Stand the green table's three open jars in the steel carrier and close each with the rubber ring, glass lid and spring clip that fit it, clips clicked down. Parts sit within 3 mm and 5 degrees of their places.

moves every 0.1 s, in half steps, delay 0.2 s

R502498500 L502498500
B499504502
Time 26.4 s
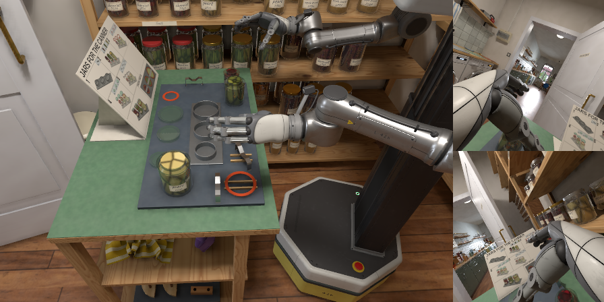C546 R519621510428529437431467564104t509490633i525612635m507613635r489613631e657610517 L498623397422530555563533570103t509510633i525388635m506387635r489387631e623597338

B497514507
B493527514
B489540520
B487550524
B485555527
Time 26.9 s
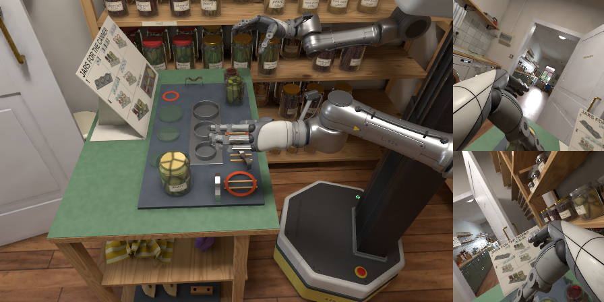C546 R516622500430529434429468562104t509490633i525612635m507613635r489613631e655610511 L499623386420530553561533572103t509510633i525388635m506387635r489387631e625597331

B484557529
B485556529
B487551526
B489542521
B492531515
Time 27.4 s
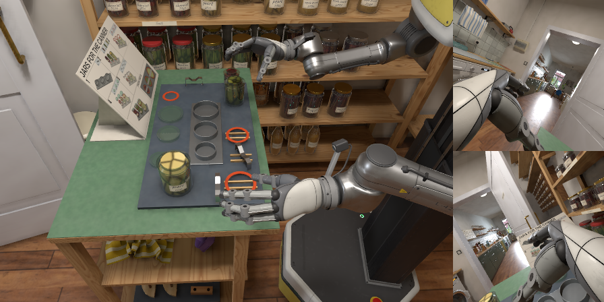C546 R511621455437529428423467554104t509490633i525612635m507613635r489613631e648610483 L506623340416530544553533578103t509510633i525388635m506387635r489387631e636597301

B496518509
hold
hold
hold
hold
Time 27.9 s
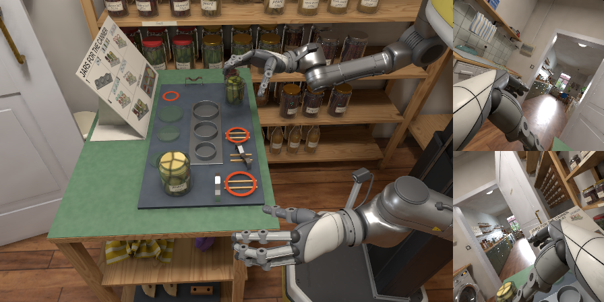C546 R510621439440529426421467551104t509490633i525612635m507613635r489613631e645610470 L510623324414530541550533580103t509510633i525388635m506387635r489387631e642597287

hold
hold
hold
hold
hold
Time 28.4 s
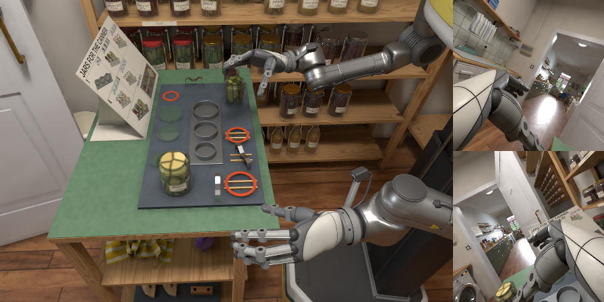C546 R510621439440529425421467551104t509490633i525612635m507613635r489613631e645610470 L510623324414530541550533580103t509510633i525388635m506387635r489387631e642597287

hold
R502502500 L502502500
R502512498e500514500 L502512500e500514500
R502528500e500532500 L502528500e500532498
R502542500e500544500 L502542500e500544500
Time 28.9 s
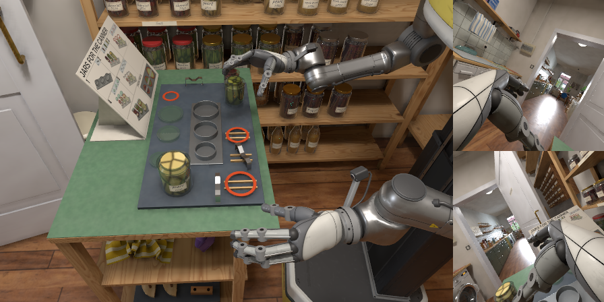C546 R510622440440529425421467551104t509490633i525612635m507613635r489613631e645610470 L510623325414530541550533580103t509510633i525388635m506387635r489387631e642597287

R500552500e499546496 L500552500e501546504
R500552500e499544494 L502552500e501546506
R502546502e500542498 L502544500e502542502
R502540502e502540502 L502538500e500540500
R502536500e502540502 L502536500e498540498
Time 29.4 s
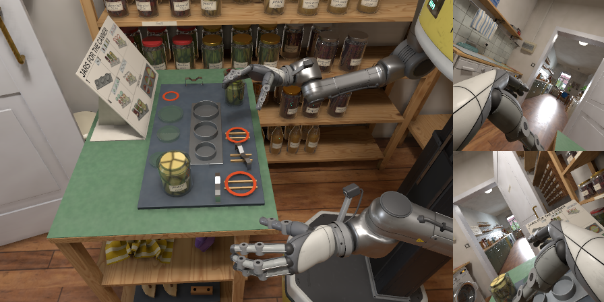C546 R510634439440529425421467551104t509490633i525612635m507613635r489613631e645621469 L510636325414530541550533580103t509510633i525388635m506387635r489387631e642608288

R502534500e502540502 L502536500e498540498
R502528500e501540506 L502528500e499538494
Re501524506
hold
R502498500
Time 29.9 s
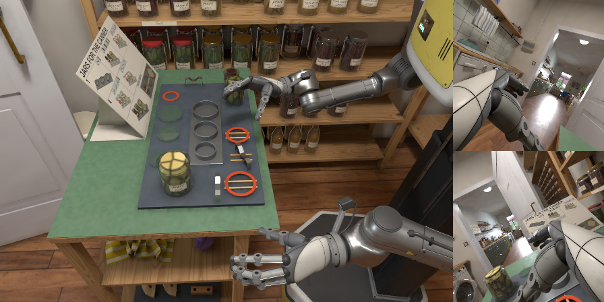C546 R510644440440529426421467551104t509490633i525612635m507613635r489613631e645632470 L510646325414530541550533580103t509510633i525388635m506387635r489387631e642619288

hold
hold
R502498521503504494500t500501500i500499500m500499500r500499500
R504498545504508489500t501504501i500495501m500495500r500495500
R505498572507512483500t501508500i500493500m500492500r500492500
R506496591508516477500t501506500i500494500m500490500r500490500
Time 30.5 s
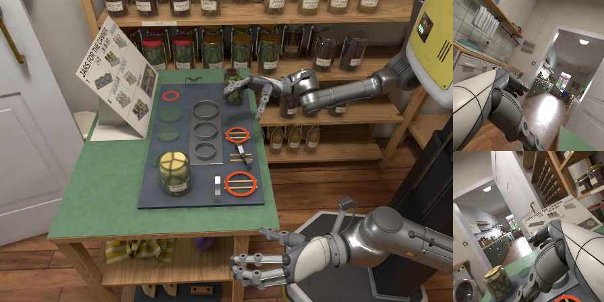C546 R510643441440531426421468552104t509490633i525612635m507612635r489613631e645632471 L510645324414530541550533580103t509510633i525388635m506387635r489387631e642620287

R506496601509518475500t501504500i500496500m500495500r500495500
R505496603511520474500t501505500i500495500m500495500r500496500
R505498603513520474500t500505501i500497500m500499500 L500500500
R505498603511520474500t500501500i500500499m500499500r500499500e493444592
R506498601511518474500t500501500i501500500r500499500e487438591
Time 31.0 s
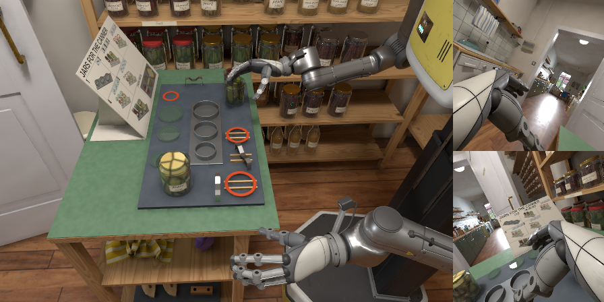C546 R511644466438549438423480561086t510499634i525602636m506602635r489602631e647623493 L510645325414530541550533580103t509510633i525388635m506387635r489387631e642620287

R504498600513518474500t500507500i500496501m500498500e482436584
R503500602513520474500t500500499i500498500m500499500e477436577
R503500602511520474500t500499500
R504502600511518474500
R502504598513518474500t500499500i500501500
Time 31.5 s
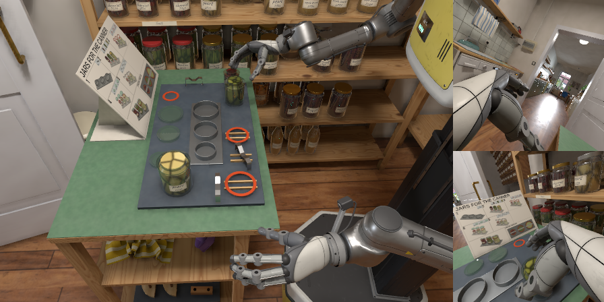C546 R512645495443569455432491573077t511505634i525598636m506600635r489600631e644607517 L509645325414530541550533580103t509510633i525388635m506387635r489387631e642620287

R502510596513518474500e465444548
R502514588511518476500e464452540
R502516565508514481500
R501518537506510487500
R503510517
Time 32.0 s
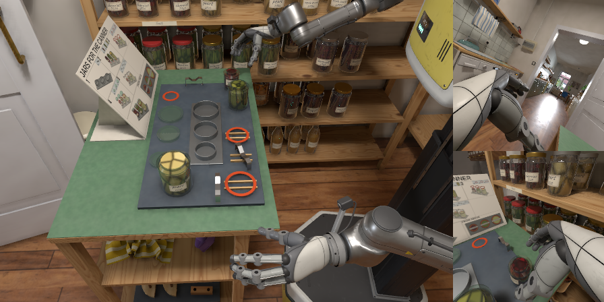C546 R513648522455585471444499583081t511503634i525600635m506600635r489600631e636592531 L509645325414530541550533580103t509510633i525388635m506387635r489387631e642620287

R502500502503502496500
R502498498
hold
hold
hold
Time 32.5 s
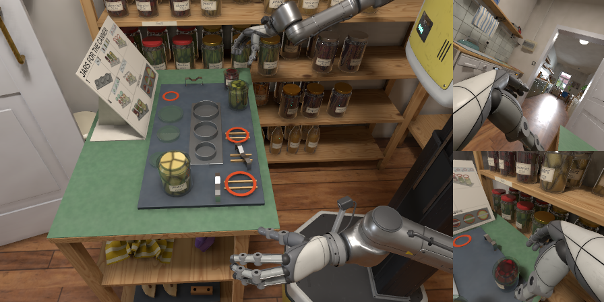C546 R513651528460588475448500585081t511502634i525600635m506600635r489600631e633591532 L509645325414530541550533580103t509510633i525388635m506387635r489387631e642620287

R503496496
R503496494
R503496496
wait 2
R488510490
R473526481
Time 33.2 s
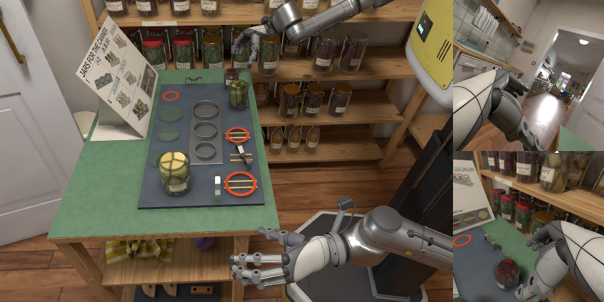C546 R513651527460588475448500585081t511502634i525600635m506600635r489600631e633591532 L509645325414530541550533580103t509510633i525388635m506387635r489387631e642620287

R460542472
R455550469
R466548475e464542473
R483540485e479528480
R495530493
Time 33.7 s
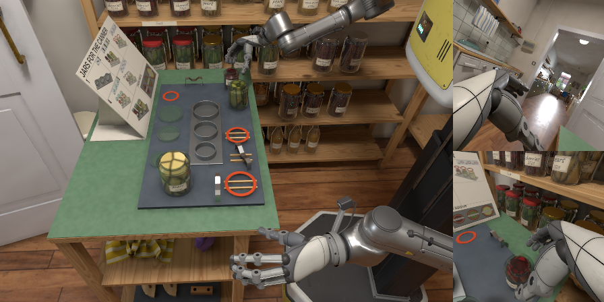C546 R505660522460588475448500585081t511502634i525600635m506600635r489600631e625600527 L509645325414530541550533580103t509510633i525388635m506387635r489387631e642620287

R500524498
R502514498
hold
hold
Rt500502500i500498500m500498500r500498500
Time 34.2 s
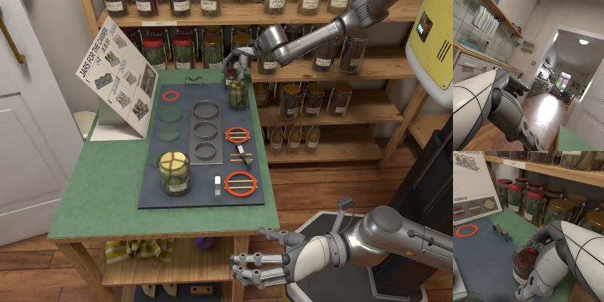C546 R503668520460588475448500585081t511502634i525600635m506600635r489600631e622606523 L510645325414530541550533580103t509510633i525388635m506387635r489387631e642620287

Rt501506500i500494500m500495500r500495500
Rm500495500r500495500
Rt501505500i500494500m500495500r500495500
Rt501505500i500494500m500495500r500495500
Rt501505500i500494500m500495500r500495500
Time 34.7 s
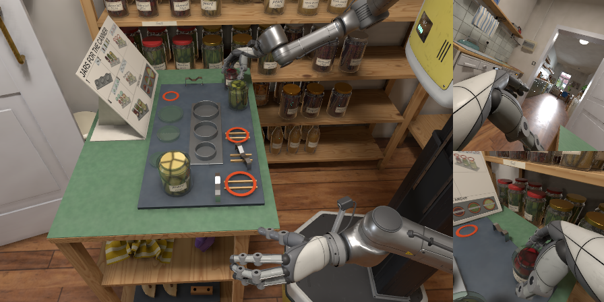C546 R503668520460588475448500585071t512508634i525594635m506595635r489595631e622606522 L509645325414530541550533580103t509510633i525388635m506387635r489387631e642620287

Rt501505500i500495500m500495500r500495500
Rt501504500i500495500m500495500r500495500
Rt501504500i500499500m501500500r500495500
Rt500501500m500499500r500495500
Rt500508500i499496500m500497500
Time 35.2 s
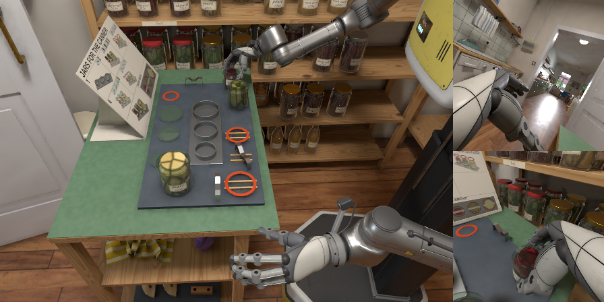C546 R503668521460588475448500585058t513514634i525587635m506589636r489587631e622606522 L509645325414530541550533580103t509510633i525388635m506387635r489387631e642620287

Rt501515499i499491499m499495499
Rt501519498i499489499m500493499
Rt501518498r500499500
Rt501519497i499488499m500492499r500497500
Rt501519497
Rt501519497
R500494498t501519497r500497499
R500476498t501519497
R500450498t501519497
R499422492t501519497r500498500e500462531
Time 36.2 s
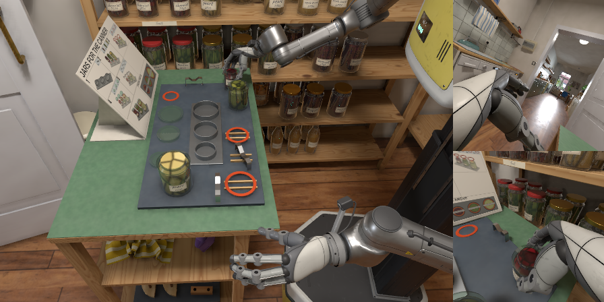C546 R503668520460588475448500585055t513516634i525586636m506588636r489583631e622606523 L509645325414530541550533580103t509510633i525388635m506387635r489387631e642620287

R499404482t501519497e494454533
R494400464t501519497e485462528
R488408445t501519497e472478517
R481426425t500519497e459498503
R478446410t500519497e450518487
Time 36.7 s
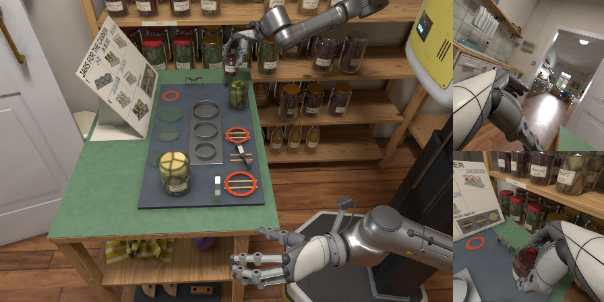C546 R502648517460588476448500586055t513516634i525586636m506588636r488582631e621597529 L510645325414530541550533580103t509510633i525388635m506387635r489387631e642620287

R478466398t500519497e442534471
R477482394t500519497e438542462
R477494394t500519497e436548451
R477506394t500519497e437550444
R477514394t500520497e440546438
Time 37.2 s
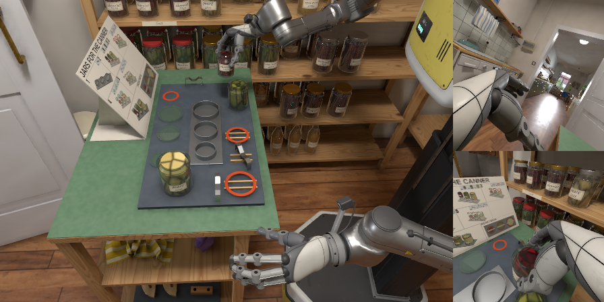C546 R496636493460588476448500586055t513516634i525586636m506588636r488582631e608603524 L509645325414530541550533580103t509510633i525388635m506387635r489387631e642620287

R477518396t500520497e443544434
R478520398t500520497e445540433
R480524399t500520497e450536432
R480524399t500520497e452532428
R478526398t500520497e453528424
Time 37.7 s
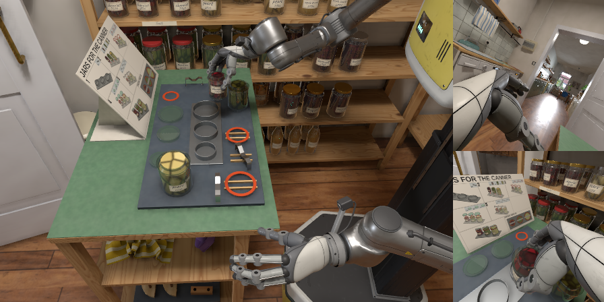C546 R490641465460588476448500586055t513516634i525586636m506588636r488582631e592615507 L509645325414530541550533580103t509510633i525388635m506387635r489387631e642620287

R480530401t500520497e457524425
R479532403t500520497e461520426
R480536409498498500500t500520497e465518426
R485538418t499520497e472514434
R491536441t499520497e482508452
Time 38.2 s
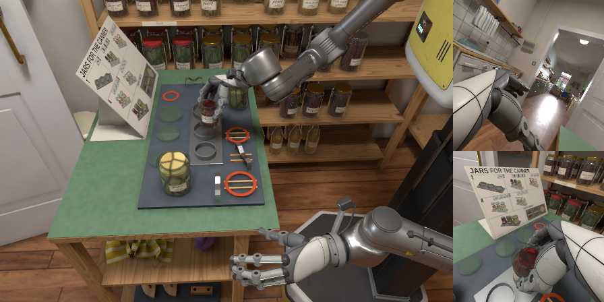C546 R483650437460588476448500586055t513516634i525586636m506588636r488582631e580623486 L509645324414530541550533580103t509510633i525388635m506387635r489387631e642620287

R496530469t499520497e493504470
R500516488t499520497e498502487
Rt499520497e498502498
Rt499520497
Rt499520497
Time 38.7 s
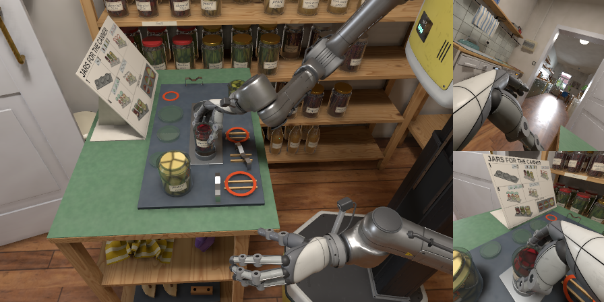C546 R480659423460588475448501585055t513515634i525586636m506588636r488582631e576625475 L509645324414530541550533580103t509510633i525388635m506387635r489387631e642620287

Rt499520497
Rt499520497
R503498505t499520497
Rt499520497
Rt499520497
R502496502t499520497
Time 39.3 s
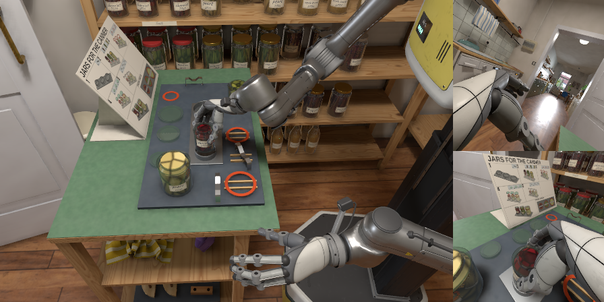C546 R480659424460588475448501585055t513515634i525586636m506588636r488582631e576625475 L509645324414530541550533580103t509510633i525388635m506387635r489387631e642620287

Rt499520497
Rt499520497i500489499
R504498501t498520497
R502504502t498520496
R502510502t498520496
R502514502t498520496
R504516503t498520497
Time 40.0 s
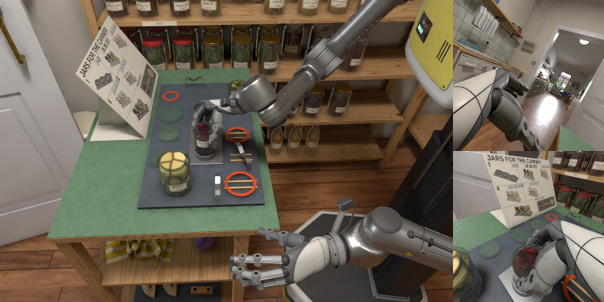C546 R480660424460588475448501585055t513516634i526585636m507588636r489582631e576625476 L509645324414530541550533580103t509510633i525388635m506387635r489387631e642620287

R504516501t498520497
R502516500t498520497
R502514502t498520497
R502510502t498520497
R502506502t498520497
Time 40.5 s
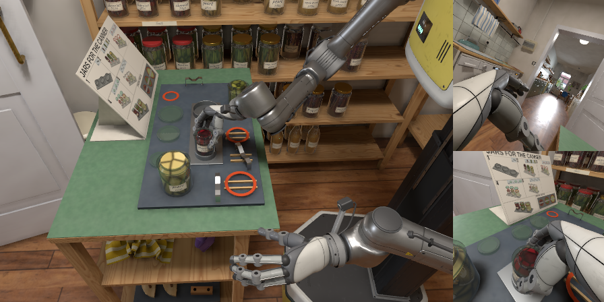C546 R480665424460588475447501585055t513515634i526585636m507588636r489582631e578626475 L509645324414530541550533580103t509510633i525388635m506387635r489387631e642620287

R502502500t498520497r501498500
Rt498520497
Rt498520497
Rt498520497
Rt498520497
R502498500t499510499i499495499m500496499r500499500
Rt500501500i500500501m500499500r500499500e495496503
Rt500499500i500501500m500501500r500501500
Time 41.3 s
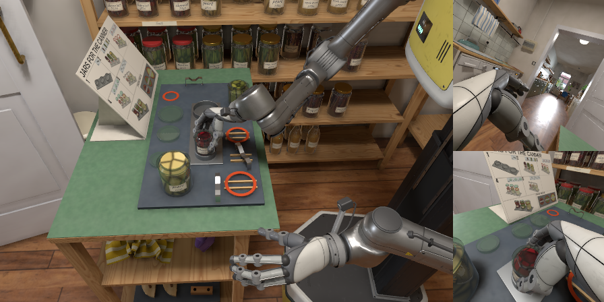C546 R480667424460588475448501585055t513515634i526585636m507588636r489582631e578627474 L509645324414530541550533580103t509510633i525388635m506387635r489387631e642620287

Rm500501500
Rt500499500i500501500m500501500r500502500
Ri500501500m500501500r500502500
Rt499495500i500505500m500505500r500506500
Rt499493500i500508500m500507500r500512500
Rt499491500i499510500m500510500r500513500
Rt499493500r500510500
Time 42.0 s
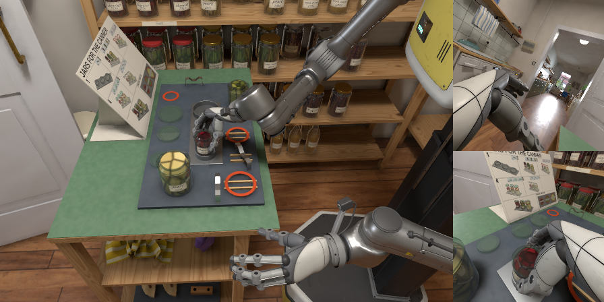C546 R480667424460588475448501585062t512512634i526589636m507591636r489586632e578626475 L509645324414530541550533580103t509510633i525388635m506387635r489387631e642620287

Rm500503500
hold
hold
hold
R502476502
R503450505500502500500
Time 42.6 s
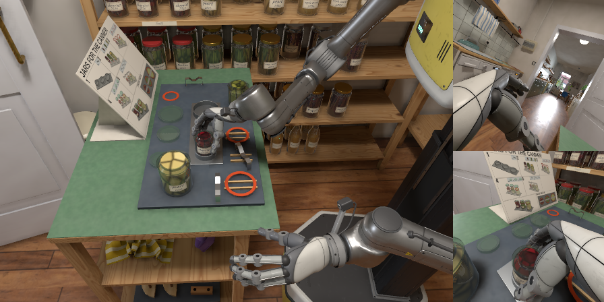C546 R480667424460588475448501585082t511502634i525599636m507601636r489600632e578626475 L509645324414530541550533580103t509510633i525388635m506387635r489387631e642620287

R512430514500504500500e492492513
R521424530500508500500t500497500i500504500m500503500r500504500e498492522
R534440557502512500500t499494500i500508500m500506500r500507500e518498534
R548462580502514500500i500507499e540502546
R556478592500516500500e553500553
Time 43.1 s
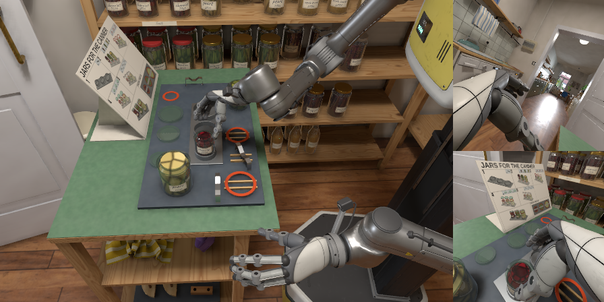C546 R483652429459588476451501587086t510500634i525602636m507602636r489603632e577625478 L509645324414530541550533580103t509510633i525388635m506387635r489387631e642620287

R557486596500518498500e557498553
R558490594500516498500e560496552
R558492594502516500500e564494551
R558494594502518500500e566490549
R558496592500518498500e566488549
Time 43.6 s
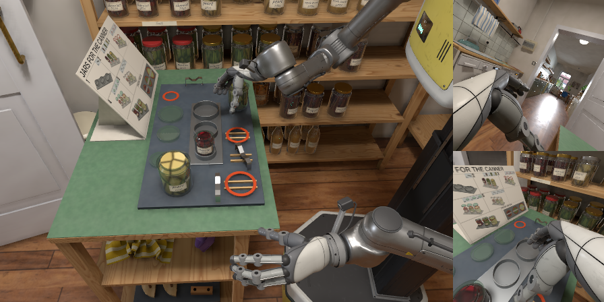C546 R497647453457588483464501593095t510496634i525607635m507606636r489607632e591625492 L509645325414530541550533580103t509510633i525388635m506387635r489387631e642620287

R558498592500516498500e567484547
R556498592502516500500e569480545
R555498590502516500500e568478541 L502498500
R552498583502516498500e562476536
R541498565502512498500e548480527
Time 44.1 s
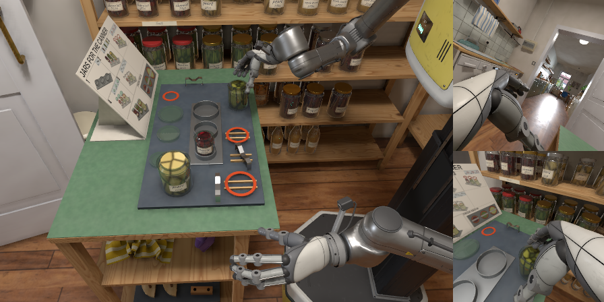C546 R512646479455588490479500598095t510496634i525607635m507606636r489607632e610621505 L509645325414530541550533580103t509510633i525388635m506387635r489387631e642620287

R528500544502508500500e533486518
R514500521
R505498505
R502498500
hold
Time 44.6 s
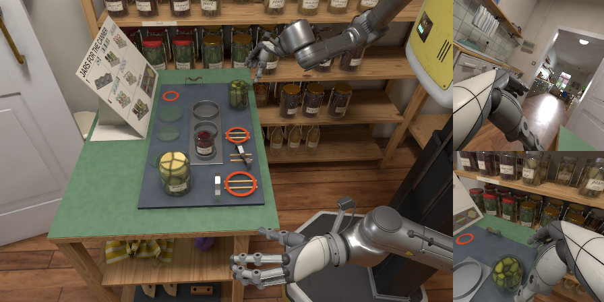C546 R520646492454589494487500599095t510496634i525607635m507606636r489607632e622616512 L509645325414530541550533580103t509510633i525388635m506387635r489387631e642620287

R500500500
R486512497
R471526495
R457542492
R450552493e461514479
R462548495e470510484
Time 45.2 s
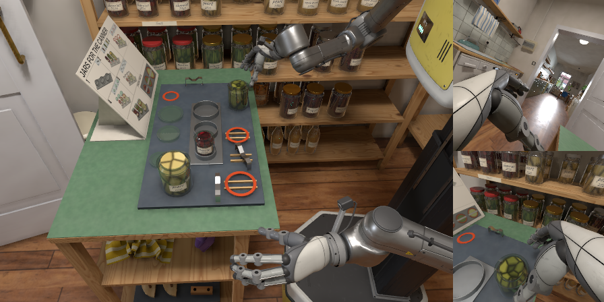C546 R515650492454589494487500599095t510496634i525607635m507606636r489607632e619617510 L510645325414530541550533580103t509510633i525388635m506387635r489387631e642620287

R480540496e484508487
R494532497e496506491
R500524500
R502514500
hold
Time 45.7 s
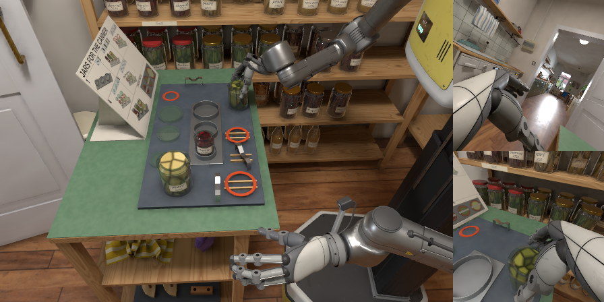C546 R508662491454589494487500599095t510496634i525607635m507606636r489607632e613620506 L509645325414530541550533580103t509510633i525388635m506387635r489387631e642620287

hold
Ri500497501m500499500r500499500
Rt501504500i500494501m500496500r500496500
Ri500495500
Ri500497500m500496500r500496500
Rt501503500i500497500m500496500r500496500
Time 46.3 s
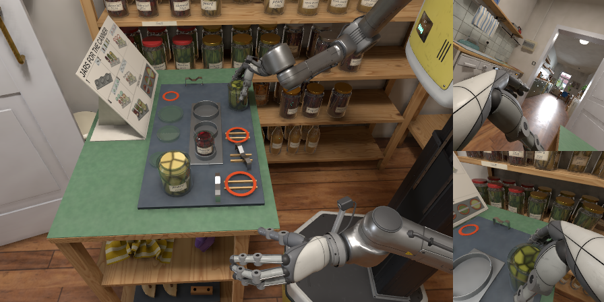C546 R508663491454589494487500599091t510497634i525604636m507605636r489605632e614621506 L509645325414530541550533580103t509510633i525388635m506387635r489387631e642620287

Rt501504500i500496500m500496500r500496500
Rm500496500r500496500
Rt501503500i500497500m500495500r500496500
Rt501504500i500496500m500495500r500496500
Ri500496500m500495500r500496500
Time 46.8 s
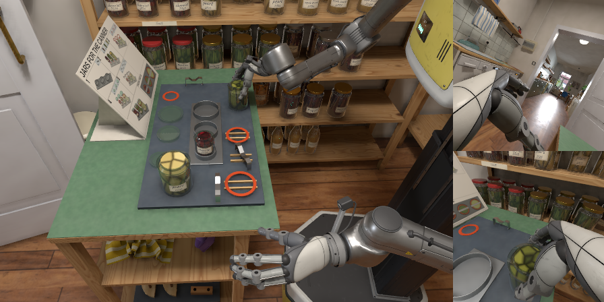C546 R508663491454589494487500599078t511503634i525597636m507598636r489599632e614621506 L509645325414530541550533580103t509510633i525388635m506387635r489387631e642620287

Rt500499500i500496500m500495500r500496500
Ri500496500m500500499r500496500
Ri500496500r500495500
Rt500504500i500499500m500498499
Rt501515500i500494500m500495500
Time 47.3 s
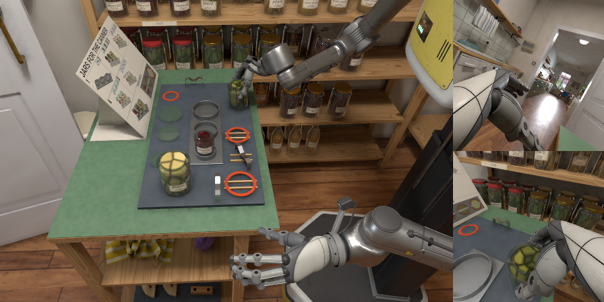C546 R508663491454589494487500599073t511504634i525592636m507594635r489592632e614621506 L509645325414530541550533580103t509510633i525388635m506387635r489387631e642620287

Rt501525498i499488499m500492499
Rt501527498i499486499m500491499r500499500
Rt501527498i499484499m500489499r500496499
Rt501527497
Rt501527497r500495500
Rt501527497
Rt501528497
Rt501528497
R501498496t501528497
Rt501528497
Rt501527497
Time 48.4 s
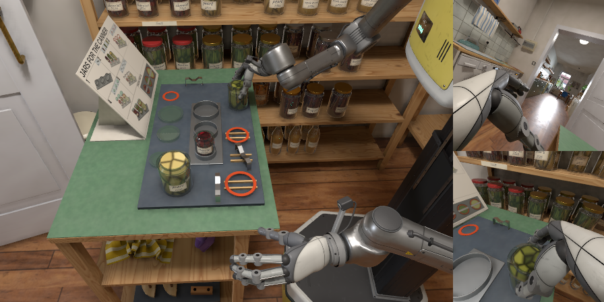C546 R508664491454589494487500599069t511507634i525591636m507593635r489588632e614621506 L509645325414530541550533580103t509510633i525388635m506387635r489387631e642620287

Rt501527497
Rt501527497
Rt501527497
R500488498t501527497
R501468496t501527497
R492448486500496500500t501528497i499485498
R480434468500490500500t501528497r500496499e464492506
R465440449500486500500t501528497e448496496
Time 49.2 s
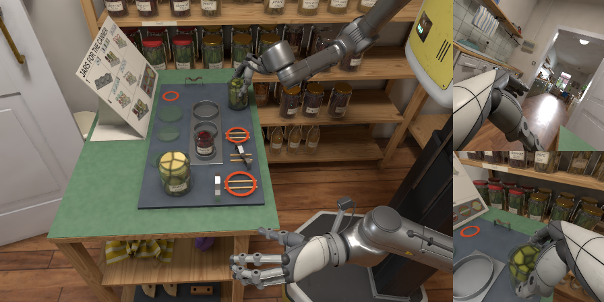C546 R508660490455589494486500599069t511507634i525590636m507593635r489588632e613621506 L509645325414530541550533580103t509510633i525388635m506387635r489387631e642620287

R454456432500484500500t501528497e436504482
R447472423500484500500t501528497e430508471
R444480420500484500500t501528497e431506465
R446486419500484502500t501528497e434504461
R446492421500484502500t500528497e436504460
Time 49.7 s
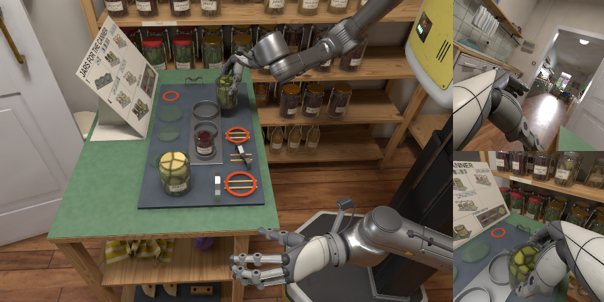C546 R496649473456589488473500596069t511507634i525590635m507592635r489587631e599621502 L509645325414530541550533580103t509510633i525388635m506387635r489387631e642620287

R449500423500486500500t500528497e440502460
R452510428498486500500t500528497e448500462
R462518444498488502500t500528497e465500469
R480524468500490502500t500528497e483502483
R494520487t500528497
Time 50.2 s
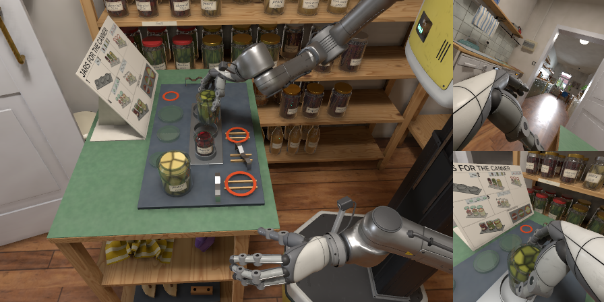C546 R481650452458589482460500592069t511506634i525590635m507592635r489587631e583622491 L509645325414530541550533580103t509510633i525388635m506387635r489387631e642620287

R502508498t500528497
Rt500528497
Rt500528497
R502496500500498500500t500528497
Rt500528497m499490498
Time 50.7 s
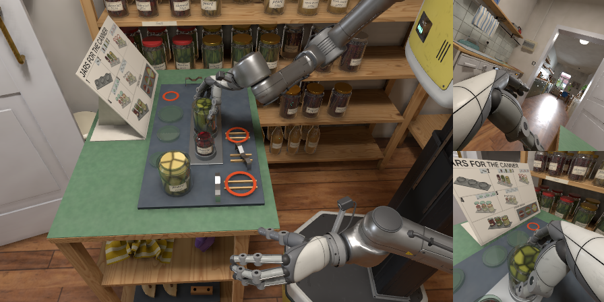C546 R479654449458589481457499590069t511506634i525590635m507592635r489587631e581622488 L509645325414530541550533580103t509510633i525388635m506387635r489387631e642620287

Rt500528497
Rt500528497
Rt500528497
R504496503t500528497r501497500
Rt500528497
Rt500528497
Rt500528497
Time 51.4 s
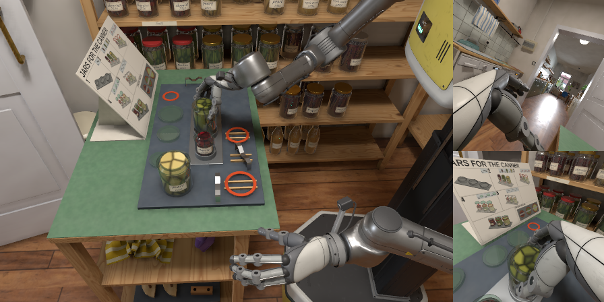C546 R479654449458589481457499590069t511506634i525590635m506592635r489587631e581622489 L509645325414530541550533580103t509510633i525388635m506387635r489387631e642620287

Rt500528497
Rt500528497
R504500503t499528497
R504504503t499528497
R504510503t499528497
R504512501t499528497
R504516501t499528497
R502516500t499528497
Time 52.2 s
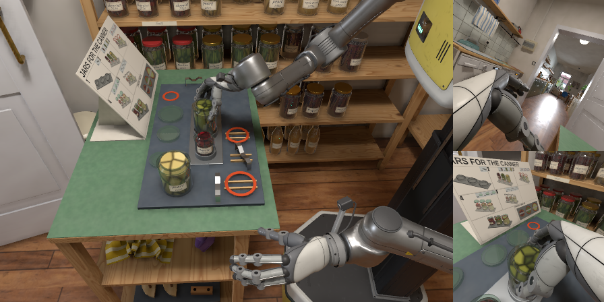C546 R479656450458589481457499590069t511506634i525590635m506592635r489587631e582623489 L509645325414530541550533580103t509510633i525388635m506387635r489387631e642620287

R502514500t499528497
R502510498t499528497
R504506499t499528497
R504502501t499528497i498486499
Rt499528497
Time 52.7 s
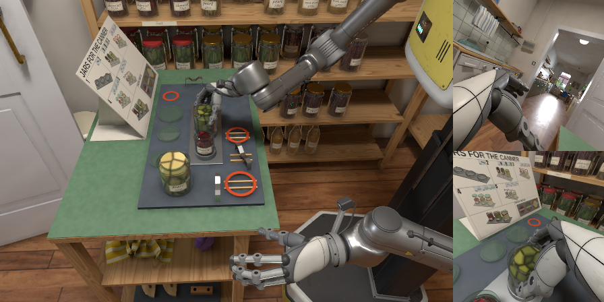C546 R479661450458589481457499590069t511506634i525590635m506592635r489587631e583624488 L509645325414530541550533580103t509510633i525388635m506387635r489387631e642620287

R502496500t499528497
Rt499528497
Rt499528497
R502498500t499521498i499489499m500493499r500497500
Rt499507500i500496500m500498500r500499500
Rt500499500i500501500m500501500r500501500
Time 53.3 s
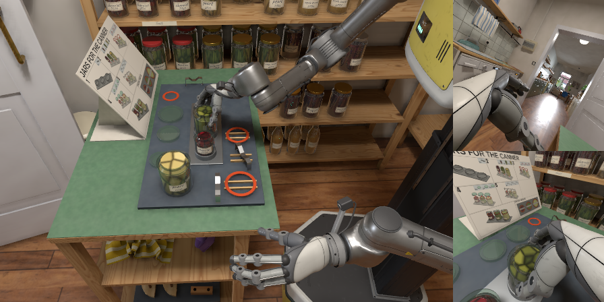C546 R479662450458589481457499590069t511506634i524590635m506592635r489587631e583624488 L509645325414530541550533580103t509510633i525388635m506387635r489387631e642620287

R504498501
Ri500501500m500501500r500501500
Rt500499500i500501500m500501500r500502500
Rt500498500i500503500m500503500r500504500
Rt499494500i500509500m500506500r500509500
Rt499492500i500511500m500509500r500514500
Rt499493500i500510500m500509500r500514500
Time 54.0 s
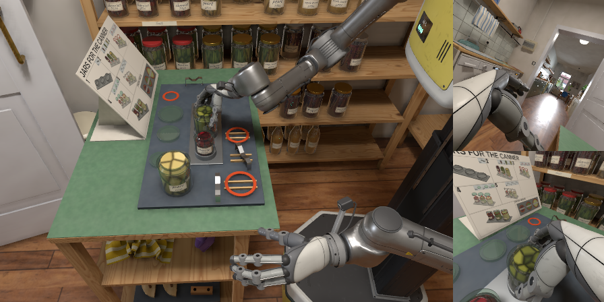C546 R479662450458589481457499590076t511503634i525594636m506596635r489592631e583624488 L509645325414530541550533580103t509510633i525388635m506387635r489387631e642620287

Rm500506500
Rt500499500
Rt500501500
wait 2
R502478500e491492506
R502454498e486490510
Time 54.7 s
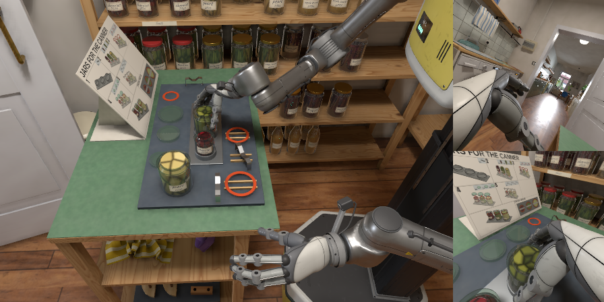C546 R479662450458589481457499590095t510496634i525607636m506606635r489607631e583624488 L509645325414530541550533580103t509510633i525388635m506387635r489387631e642620287

R499432492500496500500e480488509
R495422481500492500500t500498500i500502500m500502500r500502500e473486505
R489436451500486502500t499495500i500505500m500506500r500505500e465488489
R482458421498480502500t499495499i500505499m500506500r500506500e460492474
R479476407498476502500e458494464
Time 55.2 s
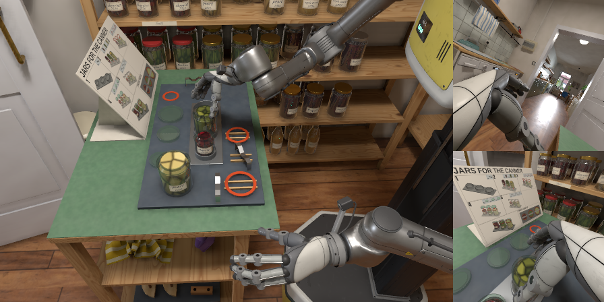C546 R479647446459589479453499588098t509494634i525608636m506608635r489609632e579621489 L509645325414530541550533580103t509510633i525388635m506387635r489387631e642620287

R480486403498476502500r500501500e459494460
R479492405498476502500e461494458
R481494405498476502500e463494459
R480496409498476502500e465492459
R481498415498478502500e469492460
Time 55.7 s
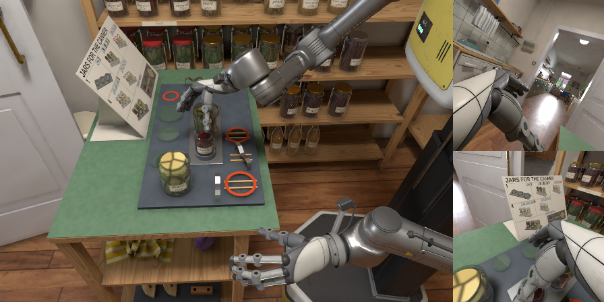C546 R473643420463588469435500576104t509490633i525612635m506613635r489613632e568619480 L509645324414530541550533580103t509510633i525388635m506387635r489387631e642620287

R488500435498484502500e475492469
R494500458498490502500
R498498479498494502500
hold
hold
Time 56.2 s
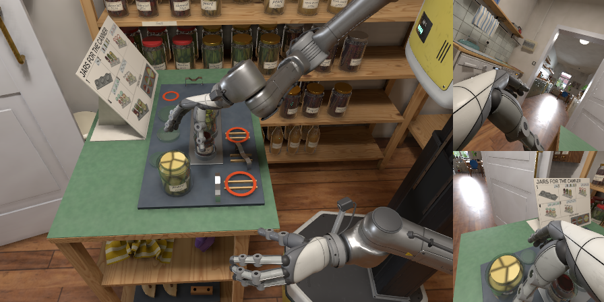C546 R469643402468587463424500565104t509490633i525612635m506613635r489613632e561618470 L509645324414530541550533580103t509510633i525388635m506387635r489387631e642620287

hold
hold
R492512490
R480526476
R470540464
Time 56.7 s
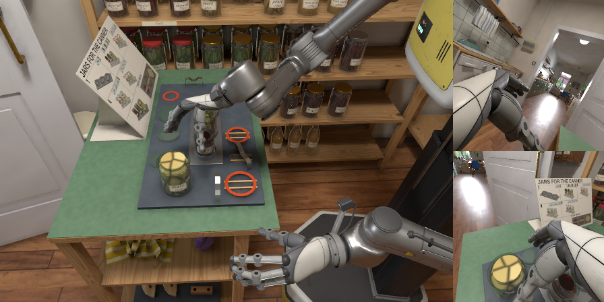C546 R468643401468587462424500565104t509490633i525612635m506613635r489613632e561618470 L509645324414530541550533580103t509510633i525388635m506387635r489387631e642620287

R467548459
R475546469e487496463
R489540484e494498479
R499532496e500502488
R502524500e503502493
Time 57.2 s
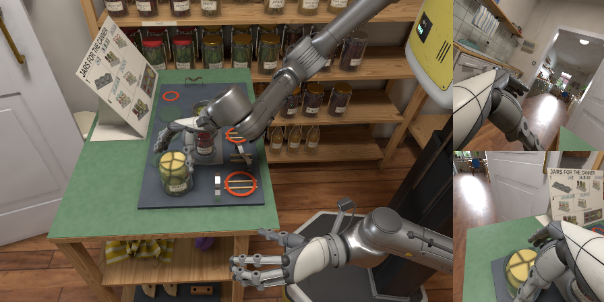C546 R461655392468587462424500565104t509490633i525612635m506613635r489613632e557617460 L509646324414530541550533580103t509510633i525388635m506387635r489387631e642620287

R502514500
R502506502
hold
Ri500496501m500498500r500498500
Ri500492501m500495500r500495500
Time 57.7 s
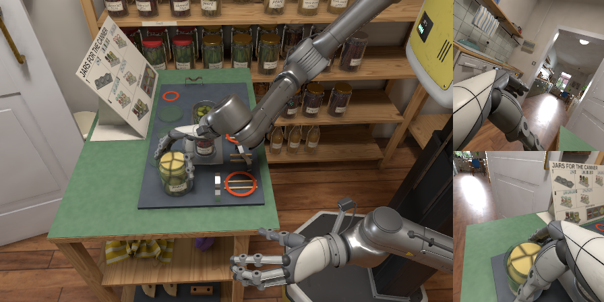C546 R461660392468587462424500565104t509489632i525612635m506613635r489613632e558617458 L509645324414530541550533580103t509510633i525388635m506387635r489387631e642620287

hold
Ri500501500m500495500r500496500
Rm500495500r500496500
Rm500495500r500496500
Rm500495500r500496500
Rm500495500r500496500
Rt500501500i500499500m501500500
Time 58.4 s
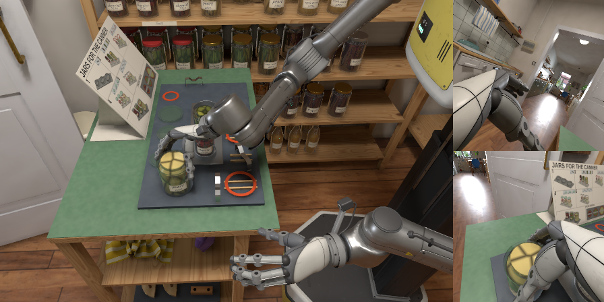C546 R461660392468587462424500565101t509489633i525609635m506603635r489604631e558617458 L509645324414530541550533580103t509510633i525388635m506387635r489387631e642620287

Rt500512503i500493502m500497500
Rt500525504i499486503m500494500
Rt500533503i499482502m499490499
Rt500530502i499481502
Rt499529502i499481501m500487499r500498500
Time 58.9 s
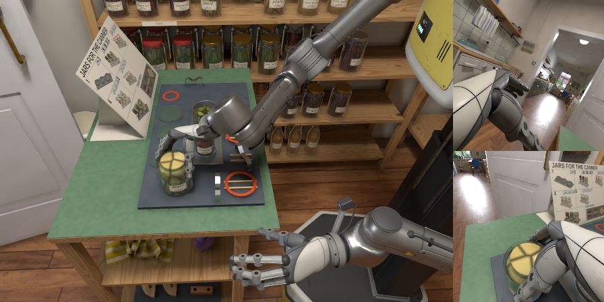C546 R461660392468587462424500565092t510496635i525607636m507602635r489601631e558617458 L509645324414530541550533580103t509510633i525388635m506387635r489387631e642619287

Rt499528502
Rt499527502
Rt499528502i498485502
R500494500t499529502
R500476502500502500500t499529502
R501452506500504500500t498528502
R507424520500508502500t498527501i499483502m501486499r500495500
R515404541500512502500t498527501e491490527
R519406563500514500500t498527501e493490539
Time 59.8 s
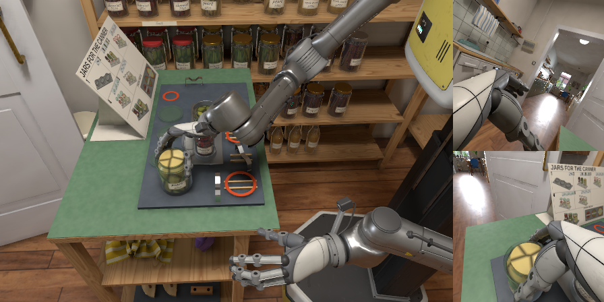C546 R460656392468587463425500566088t510499635i525604636m506602635r489600631e557617459 L509646324414530541550533580103t509510633i525388635m506387635r489387631e642620287

R518418577500516500500t497527501r500498500e500492543
R520432587500516500500t497526501e508496546
R522438592502516500500t497526501e511496549
R521444595502516500500t496526501e513494551
R523448596500516500500t496526501e515494552
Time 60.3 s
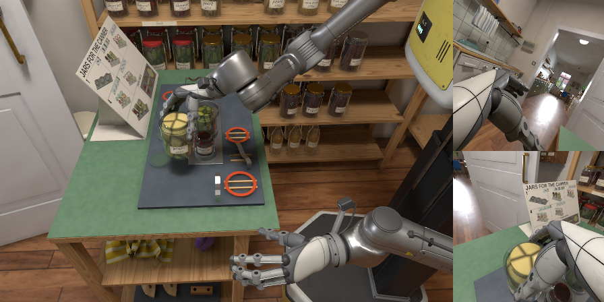C546 R464635409463587467434500575087t510500635i525603636m507602635r489598631e558616469 L509645324414530541550533580103t509510633i525388635m506387635r489387631e642620287

R524452600500516500500t496526501e519494552
R524456600502516500500t496526501e519492552
R524462602502516500500t496526501e523492553
R523468604500516500500t495526501e527494552
R525478606500516500500t495526501e533494553
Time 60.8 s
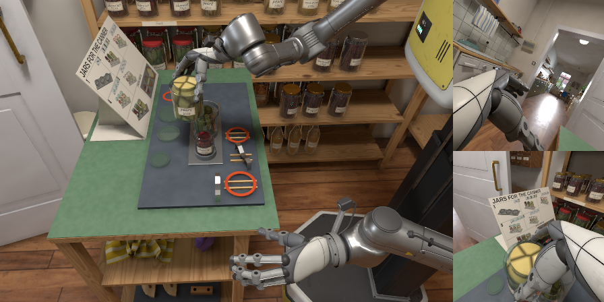C546 R470623435458587473446500584087t510500635i525603636m507602635r489598631e564615483 L509645325414530541550533580103t509510633i525388635m506387635r489387631e642620287

R525492604502518500500t495526501e539494552
R524512600502518500500t495526501e546498545
R524534590502516500500t495526501e552504538
R521560575502516500500t494526501e552512524
R516578558500516500500t494526501e547518509
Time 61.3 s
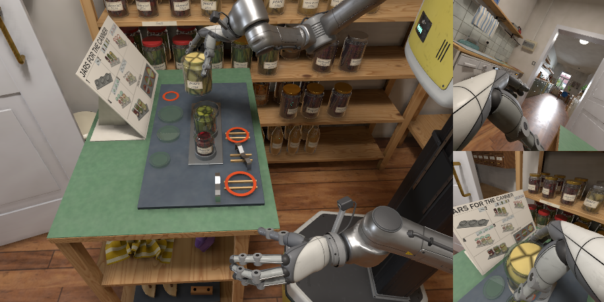C546 R475622463454587479459500591087t510500635i525603636m507602635r489598631e574614497 L509645325414530541550533580103t509510633i525388635m506387635r489387631e642619287

R510588534500516500500t494526501e536522492
R507586518502516500500t494526501e526522482
R507568507502512500500t494526501e516518481
R506544501500508500500t493526501e509512485
R504520499t493526501
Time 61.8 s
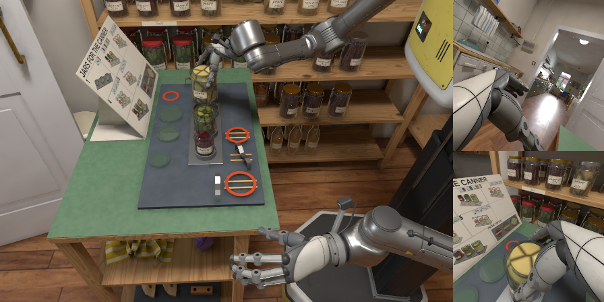C546 R478644477452587487473500596087t510500635i525603636m507602635r489598631e586619499 L509645325414530541550533580103t509510633i525388635m506387635r489387631e642620287

Rt493526501
Rt493526501
Rt492526501
Rt492526501r501498500
Rt492526501
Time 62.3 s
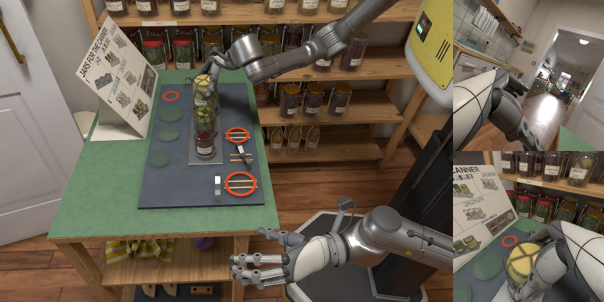C546 R478651478452587488477500597087t510500635i525603636m507602635r489598631e587621497 L509645325414530541550533580103t509510633i525388635m506387635r489387631e642620287

R502492498t492526500
R503492496t492526500
Rt491525500
Rt491525500
Rt491525501r500499500
Rt491526501
R502496500t491526500
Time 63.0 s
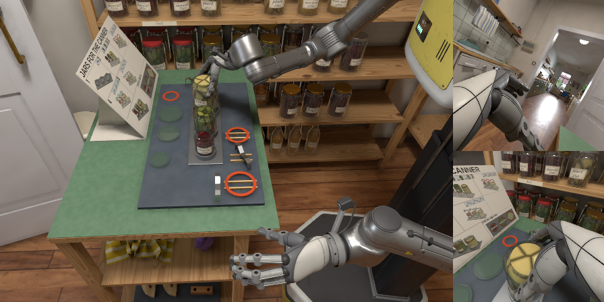C546 R478651477452587488477500597086t510499635i525603636m507601635r489598631e587621496 L509645325414530541550533580103t509510633i525388635m506387635r489387631e642620287

R502500502t491526500
R502506502t491526500
R504510501t490525500m501487499
R504512499t490525500
R502514500t490525500
R502514500t490526500m501488499
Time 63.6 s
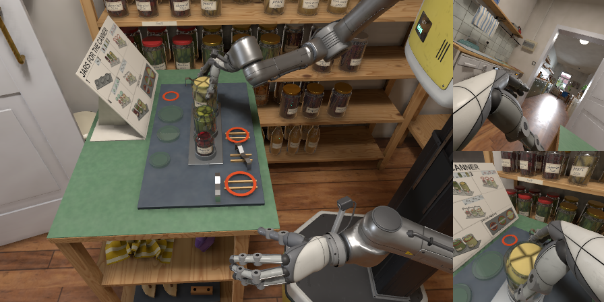C546 R478653478452587488477500597086t510500635i525602636m507601635r489598631e588621496 L509645325414530541550533580103t509510633i525388635m506387635r489387631e642620287

R504510501t490526500
R504506501t490526500
R504502499t490526500
Rt489526500
R502494498t489526500
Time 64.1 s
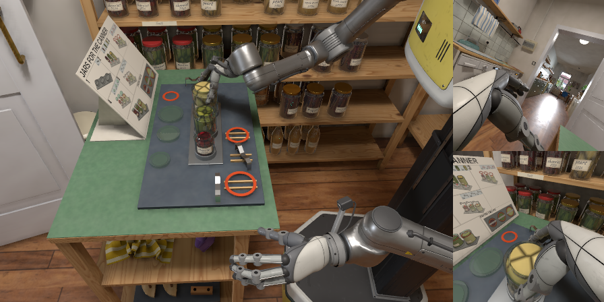C546 R478658478452587488477500597086t510500634i525602636m507601636r489598631e589622495 L509645325414530541550533580103t509510633i525388635m506387635r489387631e642620287

Rt489526500
Rt489526500
Rt489525500
R502498500t494513501i499493501m500494500r500500501
Rt500501500i500499500m500500501r500500501
Rt500500501i500501500m500501500r500501500
Rt500500501
Rt500501501i500500501m500501500r500502499
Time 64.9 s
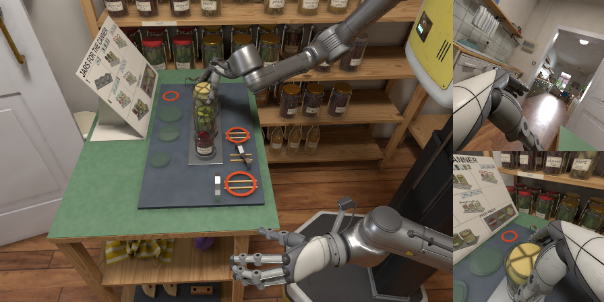C546 R478659478452587488477500597089t510497634i525603636m507602636r489598632e589622494 L510645325414530541550533580103t509510633i525388635m506387635r489387631e642620287

R502498500i500500501m500501500
Rt500501500i500502500m500505499r500505500
Rt500499500i499503499m500510500r500510500
Ri499504499r500512500
Rt500499500i499505499
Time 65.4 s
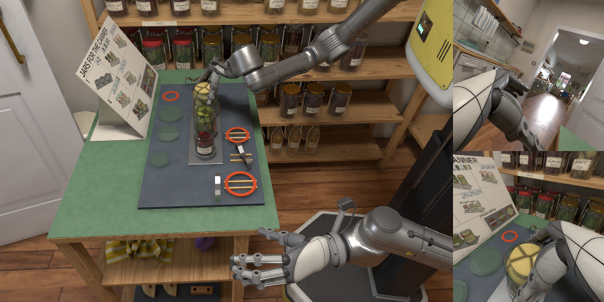C546 R478659478452587488477500597099t509492634i526609636m507606635r489603631e589622494 L509645325414530541550533580103t509510633i525388635m506387635r489387631e642620287

Ri500502500
Rt500499500
Rt500501500
Rt500501500
hold
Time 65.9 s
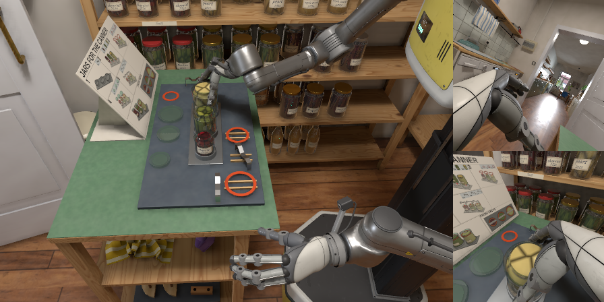C546 R478659478452587488477500597104t509489633i525612635m507613636r489613631e589622494 L509645325414530541550533580103t509510633i525388635m506387635r489387631e642620287

hold
R502478500t500503501e494494509
R502452500e489490514
R507428497e489488514
R519418487500498500500e492488513
R547438468500494498500t500499500
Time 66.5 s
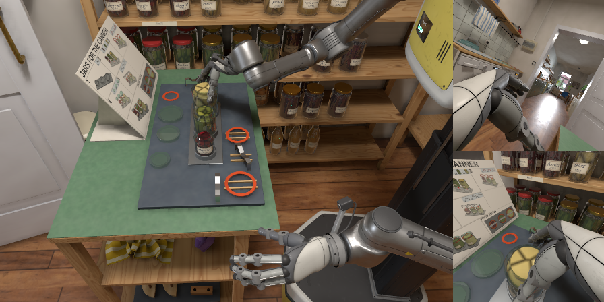C546 R478654478452587488477500597104t509490633i525612635m507613636r489613631e588621496 L509645325414530541550533580103t509510633i525388635m506387635r489387631e642620287

R572470450500492498500
R584496440500494498500t500499500e545522488
R587512439501494496500e547522486
R584524440501492496500e552522485
R582534442501492496500e556522482
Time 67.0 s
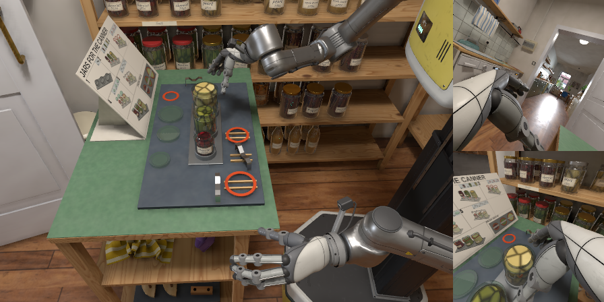C546 R492641468453587486472500596104t509490633i525613635m507613636r489613631e593623497 L510645325414530541550533580103t509510633i525388635m506387635r489387631e642620287

R577550445498492498500e558518482
R568562452498492498500e557516486
R551574465500494498500e549510489
R537580476500494498500e540506493
R521568488498494498500e527502497
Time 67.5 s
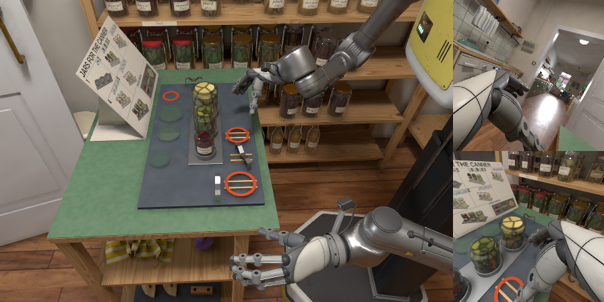C546 R513653453456588484466500594104t509490633i525612635m507613636r489613631e608628493 L510645325414530541550533580103t509510633i525388635m506387635r489387631e642620287

R511548496498496498500e514500501
R504524499
hold
hold
hold
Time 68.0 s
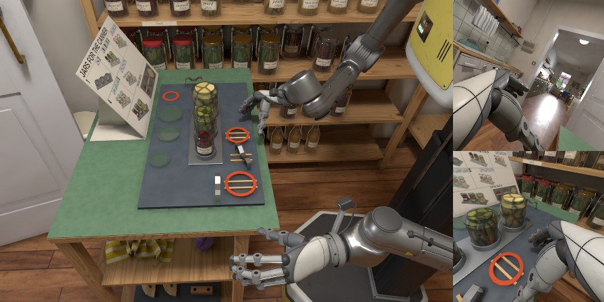C546 R518668450458589482462501593104t509490633i525612635m507613636r489613631e615629492 L509645325414530541550533580103t509510633i525388635m506387635r489387631e642620287

Rm499499500
Ri497500500m498481498r499491501
Ri494500500m498452484r498460495
Ri493500500m500441458r500435467
Ri495499500m502460451r501447446
Rm502485465r502476453
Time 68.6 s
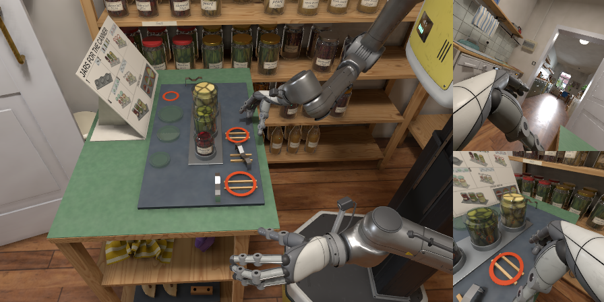C546 R518668450458589482462501593088t509490633i520613634m505574626r487582629e615629492 L509645325414530541550533580103t509510633i525388635m506387635r489387631e642620287

Rr501496477
Rm500499495r501499493
Rr500500495
R494500497t501505501i500497501m500500499
R479504490t501507501i499495501r500501498
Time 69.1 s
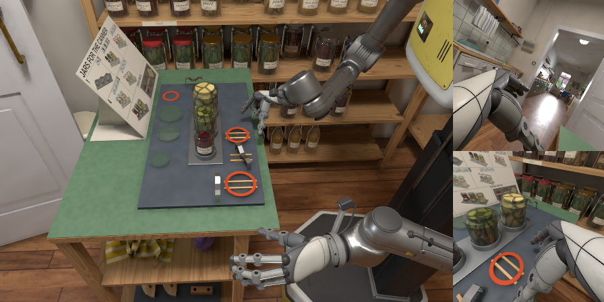C546 R518668450458589482462501593073t509490633i517612634m507547580r489543574e615629492 L509645325414530541550533580103t509510633i525388635m506387635r489387631e642620287

R464510485
R455518481t500501500
R461524482t500503500i500497501m500500498r500500498e463504481
R478526490t500499500i500499500m500500501r499500500
R493526497t500502501i501497501m500500499r500500499
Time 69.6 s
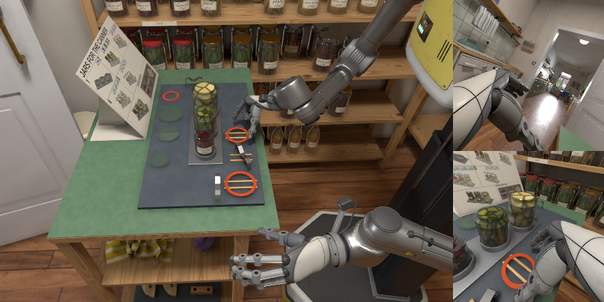C546 R509671446458589482462501593065t510496634i516607635m507547580r489544571e609630487 L509645325414530541550533580103t509510633i525388635m506387635r489387631e642620287

R502524500t500502500m500500498r500500498
R504516503t500503500i500498500m500500497r500500497
R502506500t500501500m500500497r500501497
hold
Rt500498499i500503499m500500504r500500504
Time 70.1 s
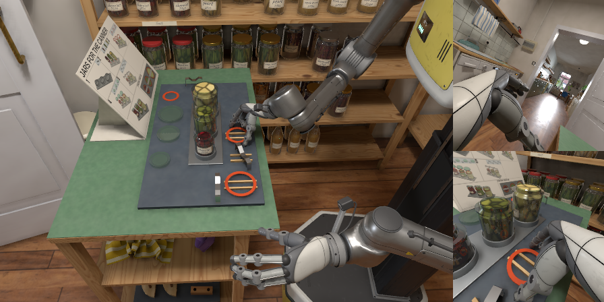C546 R507678445458589482462501593059t510500634i516603636m507547577r489544568e606631485 L510645325414530541550533580103t509510633i525388635m506387635r489387631e642620287

Rt500501500i500499500m500500503r500499503
Rt500498499i500501499m500500503r500499503
Rt500502500i500497500
Rt501503500i500496500
Rt501504500i500495500
Rt501504500i500496500
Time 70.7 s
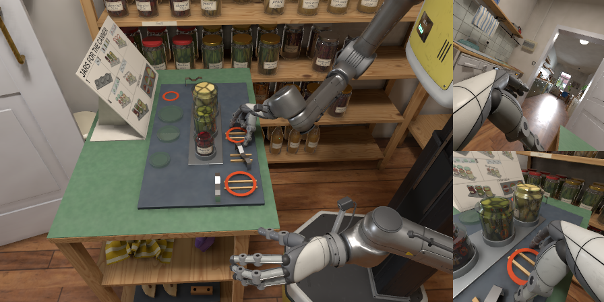C546 R507678445458589482462501593059t510499634i516602635m507547580r489543571e606631485 L509645325414530541550533580103t509510633i525388635m506387635r489387631e642620287

Rt501504500i500496500
Rt501504500i500495500
Rt500501500i500499500
Rt500503500i500497500m500500499r500500499
Rt500503500m500500497r500501497
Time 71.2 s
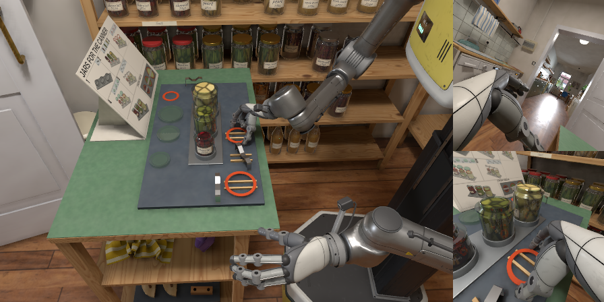C546 R507678445458589482462501593052t511504634i516597635m507547580r489543571e606631485 L509645325414530541550533580103t509510633i525388635m506387635r489387631e642620287

Rt500504500i500496500
Rt500505500m500500497r500501497
Rt500505500i500496500m500500498
Rt500505500
Rt500504500m500500499
hold
R502500502
hold
R502500502
hold
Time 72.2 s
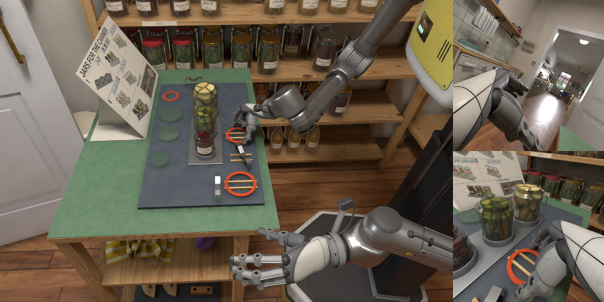C546 R507678445458589482462501593051t511504634i516596635m507547575r489544567e606631485 L509645325414530541550533580103t509510633i525388635m506387635r489387631e642620287

hold
R502478500
R500452500e492496509
R498424502e482494511
R492406501e474494507
R479400502e459492501
R462402505e443488498
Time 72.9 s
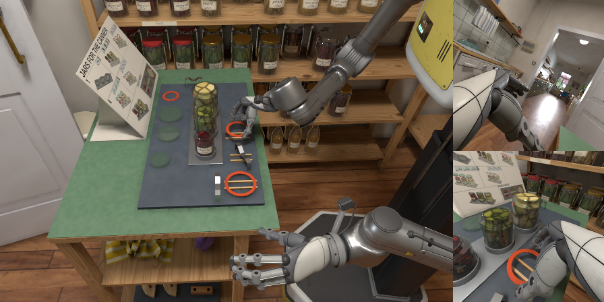C546 R507668446458589482462501593051t511504633i516596635m507547575r489544567e605630487 L509645325414530541550533580103t509510633i525388635m506387635r489387631e642620287

R439422509e430484495
R419448511e422482492
R410480514e427480490
R414506514e441482491
R443524512e467488494
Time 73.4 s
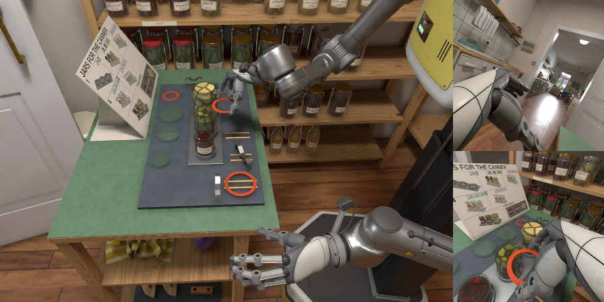C546 R494647447458589482462501593051t511504633i516596635m507547575r489544567e589627486 L509645325414530541550533580103t509510633i525388635m506387635r489387631e642620287

R473530505
R493520503
hold
hold
Rt499505501
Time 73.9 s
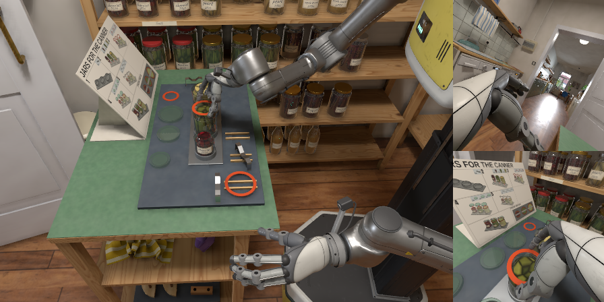C546 R480652450459589482462501593051t511504633i516596635m507547575r489544567e581624484 L509645325414530541550533580103t509510633i525388635m506387635r489387631e642620287

Rt499505501
R500502500t499504500
R500506500t499504500
R502508500t499504500
R502510500t499504500
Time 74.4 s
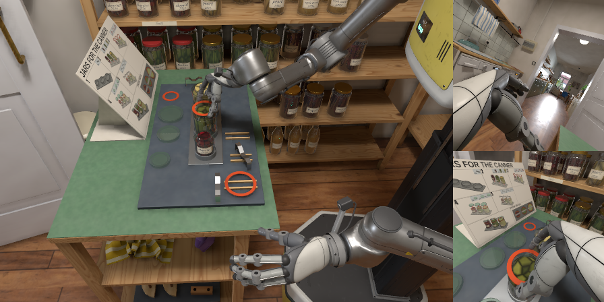C546 R480652450458589482462501593051t511505634i516596635m507547575r489544567e581624484 L509645325414530541550533580103t509510633i525388635m506387635r489387631e642620287

R502508500t499504500
R502508500t499504500
R502506500t499504500
R502506500t499503500i500497500
Rt500501500i500499500
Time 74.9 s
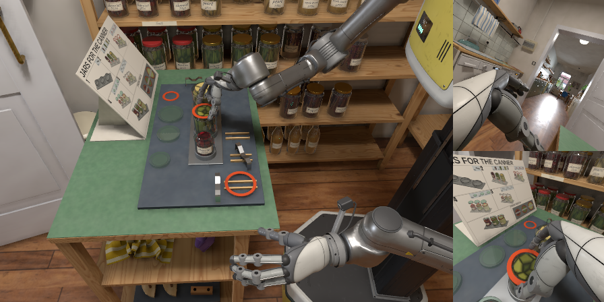C546 R479655449458589482462501593051t511505634i516596635m507547575r489544567e582625484 L509645325414530541550533580103t509510633i525388635m506387635r489387631e642620287

Rt500499500i500501500
hold
Rt500499500i500501500
Rt500499500i500501500
Rt499497500i500503500
Rt499494500i500507500m500500502r500500501
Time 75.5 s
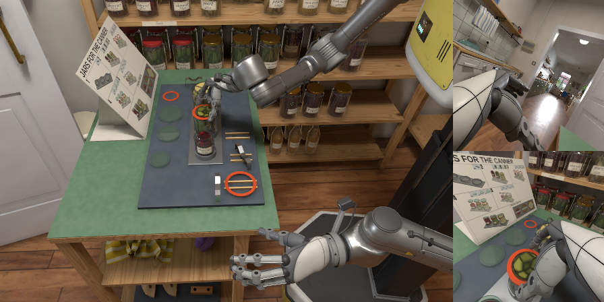C546 R479656449458589482462501593053t511503634i516598635m507547575r489544567e582625484 L509645325414530541550533580103t509510633i525388635m506387635r489387631e642620287

Rt499494500i500507500m500500503r500499503
Rt499497500i500504500m500500504r500499504
hold
Rm500500502
hold
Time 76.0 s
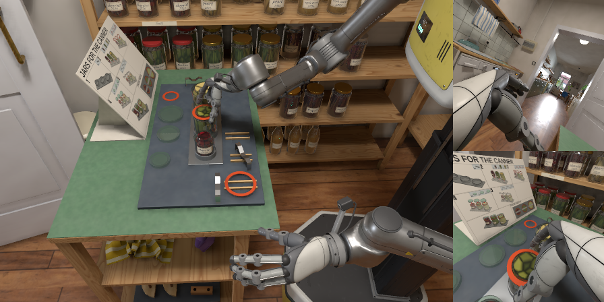C546 R479656449458589482462501593064t510496634i516606635m507547578r489544570e582625484 L509645325414530541550533580103t509510633i525388635m506387635r489387631e642620287

hold
R502478500
R507458495500496500500t500499500i500501500e490492508
R523452474500490500500t499495500i500505500e496496509
R540458448500482500500t499494499i500506499e506504501
R552478430500478500500e516510491
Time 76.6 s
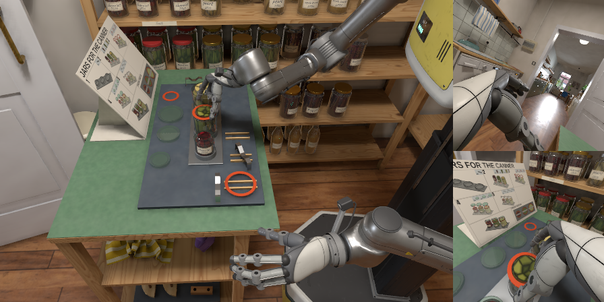C546 R481650448459589482460501592065t510496634i516607635m507547580r489543571e581624485 L509645325414530541550533580103t509510633i525388635m506387635r489387631e642620287

R557498421500478500500e521514486
R560512418500478500500e526516482
R560518420498478500500e526516482
R559524422498478500500e525514484
R559528424498478500500e525514484
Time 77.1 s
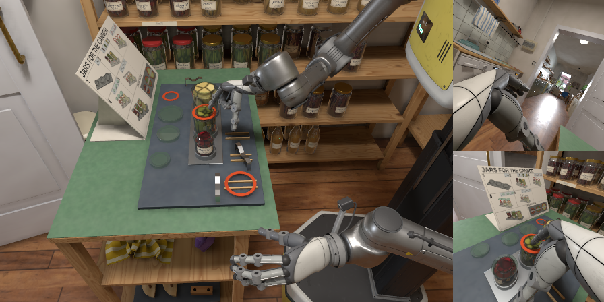C546 R495648428463589474443500582072t509491633i516612634m507547580r489543571e586627482 L509645324414530541550533580103t509510633i525388635m506387635r489387631e642620287

R557534425498478500500e525514484
R554542429498478500500e525512486
R546550437498478502500e524508490
R538558450498480500500e521506496
R526554470498484500500e514502503
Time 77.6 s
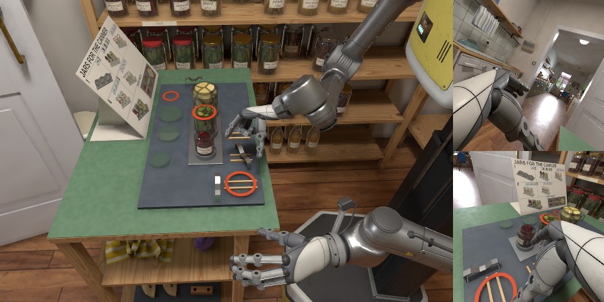C546 R510658407468589467428500569073t509490633i516612634m507547580r489543571e593631478 L509645324414530541550533580103t509510633i525388635m506387635r489387631e642620287

R512540488498490500500e509500508
R504522499e503498507
Re501500504
hold
hold
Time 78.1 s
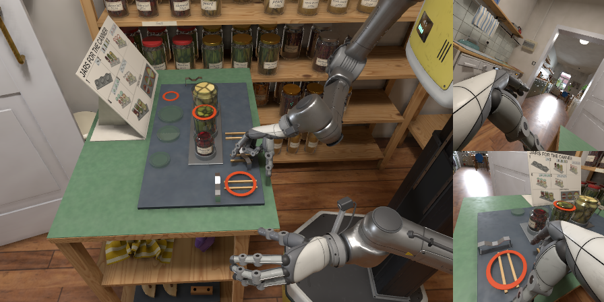C546 R515668401472589463421501562073t509490633i516612634m507547580r489543571e596632478 L509645324414530541550533580103t509510633i525388635m506387635r489387631e642620287

hold
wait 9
R496500491
R487504481
R479508472
R474512467
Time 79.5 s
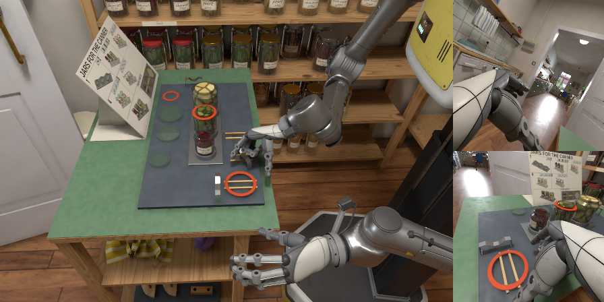C546 R514669400472589463421501562073t509490633i516612634m507547580r489543571e596632477 L509645325414530541550533580103t509510633i525388635m506387635r489387631e642620287

R477518469
R484522477e481498480
R494522489500498502500
R500518498
R502518502
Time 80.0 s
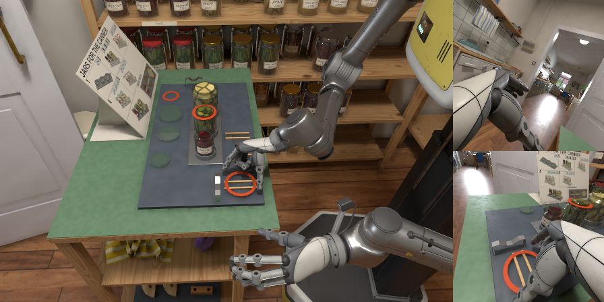C546 R508674392472589463421501562073t509490633i516612634m507547580r489543571e590632469 L509645324414530541550533580103t509510633i525388635m506387635r489387631e642620287

R502516502
hold
hold
hold
R502500502t501506501i500492501
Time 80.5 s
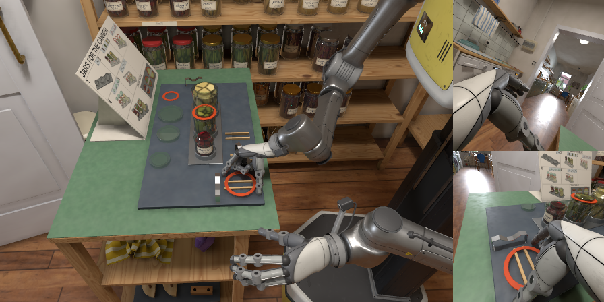C546 R508678392472589463421501561073t509490633i516612634m507547580r489543571e591632468 L509645324414530541550533580103t509510633i525388635m506387635r489387631e642620287

Rt501508501i500490501
Ri500492501
R502498500t501504500i500494500
Ri500496501
Rt500503501i500496501m500500498r500500498
Rt500504501m500500497r500500497
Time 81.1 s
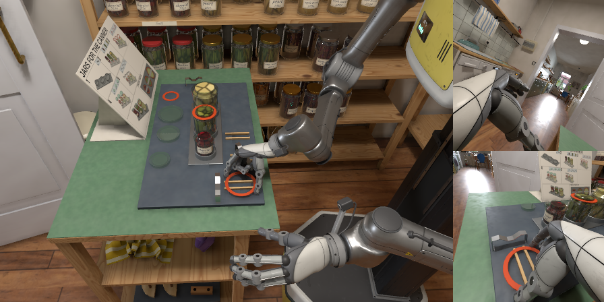C546 R508678392472589463421501561062t510497633i516602635m507547580r489543571e591633468 L509645324414530541550533580103t509510633i525388635m506387635r489387631e642620287

Rt500505501i500494501m500500497
Ri500495500m500500497r500501498
hold
hold
R502478502500502500500
R501454506500506500500
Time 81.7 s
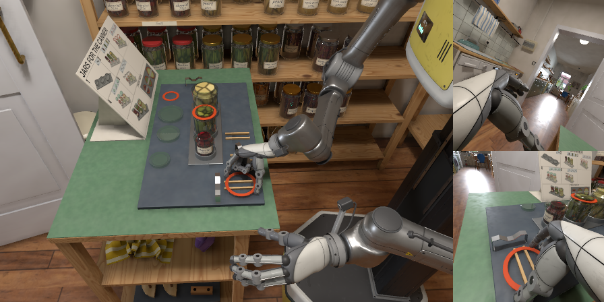C546 R508678392472589463421501561061t510497634i516601635m507547575r489544567e591633468 L509645324414530541550533580103t509510633i525388635m506387635r489387631e642620287

R496434520500512500500e492498501
R491422537500518500500e489496504
R481426558500522500500e490496508
R476436573500524500500e491494515
R474446583502524500500e492492521
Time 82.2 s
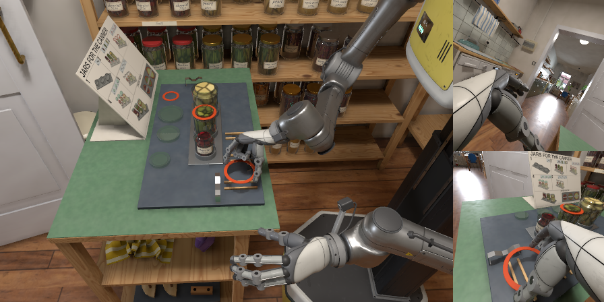C546 R506665396469588465426501568061t510497634i516602635m507547575r489545567e590632469 L509645324414530541550533580103t509510633i525388635m506387635r489387631e642620287

R473454589502524500500e493492525
R473462591500524500500e493492525
R473466593500524500500e493490527
R470470596502524500500e491488527
R470472594502524500500e489488526
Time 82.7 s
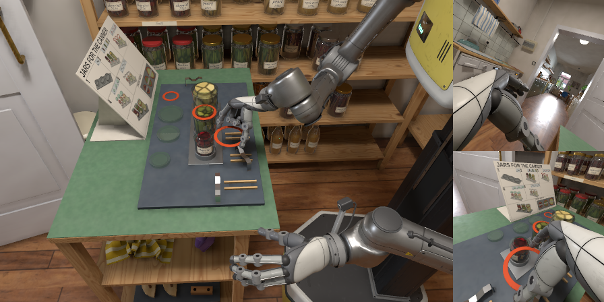C546 R499651418463588472443502582061t510497634i516602635m507547575r489545567e588630475 L509645324414530541550533580103t509510633i525388635m506387635r489387631e642620287

R470474596502526500500e489488526
R470476594502526502500e489488524
R470480596502524502500e489486524
R470484596502524500500e487486524
R470488596502524500500e485484524
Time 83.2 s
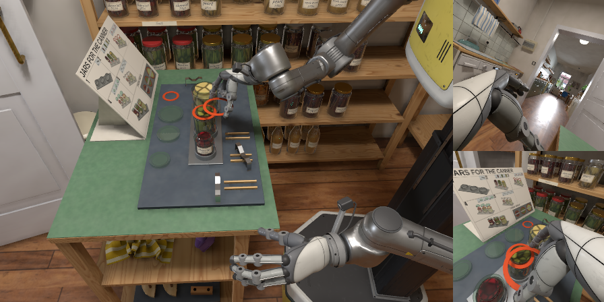C546 R490644444457588482463501593061t510497634i516602635m507547575r489545567e586627482 L509645324414530541550533580103t509510633i525388635m506387635r489387631e642620287

R470494594500524500500e486486522
R473504589500522500500e488488518
R475516579502520500500e492490513
R484528552502516500500e495496503
R493530525502512500500e499502496
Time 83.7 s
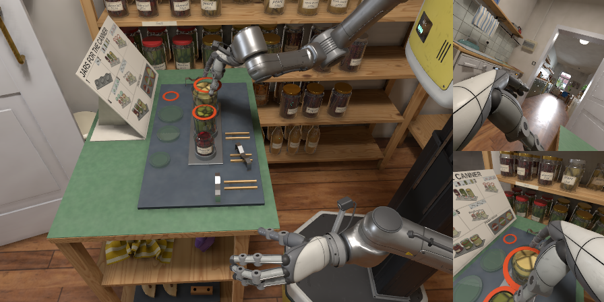C546 R481643470455589491483501599061t510497634i516602635m507547575r489545567e583623489 L509645325414530541550533580103t509510633i525388635m506387635r489387631e642620287

R501520508
R502506500500502502500
hold
R502498500
hold
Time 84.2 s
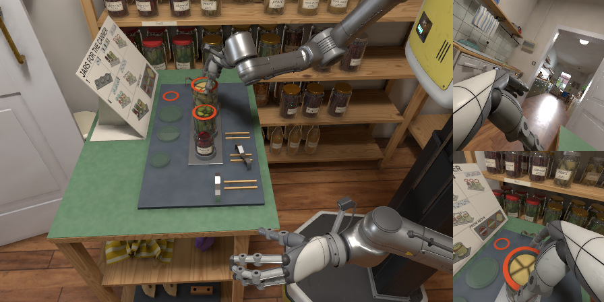C546 R478648478454589496492501600061t510497634i516602635m507547575r489545567e583623489 L509645325414530541550533580103t509510633i525388635m506387635r489387631e642620287

R502502500
R502506500
R502508500
R502508500
R502508500
R502508500
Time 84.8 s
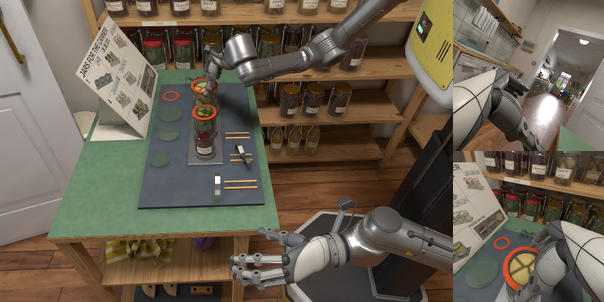C546 R478650478454589496492501600061t510497634i516602635m507547575r489545567e583623488 L509645325414530541550533580103t509510633i525388635m506387635r489387631e642620287

R502506500
R502504500t500504500i501496500
R502502500t500501500i500499500
Rt500499500i500501500
hold
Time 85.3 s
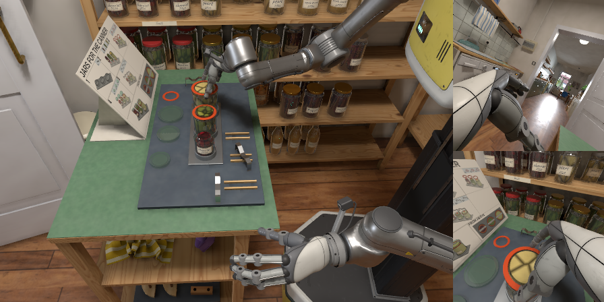C546 R478652478454588496492501600061t510497634i516602635m507547575r489545567e584624488 L509645325414530541550533580103t509510633i525388635m506387635r489387631e642620287

Rt500499500i500501500
Rt500499500i500501500
Rt500497500i500503500
Rt499495500i500508500m500500502r500500501
Ri500508499m500500503r500499503
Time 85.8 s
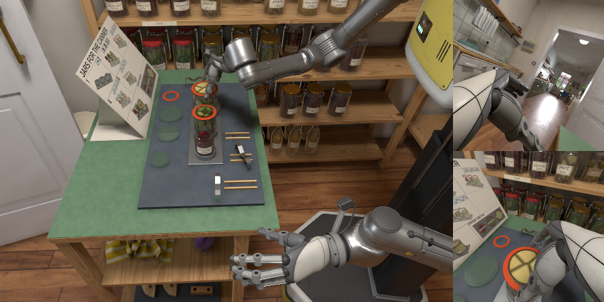C546 R478652478454588496492501600064t510495633i516603635m507547575r489545567e584624488 L509645325414530541550533580103t509510633i525388635m506387635r489387631e642620287

Rm500500504r500499503
Rr500499503
Ri500503499
Rm500500501
hold
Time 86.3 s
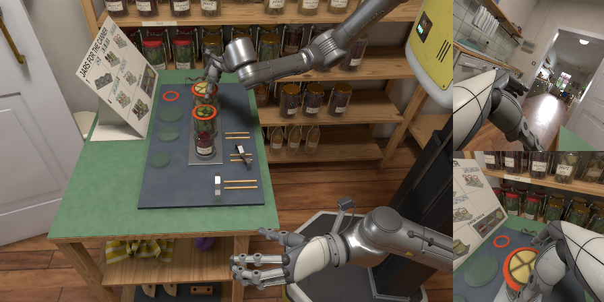C546 R478652478454588496492501600071t509490633i516608635m507547579r489543571e584624488 L509645325414530541550533580103t509510633i525388635m506387635r489387631e642620287

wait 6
R502480500
R500458502501496496500
R485448514502486490500e471474527
R466450528503478484500e458460541
R449468543504474480500e452452542
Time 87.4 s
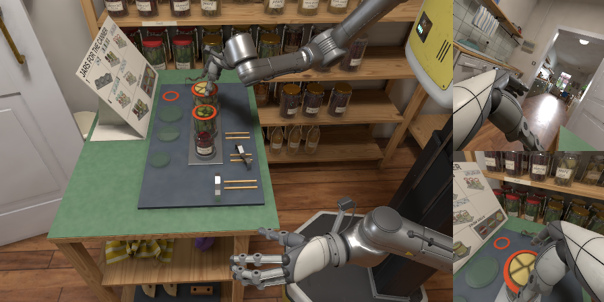C546 R478648478454589495491501600072t509490633i516610635m507547580r489543571e582623489 L509645325414530541550533580103t509510633i525388635m506387635r489387631e642620287

R442488550504472480500
R438502551506470481500
R439510552507470483500
R442522550507472483500
R445534547509472483500
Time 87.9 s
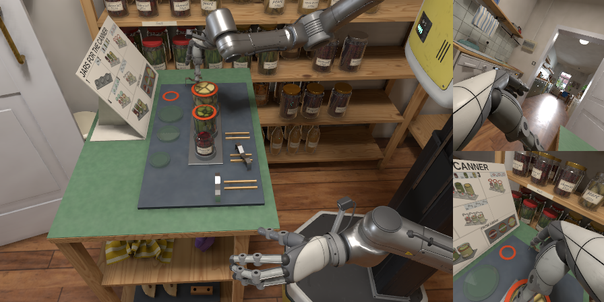C546 R465642489473596490467500595072t509490633i516610635m507547580r489543571e570611498 L509645325414530541550533580103t509510633i525388635m506387635r489387631e642620287

R452548540511472486500
R464558532511472486500e465474493
R476564522511472486500
R485564514510474488500
R493554505508480491500
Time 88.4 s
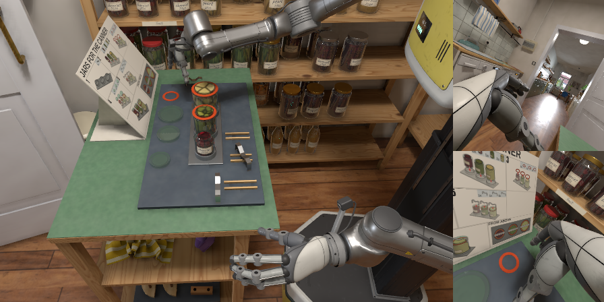C546 R452654501492599494444500583072t509490633i516610635m507547580r489543571e559601499 L509645325414530541550533580103t509510633i525388635m506387635r489387631e642620287

R498538500507488495500
R502520498504494499500
hold
hold
hold
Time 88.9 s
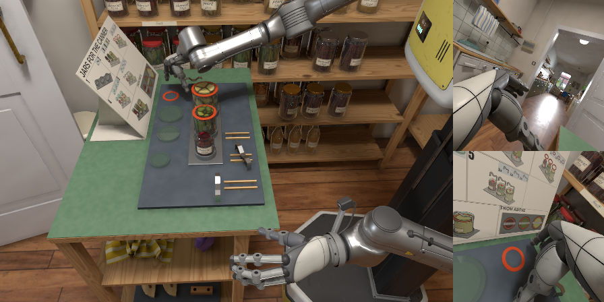C546 R449666503500600500431500573072t509490633i516610635m507547580r489543571e555601495 L509645325414530541550533580103t509510633i525388635m506387635r489387631e642620287

hold
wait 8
Rt501504501i500499500
R500500498t501508501i500496501
R500502498t502510501i500493500
R502504498t502510500i500494499
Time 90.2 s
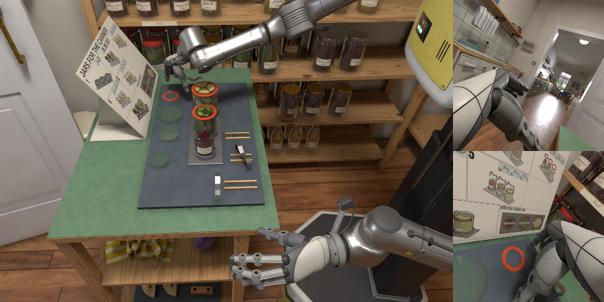C546 R449666503500600500431500573068t509492633i516607636m507547580r489543571e555601495 L509645325414530541550533580103t509510633i525388635m506387635r489387631e642620287

R502504498t502510499i500494499
R500504500t502510496i500494499
R500504500t502510493i500492496
R502504498t503510490i500490492
R501506496t502509492i500491490
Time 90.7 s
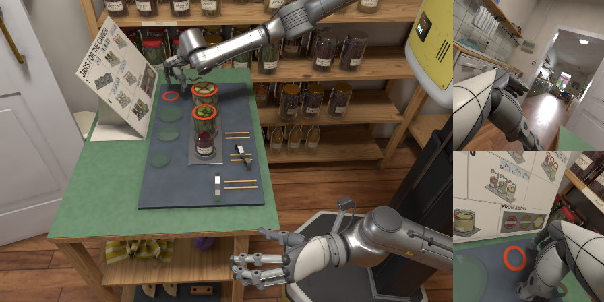C546 R449668503500600500431500573045t512510632i516595635m507547580r489543571e554601494 L509645325414530541550533580103t509510633i525388635m506387635r489387631e642620287

R500506498t502509495i500491492
R500506498t501507499i500491496
R500506500t501505500i501490499
R500506498i501490500
R500508498t501503500i501495500
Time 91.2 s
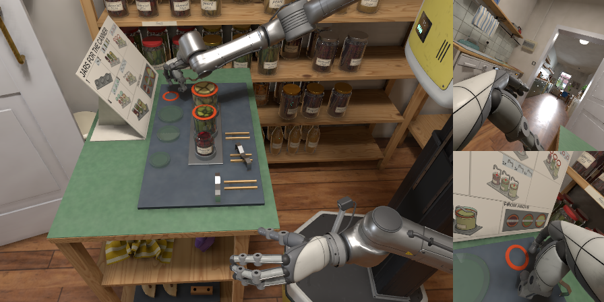C546 R449670502500600500431500573022t515524622i517578624m507547580r489543571e554602492 L509645325414530541550533580103t509510633i525388635m506387635r489387631e642620287

R500508498t501503500i501496500
R500508498t500504500i500497500
R500508498t501505500
R502508498t500502499i500498499
R500506498t500505499i501495498m500500497r500501498
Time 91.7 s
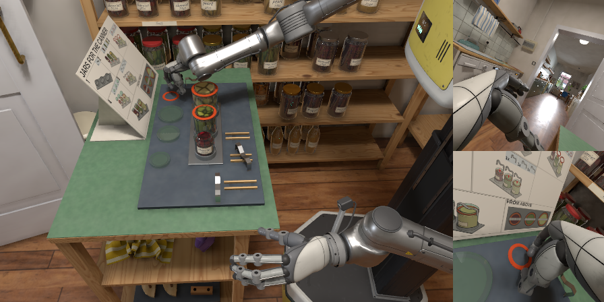C546 R448673502500600500431500573013t516529622i518569624m507547580r489543571e553602490 L509645325414530541550533580103t509510633i525388635m506387635r489387631e642620287

R500506498t500501500i500499500m499500500r500501500
R500506500t500503500i500498500m499500500r500500499
R502506498t500500501i500502501m500500502r500499501
R502504498
R502504498t500499500r500500501
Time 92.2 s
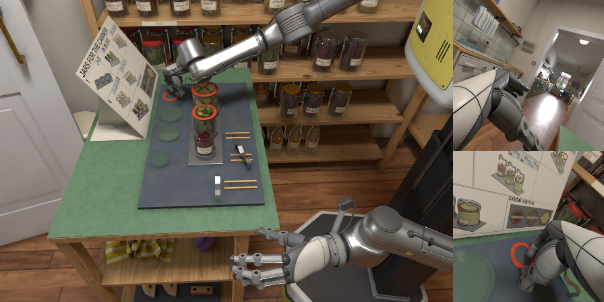C546 R448675501500600500431500573007t517533622i518567623m506547579r489544570e552603488 L509645325414530541550533580103t509510633i525388635m506387635r489387631e642620287

R502504498
R502502498
R500502500
R500502500
hold
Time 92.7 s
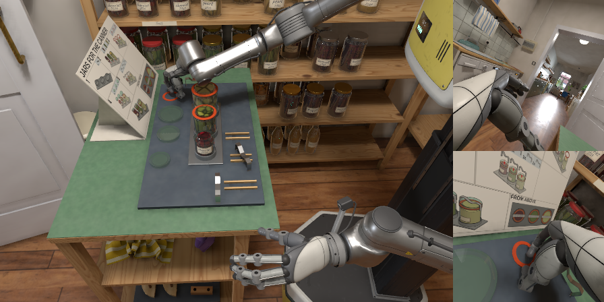C546 R448677501500600500431500573009t517533622i519568624m507547580r489543571e552603487 L509645325414530541550533580103t509510633i525388635m506387635r489387631e642620287

R502502500
R504508501
R504514499
R502516498
R500512500
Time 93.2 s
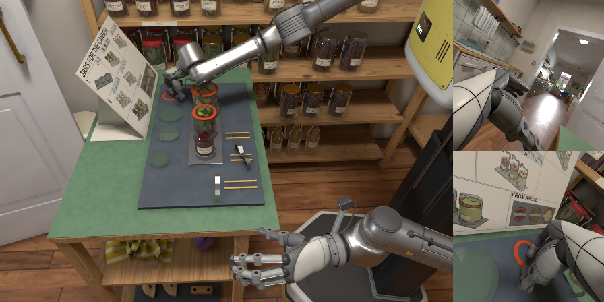C546 R448679501500600500431500573009t517533622i519568624m507547580r489543571e551603486 L509645325414530541550533580103t509510633i525388635m506387635r489387631e642620287

hold
hold
Rt500502500i499498500
Rt501505500i500495500
hold
Rt501505500i501495500
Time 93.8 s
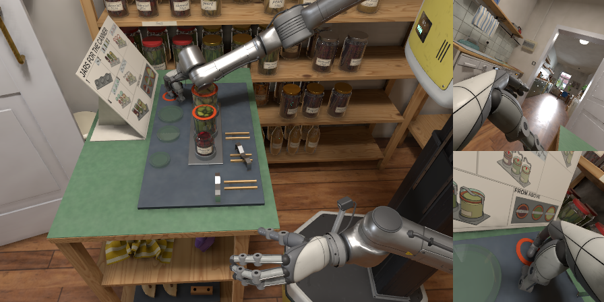C546 R447681501500600500431500573008t517533622i518568624m507547580r489543571e550603484 L509645325414530541550533580103t509510633i525388635m506387635r489387631e642620287

Rt501505500i501495500
Rt501505500i501495500
Rt501505500i500495500
Rt501505500i500495500
Rt500502499i500497498
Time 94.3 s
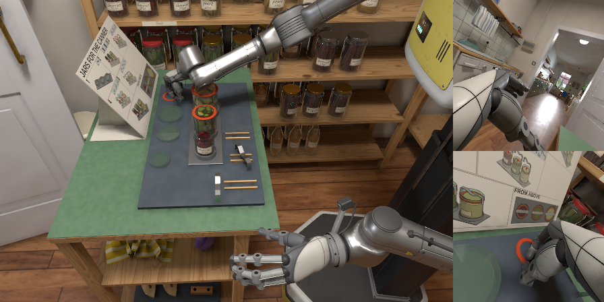C546 R447681501500600500431500573000t518541622i519560624m507547580r489543571e550603484 L509645325414530541550533580103t509510633i525388635m506387635r489387631e642620287

R504500499t500505497i501495496m500500497r500500497
hold
Rt500506498i501493497m500500496r500500497
Rm500500497r500500497
R502498500t500506498m500500497r500500497
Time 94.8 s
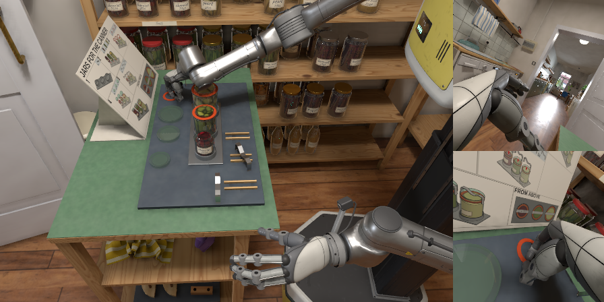C546 R447681501500600500431500573000t518541622i519560624m507547578r489543569e550603484 L509645325414530541550533580103t509510633i525388635m506387635r489387631e642620287

Rt500506498m500500497r500500497
R502498500t500506498m500500497r500501497
R502492500m500500497
R502486500m500501497r500501498
R502482498r500501498
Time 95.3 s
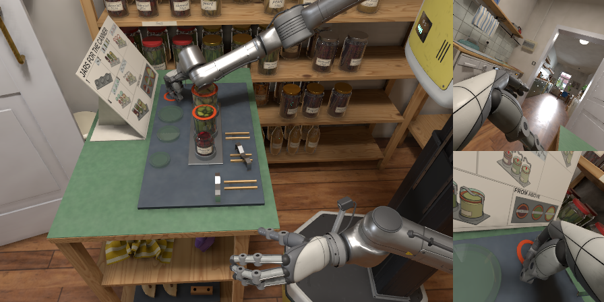C546 R447681501500600500431500573000t519544621i520557623m507547573r489544564e550603484 L509645325414530541550533580103t509510633i525388635m506387635r489387631e642620287

R504480499r500501499
R502480500
R502480500e498490512
R502480500
R502480500t500501500i500498500
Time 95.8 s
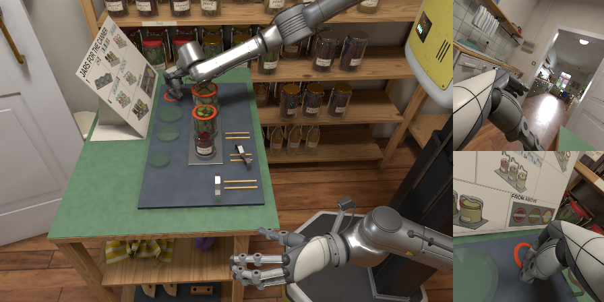C546 R447677501500600500431500573000t519544622i520557623m507548570r489545562e551603487 L509645325414530541550533580103t509510633i525388635m506387635r489387631e642620287

Rm500500501r500500501
Rt500502500i500498499m500500502r500499502
Rt500503499m500500503
Rt500503499r500500502
Rr500500501
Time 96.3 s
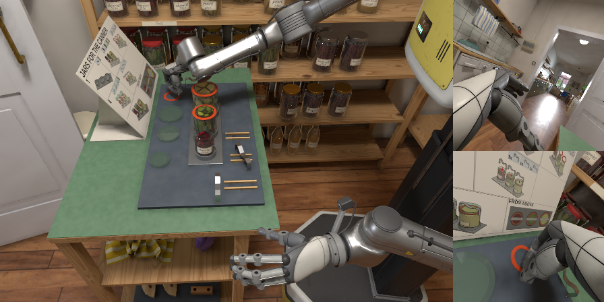C546 R447674501500600500431500573000t519544622i519557624m507548571r489545563e552602489 L509645325414530541550533580103t509510633i525388635m506387635r489387631e642620287

R506500499t500499500i500500499m500500502r500500502
R511504498t499493500i499507500m500499505r500499504
R508508499t498489500i499511500m499500506r500499506
R504510499m499500505
R502512498
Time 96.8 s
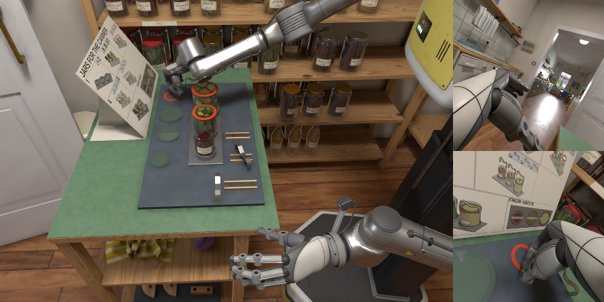C546 R448675501500600500431500573000t518542622i519559623m507547575r489544567e553602489 L509645325414530541550533580103t509510633i525388635m506387635r489387631e642620287

R502514500
R502512500t500499500m500500501
R502512498
R502510498
R502506500
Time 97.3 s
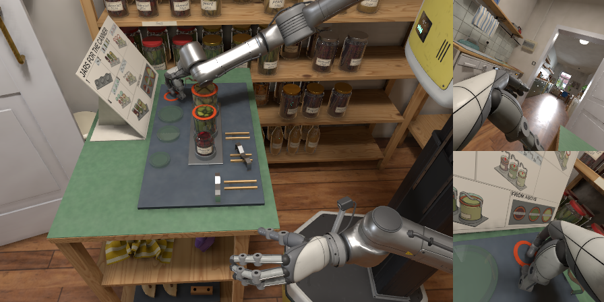C546 R449678501500600500431500573009t517533622i518569624m506547580r489544571e552603487 L509645325414530541550533580103t509510633i525388635m506387635r489387631e642620287

R502502500
hold
hold
hold
hold
R502502500
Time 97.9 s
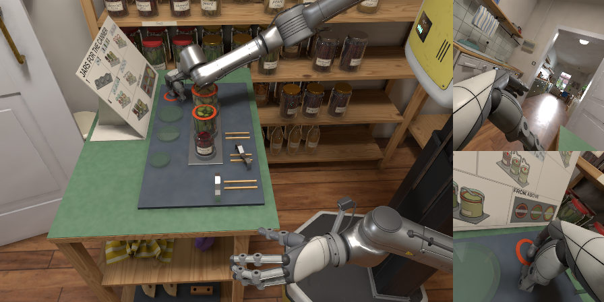C546 R449680501500600500431500573009t517533622i518569624m506547580r489544571e552604486 L509645325414530541550533580103t509510633i525388635m506387635r489387631e642620287

R502504500
R502504498
R502502498
hold
hold
R502502498507500505500i499500500
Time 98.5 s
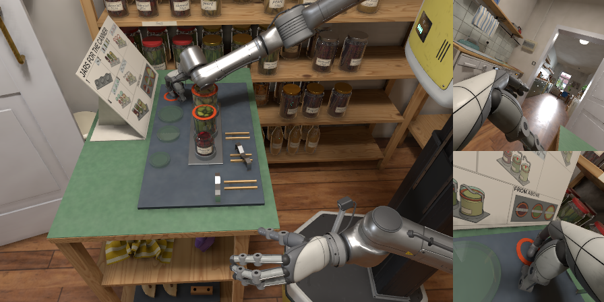C546 R449681501500600500431500573009t517533622i518569623m506547580r489544571e551604485 L509645325414530541550533580103t509510633i525388635m506387635r489387631e642620287

R505502497512500510500
R505502497508500510500
hold
hold
Rt500498501
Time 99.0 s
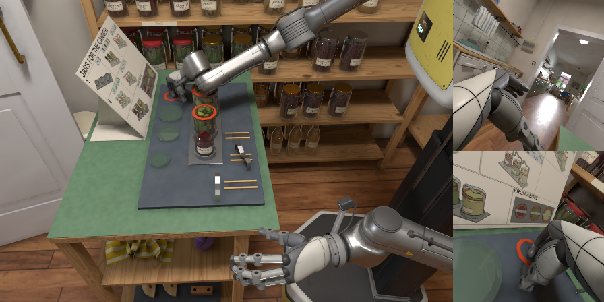C546 R449682501494600506432492572008t517534621i518569624m507547580r489544571e553606485 L510645325414530541550533580103t509510633i525388635m506387635r489387631e642620287

Rt500499501i500499500
Rt500503501i500495500
hold
Ri501495500
Rt501504501i501495500
Ri501495500
Rt500504500i500495500
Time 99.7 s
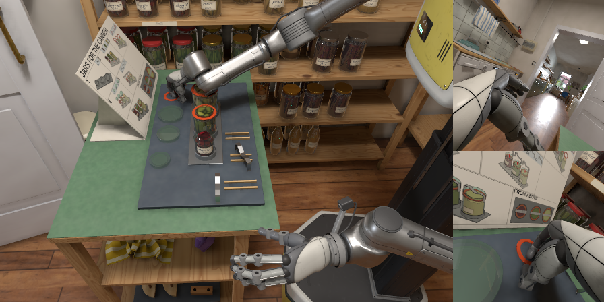C546 R449682500494600506431492572005t517535622i519565624m507547580r489544571e554606485 L510645325414530541550533580103t509510633i525388635m506387635r489387631e642620287

Rt501505500i500495500
Rt501505500i500499500
Rt501505500
Rt500501500i500499500
Rt500502499i501495498m500500499r500500499
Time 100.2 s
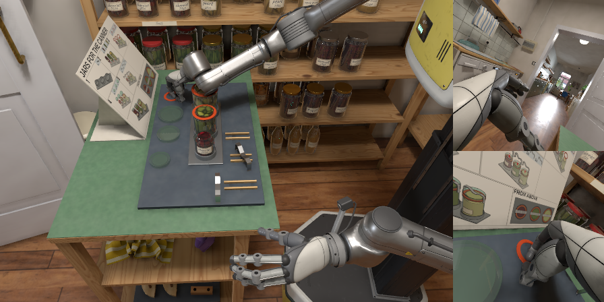C546 R448682501494600506432492572000t518540622i519559624m507547580r489544571e553606485 L509645325414530541550533580103t509510633i525388635m506387635r489387631e642620287

Rt500503498i501493497m500500496r500500497
Rt500504498i501494497
Rm500500497r500500497
Ri501495498m500500497r500500497
Rm500500497r500500497
hold
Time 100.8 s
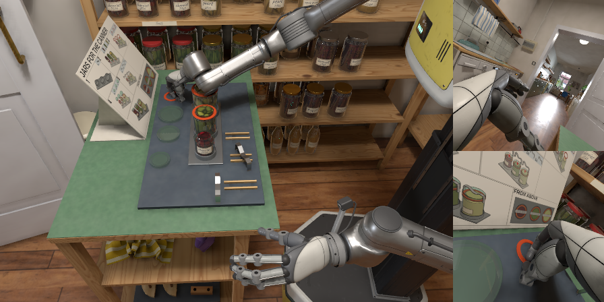C546 R448682501494600506432492572000t518540622i519559623m507547576r489544568e553606485 L509645325414530541550533580103t509510633i525388635m506387635r489387631e642620287

R502498500m500500497r500501497
R502494500
R502488500m500500497r500501498
R504482501
R504478501
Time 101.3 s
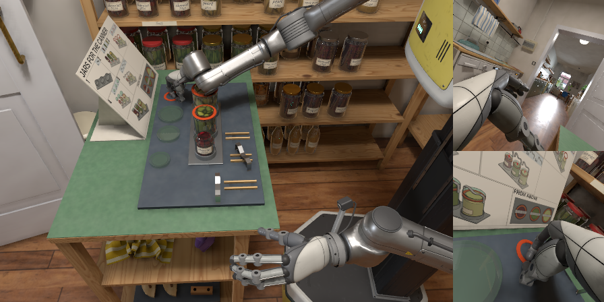C546 R448681501494600506432492572000t518540622i520559624m507547571r489545563e554606485 L509645325414530541550533580103t509510633i525388635m506387635r489387631e642620287

R502480500
R502480500
R502482500
R502488500
hold
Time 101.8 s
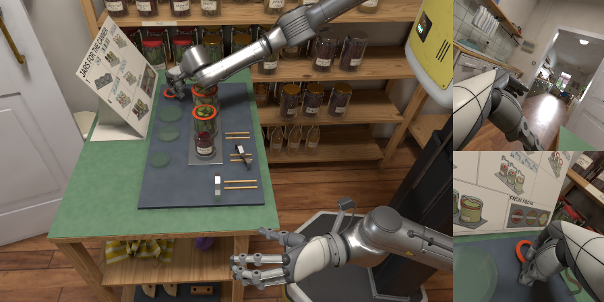C546 R449676501494600506432492572000t518541622i520559624m507547570r489545562e555605488 L509645325414530541550533580103t509510633i525388635m506387635r489387631e642620287

hold
hold
R502476498
R505450497
R512424492e511484541
R519408485500500502500
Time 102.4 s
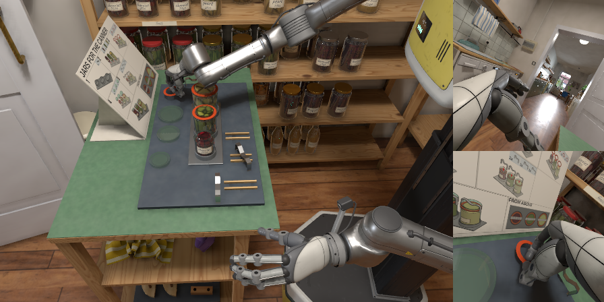C546 R449674501494600506432492573000t518541622i520559624m507547570r489545562e556605490 L509645325414530541550533580103t509510633i525388635m506387635r489387631e642620287

R531406473
R542412459
R555426447
R567444437500500500500e529510518
R574462430e531516510
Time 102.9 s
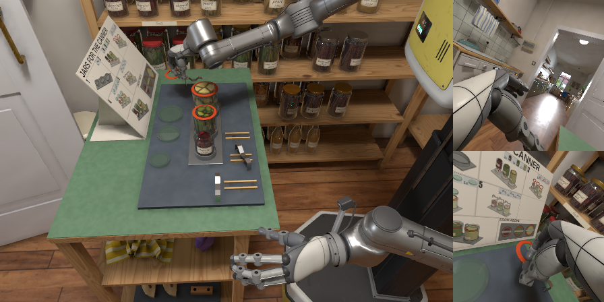C546 R455651495492600506432490572000t518541622i520559624m507547570r489545562e562603501 L509645325414530541550533580103t509510633i525388635m506387635r489387631e642620287

R579478427498500500500e531524498
R579490425
R579500423
R579508423500500500500
R579514425e529534475
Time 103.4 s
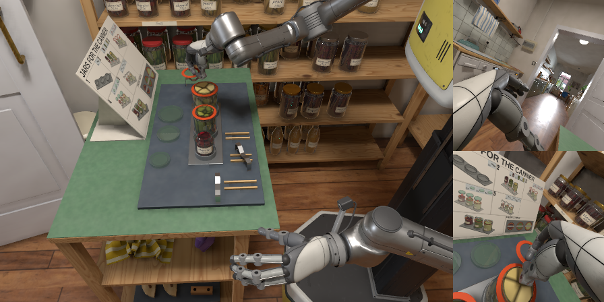C546 R474641477490599505432489572000t518541622i520559624m507547570r489545562e571608503 L509645325414530541550533580103t509510633i525388635m506387635r489387631e642620287

R579522425e529534473
R577530427500500500500e533536467
R574542428e537538466
R572552432498500500500e539536465
R564566441e541534467
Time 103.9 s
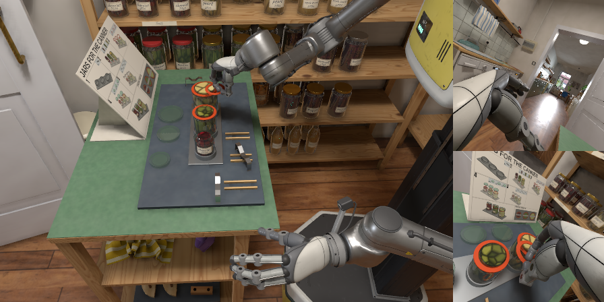C546 R495646457489599506432488572000t518541622i520559624m507547570r489545562e580618496 L509645325414530541550533580103t509510633i525388635m506387635r489387631e642620287

R554576451500500500500e540530471
R539586465500500502500e537524476
R527588477e532518483
R514572488
R507552497
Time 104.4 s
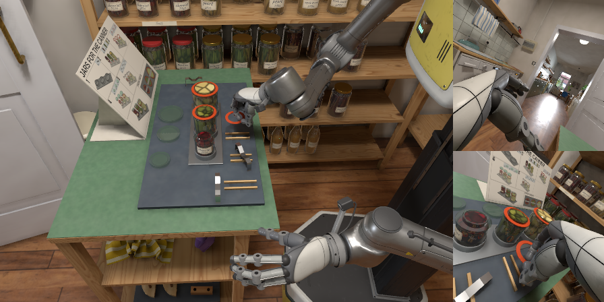C546 R510665442488599506432488573000t518541622i520559624m507547570r489545562e591627487 L509645324414530541550533580103t509510633i525388635m506387635r489387631e642620287

R504536501
R504526503
R502512500
hold
hold
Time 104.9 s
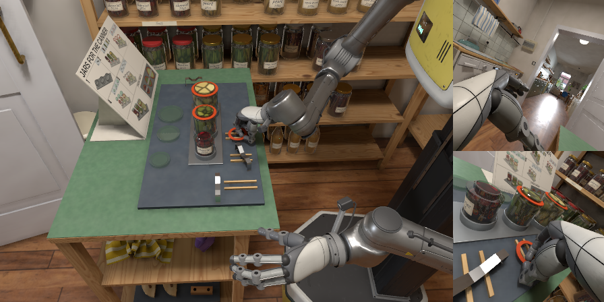C546 R512679441488599505432488573000t518541622i520559624m507547570r489545562e594629485 L509645325414530541550533580103t509510633i525388635m506387635r489387631e642620287

hold
R502500502t501502500i500497499
Rt500499500i500499500
Ri500501500
hold
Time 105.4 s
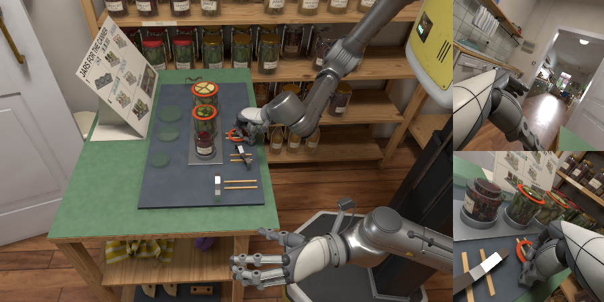C546 R512679441488599505432488573000t518540622i519559624m507547570r489545562e595629485 L509645324414530541550533580103t509510633i525388635m506387635r489387631e642620287

Rt500498500i500503500m500500501r500500501
Rt499495500i499507500m500500505r500499504
Rt499493500i499508500m500500507r500499506
Ri499506500m500500507r500499506
Ri499503500m500500502r500499504
Rm500500502r500500503
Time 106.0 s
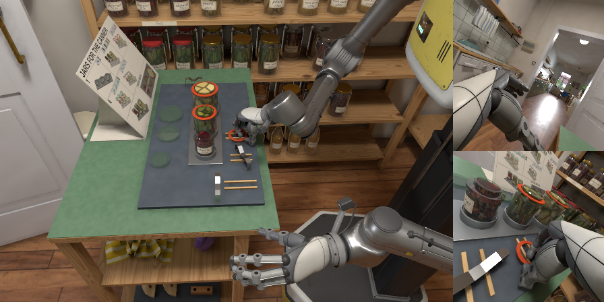C546 R512679441488599505432488573005t517535622i519566624m507547575r489544566e595629485 L509645325414530541550533580103t509510633i525388635m506387635r489387631e642620287

Rm500500502
Rr500500501
hold
Rm500500501
hold
R502486500
R502468500e493494507
R504460503495504503500e498494510
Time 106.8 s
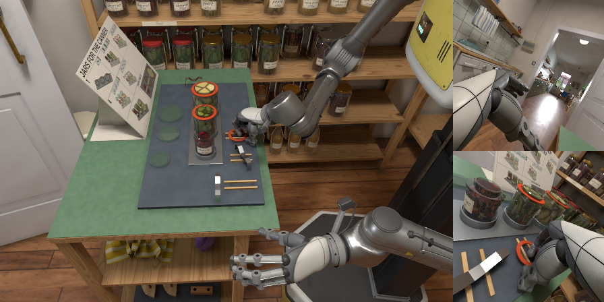C546 R512679441488599505432488573009t517532622i518569624m507547580r489543571e595629485 L509645325414530541550533580103t509510633i525388635m506387635r489387631e642620287

R506462509488510508500
R512472514481518513500t499497500i499503500
R514480521479522516500t499493500i499507499
R518488524479522516500t498490500i499510499
R520492526480522519500t498489500i499510500
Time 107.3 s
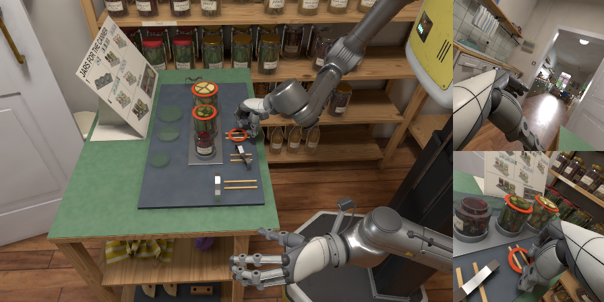C546 R513671442483598498438491578010t517532622i518570624m507547580r489543571e598629487 L509645325414530541550533580103t509510633i525388635m506387635r489387631e642620287

R520494526482520519500t498489504i499510504
R520496524482520519500t498490507i500510507e548500513
R517498519485518515500t497489509i500507508
R512498514490512512500t497488508i500510508
R509500508495508507500t498490504i500509505
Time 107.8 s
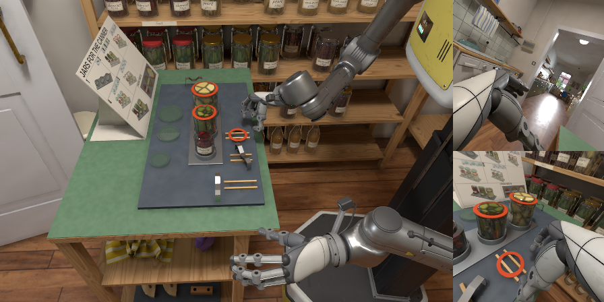C546 R517668448465592485456498590035t514515626i516587628m507547580r489543571e612629490 L509645325414530541550533580103t509510633i525388635m506387635r489387631e642620287

R505500505497504504500t498491501i500511502
Rt499491500i500511500
R502498500t498490500i500511499
Rt499492500i500508499
Rt499495499
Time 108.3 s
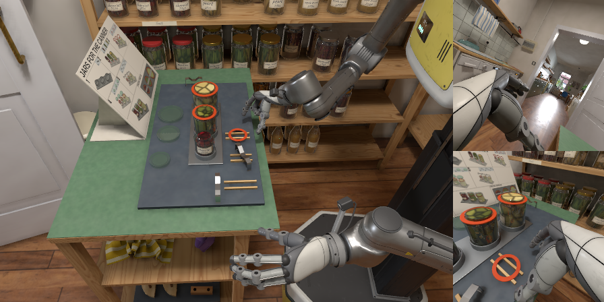C546 R518668450458589482463501593061t510499634i516604636m507547580r489543571e616629490 L509645325414530541550533580103t509510633i525388635m506387635r489387631e642620287

hold
hold
hold
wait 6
R491500496t501505501i500497501
R479504490t501508501i500493501
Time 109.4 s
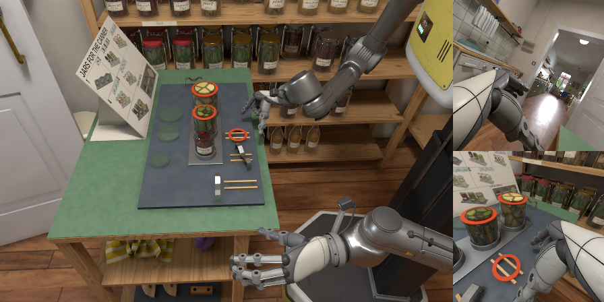C546 R518668450458589482462501593073t509490633i516611635m507547580r489543571e616630490 L509645325414530541550533580103t509510633i525388635m506387635r489387631e642620287

R468510486t502510500i500491500
R461514482t501507500i500493500
R464518485t500503500i500498500m500500499r500500499e464502485
R476522489t500501500i500499500m500501500r501500500
R489522496t500501500r500500501
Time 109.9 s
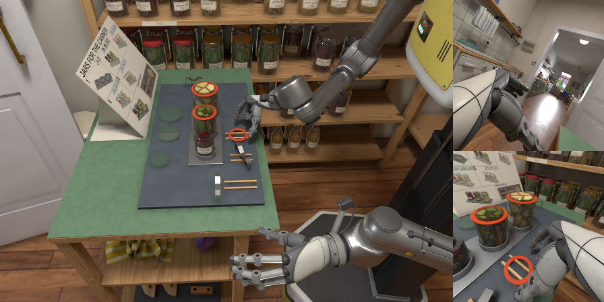C546 R510671447458589482462501593056t510501634i516601636m507547580r489543571e610631486 L509645325414530541550533580103t509510633i525388635m506387635r489387631e642620287

R498520500t500504500i500497500m500500499r500500499
R502518500t500501500i500499500m500499500r499500500
R502516500t500502500i500498500
R502508500t500503500i500497500m500500499r500500498
R502502500t500501500i500499500m500501500r501500500
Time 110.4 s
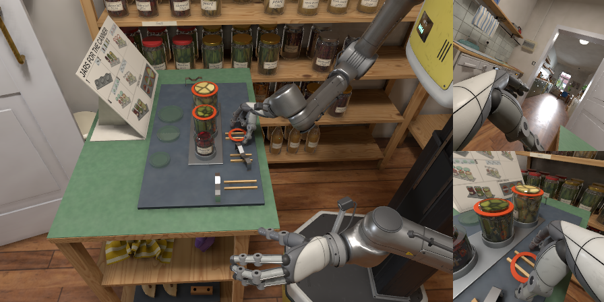C546 R508677445458589482462501593053t511504634i516598636m507547580r489543571e607631484 L510645325414530541550533580103t509510633i525388635m506387635r489387631e642620287

Rt500499500i500501500m500500501r500500501
Rt500502500i500498500
Rt501504500i500496500
hold
Rt501504500i500496500
Rt501504500i500496500
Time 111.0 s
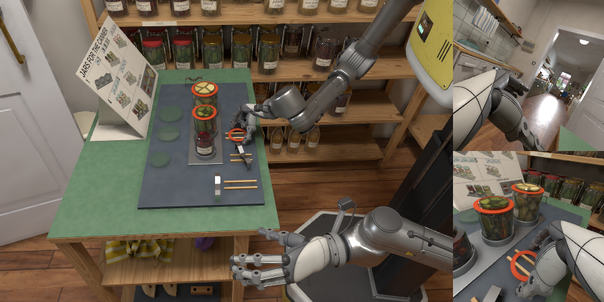C546 R508678445458589482462501593047t512507634i516594636m507547580r489543572e607631484 L509645325414530541550533580103t509510633i525388635m506387635r489387631e642620287

Ri500496500
Rt501503500i500496500
Rt500499500i500499500
Rt500502500i500497500m500500498r500500498
Ri500498500m500500497r500500497
Rt500503500m500500497r500500497
Rt500503500i500498500m500500497r500501497
Rt500503500
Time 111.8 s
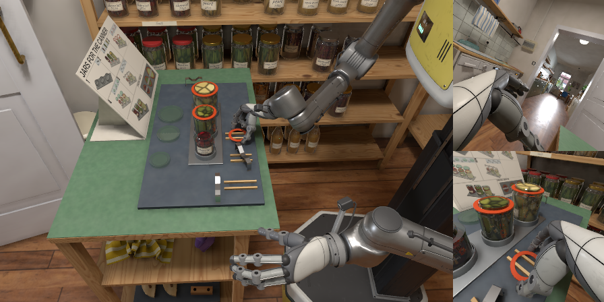C546 R508678445458589482462501593041t512511634i516589636m507547579r489543570e607631484 L509645325414530541550533580103t509510633i525388635m506387635r489387631e642620287

Rt500503500m500500498
Rt500503500
R502488500t500503500
R502470500t500503500
R500446500500498500500e490496510
R496424497500496500500e481492515
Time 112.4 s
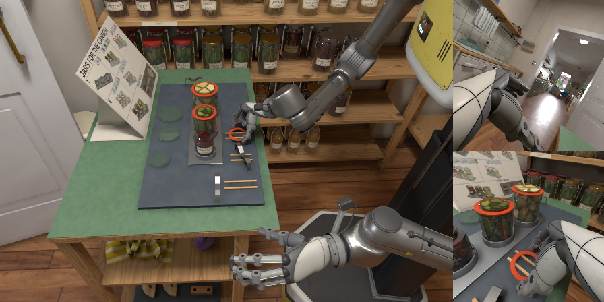C546 R508676445458589482463501593041t512511634i516589636m507547575r489544567e607631484 L509645325414530541550533580103t509510633i525388635m506387635r489387631e642620287

R489412492500496500500e470494507
R480408486500496500500e458494496
R466418473500494500500e442496483
R448436460500494500500e427494468
R434460449500496500500e421494457
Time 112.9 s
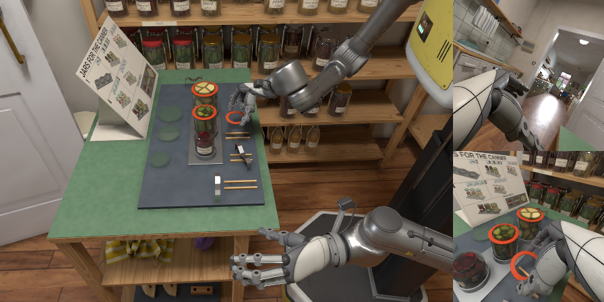C546 R504655443459589481459501591041t512511634i516589636m507547575r489544567e601630486 L509645325414530541550533580103t509510633i525388635m506387635r489387631e642620287

R427486444500496500500e423492453
R429508446500494500500e433490455
R436522449500494500500e447490458
R452530463500496502500e465492467
R475532479e485498483
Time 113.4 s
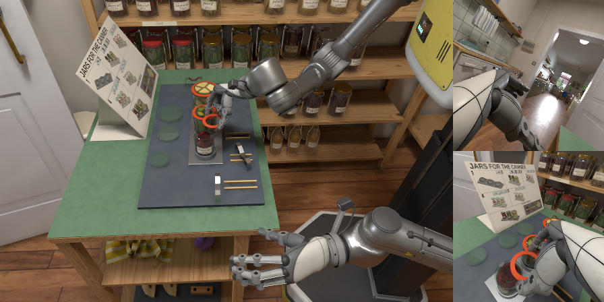C546 R486650429461589479455501589041t512511634i516589636m507547575r489544567e582628475 L509645324414530541550533580103t509510633i525388635m506387635r489387631e642620287

R491526492500498502500
R500512500
hold
hold
hold
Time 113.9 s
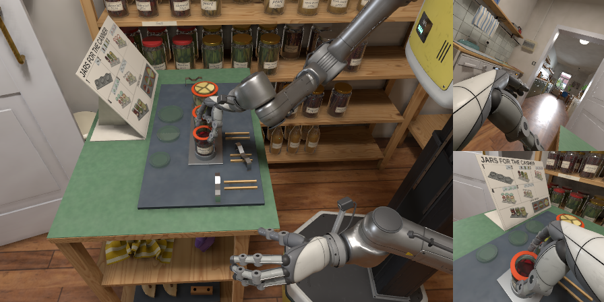C546 R480656424460589478453501588041t512511634i516589636m507547575r489544567e577627470 L509645324414530541550533580103t509510633i525388635m506387635r489387631e642620287

R502502502
R504506503
R504510503
R502510502
R502508502
R502508500
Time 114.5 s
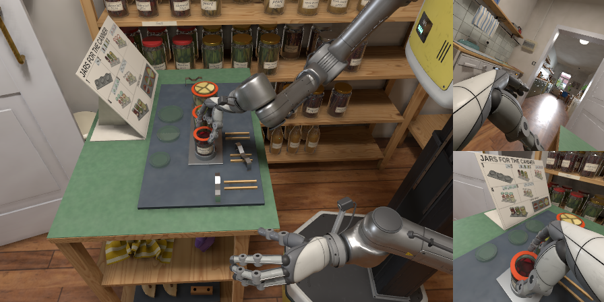C546 R480658425460589478453501588041t512511634i516589636m507547575r489544567e578627470 L509645324414530541550533580103t509510633i525388635m506387635r489387631e642620287

R502508500
R502506500t499502500
Rt500501500i500499500
Rt500499500i500501500
hold
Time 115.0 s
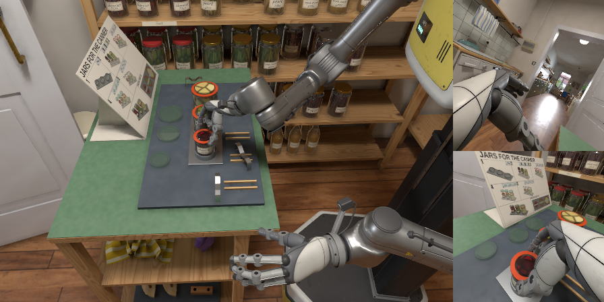C546 R480660425460589478453501588041t512511634i516589636m507547575r489544567e578628470 L509645324414530541550533580103t509510633i525388635m506387635r489387631e642620287

Rt500499500i500501500
Rt500499500i500501500
Rt499497500i500503500
Rt499494500i500507500m500500502r500500502
Rt499495500m500500503r500499503
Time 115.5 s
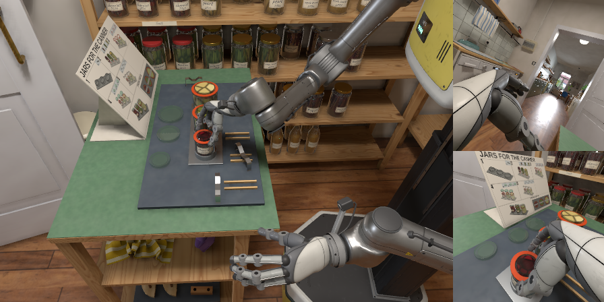C546 R480660425460589478453501588043t512510634i516591636m507547575r489544567e578628470 L509645324414530541550533580103t509510633i525388635m506387635r489387631e642620287

Rm500500504r500499503
Rr500499502
Rm500500502
Rr500500501
hold
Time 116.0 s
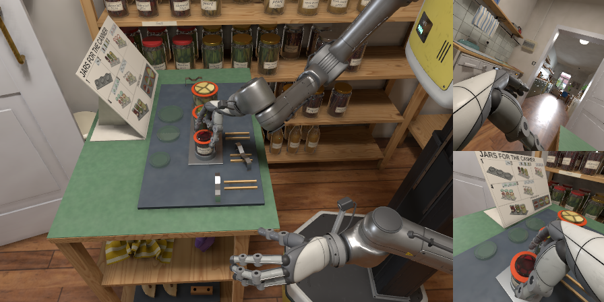C546 R480660425460589478453501588052t511504634i516598636m507547580r489543571e578628470 L509645324414530541550533580103t509510633i525388635m506387635r489387631e642620287

hold
R502480502
R500462502500496500500
R483450505498484502500e479482525
R460452507498474502500e466472538
R437474511497470504500e460468539
R422500512497468504500e459468535
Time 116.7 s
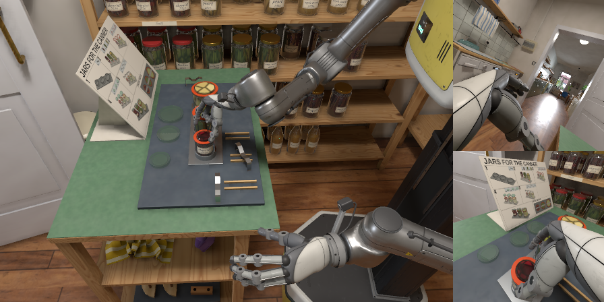C546 R479654425461589476449501586052t511504634i516598636m507547580r489543571e576626472 L509645324414530541550533580103t509510633i525388635m506387635r489387631e642620287

R420518514497466504500e460466531
R424528512497468504500e463466526
R435538512495470503500
R447544511495472503500
R468540508497478504500
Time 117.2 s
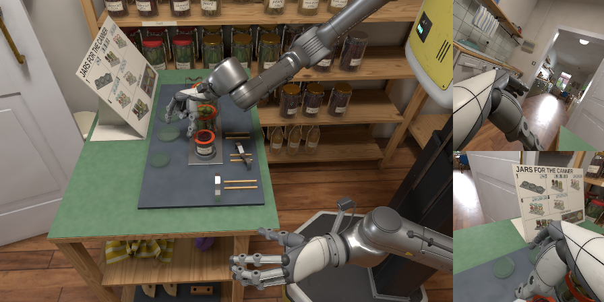C546 R459655427469588464426501567052t511504634i516598636m507547580r489543571e565617481 L509645324414530541550533580103t509510633i525388635m506387635r489387631e642620287

R487530506497486504500
R497516504500492502500
hold
R502500502
hold
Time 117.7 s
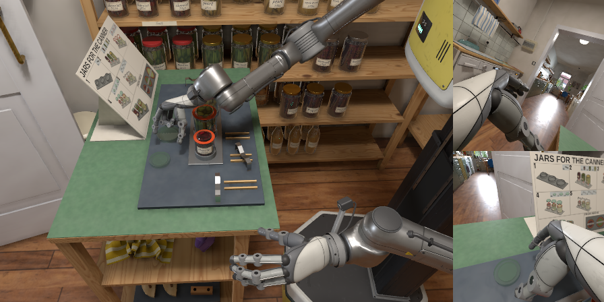C546 R451664428474587457415501553052t511504634i516598636m507547580r489543571e562614482 L509645325414530541550533580103t509510633i525388635m506387635r489387631e642620287

R500500498
R494508487
R485518473
R477530459
R476538455
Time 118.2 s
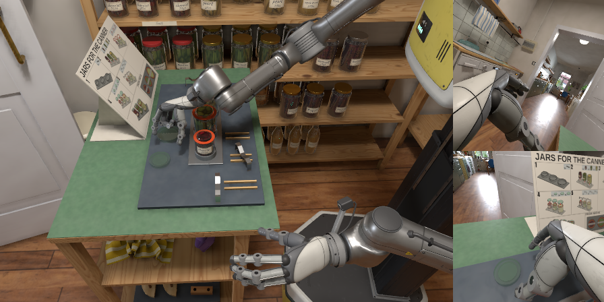C546 R450665427474587457415501553052t511504634i516598636m507547580r489543571e561614480 L509645325414530541550533580103t509510633i525388635m506387635r489387631e642620287

R482538466e479498449
R491534482
R499528496
R502522500
R504512503
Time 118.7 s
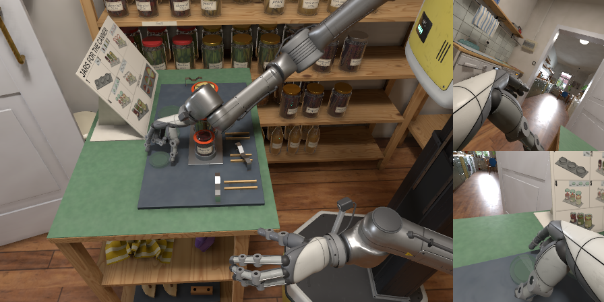C546 R445675418475587457415501553052t511504634i516598636m507547580r489543571e556615467 L509645324414530541550533580103t509510633i525388635m506387635r489387631e642620287

hold
R502500500
Rt500501500i500499500
Rt501504500i500496500
R502500500
Rt501504500i500496500
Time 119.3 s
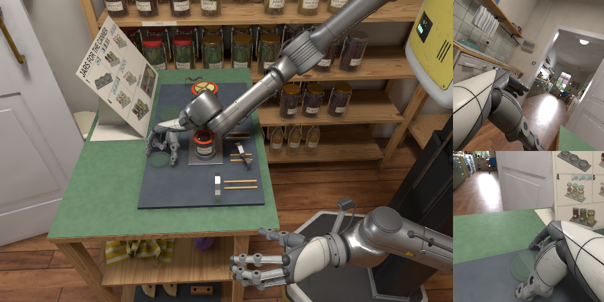C546 R445678417475587457415501553051t511505634i516597636m507547580r489543571e556615465 L509645324414530541550533580103t509510633i525388635m506387635r489387631e642620287

Rt501505500i500496500
Ri500496500
Rt501505500i500496500
Rt501505500i500501500
hold
Rt501505501
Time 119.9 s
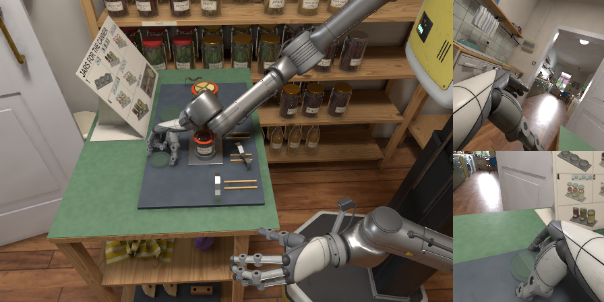C546 R445678417475587457415501553046t511506634i516590636m507547580r489543571e556615465 L509645324414530541550533580103t509510633i525388635m506387635r489387631e642620287

hold
Rt501504500
Rt500503500
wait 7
Rt500502500i500498500
Rt500505500i500494500m500500497r500501497
Rt500506500r500500497
Rt500507500i500495500m500500496r500500497
Rt501508500i501495500m500500497r500500497
Rt501508500m500500497r500500497
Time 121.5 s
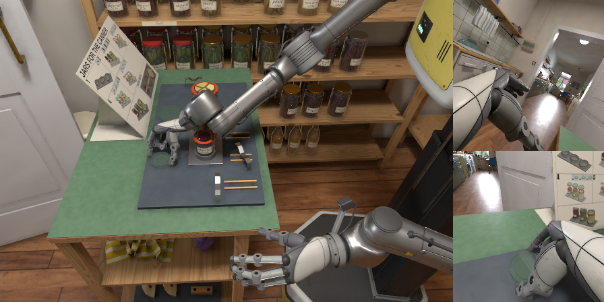C546 R445678417475587457415501553043t512508634i516588636m507547577r489544569e556615465 L509645324414530541550533580103t509510633i525388635m506387635r489387631e642620287

Rt500508500m500500497r500501497
Rt501508500m500500497r500501497
Rt501508500m500501497
Rt501508500r500501499
hold
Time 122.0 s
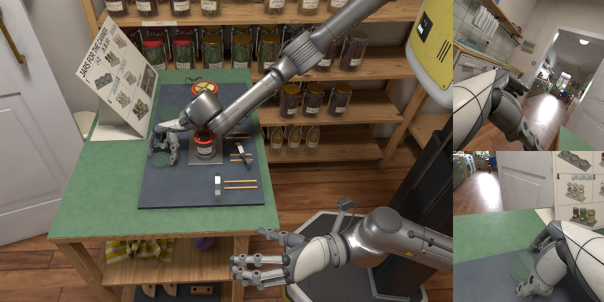C546 R445678417475587457415501553042t512508634i517587636m507547572r489545564e556615465 L509645324414530541550533580103t509510633i525388635m506387635r489387631e642620287

R502496502
R502478502500502502500
R504452501500506502500
R516426503500516500500i500494499e506500521
R531410506500526500500e512504523
R553412510500530500500
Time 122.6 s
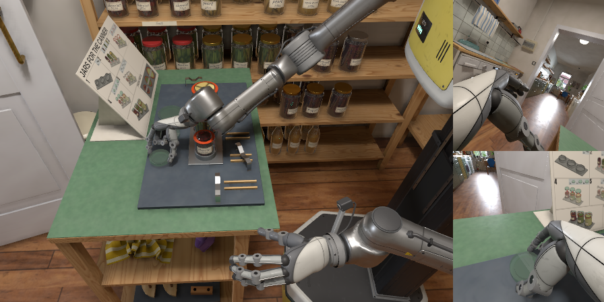C546 R445673417473586457416501554042t512510634i517588636m507548571r489546563e557615467 L509645324414530541550533580103t509510633i525388635m506387635r489387631e642620287

R572424516500530500500
R590444519500530498500
R598460520500530498500e556534504
R600478521500530500500e559532501
R594494520500528498500e560532495
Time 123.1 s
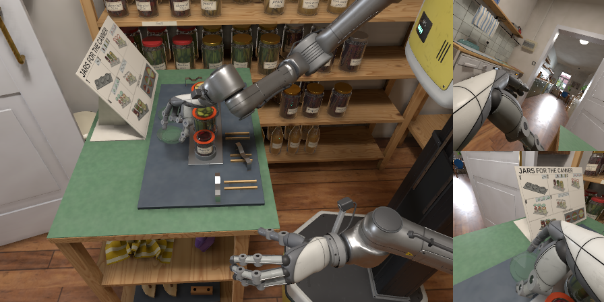C546 R460653421463586465433501574041t512510634i516588635m507548571r489546563e566621472 L509645324414530541550533580103t509510633i525388635m506387635r489387631e642620287

R569512513500522498500e545524488
R539526507500516498500e527516487
R516520503
hold
hold
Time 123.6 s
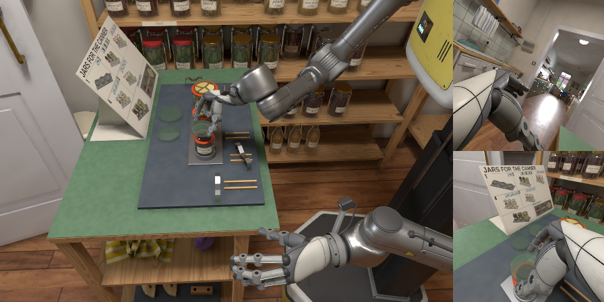C546 R480653425457586474452502587041t512510634i516588635m507548571r489546563e580628471 L510645324414530541550533580103t509510633i525388635m506387635r489387631e642620287

R504498501
hold
hold
R502504500
R502508498
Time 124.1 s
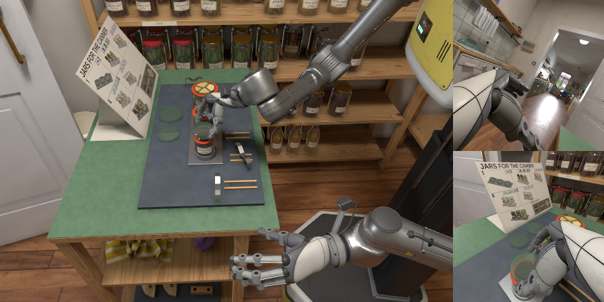C546 R480654425457587475452502588041t512510634i516588635m507548571r489546563e580628471 L509645324414530541550533580103t509510633i525388635m506387635r489387631e642620287

R504510499
R504512501
R502512502
R502508502
R502506500
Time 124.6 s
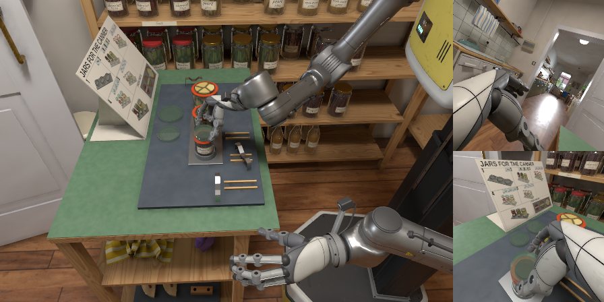C546 R480656425457587475452502588041t512510634i516588635m507548571r489546563e581629470 L509645324414530541550533580103t509510633i525388635m506387635r489387631e642620287

R502504500t500505500i500496500
Rt500502500i500499500
Rt500499500i500501500
hold
Rt500499500
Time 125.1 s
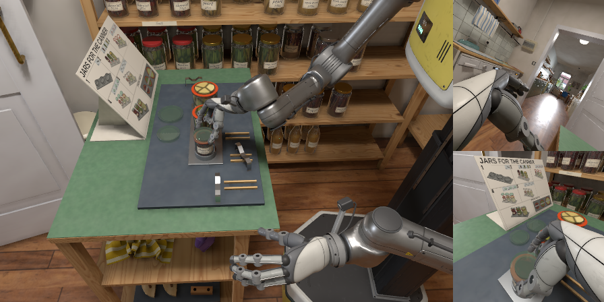C546 R480658425457587475452502588042t512510634i516589635m507548571r489546563e582629470 L509645324414530541550533580103t509510633i525388635m506387635r489387631e642620287

Rt500499500i500501500
Rt499497500i500503500
Rt499494500i500508500m500499503r500499502
Ri500508500m500499506r500499505
Rm500500506r500499506
Rt500500499m500500505r500499505
Rt500501500m500500504
Rr500499502
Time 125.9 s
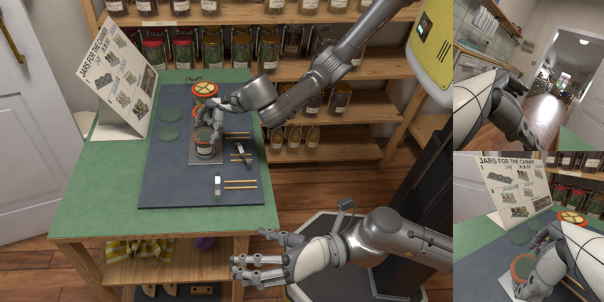C546 R480658425457587475452502588053t511503634i516598635m507547576r489544568e582629470 L509645324414530541550533580103t509510633i525388635m506387635r489387631e642620287

hold
hold
R502480502
R497460506502498498500t500498500i500502500
R478450522505494493500t499495500i500506500e461478515
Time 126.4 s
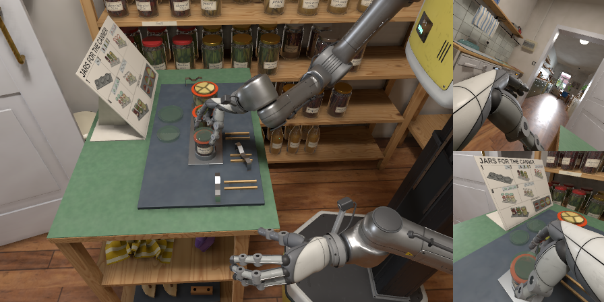C546 R480658425457587475452502588053t511504634i516598635m507547580r489543571e582629470 L509645324414530541550533580103t509510633i525388635m506387635r489387631e642620287

R457454543508490487500t499494500i500506500e444466528
R440474558511488484500i500504500e441462532
R433496565511488484500e444460530
R430512568511488486500e448458529
R433520567513488486500e451460523
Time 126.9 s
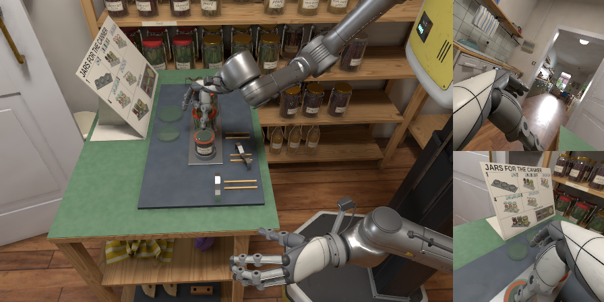C546 R470649435468592478446501584062t510497634i516605635m507547580r489543571e571623475 L509645324414530541550533580103t509510633i525388635m506387635r489387631e642620287

R440530562512488488500e456464516
R448538551510490490500e462470507
R467538535508492491500
R484532519507494495500
R497518507
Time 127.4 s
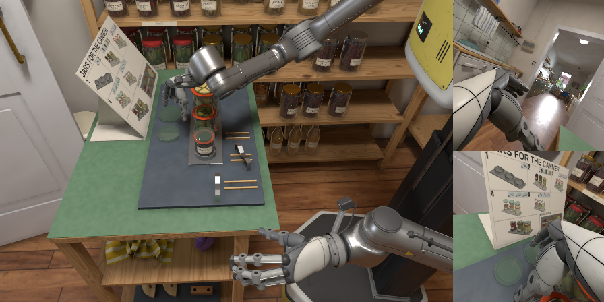C546 R454657451482597485437500578062t510497634i516605635m507547580r489543571e559613480 L509645325414530541550533580103t509510633i525388635m506387635r489387631e642620287

hold
R504500501
R502500500500500500500
R500502500
R493514493
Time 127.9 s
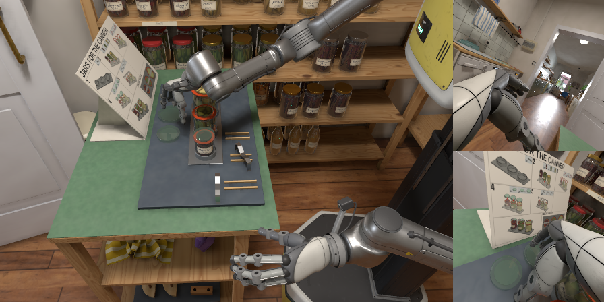C546 R453661452483598487436499576062t510497634i516605635m507547580r489543571e557612479 L510645324414530541550533580103t509510633i525388635m506387635r489387631e642620287

R486528487
R481542482
R479552480
R486548485
R495538493
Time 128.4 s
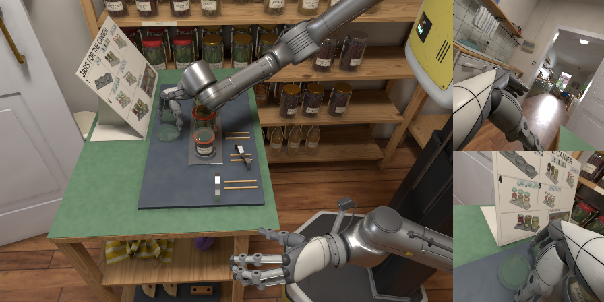C546 R449669449484598487436499576062t510497634i516605635m507547580r489543571e555612474 L509645325414530541550533580103t509510633i525388635m506387635r489387631e642620287

R500528500
R502522500
R502512500
hold
hold
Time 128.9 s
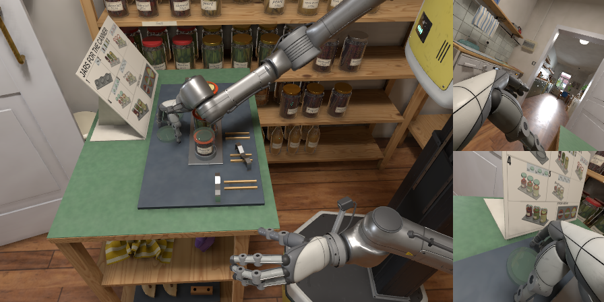C546 R447678447484598487436499576062t510497634i516605635m507547580r489543571e553612467 L509645325414530541550533580103t509510633i525388635m506387635r489387631e642620287

Ri500498500
Rt500503500i500495500
Ri500495500
Rt500503500i500495500
Rt500503500i500495500
Rt500503500i500495500
Ri500500501
Rt501503500i500502500
hold
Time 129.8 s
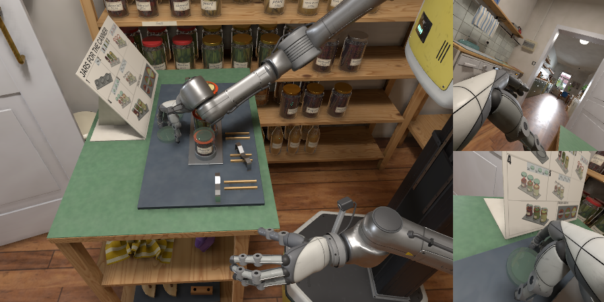C546 R447678447484598487436499576053t511502634i516596635m507547580r489543571e553613467 L509645324414530541550533580103t509510633i525388635m506387635r489387631e642620287

Rt499500500
Rt500504500i500496500m500500498r500501498
Rt500505501i500495501m500500496r500500497
Rt500507500i500494500r500500497
Rt500507500i500494500m500500497r500500497
Rt500506500m500500497r500500497
Rt500507500m500500497r500500497
Rt500507500m500500497r500501497
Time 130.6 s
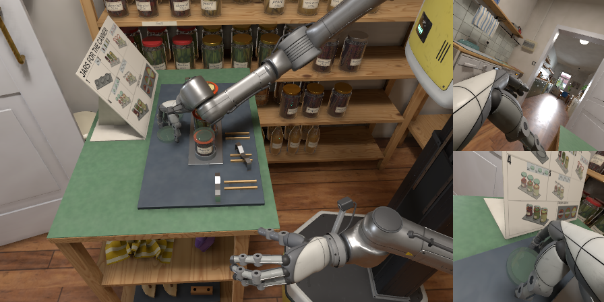C546 R447678447484598487436499576051t511504634i516596635m507547576r489543568e553613467 L509645324414530541550533580103t509510633i525388635m506387635r489387631e642620287

Rt500507500m500501497
hold
R502494500t500507500i501494500r500501499
R504476501e496492511
R504452501e496490522
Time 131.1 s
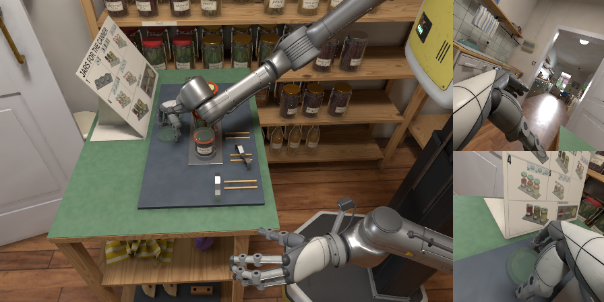C546 R447678447484598487436499576051t511504634i516596635m507548571r489544564e553613467 L509645324414530541550533580103t509510633i525388635m506387635r489387631e642620287

R506424501e499490528
R514406503e500492535
R528398503e507494538
R544404504e515498539
R568426505e531510540
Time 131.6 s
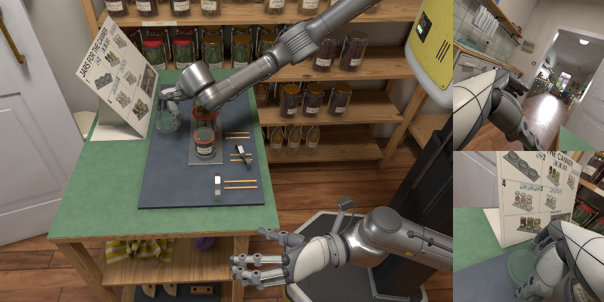C546 R448664447483598487436499576051t511505634i517596635m507548571r489545563e554611474 L509645325414530541550533580103t509510633i525388635m506387635r489387631e642620287

R588452506e548520539
R598480508e560528536
R596502508e564528530
R576514506
R550514503
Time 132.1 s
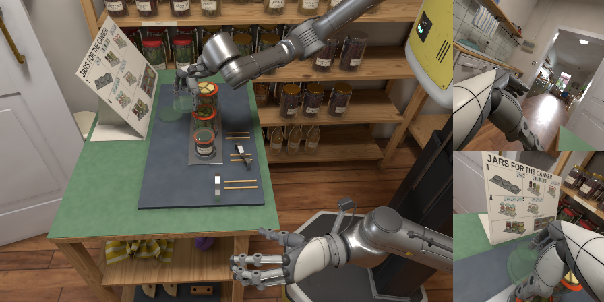C546 R467647449483598487436499576051t511505634i517596635m507548571r489545563e565615485 L509645324414530541550533580103t509510633i525388635m506387635r489387631e642620287

R526510501
hold
hold
hold
R504502501
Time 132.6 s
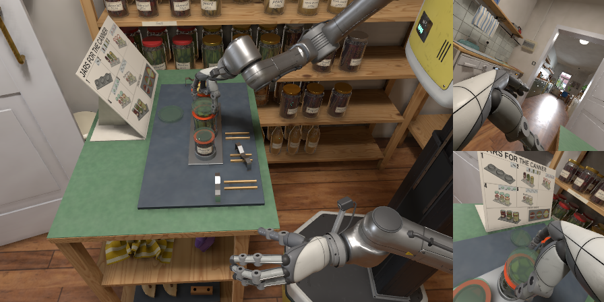C546 R479650449483598487436499576051t511505634i517596635m507548571r489545563e574619488 L509645325414530541550533580103t509510633i525388635m506387635r489387631e642620287

R504506501
R502510500
R502510498
R502510498
R502508500
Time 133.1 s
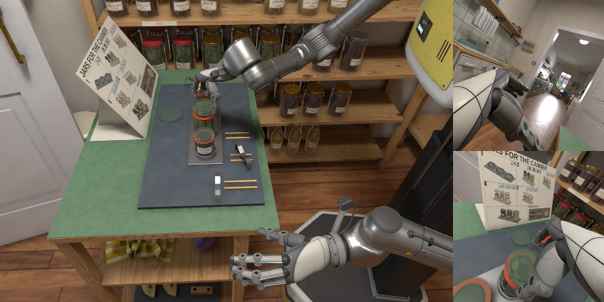C546 R479651449484598487436499576051t511505634i517596635m507548571r489545563e574619488 L509645325414530541550533580103t509510633i525388635m506387635r489387631e642620287

R504506501
R504504501t501505500i500495500
Rt500502500i500498500
Rt500499500i500501500
hold
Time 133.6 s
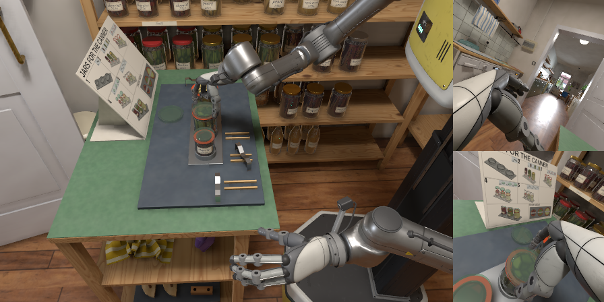C546 R479654449484598487436499576051t511504634i517596635m507548571r489545563e575620488 L509645325414530541550533580103t509510633i525388635m506387635r489387631e642620287

Rt500499500i500501500
Rt500499500i500501500
Rt499497500i500503500
Rt499494500i500507500m500499503r500499502
Ri500507500m500499506r500499505
Rm500500506r500499506
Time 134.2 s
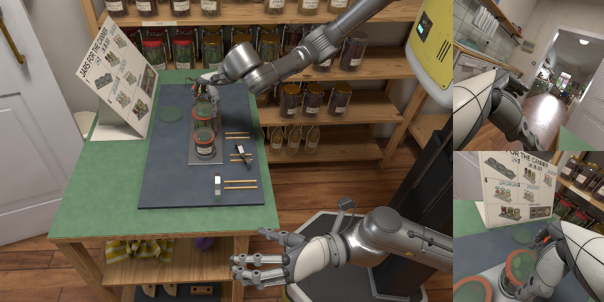C546 R479654449484598487436499576057t510501634i517599635m507548571r489545563e575620488 L509645325414530541550533580103t509510633i525388635m506387635r489387631e642620287

Rm500500505r500499505
Rm500500503r500499503
Rm500500502r500500502
hold
Rm500500501
hold
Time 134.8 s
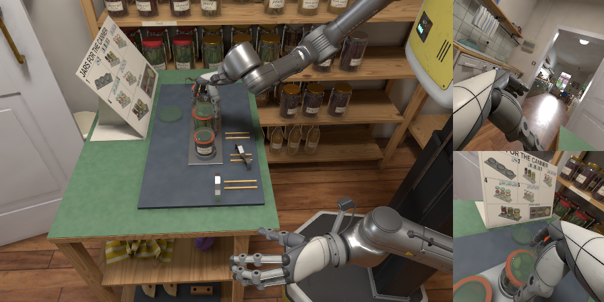C546 R479654449484598487436499576063t510497634i517605635m507547579r489544571e575620488 L509645325414530541550533580103t509510633i525388635m506387635r489387631e642620287

hold
R499480504500498500500
R494462509498494502500t500499500i500501500
R478452530495488505500t499496500i499504500e489474539
R461450554493480507500t499494499i500506499
R449452566493476507500
R446456573491474506500
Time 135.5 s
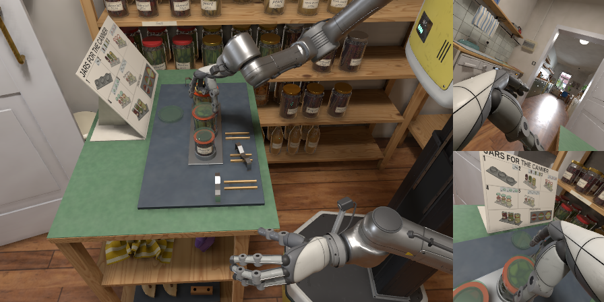C546 R477647452483597485432499573066t509495634i516608635m507547580r489544571e574617492 L509645324414530541550533580103t509510633i525388635m506387635r489387631e642620287

R443460575490474508500t500499500
R441464575490474508500e492448555
R441484575489474506500
R443506575489474506500
R451536566488474508500
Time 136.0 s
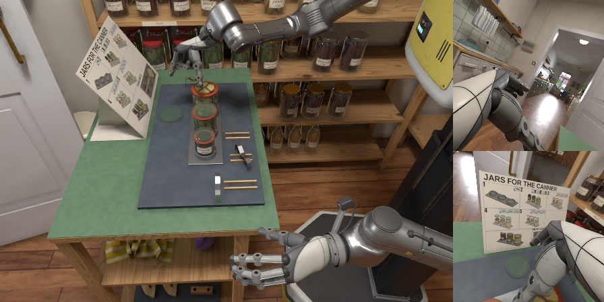C546 R462637470483595473416500555071t509490633i517608636m507547580r489544571e572605507 L509645325414530541550533580103t509510633i525388635m506387635r489387631e642620287

R461562554488474508500
R475584538489474506500
R483592527489476504500
R489592516489476504500
R494584511491478504500
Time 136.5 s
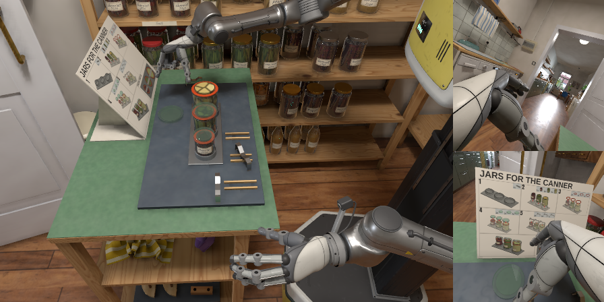C546 R449649485488590459405502532071t509490633i517608636m507547580r489544571e568598512 L509645325414530541550533580103t509510633i525388635m506387635r489387631e642620287

R499564506493484503500
R501542504496490501500
R502520500
R502504500
hold
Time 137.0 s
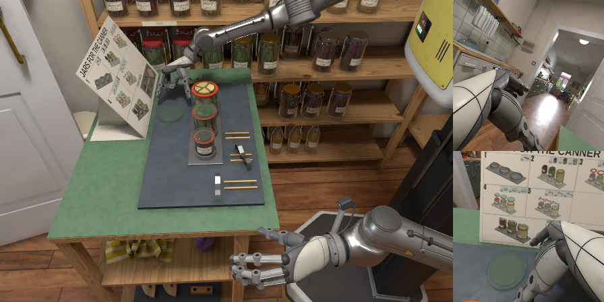C546 R448669487494586450401501514071t509490633i517608636m507547580r489544571e559596505 L509645325414530541550533580103t509510633i525388635m506387635r489387631e642620287

hold
hold
hold
hold
R503496496
hold
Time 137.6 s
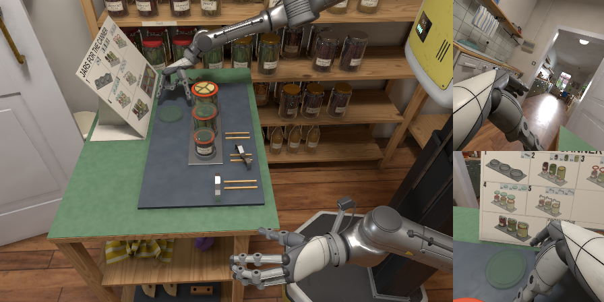C546 R448670488494587450401501514071t509490633i517608636m507547580r489544571e559596505 L509645325414530541550533580103t509510633i525388635m506387635r489387631e642620287

R502498498
hold
hold
R499498482
R496502465
R495508450
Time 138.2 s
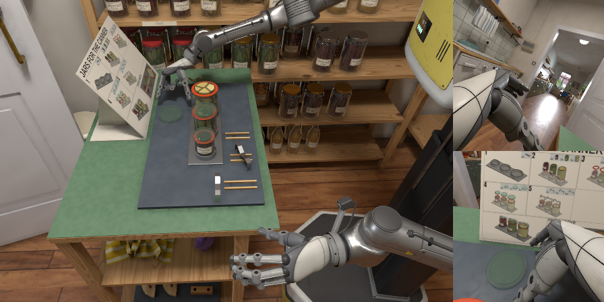C546 R448670487494587450401501514071t509490633i517608636m507547580r489544571e559597505 L509645325414530541550533580103t509510633i525388635m506387635r489387631e642620287

R496514446
R497522461
R499526482
R501524492
R502520498
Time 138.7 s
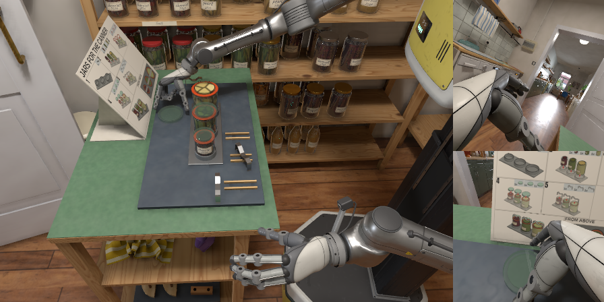C546 R446674476494587450401501514071t509490633i517608636m507547580r489544571e557600499 L509645325414530541550533580103t509510633i525388635m506387635r489387631e642620287

R504510501
hold
hold
Rt501505501i500501500
Rt501508501i499498500
Ri500498500
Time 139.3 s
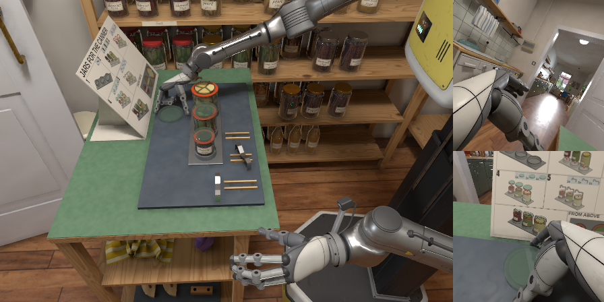C546 R446678475494587450401501514071t509490633i517608636m507547580r489544571e556601496 L509645325414530541550533580103t509510633i525388635m506387635r489387631e642620287

Rt501505500i500496500
Rt501504500i500496500
Rt500501500i499500500
Rt500505501i500496501m500500499r500500499
Rt500507501i500494501m500500496r500500497
Rt500507501i501493501
Rt500506501m500500497r500500497
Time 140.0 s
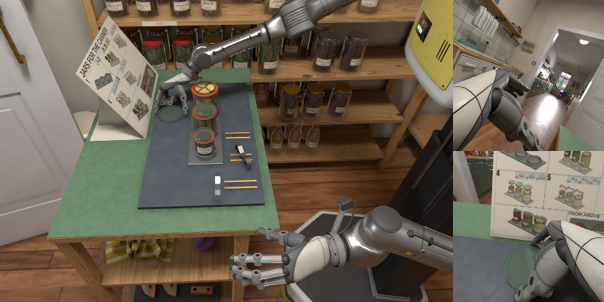C546 R446678475494587450401501514061t510499634i516605636m507547580r489544571e556601496 L509645325414530541550533580103t509510633i525388635m506387635r489387631e642620287

Rt500507501m500500497r500500497
Rt500507501m500500497r500500497
Rt500507500m500500497r500501497
R502494498t500507500m500500497
R502474498t500506500m500501498r500501498e505490517
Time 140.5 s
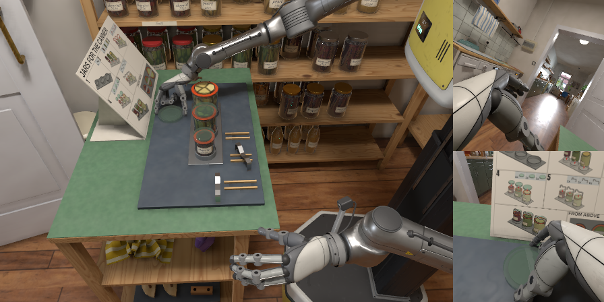C546 R446678475494587450401501514060t510499634i517604636m507547574r489544566e556601496 L509645325414530541550533580103t509510633i525388635m506387635r489387631e642620287

R502450498500504500500t500506501
R506422499500510500500
R510402500500516502500
R516392501500518502500
R525394498498520500500
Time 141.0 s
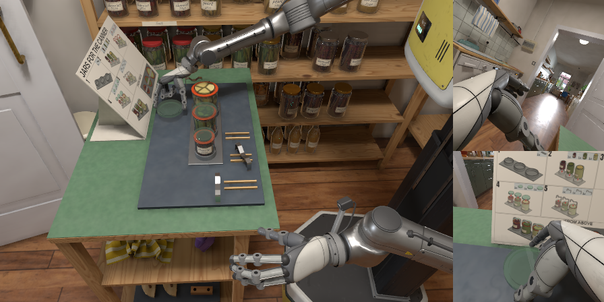C546 R446669475493587451402502518061t510499634i517604636m507548571r489545563e560600503 L509645325414530541550533580103t509510633i525388635m506387635r489387631e642620287

R538400501498520500500
R557410502498520500500
R581440503498518500500
R599472506500518500500
R602504507500518498500
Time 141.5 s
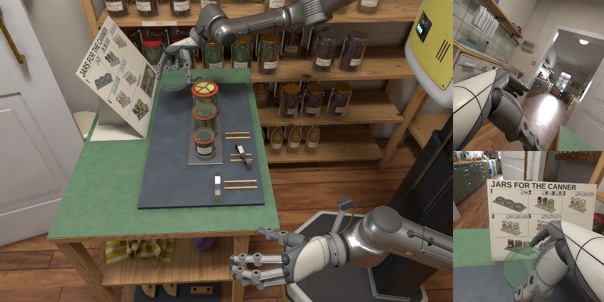C546 R454641476482587453407501536061t510499634i517604636m507548571r489545563e574600513 L509645325414530541550533580103t509510633i525388635m506387635r489387631e642620287

R593524503498518498500
R563538502498514498500e560530493
R533540500498508498500e532520490
R513524498e514512492
R507508497500500500500e505504497
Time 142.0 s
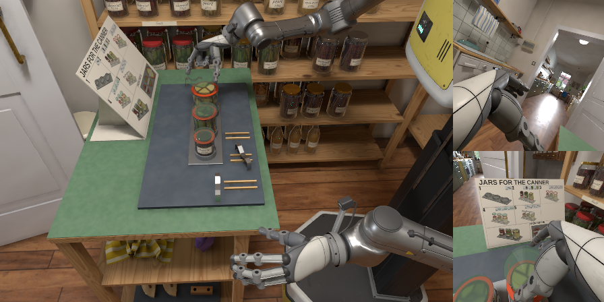C546 R477642478475587457415501552061t510499634i517604636m507548571r489545563e596609516 L510645325414530541550533580103t509510633i525388635m506387635r489387631e642620287

hold
hold
R502504500
R502510500
R502512498
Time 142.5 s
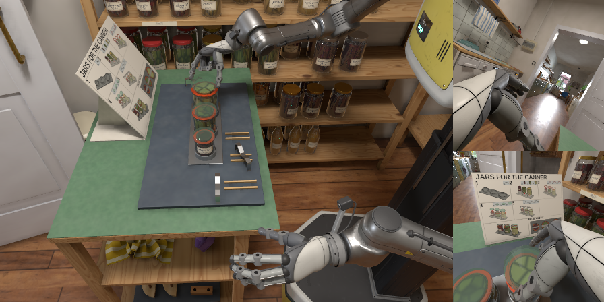C546 R479646478474587457415501553061t510499634i517604636m507548571r489545563e598610515 L509645325414530541550533580103t509510633i525388635m506387635r489387631e642620287

R502512498
R502510500
R502508500
R502504498
R502504498t500505501i499496501
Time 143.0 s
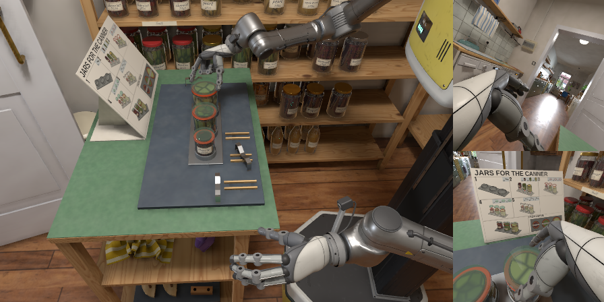C546 R479649478475587457415501553061t510499634i517604636m507548571r489545563e598612514 L509645325414530541550533580103t509510633i525388635m506387635r489387631e642620287

Rt500502500i500499500
Rt500499500i501500500
Ri501500500
Rt500499500i500501500
Rt500499500
Rt500497500i500503500
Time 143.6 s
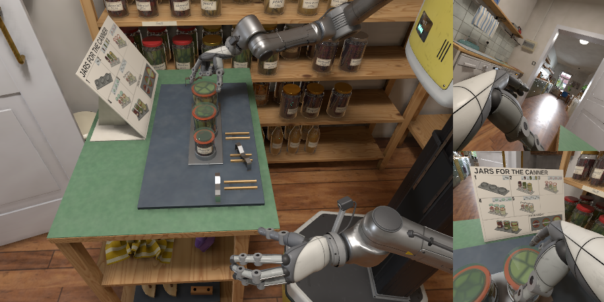C546 R479650478475587457415501553064t510497634i517606635m507548571r489545563e598612513 L509645325414530541550533580103t509510633i525388635m506387635r489387631e642620287

Rt499493499i500505499m500499503r500499502
Ri500505499m500499506r500499505
Rm500500506r500499506
Rm500500505r500499505
Rt500499500r500500503
Rm500500502r500500502
hold
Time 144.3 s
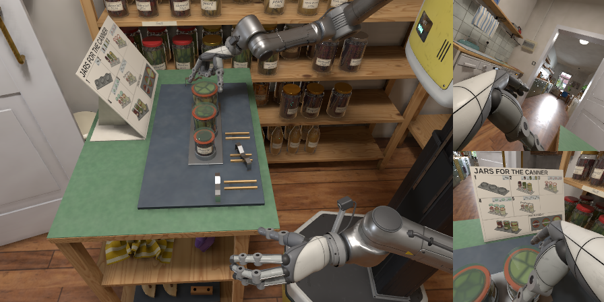C546 R479650478475587457415501553073t509490633i517612634m507547579r489543570e598612513 L509645325414530541550533580103t509510633i525388635m506387635r489387631e642620287

hold
Re503512486
Re508536459
Re508554434
Re504558421
R502498498e501554417
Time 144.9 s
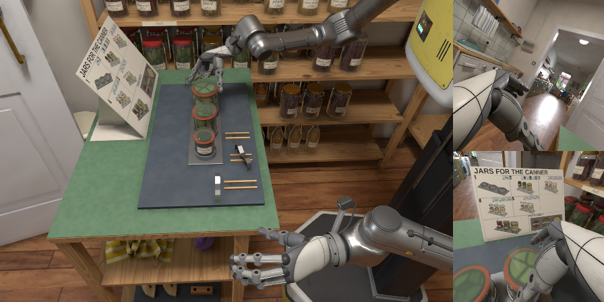C546 R479650478475586457415501553074t509490633i517612634m507547580r489544571e599616509 L509645325414530541550533580103t509510633i525388635m506387635r489387631e642620287

Re496548412
Re491542407
Re485534406
Re486522432
hold
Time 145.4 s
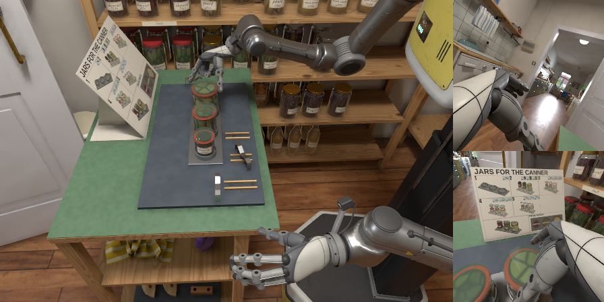C546 R479650478475586456415502553074t509490633i517612634m507547580r489544571e599629487 L509645325414530541550533580103t509510633i525388635m506387635r489387631e642620287

hold
hold
hold
R502480500502498498500
R500460502507496497500t501504501i500498501
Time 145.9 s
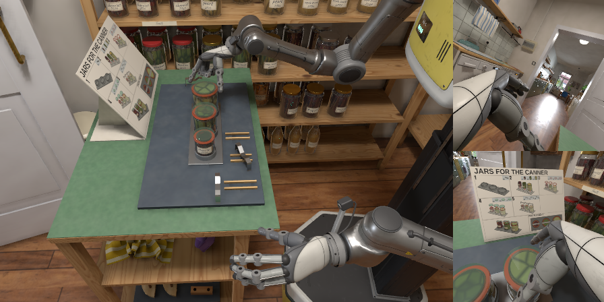C546 R479650478475587457415501553074t509490633i517612634m507547580r489544571e598632478 L509645325414530541550533580103t509510633i525388635m506387635r489387631e642620287

R495452515516490493500t501507501i499495501
R488456530522484490500i499492501
R483474546525480488500t501504500i500494500
R481494558527478489500t500503500i500495500
R481508559528478489500t501504500
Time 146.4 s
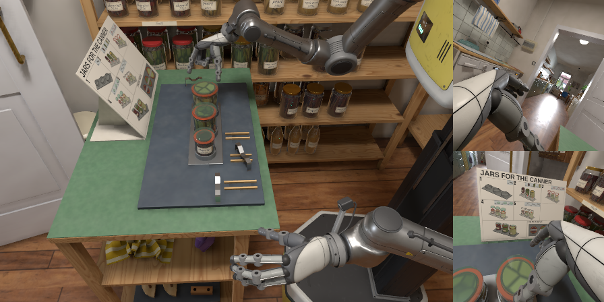C546 R477641483483593467411500545063t510497634i516605636m507547580r489544571e592628486 L509645325414530541550533580103t509510633i525388635m506387635r489387631e642620287

R481516558528480491500t500504501i500495501
R482520556530480493500t500500499i500499500
R482524554529480495500t500501500i500499500
R484526552529480495500t500507500i500493500m500500499r500500499
R487528550529480497500t500501500i500500499m500500501r501500500
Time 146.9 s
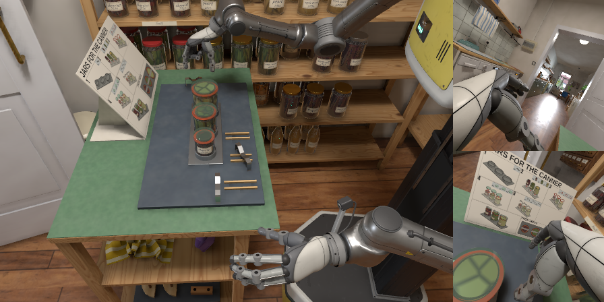C546 R472646500497600491403499526057t510501634i516600636m507547580r489544571e584618499 L509645325414530541550533580103t509510633i525388635m506387635r489387631e642620287

R485530550531480500500t500498500i500503500m500500501r500500501
R485532550531480500500r500500501
R487532548529482499500i500502500
R488530544526482501500
R492522533522486502500
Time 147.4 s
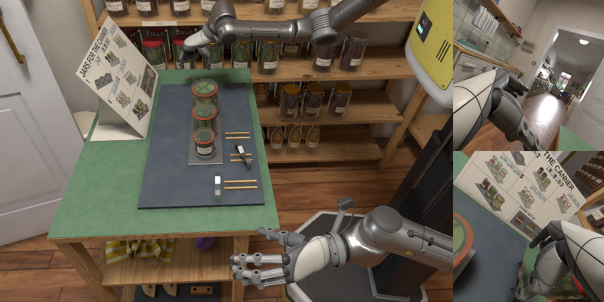C546 R467655515499598519400498507057t510501634i516601636m507547580r489544572e581612505 L509645325414530541550533580103t509510633i525388635m506387635r489387631e642620287

R496516522516490503500
hold
R502500502
hold
hold
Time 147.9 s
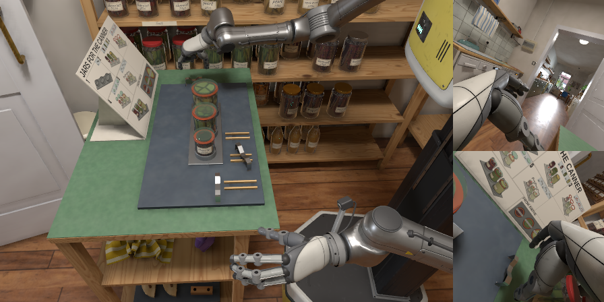C546 R465659522496595532400497497057t510501634i516601635m507547581r489544572e580611506 L509645325414530541550533580103t509510633i525388635m506387635r489387631e642620287

R500514502
R499530506
R499542508500498500500
R499546508
R499540504
R502530500
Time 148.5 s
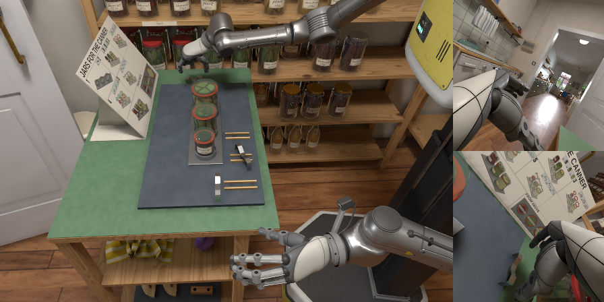C546 R465665524496595532400497496057t510501634i516601635m507547581r489544572e579611505 L509645325414530541550533580103t509510633i525388635m506387635r489387631e642620287

R502524498
R502520500
hold
hold
R502498498
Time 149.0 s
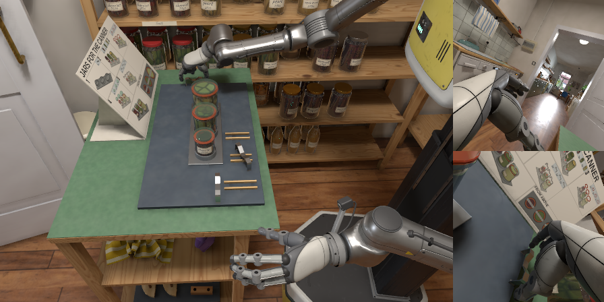C546 R464675525496595532400497496057t510501634i516601635m507547581r489544572e577613501 L509645325414530541550533580103t509510633i525388635m506387635r489387631e642620287

R502498498t500502500i500496500
Rt501503500i500495500
Rt501503500i500495500
Rt501503500i500495500
Rt501503500i500495500
Rt501503500i500495500
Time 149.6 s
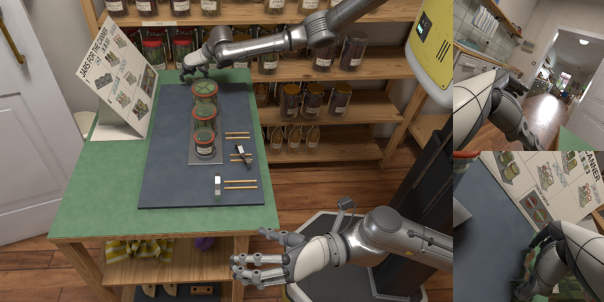C546 R464675525496595532400497496052t511504634i516596635m507547581r489544572e577613501 L509645325414530541550533580103t509510633i525388635m506387635r489387631e642620287

Rt501504500i500495500
Ri500495500
Ri500497500m500500499r500500499
Rt500503500i500496500m500500497r500500497
Rt500504500m500500496
Rt500504500i500495500r500500497
Rt500504500m500500497r500501497
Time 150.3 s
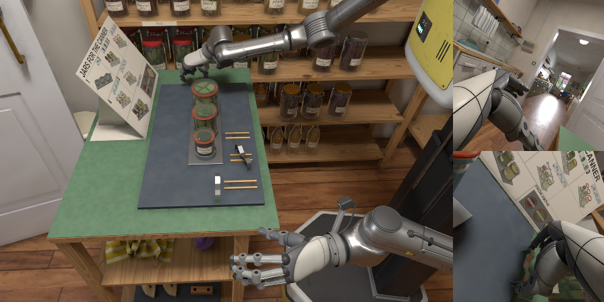C546 R464675524496595532400497496046t511507634i516590635m507547579r489544570e577613501 L509645325414530541550533580103t509510633i525388635m506387635r489387631e642620287

hold
hold
R502478498500498500500
R503454496500494500500
R504430491500484500500
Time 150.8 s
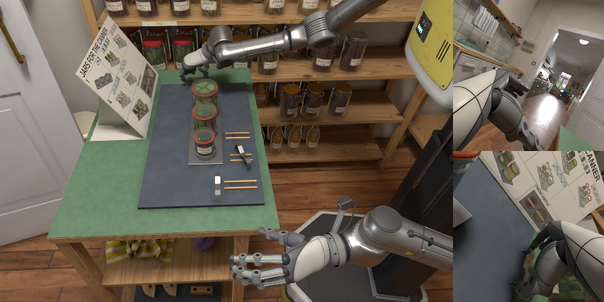C546 R464675524496595532400497496046t511507634i516590635m507547575r489545566e577613501 L509645325414530541550533580103t509510633i525388635m506387635r489387631e642620287

R506416477500472500500
R512412459500466500500
R513420443498464500500
R513430429498464500500
R515440417498464500500
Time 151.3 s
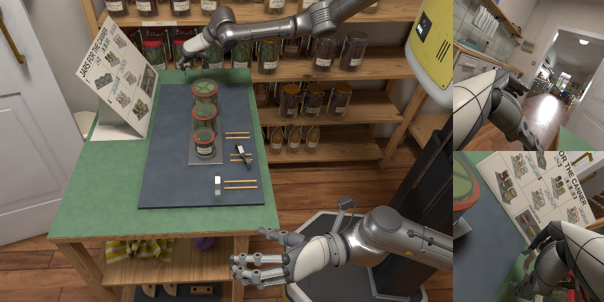C546 R465657519489594532403496478046t511507634i516590635m507547575r489545566e582607512 L509645325414530541550533580103t509510633i525388635m506387635r489387631e642620287

R519452410498464498500
R519460408498464498500t500504500i501496500m500500499r500500499
R518466404498464500500t499504500
R518472402498464500500t499504500
R518478402498464498500t499504500
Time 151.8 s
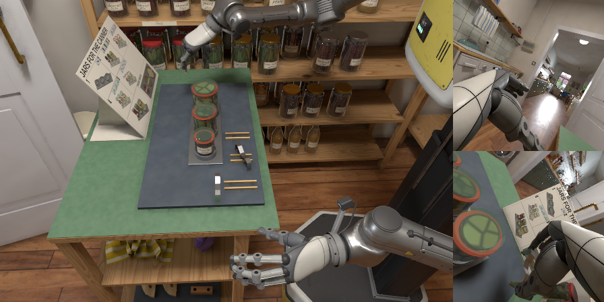C546 R469642497480594526415497447046t511507634i516590635m507547574r489545566e584601519 L509645325414530541550533580103t509510633i525388635m506387635r489387631e642620287

R518480402498464498500t499504500
R519482400498464500500t499504500
R519486400498464500500t499504500
R517490399498464500500t500504500
R519494400498464498500
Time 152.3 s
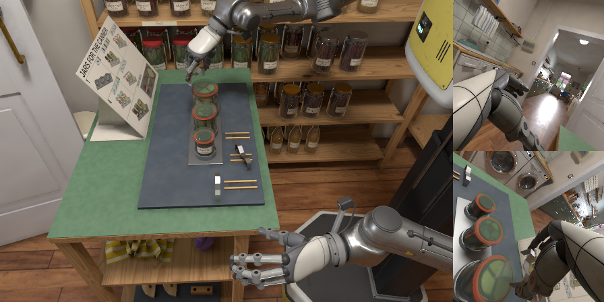C546 R473636471472594518437497422046t511507634i517590635m507547574r489545565e580599519 L509645325414530541550533580103t509510633i525388635m506387635r489387631e642620287

R519498400498464498500
R519502400498464500500
R519512400498464500500
R518524406498466500500
R515540421498466500500
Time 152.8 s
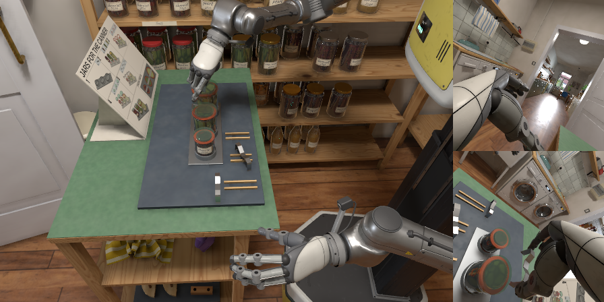C546 R478636443468595508467497406046t511507634i517590635m507547574r489545565e571598513 L509645325414530541550533580103t509510633i525388635m506387635r489387631e642620287

R511552439500468500500
R507550465500476500500
R505540485498484500500
R505522497498492500500
hold
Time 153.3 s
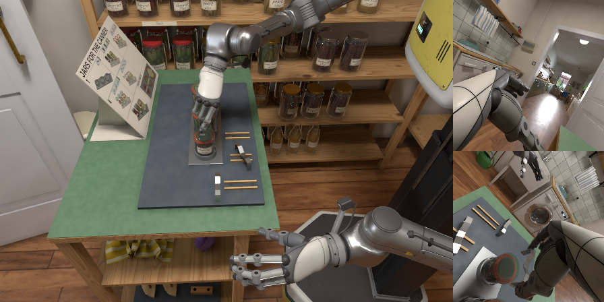C546 R481647424468595499495497400046t511507634i517590635m507547574r489545565e563600505 L509645325414530541550533580103t509510633i525388635m506387635r489387631e642620287

hold
hold
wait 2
R502498502
hold
hold
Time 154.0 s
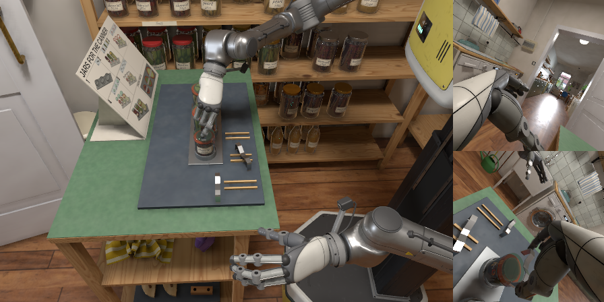C546 R481650423468595497499496400046t511507634i517590635m507547574r489545565e563601504 L509645325414530541550533580103t509510633i525388635m506387635r489387631e642620287

hold
R502504500
R502508500
R502512500
R502516500
R504518501
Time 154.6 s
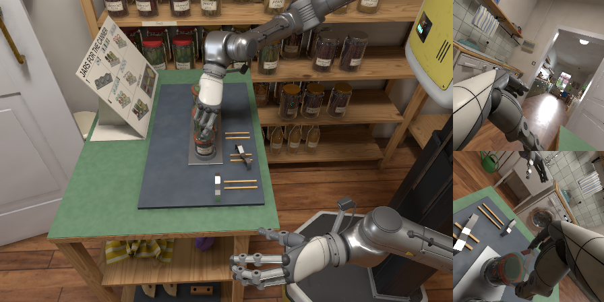C546 R481651424468595497499496400046t511507634i517590635m507547574r489545565e563601504 L509645325414530541550533580103t509510633i525388635m506387635r489387631e642620287

R504518501
R502516502
R500512502
R500508500
R502504500
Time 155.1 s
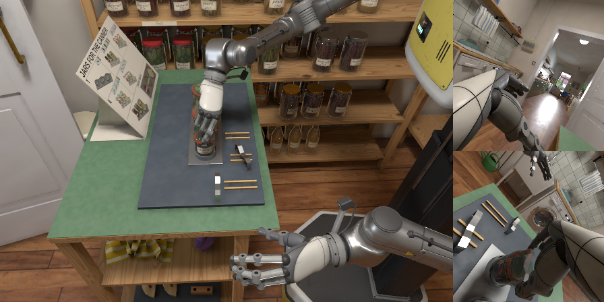C546 R481657424468595497499496400046t511507634i517590635m507547574r489545565e564603503 L509645325414530541550533580103t509510633i525388635m506387635r489387631e642620287

R502502500
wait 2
Ri500497500
Rt500501500i500499500
Rt500499500i500501500
hold
Rt500499500i500501500
Rt500499500i500501500
Rt499497500i500503500
Ri500503500
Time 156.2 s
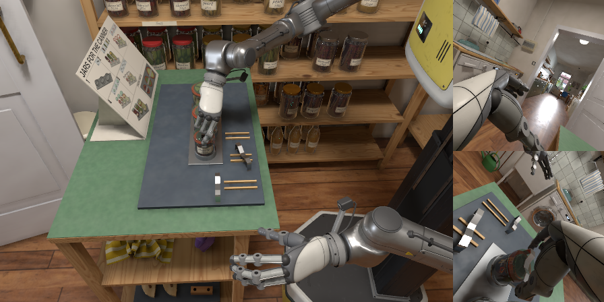C546 R481658424468595497499496400048t511505634i517592635m507547574r489545565e564603503 L509645325414530541550533580103t509510633i525388635m506387635r489387631e642620287

Ri500505500m500500503r500499503
Rt500501500m500500505r500499504
Rm500500505r500499504
Rt500502500r500500503
hold
Rm500500501
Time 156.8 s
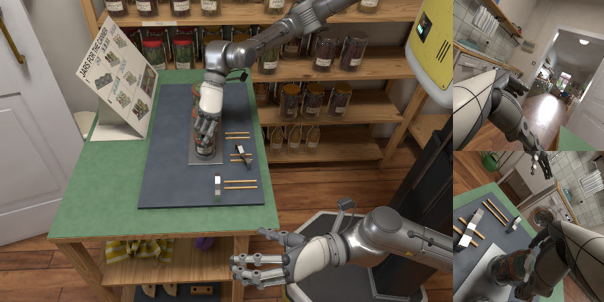C546 R481658424468595497499496400052t511504634i516597635m507547579r489543570e564603503 L509645325414530541550533580103t509510633i525388635m506387635r489387631e642620287

Rr500500501
R502496500
R502488500
R502478500
R503474496
R503476493
R502482478
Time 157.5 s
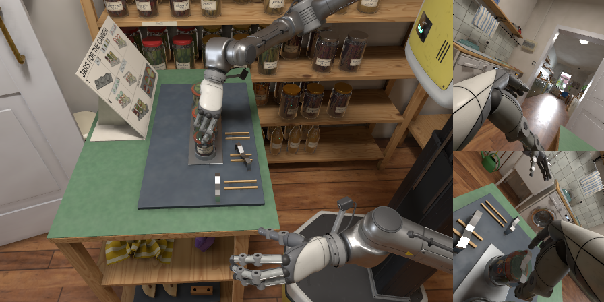C546 R481655424468595497499496400051t511504634i516597635m507547580r489543571e564602503 L509645325414530541550533580103t509510633i525388635m506387635r489387631e642620287

R503486464
R504496458
R505504460
R505510474
R503514486
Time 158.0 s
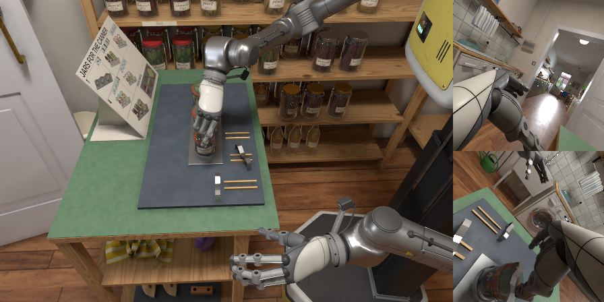C546 R481652416468595497499496400051t511504634i516597635m507547580r489543571e561603500 L509645325414530541550533580103t509510633i525388635m506387635r489387631e642620287

R503514494
R502512498
R502512500
R502512500
R502514502
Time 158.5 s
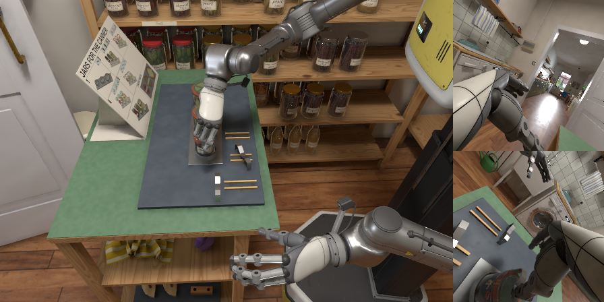C546 R482655413468595497499497400052t511504634i516597635m507547580r489543571e561605497 L509645325414530541550533580103t509510633i525388635m506387635r489387631e642620287

R502516502
hold
R501516504
Rt501503501
hold
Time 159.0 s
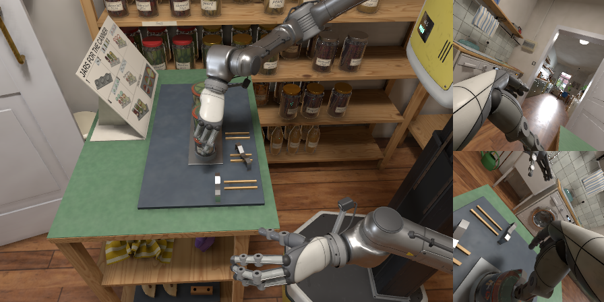C546 R482656412467594499499498400053t511503633i516597635m507547580r489543571e560605496 L510645324414530541550533580103t509510633i525388635m506387635r489387631e642620287

R501512504
R501494504
R504470501t500501500i500502500
R514446478495500505500t499495500i500506500
R530444457496500509500t499491500i500509500e510514490
R544482437498500512500t499490500i500508500
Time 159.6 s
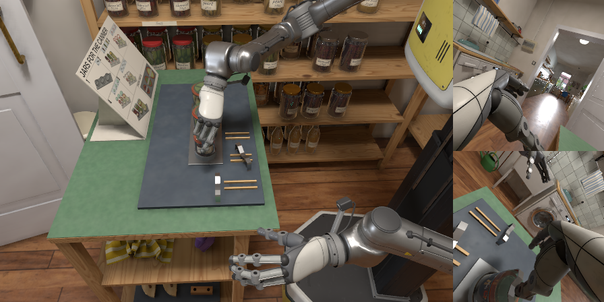C546 R482652412467595498499497400052t511505634i516598635m507547580r489543571e560604497 L509646325414530541550533580103t509510633i525388635m506387635r489387631e642620287

R551524424500502512500
R547548423500502512500
R543554431498500512500
R534546447498500510500
R525532466499500508500
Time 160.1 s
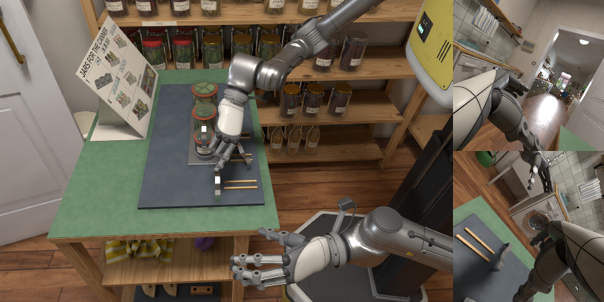C546 R493654394458591497498496400067t509494634i516608635m507547580r489543571e566615488 L509645324414530541550533580103t509510633i525388635m506387635r489387631e642620287

R515516485
R505506497
hold
hold
R496512501
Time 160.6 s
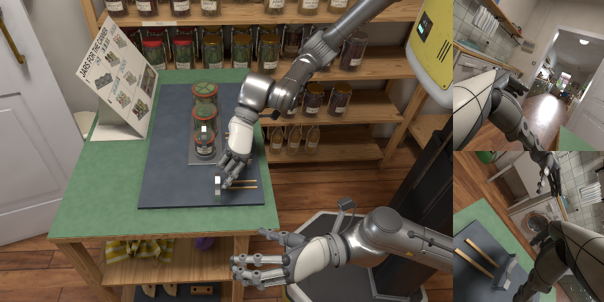C546 R496660388454589497498495400067t509494634i516608635m507547580r489543571e572621481 L509645324414530541550533580103t509510633i525388635m506387635r489387631e642620287

R490526500
R484540499
R484546499
R490540500
R498530502
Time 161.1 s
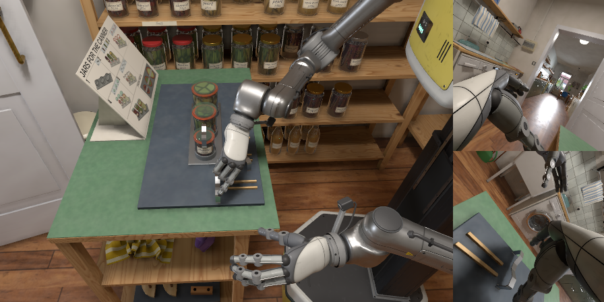C546 R493667387454589497498495400067t509494634i516608635m507547580r489543571e572622480 L509645324414530541550533580103t509510633i525388635m506387635r489387631e642620287

R502524502
R504520503
R502512502
R502502500
hold
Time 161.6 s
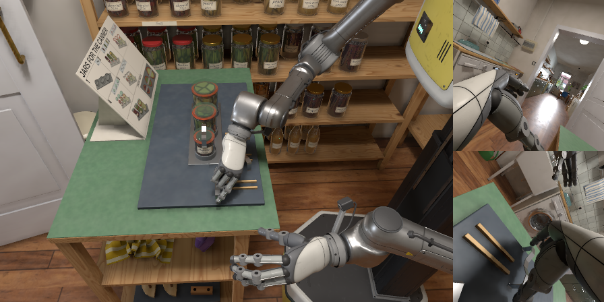C546 R493675387454589497498495400067t509494634i516608635m507547580r489543571e572623478 L509645324414530541550533580103t509510633i525388635m506387635r489387631e642620287

Ri500498500
Rt501504500i500495500
hold
Ri500496500
Rt501503500i500496500
Rt501503500i500496500
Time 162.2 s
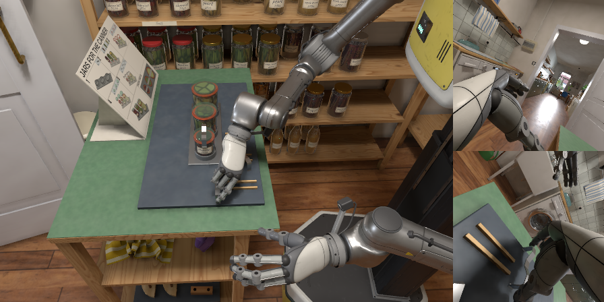C546 R492675387454589496498495400061t510498634i516603636m507547580r489543571e572623477 L509645324414530541550533580103t509510633i525388635m506387635r489387631e642620287

Rt501503500i500496500
Rt501503500i500496500
Rt500502500i500497500m500500499r500500499
Rt500503500m500500497r500500497
Rt500505500i500496500m500500496
Rr500500497
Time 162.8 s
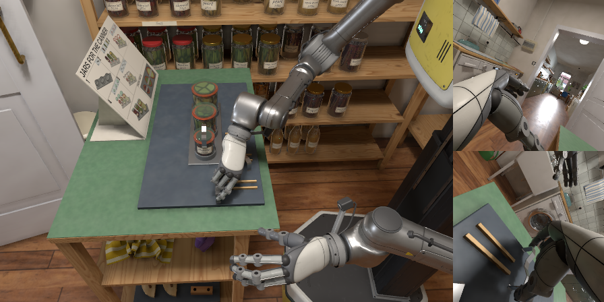C546 R492675387454589496498495400056t510500634i517598635m507547580r489544571e572623477 L509645324414530541550533580103t509510633i525388635m506387635r489387631e642620287

Rt500505501i500495501m500500497r500501497
hold
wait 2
R502478502
R502454502
R499430508e487488514
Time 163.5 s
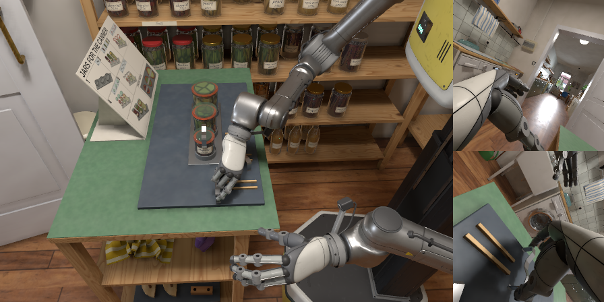C546 R492675387454589496498495400055t510501634i517598636m507547574r489545566e572623478 L509645324414530541550533580103t509510633i525388635m506387635r489387631e642620287

R499414518
R496408534
R491412549
R489428569
R487440583
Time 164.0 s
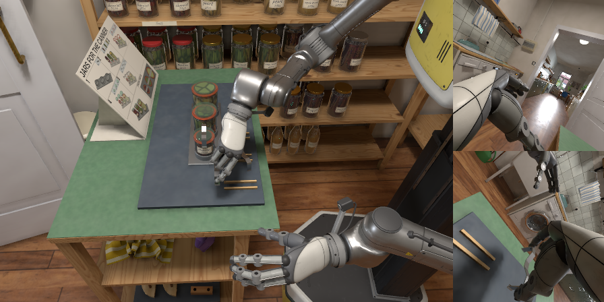C546 R492656391454588496498495400055t510501634i517598636m507547574r489545566e569618484 L509645324414530541550533580103t509510633i525388635m506387635r489387631e642620287

R485456591
R482468596
R481480600500498500500e512452569
R483488603e517454564
R483494603
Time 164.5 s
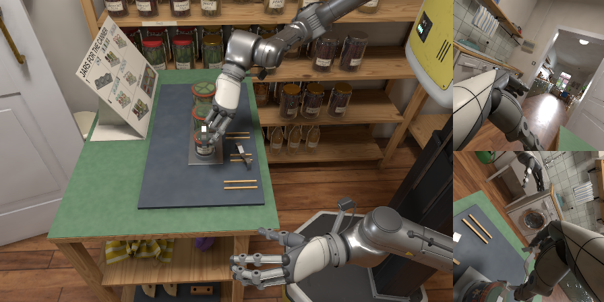C546 R488642413454588496498495400055t510501634i517598636m507547574r489545566e568606503 L509645325414530541550533580103t509510633i525388635m506387635r489387631e642620287

R483498601
R484506595
R486514587
R491522561500500498500
R496524534
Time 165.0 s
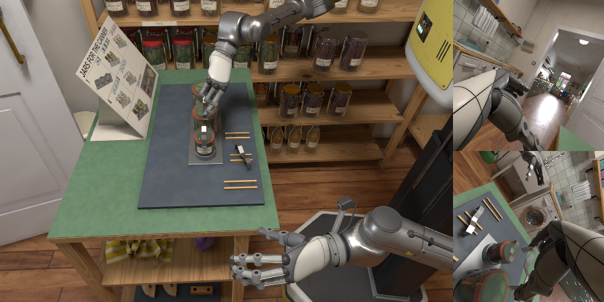C546 R483641440453588496500495400055t510501634i517598636m507547574r489545566e573594519 L509645325414530541550533580103t509510633i525388635m506387635r489387631e642620287

R500516512
hold
hold
hold
hold
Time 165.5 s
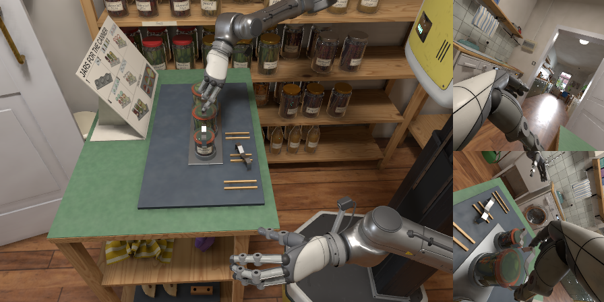C546 R481646449454589496500495400055t510501634i517598636m507547574r489545566e575591522 L509645325414530541550533580103t509510633i525388635m506387635r489387631e642620287

hold
hold
R500498498t500505500i500495500m500500499r500500499
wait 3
R504502499
R504506499
R504510501
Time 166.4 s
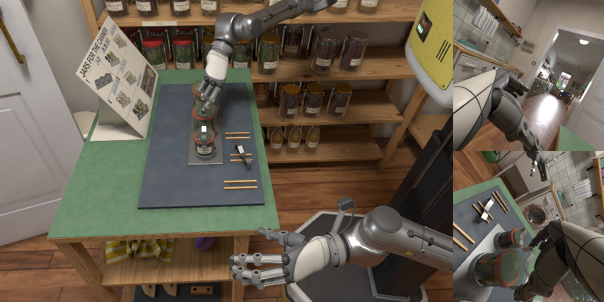C546 R481646449454589496500495400055t510501634i516597636m507547573r489544565e575591521 L509645325414530541550533580103t509510633i525388635m506387635r489387631e642620287

R502514500
R502518498
R502518498
R502516500
R502512500
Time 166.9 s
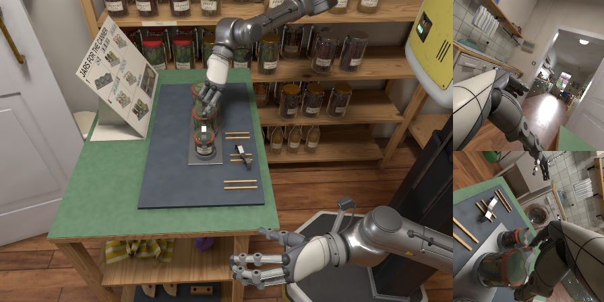C546 R481650449454589496500495400055t510501634i516597636m507547573r489544565e576593521 L509645325414530541550533580103t509510633i525388635m506387635r489387631e642620287

R502508500
R502506500
Rt499505500
R502500498t499505500
Rt499505500
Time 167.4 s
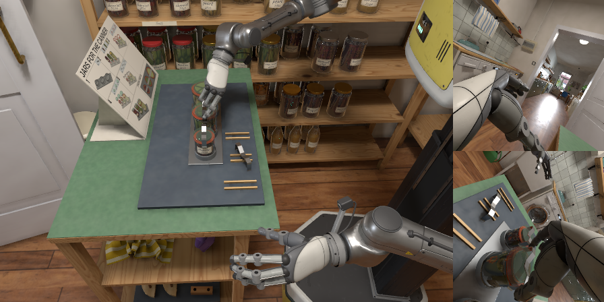C546 R481653449454589496500495400055t510501634i516597636m507547573r489544565e576594520 L509645325414530541550533580103t509510633i525388635m506387635r489387631e642620287

Rt499506501
Rt499504500i500497500
Rt500501500i500499500
Rt500499500i500501500
hold
Rt500499500i500501500
Rt500499500i500501500
Rt499497500i500503500
Ri500504500
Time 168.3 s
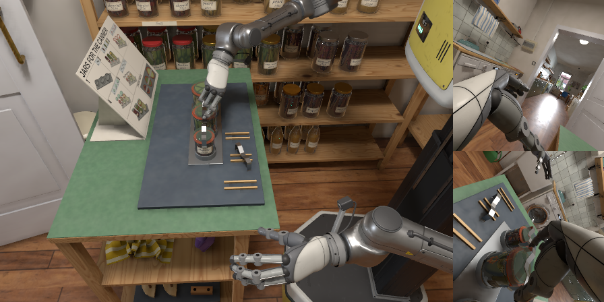C546 R481653449454589496500495400058t510499633i516599635m507547573r489544565e576595520 L509645325414530541550533580103t509510633i525388635m506387635r489387631e642620287

Rt500499500i500504500m500500503r500499503
Rt500501500m500500505r500499504
Rt500502500m500500505r500499505
Rm500500503r500500503
Rm500500502r500500502
hold
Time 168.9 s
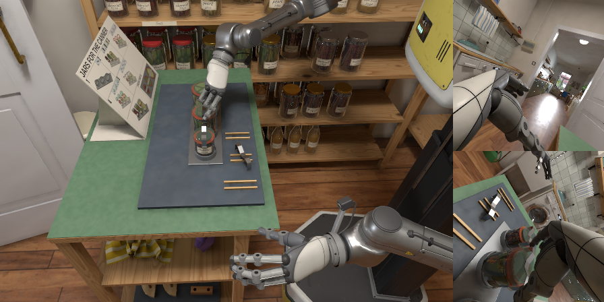C546 R481653449454589496500495400062t510498634i516604635m507547579r489543570e576595520 L509645325414530541550533580103t509510633i525388635m506387635r489387631e642620287

hold
R502488500
R502480498
R501476496
R502476490
R503478474
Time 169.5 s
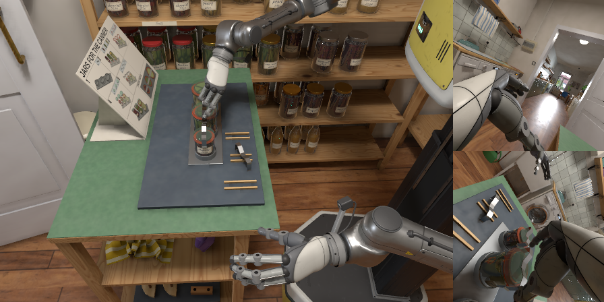C546 R481651449454589496499495400061t510498634i516604635m507547580r489543571e576594520 L509645325414530541550533580103t509510633i525388635m506387635r489387631e642620287

R502486458
R503496450
R505504454
R504510468
R503514482
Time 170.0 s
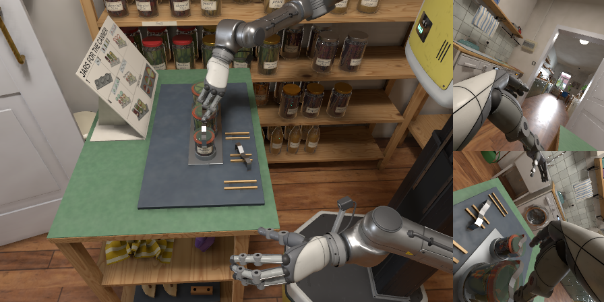C546 R482648440454589496499495400061t510498634i516604635m507547580r489543571e573595517 L509645325414530541550533580103t509510633i525388635m506387635r489387631e642620287

R503514493
R503512496
R502510500
R502512500
R502514500
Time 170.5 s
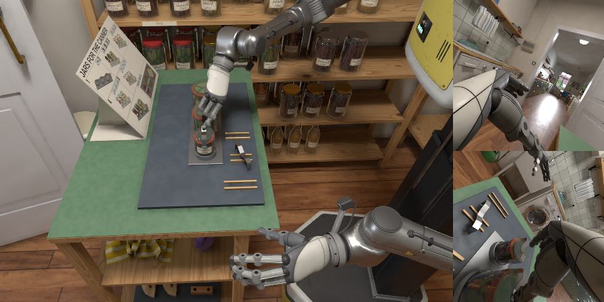C546 R482651436454589496500495400062t510497633i516604635m507547580r489543571e572599514 L509645325414530541550533580103t509510633i525388635m506387635r489387631e642620287

R502516502
Rt500503501
hold
hold
Rt501504501
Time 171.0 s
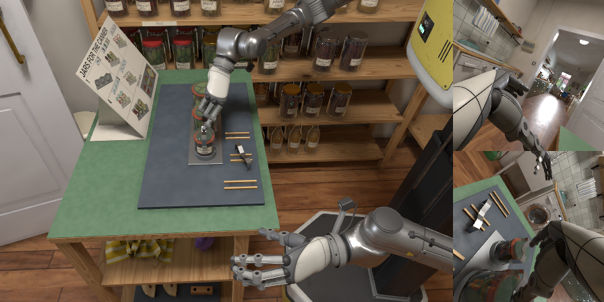C546 R482652436453588498499497400063t510496633i516604635m507547580r489543571e572599513 L510645324414530541550533580103t509510633i525388635m506387635r489387631e642620287

R501510504
R501496504
R506478501494498499500t501504501
R526464491496492499500
R551466479498484500500t500497500i500502500
R569492470498480498500t499492499i500506499
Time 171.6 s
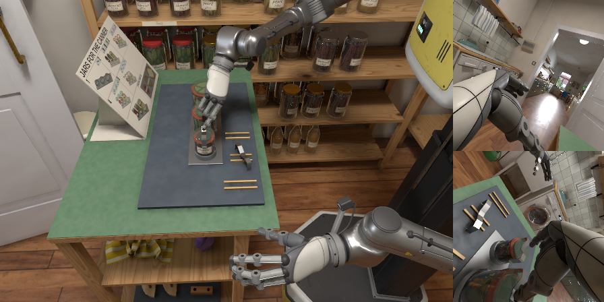C546 R482650436454589497500496400060t510499634i516604635m507547580r489543571e572598514 L509646325414530541550533580103t509510633i525388635m506387635r489387631e642620287

R578518464498478498500t498490499i500508499e524512504
R580534464500478498500t499494499
R578540466500478498500
R571540466500480498500
R565536469500482498500
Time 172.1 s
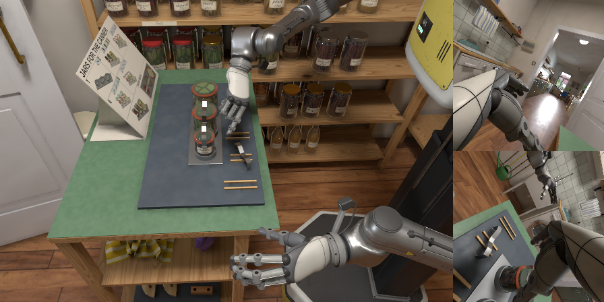C546 R500650428456589489517496402073t509491633i516612634m507547580r489543571e578599517 L510645325414530541550533580103t509510633i525388635m506387635r489387631e642620287

R551528477500486498500
R535520484498490498500
R518510491
hold
hold
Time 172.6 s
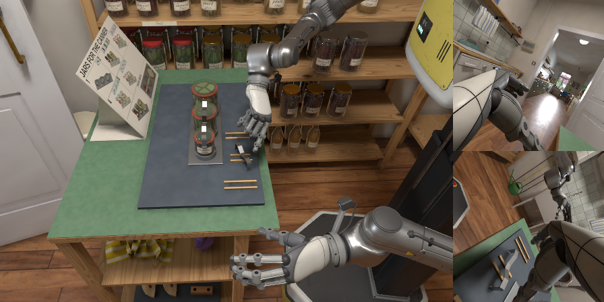C546 R515659421459590482531496405074t509490633i516613634m507547580r489543571e582602517 L510645325414530541550533580103t509510633i525388635m506387635r489387631e642620287

hold
hold
hold
R502498502
hold
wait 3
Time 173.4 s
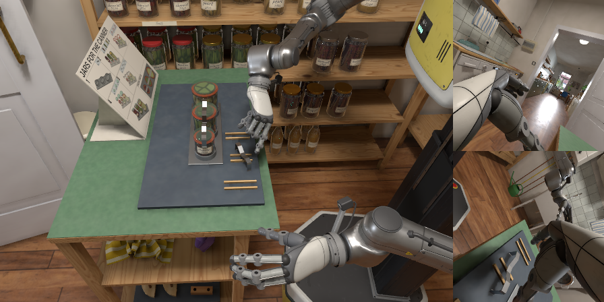C546 R515660421460590482532495405074t509490633i516613634m507547580r489543571e582602517 L509645325414530541550533580103t509510633i525388635m506387635r489387631e642620287

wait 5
R498510498
R493520495
R489530494
R487538494
R491538494
R497532495
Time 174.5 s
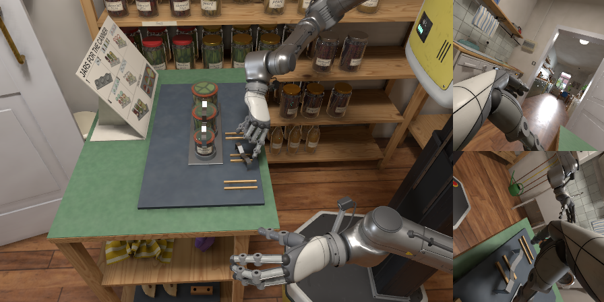C546 R513665420460590482532495405074t509490633i516613634m507547580r489543571e581604515 L509645325414530541550533580103t509510633i525388635m506387635r489387631e642620287

R500526498
R500520500
R502516500
R502516500
hold
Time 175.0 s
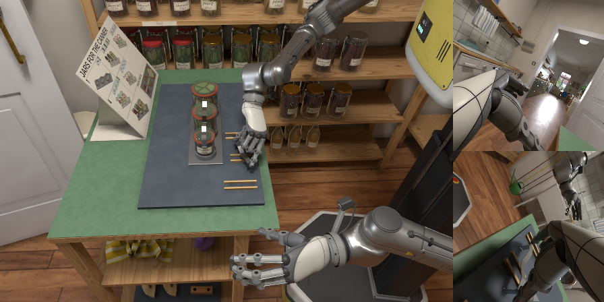C546 R512673419460590482532495405074t509490633i516613634m507547580r489543571e580607511 L509645325414530541550533580103t509510633i525388635m506387635r489387631e642620287

hold
R502498500t500503500i500494501
Rt501507500i500491501
Ri500492501
Rt500502501i500498501
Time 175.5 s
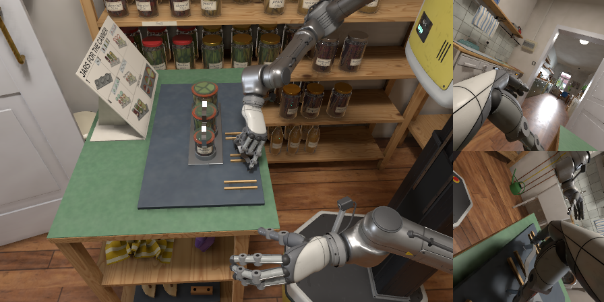C546 R512675419460590482532495405069t509492633i516608635m507547580r489543571e580607511 L509645325414530541550533580103t509510633i525388635m506387635r489387631e642620287

Rt500505502i500495502m500500498r500500499
Rm500500497r500500497
Rt500506501i500495501m500500496
Rt500505501m500500497r500500497
Rt500505501m500500497r500501498
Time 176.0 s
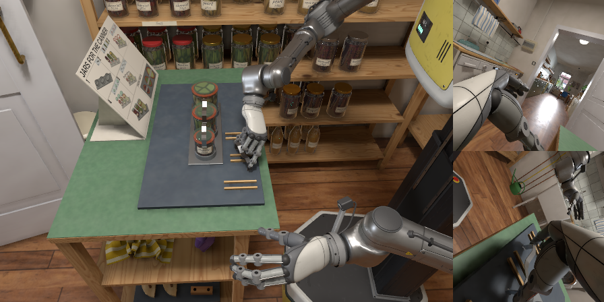C546 R512675419460590482532495405066t509494634i516606636m507547578r489543569e580607511 L509645325414530541550533580103t509510633i525388635m506387635r489387631e642620287

Rt500505501r500501498
hold
R502496500
R502478500
R500454502502502500500
R493432515502506500500
R485416528500510500500e503472529
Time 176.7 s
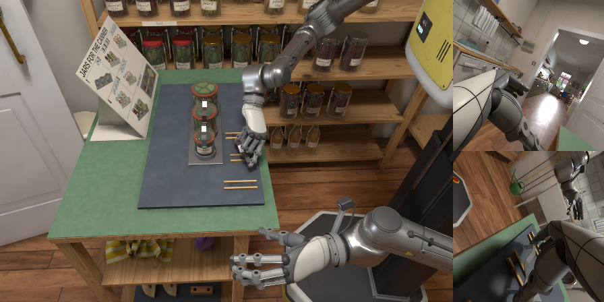C546 R512673419460590482532495405066t509494634i516606636m507547574r489544566e580607511 L509645325414530541550533580103t509510633i525388635m506387635r489387631e642620287

R477418547498512500500
R468426561498512500500
R462436572500510500500
R459446578500510500500
R456452581500512500500
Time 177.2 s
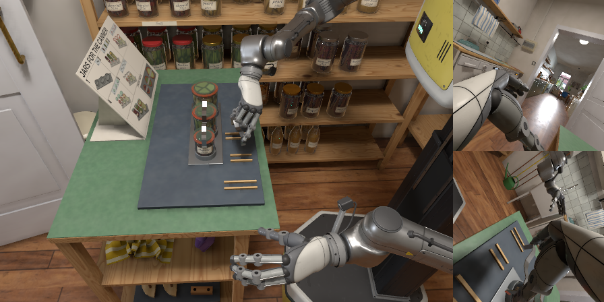C546 R506653429458590486523495403066t509494634i516606636m507547574r489544566e581598520 L510645325414530541550533580103t509510633i525388635m506387635r489387631e642620287

R456456583500512500500
R456462585500512500500
R454466585500512500500
R453472587500512500500
R453478587500512500500
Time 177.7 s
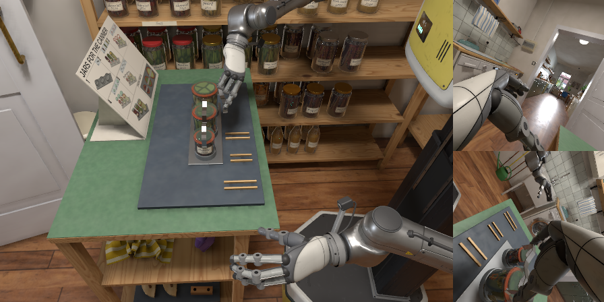C546 R494641451457590490513495401066t509494634i516606636m507547574r489544566e581584529 L509645325414530541550533580103t509510633i525388635m506387635r489387631e642620287

R456494585502512500500
R462510574502510500500
R474524550500508500500
R488530522500506500500
R497520506502504500500
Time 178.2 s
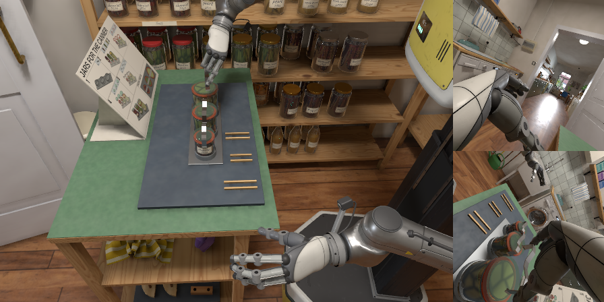C546 R482638474456590494502495400066t509494634i516606636m507547574r489544566e581578532 L509645325414530541550533580103t509510633i525388635m506387635r489387631e642620287

R502506500
hold
hold
hold
hold
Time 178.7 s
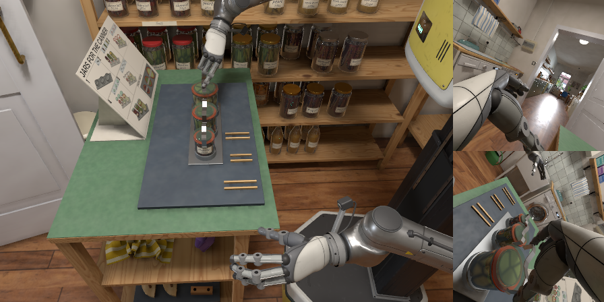C546 R480642478456590496499495400066t509494634i516606636m507547574r489544566e580580531 L509645325414530541550533580103t509510633i525388635m506387635r489387631e642620287

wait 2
R502496498t499505501r500500499
Rt499505501
Rt499505501
Rt499505501
R502500498t499505501
R501504496500498500500t499506501
R501510496t499506501
R500514498t499505501
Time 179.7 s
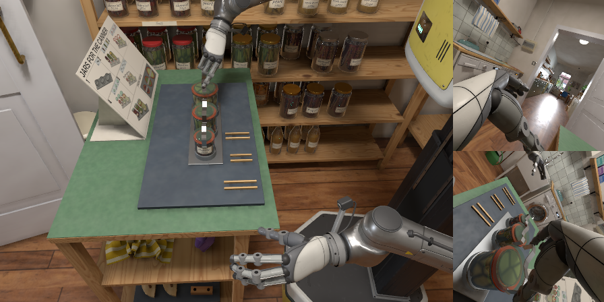C546 R480642478456590496499495400066t509494634i516606636m507547574r489544565e580580531 L509645325414530541550533580103t509510633i525388635m506387635r489387631e642620287

R502516498t499505501
R502516498t499505501
R502516498t499506501
R502514498t499506501
R502510498t499506501
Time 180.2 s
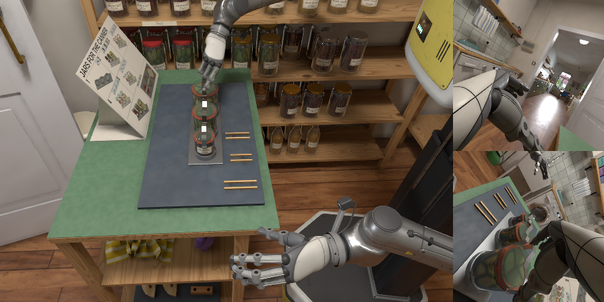C546 R480647477456590495500495400066t509494634i516606636m507547574r489544565e580582530 L509645325414530541550533580103t509510633i525388635m506387635r489387631e642620287

R502506498t499506501
R500504498t499506501
R500500498t499506501
Rt499506501
Rt499506501
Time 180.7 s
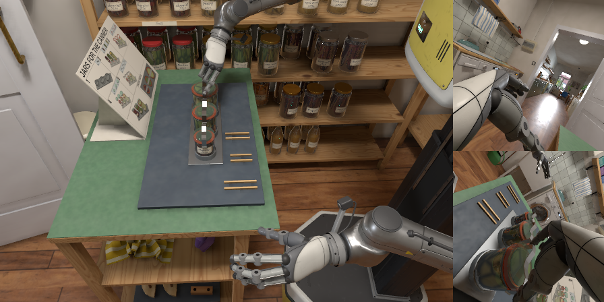C546 R480650478456590496500495400066t509494634i516605636m507547574r489544565e580584529 L509645325414530541550533580103t509510633i525388635m506387635r489387631e642620287

Rt499506501
Rt500503500i500498500
Rt500500501i499500500
Rt500499500i500501500
Ri500501500
Rt500501500i500501500
Rt500501500i500502500
Rt500499500i500503500
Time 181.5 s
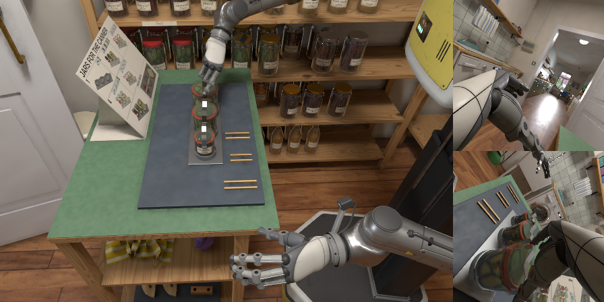C546 R480650477456590496500495400070t509491633i516607636m507547574r489544565e580584529 L509645325414530541550533580103t509510633i525388635m506387635r489387631e642620287

hold
hold
Ri500503499m500500502r500500502
Rm500500504r500499504
hold
hold
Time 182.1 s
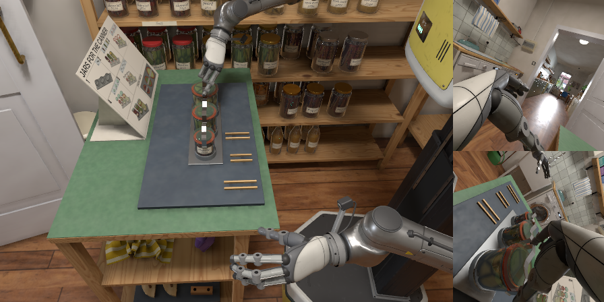C546 R480650477456590496500495400071t509490633i516608635m507547574r489544566e580584529 L509645325414530541550533580103t509510633i525388635m506387635r489387631e642620287

hold
Rm500500501r500500501
Rt500499500i500503499m500500502r500500502
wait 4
R502490498
R502482498
R503476494
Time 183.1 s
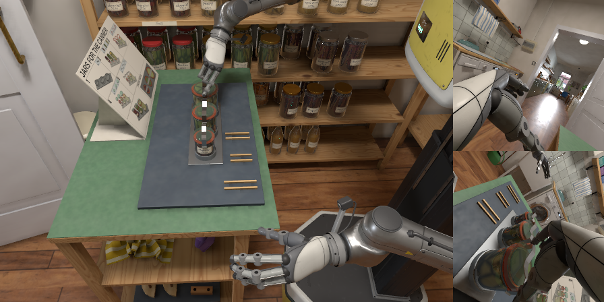C546 R480650477456590496500495400073t509490633i516611635m507547580r489543571e580584529 L509645325414530541550533580103t509510633i525388635m506387635r489387631e642620287

R503476486
R504480468
R505486450
R507496442
R506504444
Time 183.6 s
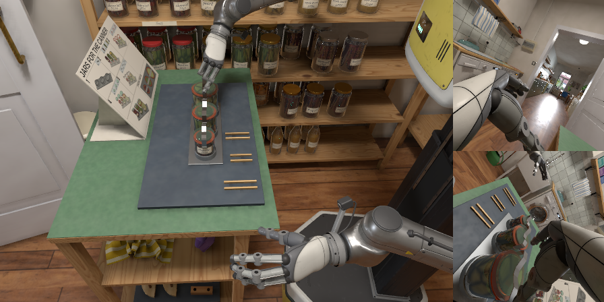C546 R480644473456590496500495400073t509490633i516611635m507547580r489543571e579582529 L509645325414530541550533580103t509510633i525388635m506387635r489387631e642620287

R505510460
R504514478
R504516491
R503514496
R502510500
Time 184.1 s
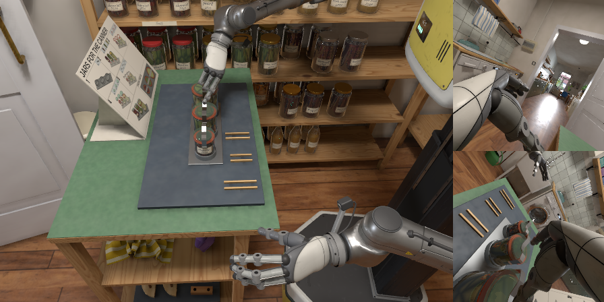C546 R481647462456590496500495400073t509490633i516611635m507547580r489543571e577586526 L509645325414530541550533580103t509510633i525388635m506387635r489387631e642620287

R502510500
R502512500
R502512500
R502510502t500502501
Rt500503501
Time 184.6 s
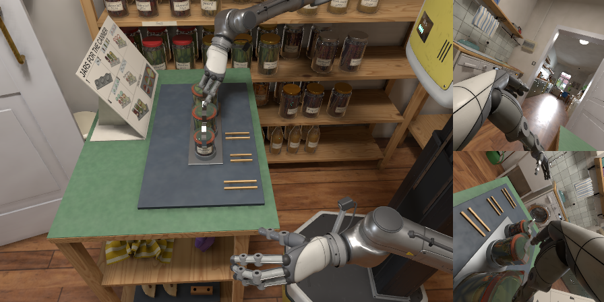C546 R481649462456590497500496400075t508488632i516611635m507547580r489543571e577587525 L510645324414530541550533580103t509510633i525388635m506387635r489387631e642620287

Rt500504501
hold
R502506502t501505502
R502490502
R506468499t501506502
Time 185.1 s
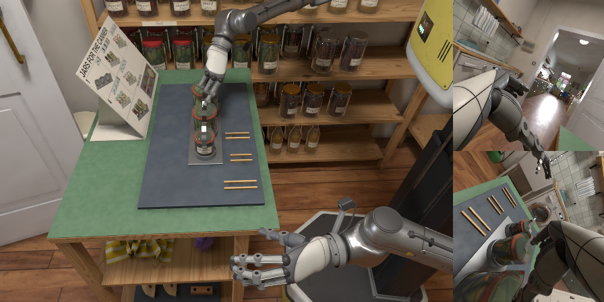C546 R481649462456590498500497400075t508488632i516611635m507547580r489543571e577587525 L510645324414530541550533580103t509510633i525388635m506387635r489387631e642620287

R521446484t500503501
R541436465t500499500
R556442449t499497499
R562450440
R565454437
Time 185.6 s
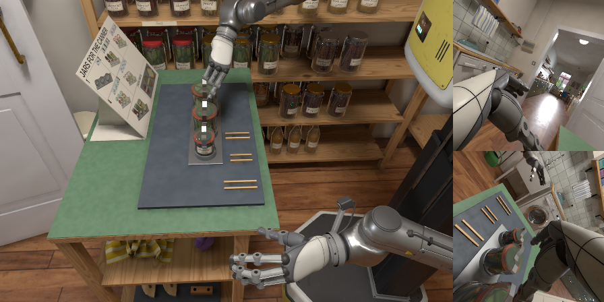C546 R487638457456590496500496400071t509492634i516611635m507547580r489543571e579584529 L509645325414530541550533580103t509510633i525388635m506387635r489387631e642620287

R567458437
R564460439
R561464444
R547472456
R532480469
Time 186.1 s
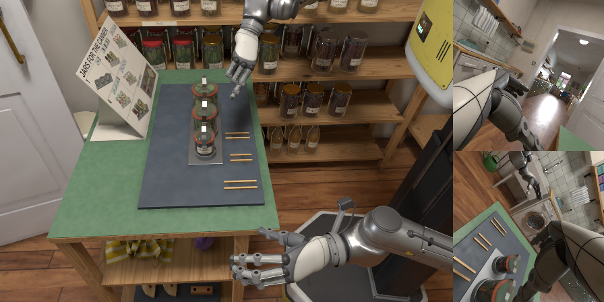C546 R504626441456590496500495400073t509490633i516611635m507547580r489543571e584585530 L509645325414530541550533580103t509510633i525388635m506387635r489387631e642620287

R517490485
hold
hold
hold
hold
R502498513500508500500
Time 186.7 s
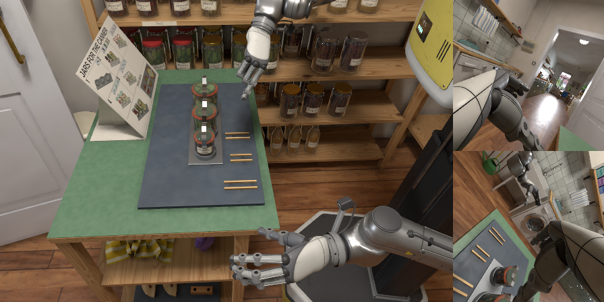C546 R510623436456590496500495400073t509490633i516611635m507547580r489543571e585587529 L509645325414530541550533580103t509510633i525388635m506387635r489387631e642620287

R501498527500514500500
R500498543500522500500
R500498555500530500500
R501500559500532500500
R500500557500530502500
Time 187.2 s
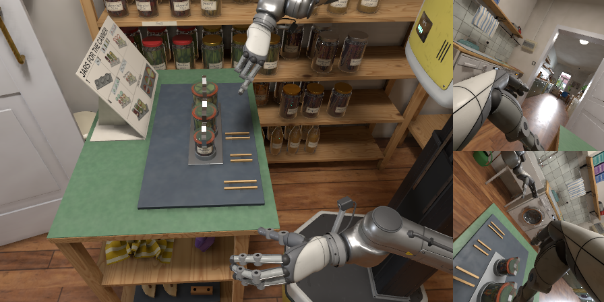C546 R509623443457590501487495401073t509490633i516611635m507547580r489543571e589587531 L509645325414530541550533580103t509510633i525388635m506387635r489387631e642620287

R498498544502522502500
R499498528502516500500
R499500514
hold
hold
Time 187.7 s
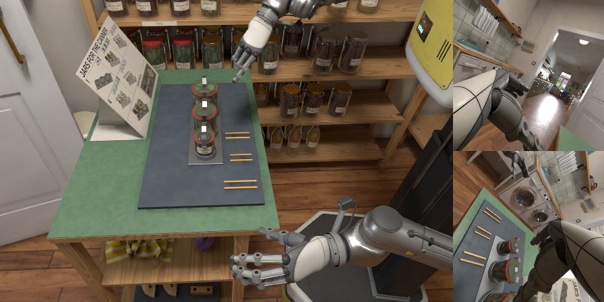C546 R509623455458590510466495406073t509490633i516611635m507547580r489543571e599588533 L509645325414530541550533580103t509510633i525388635m506387635r489387631e642620287

hold
hold
hold
R502498498
hold
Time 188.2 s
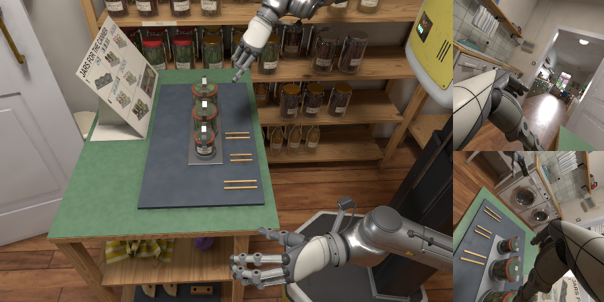C546 R509623455458590511466495406073t509490633i516611635m507547580r489543571e600588533 L509645325414530541550533580103t509510633i525388635m506387635r489387631e642620287

hold
hold
hold
hold
hold
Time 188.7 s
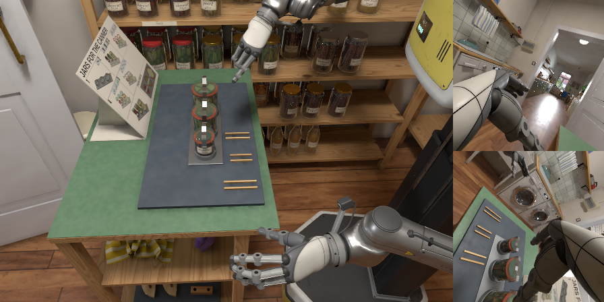C546 R509623455458590511466495406073t509490633i516611635m507547580r489543571e600588533 L509645325414530541550533580103t509510633i525388635m506387635r489387631e642620287

done
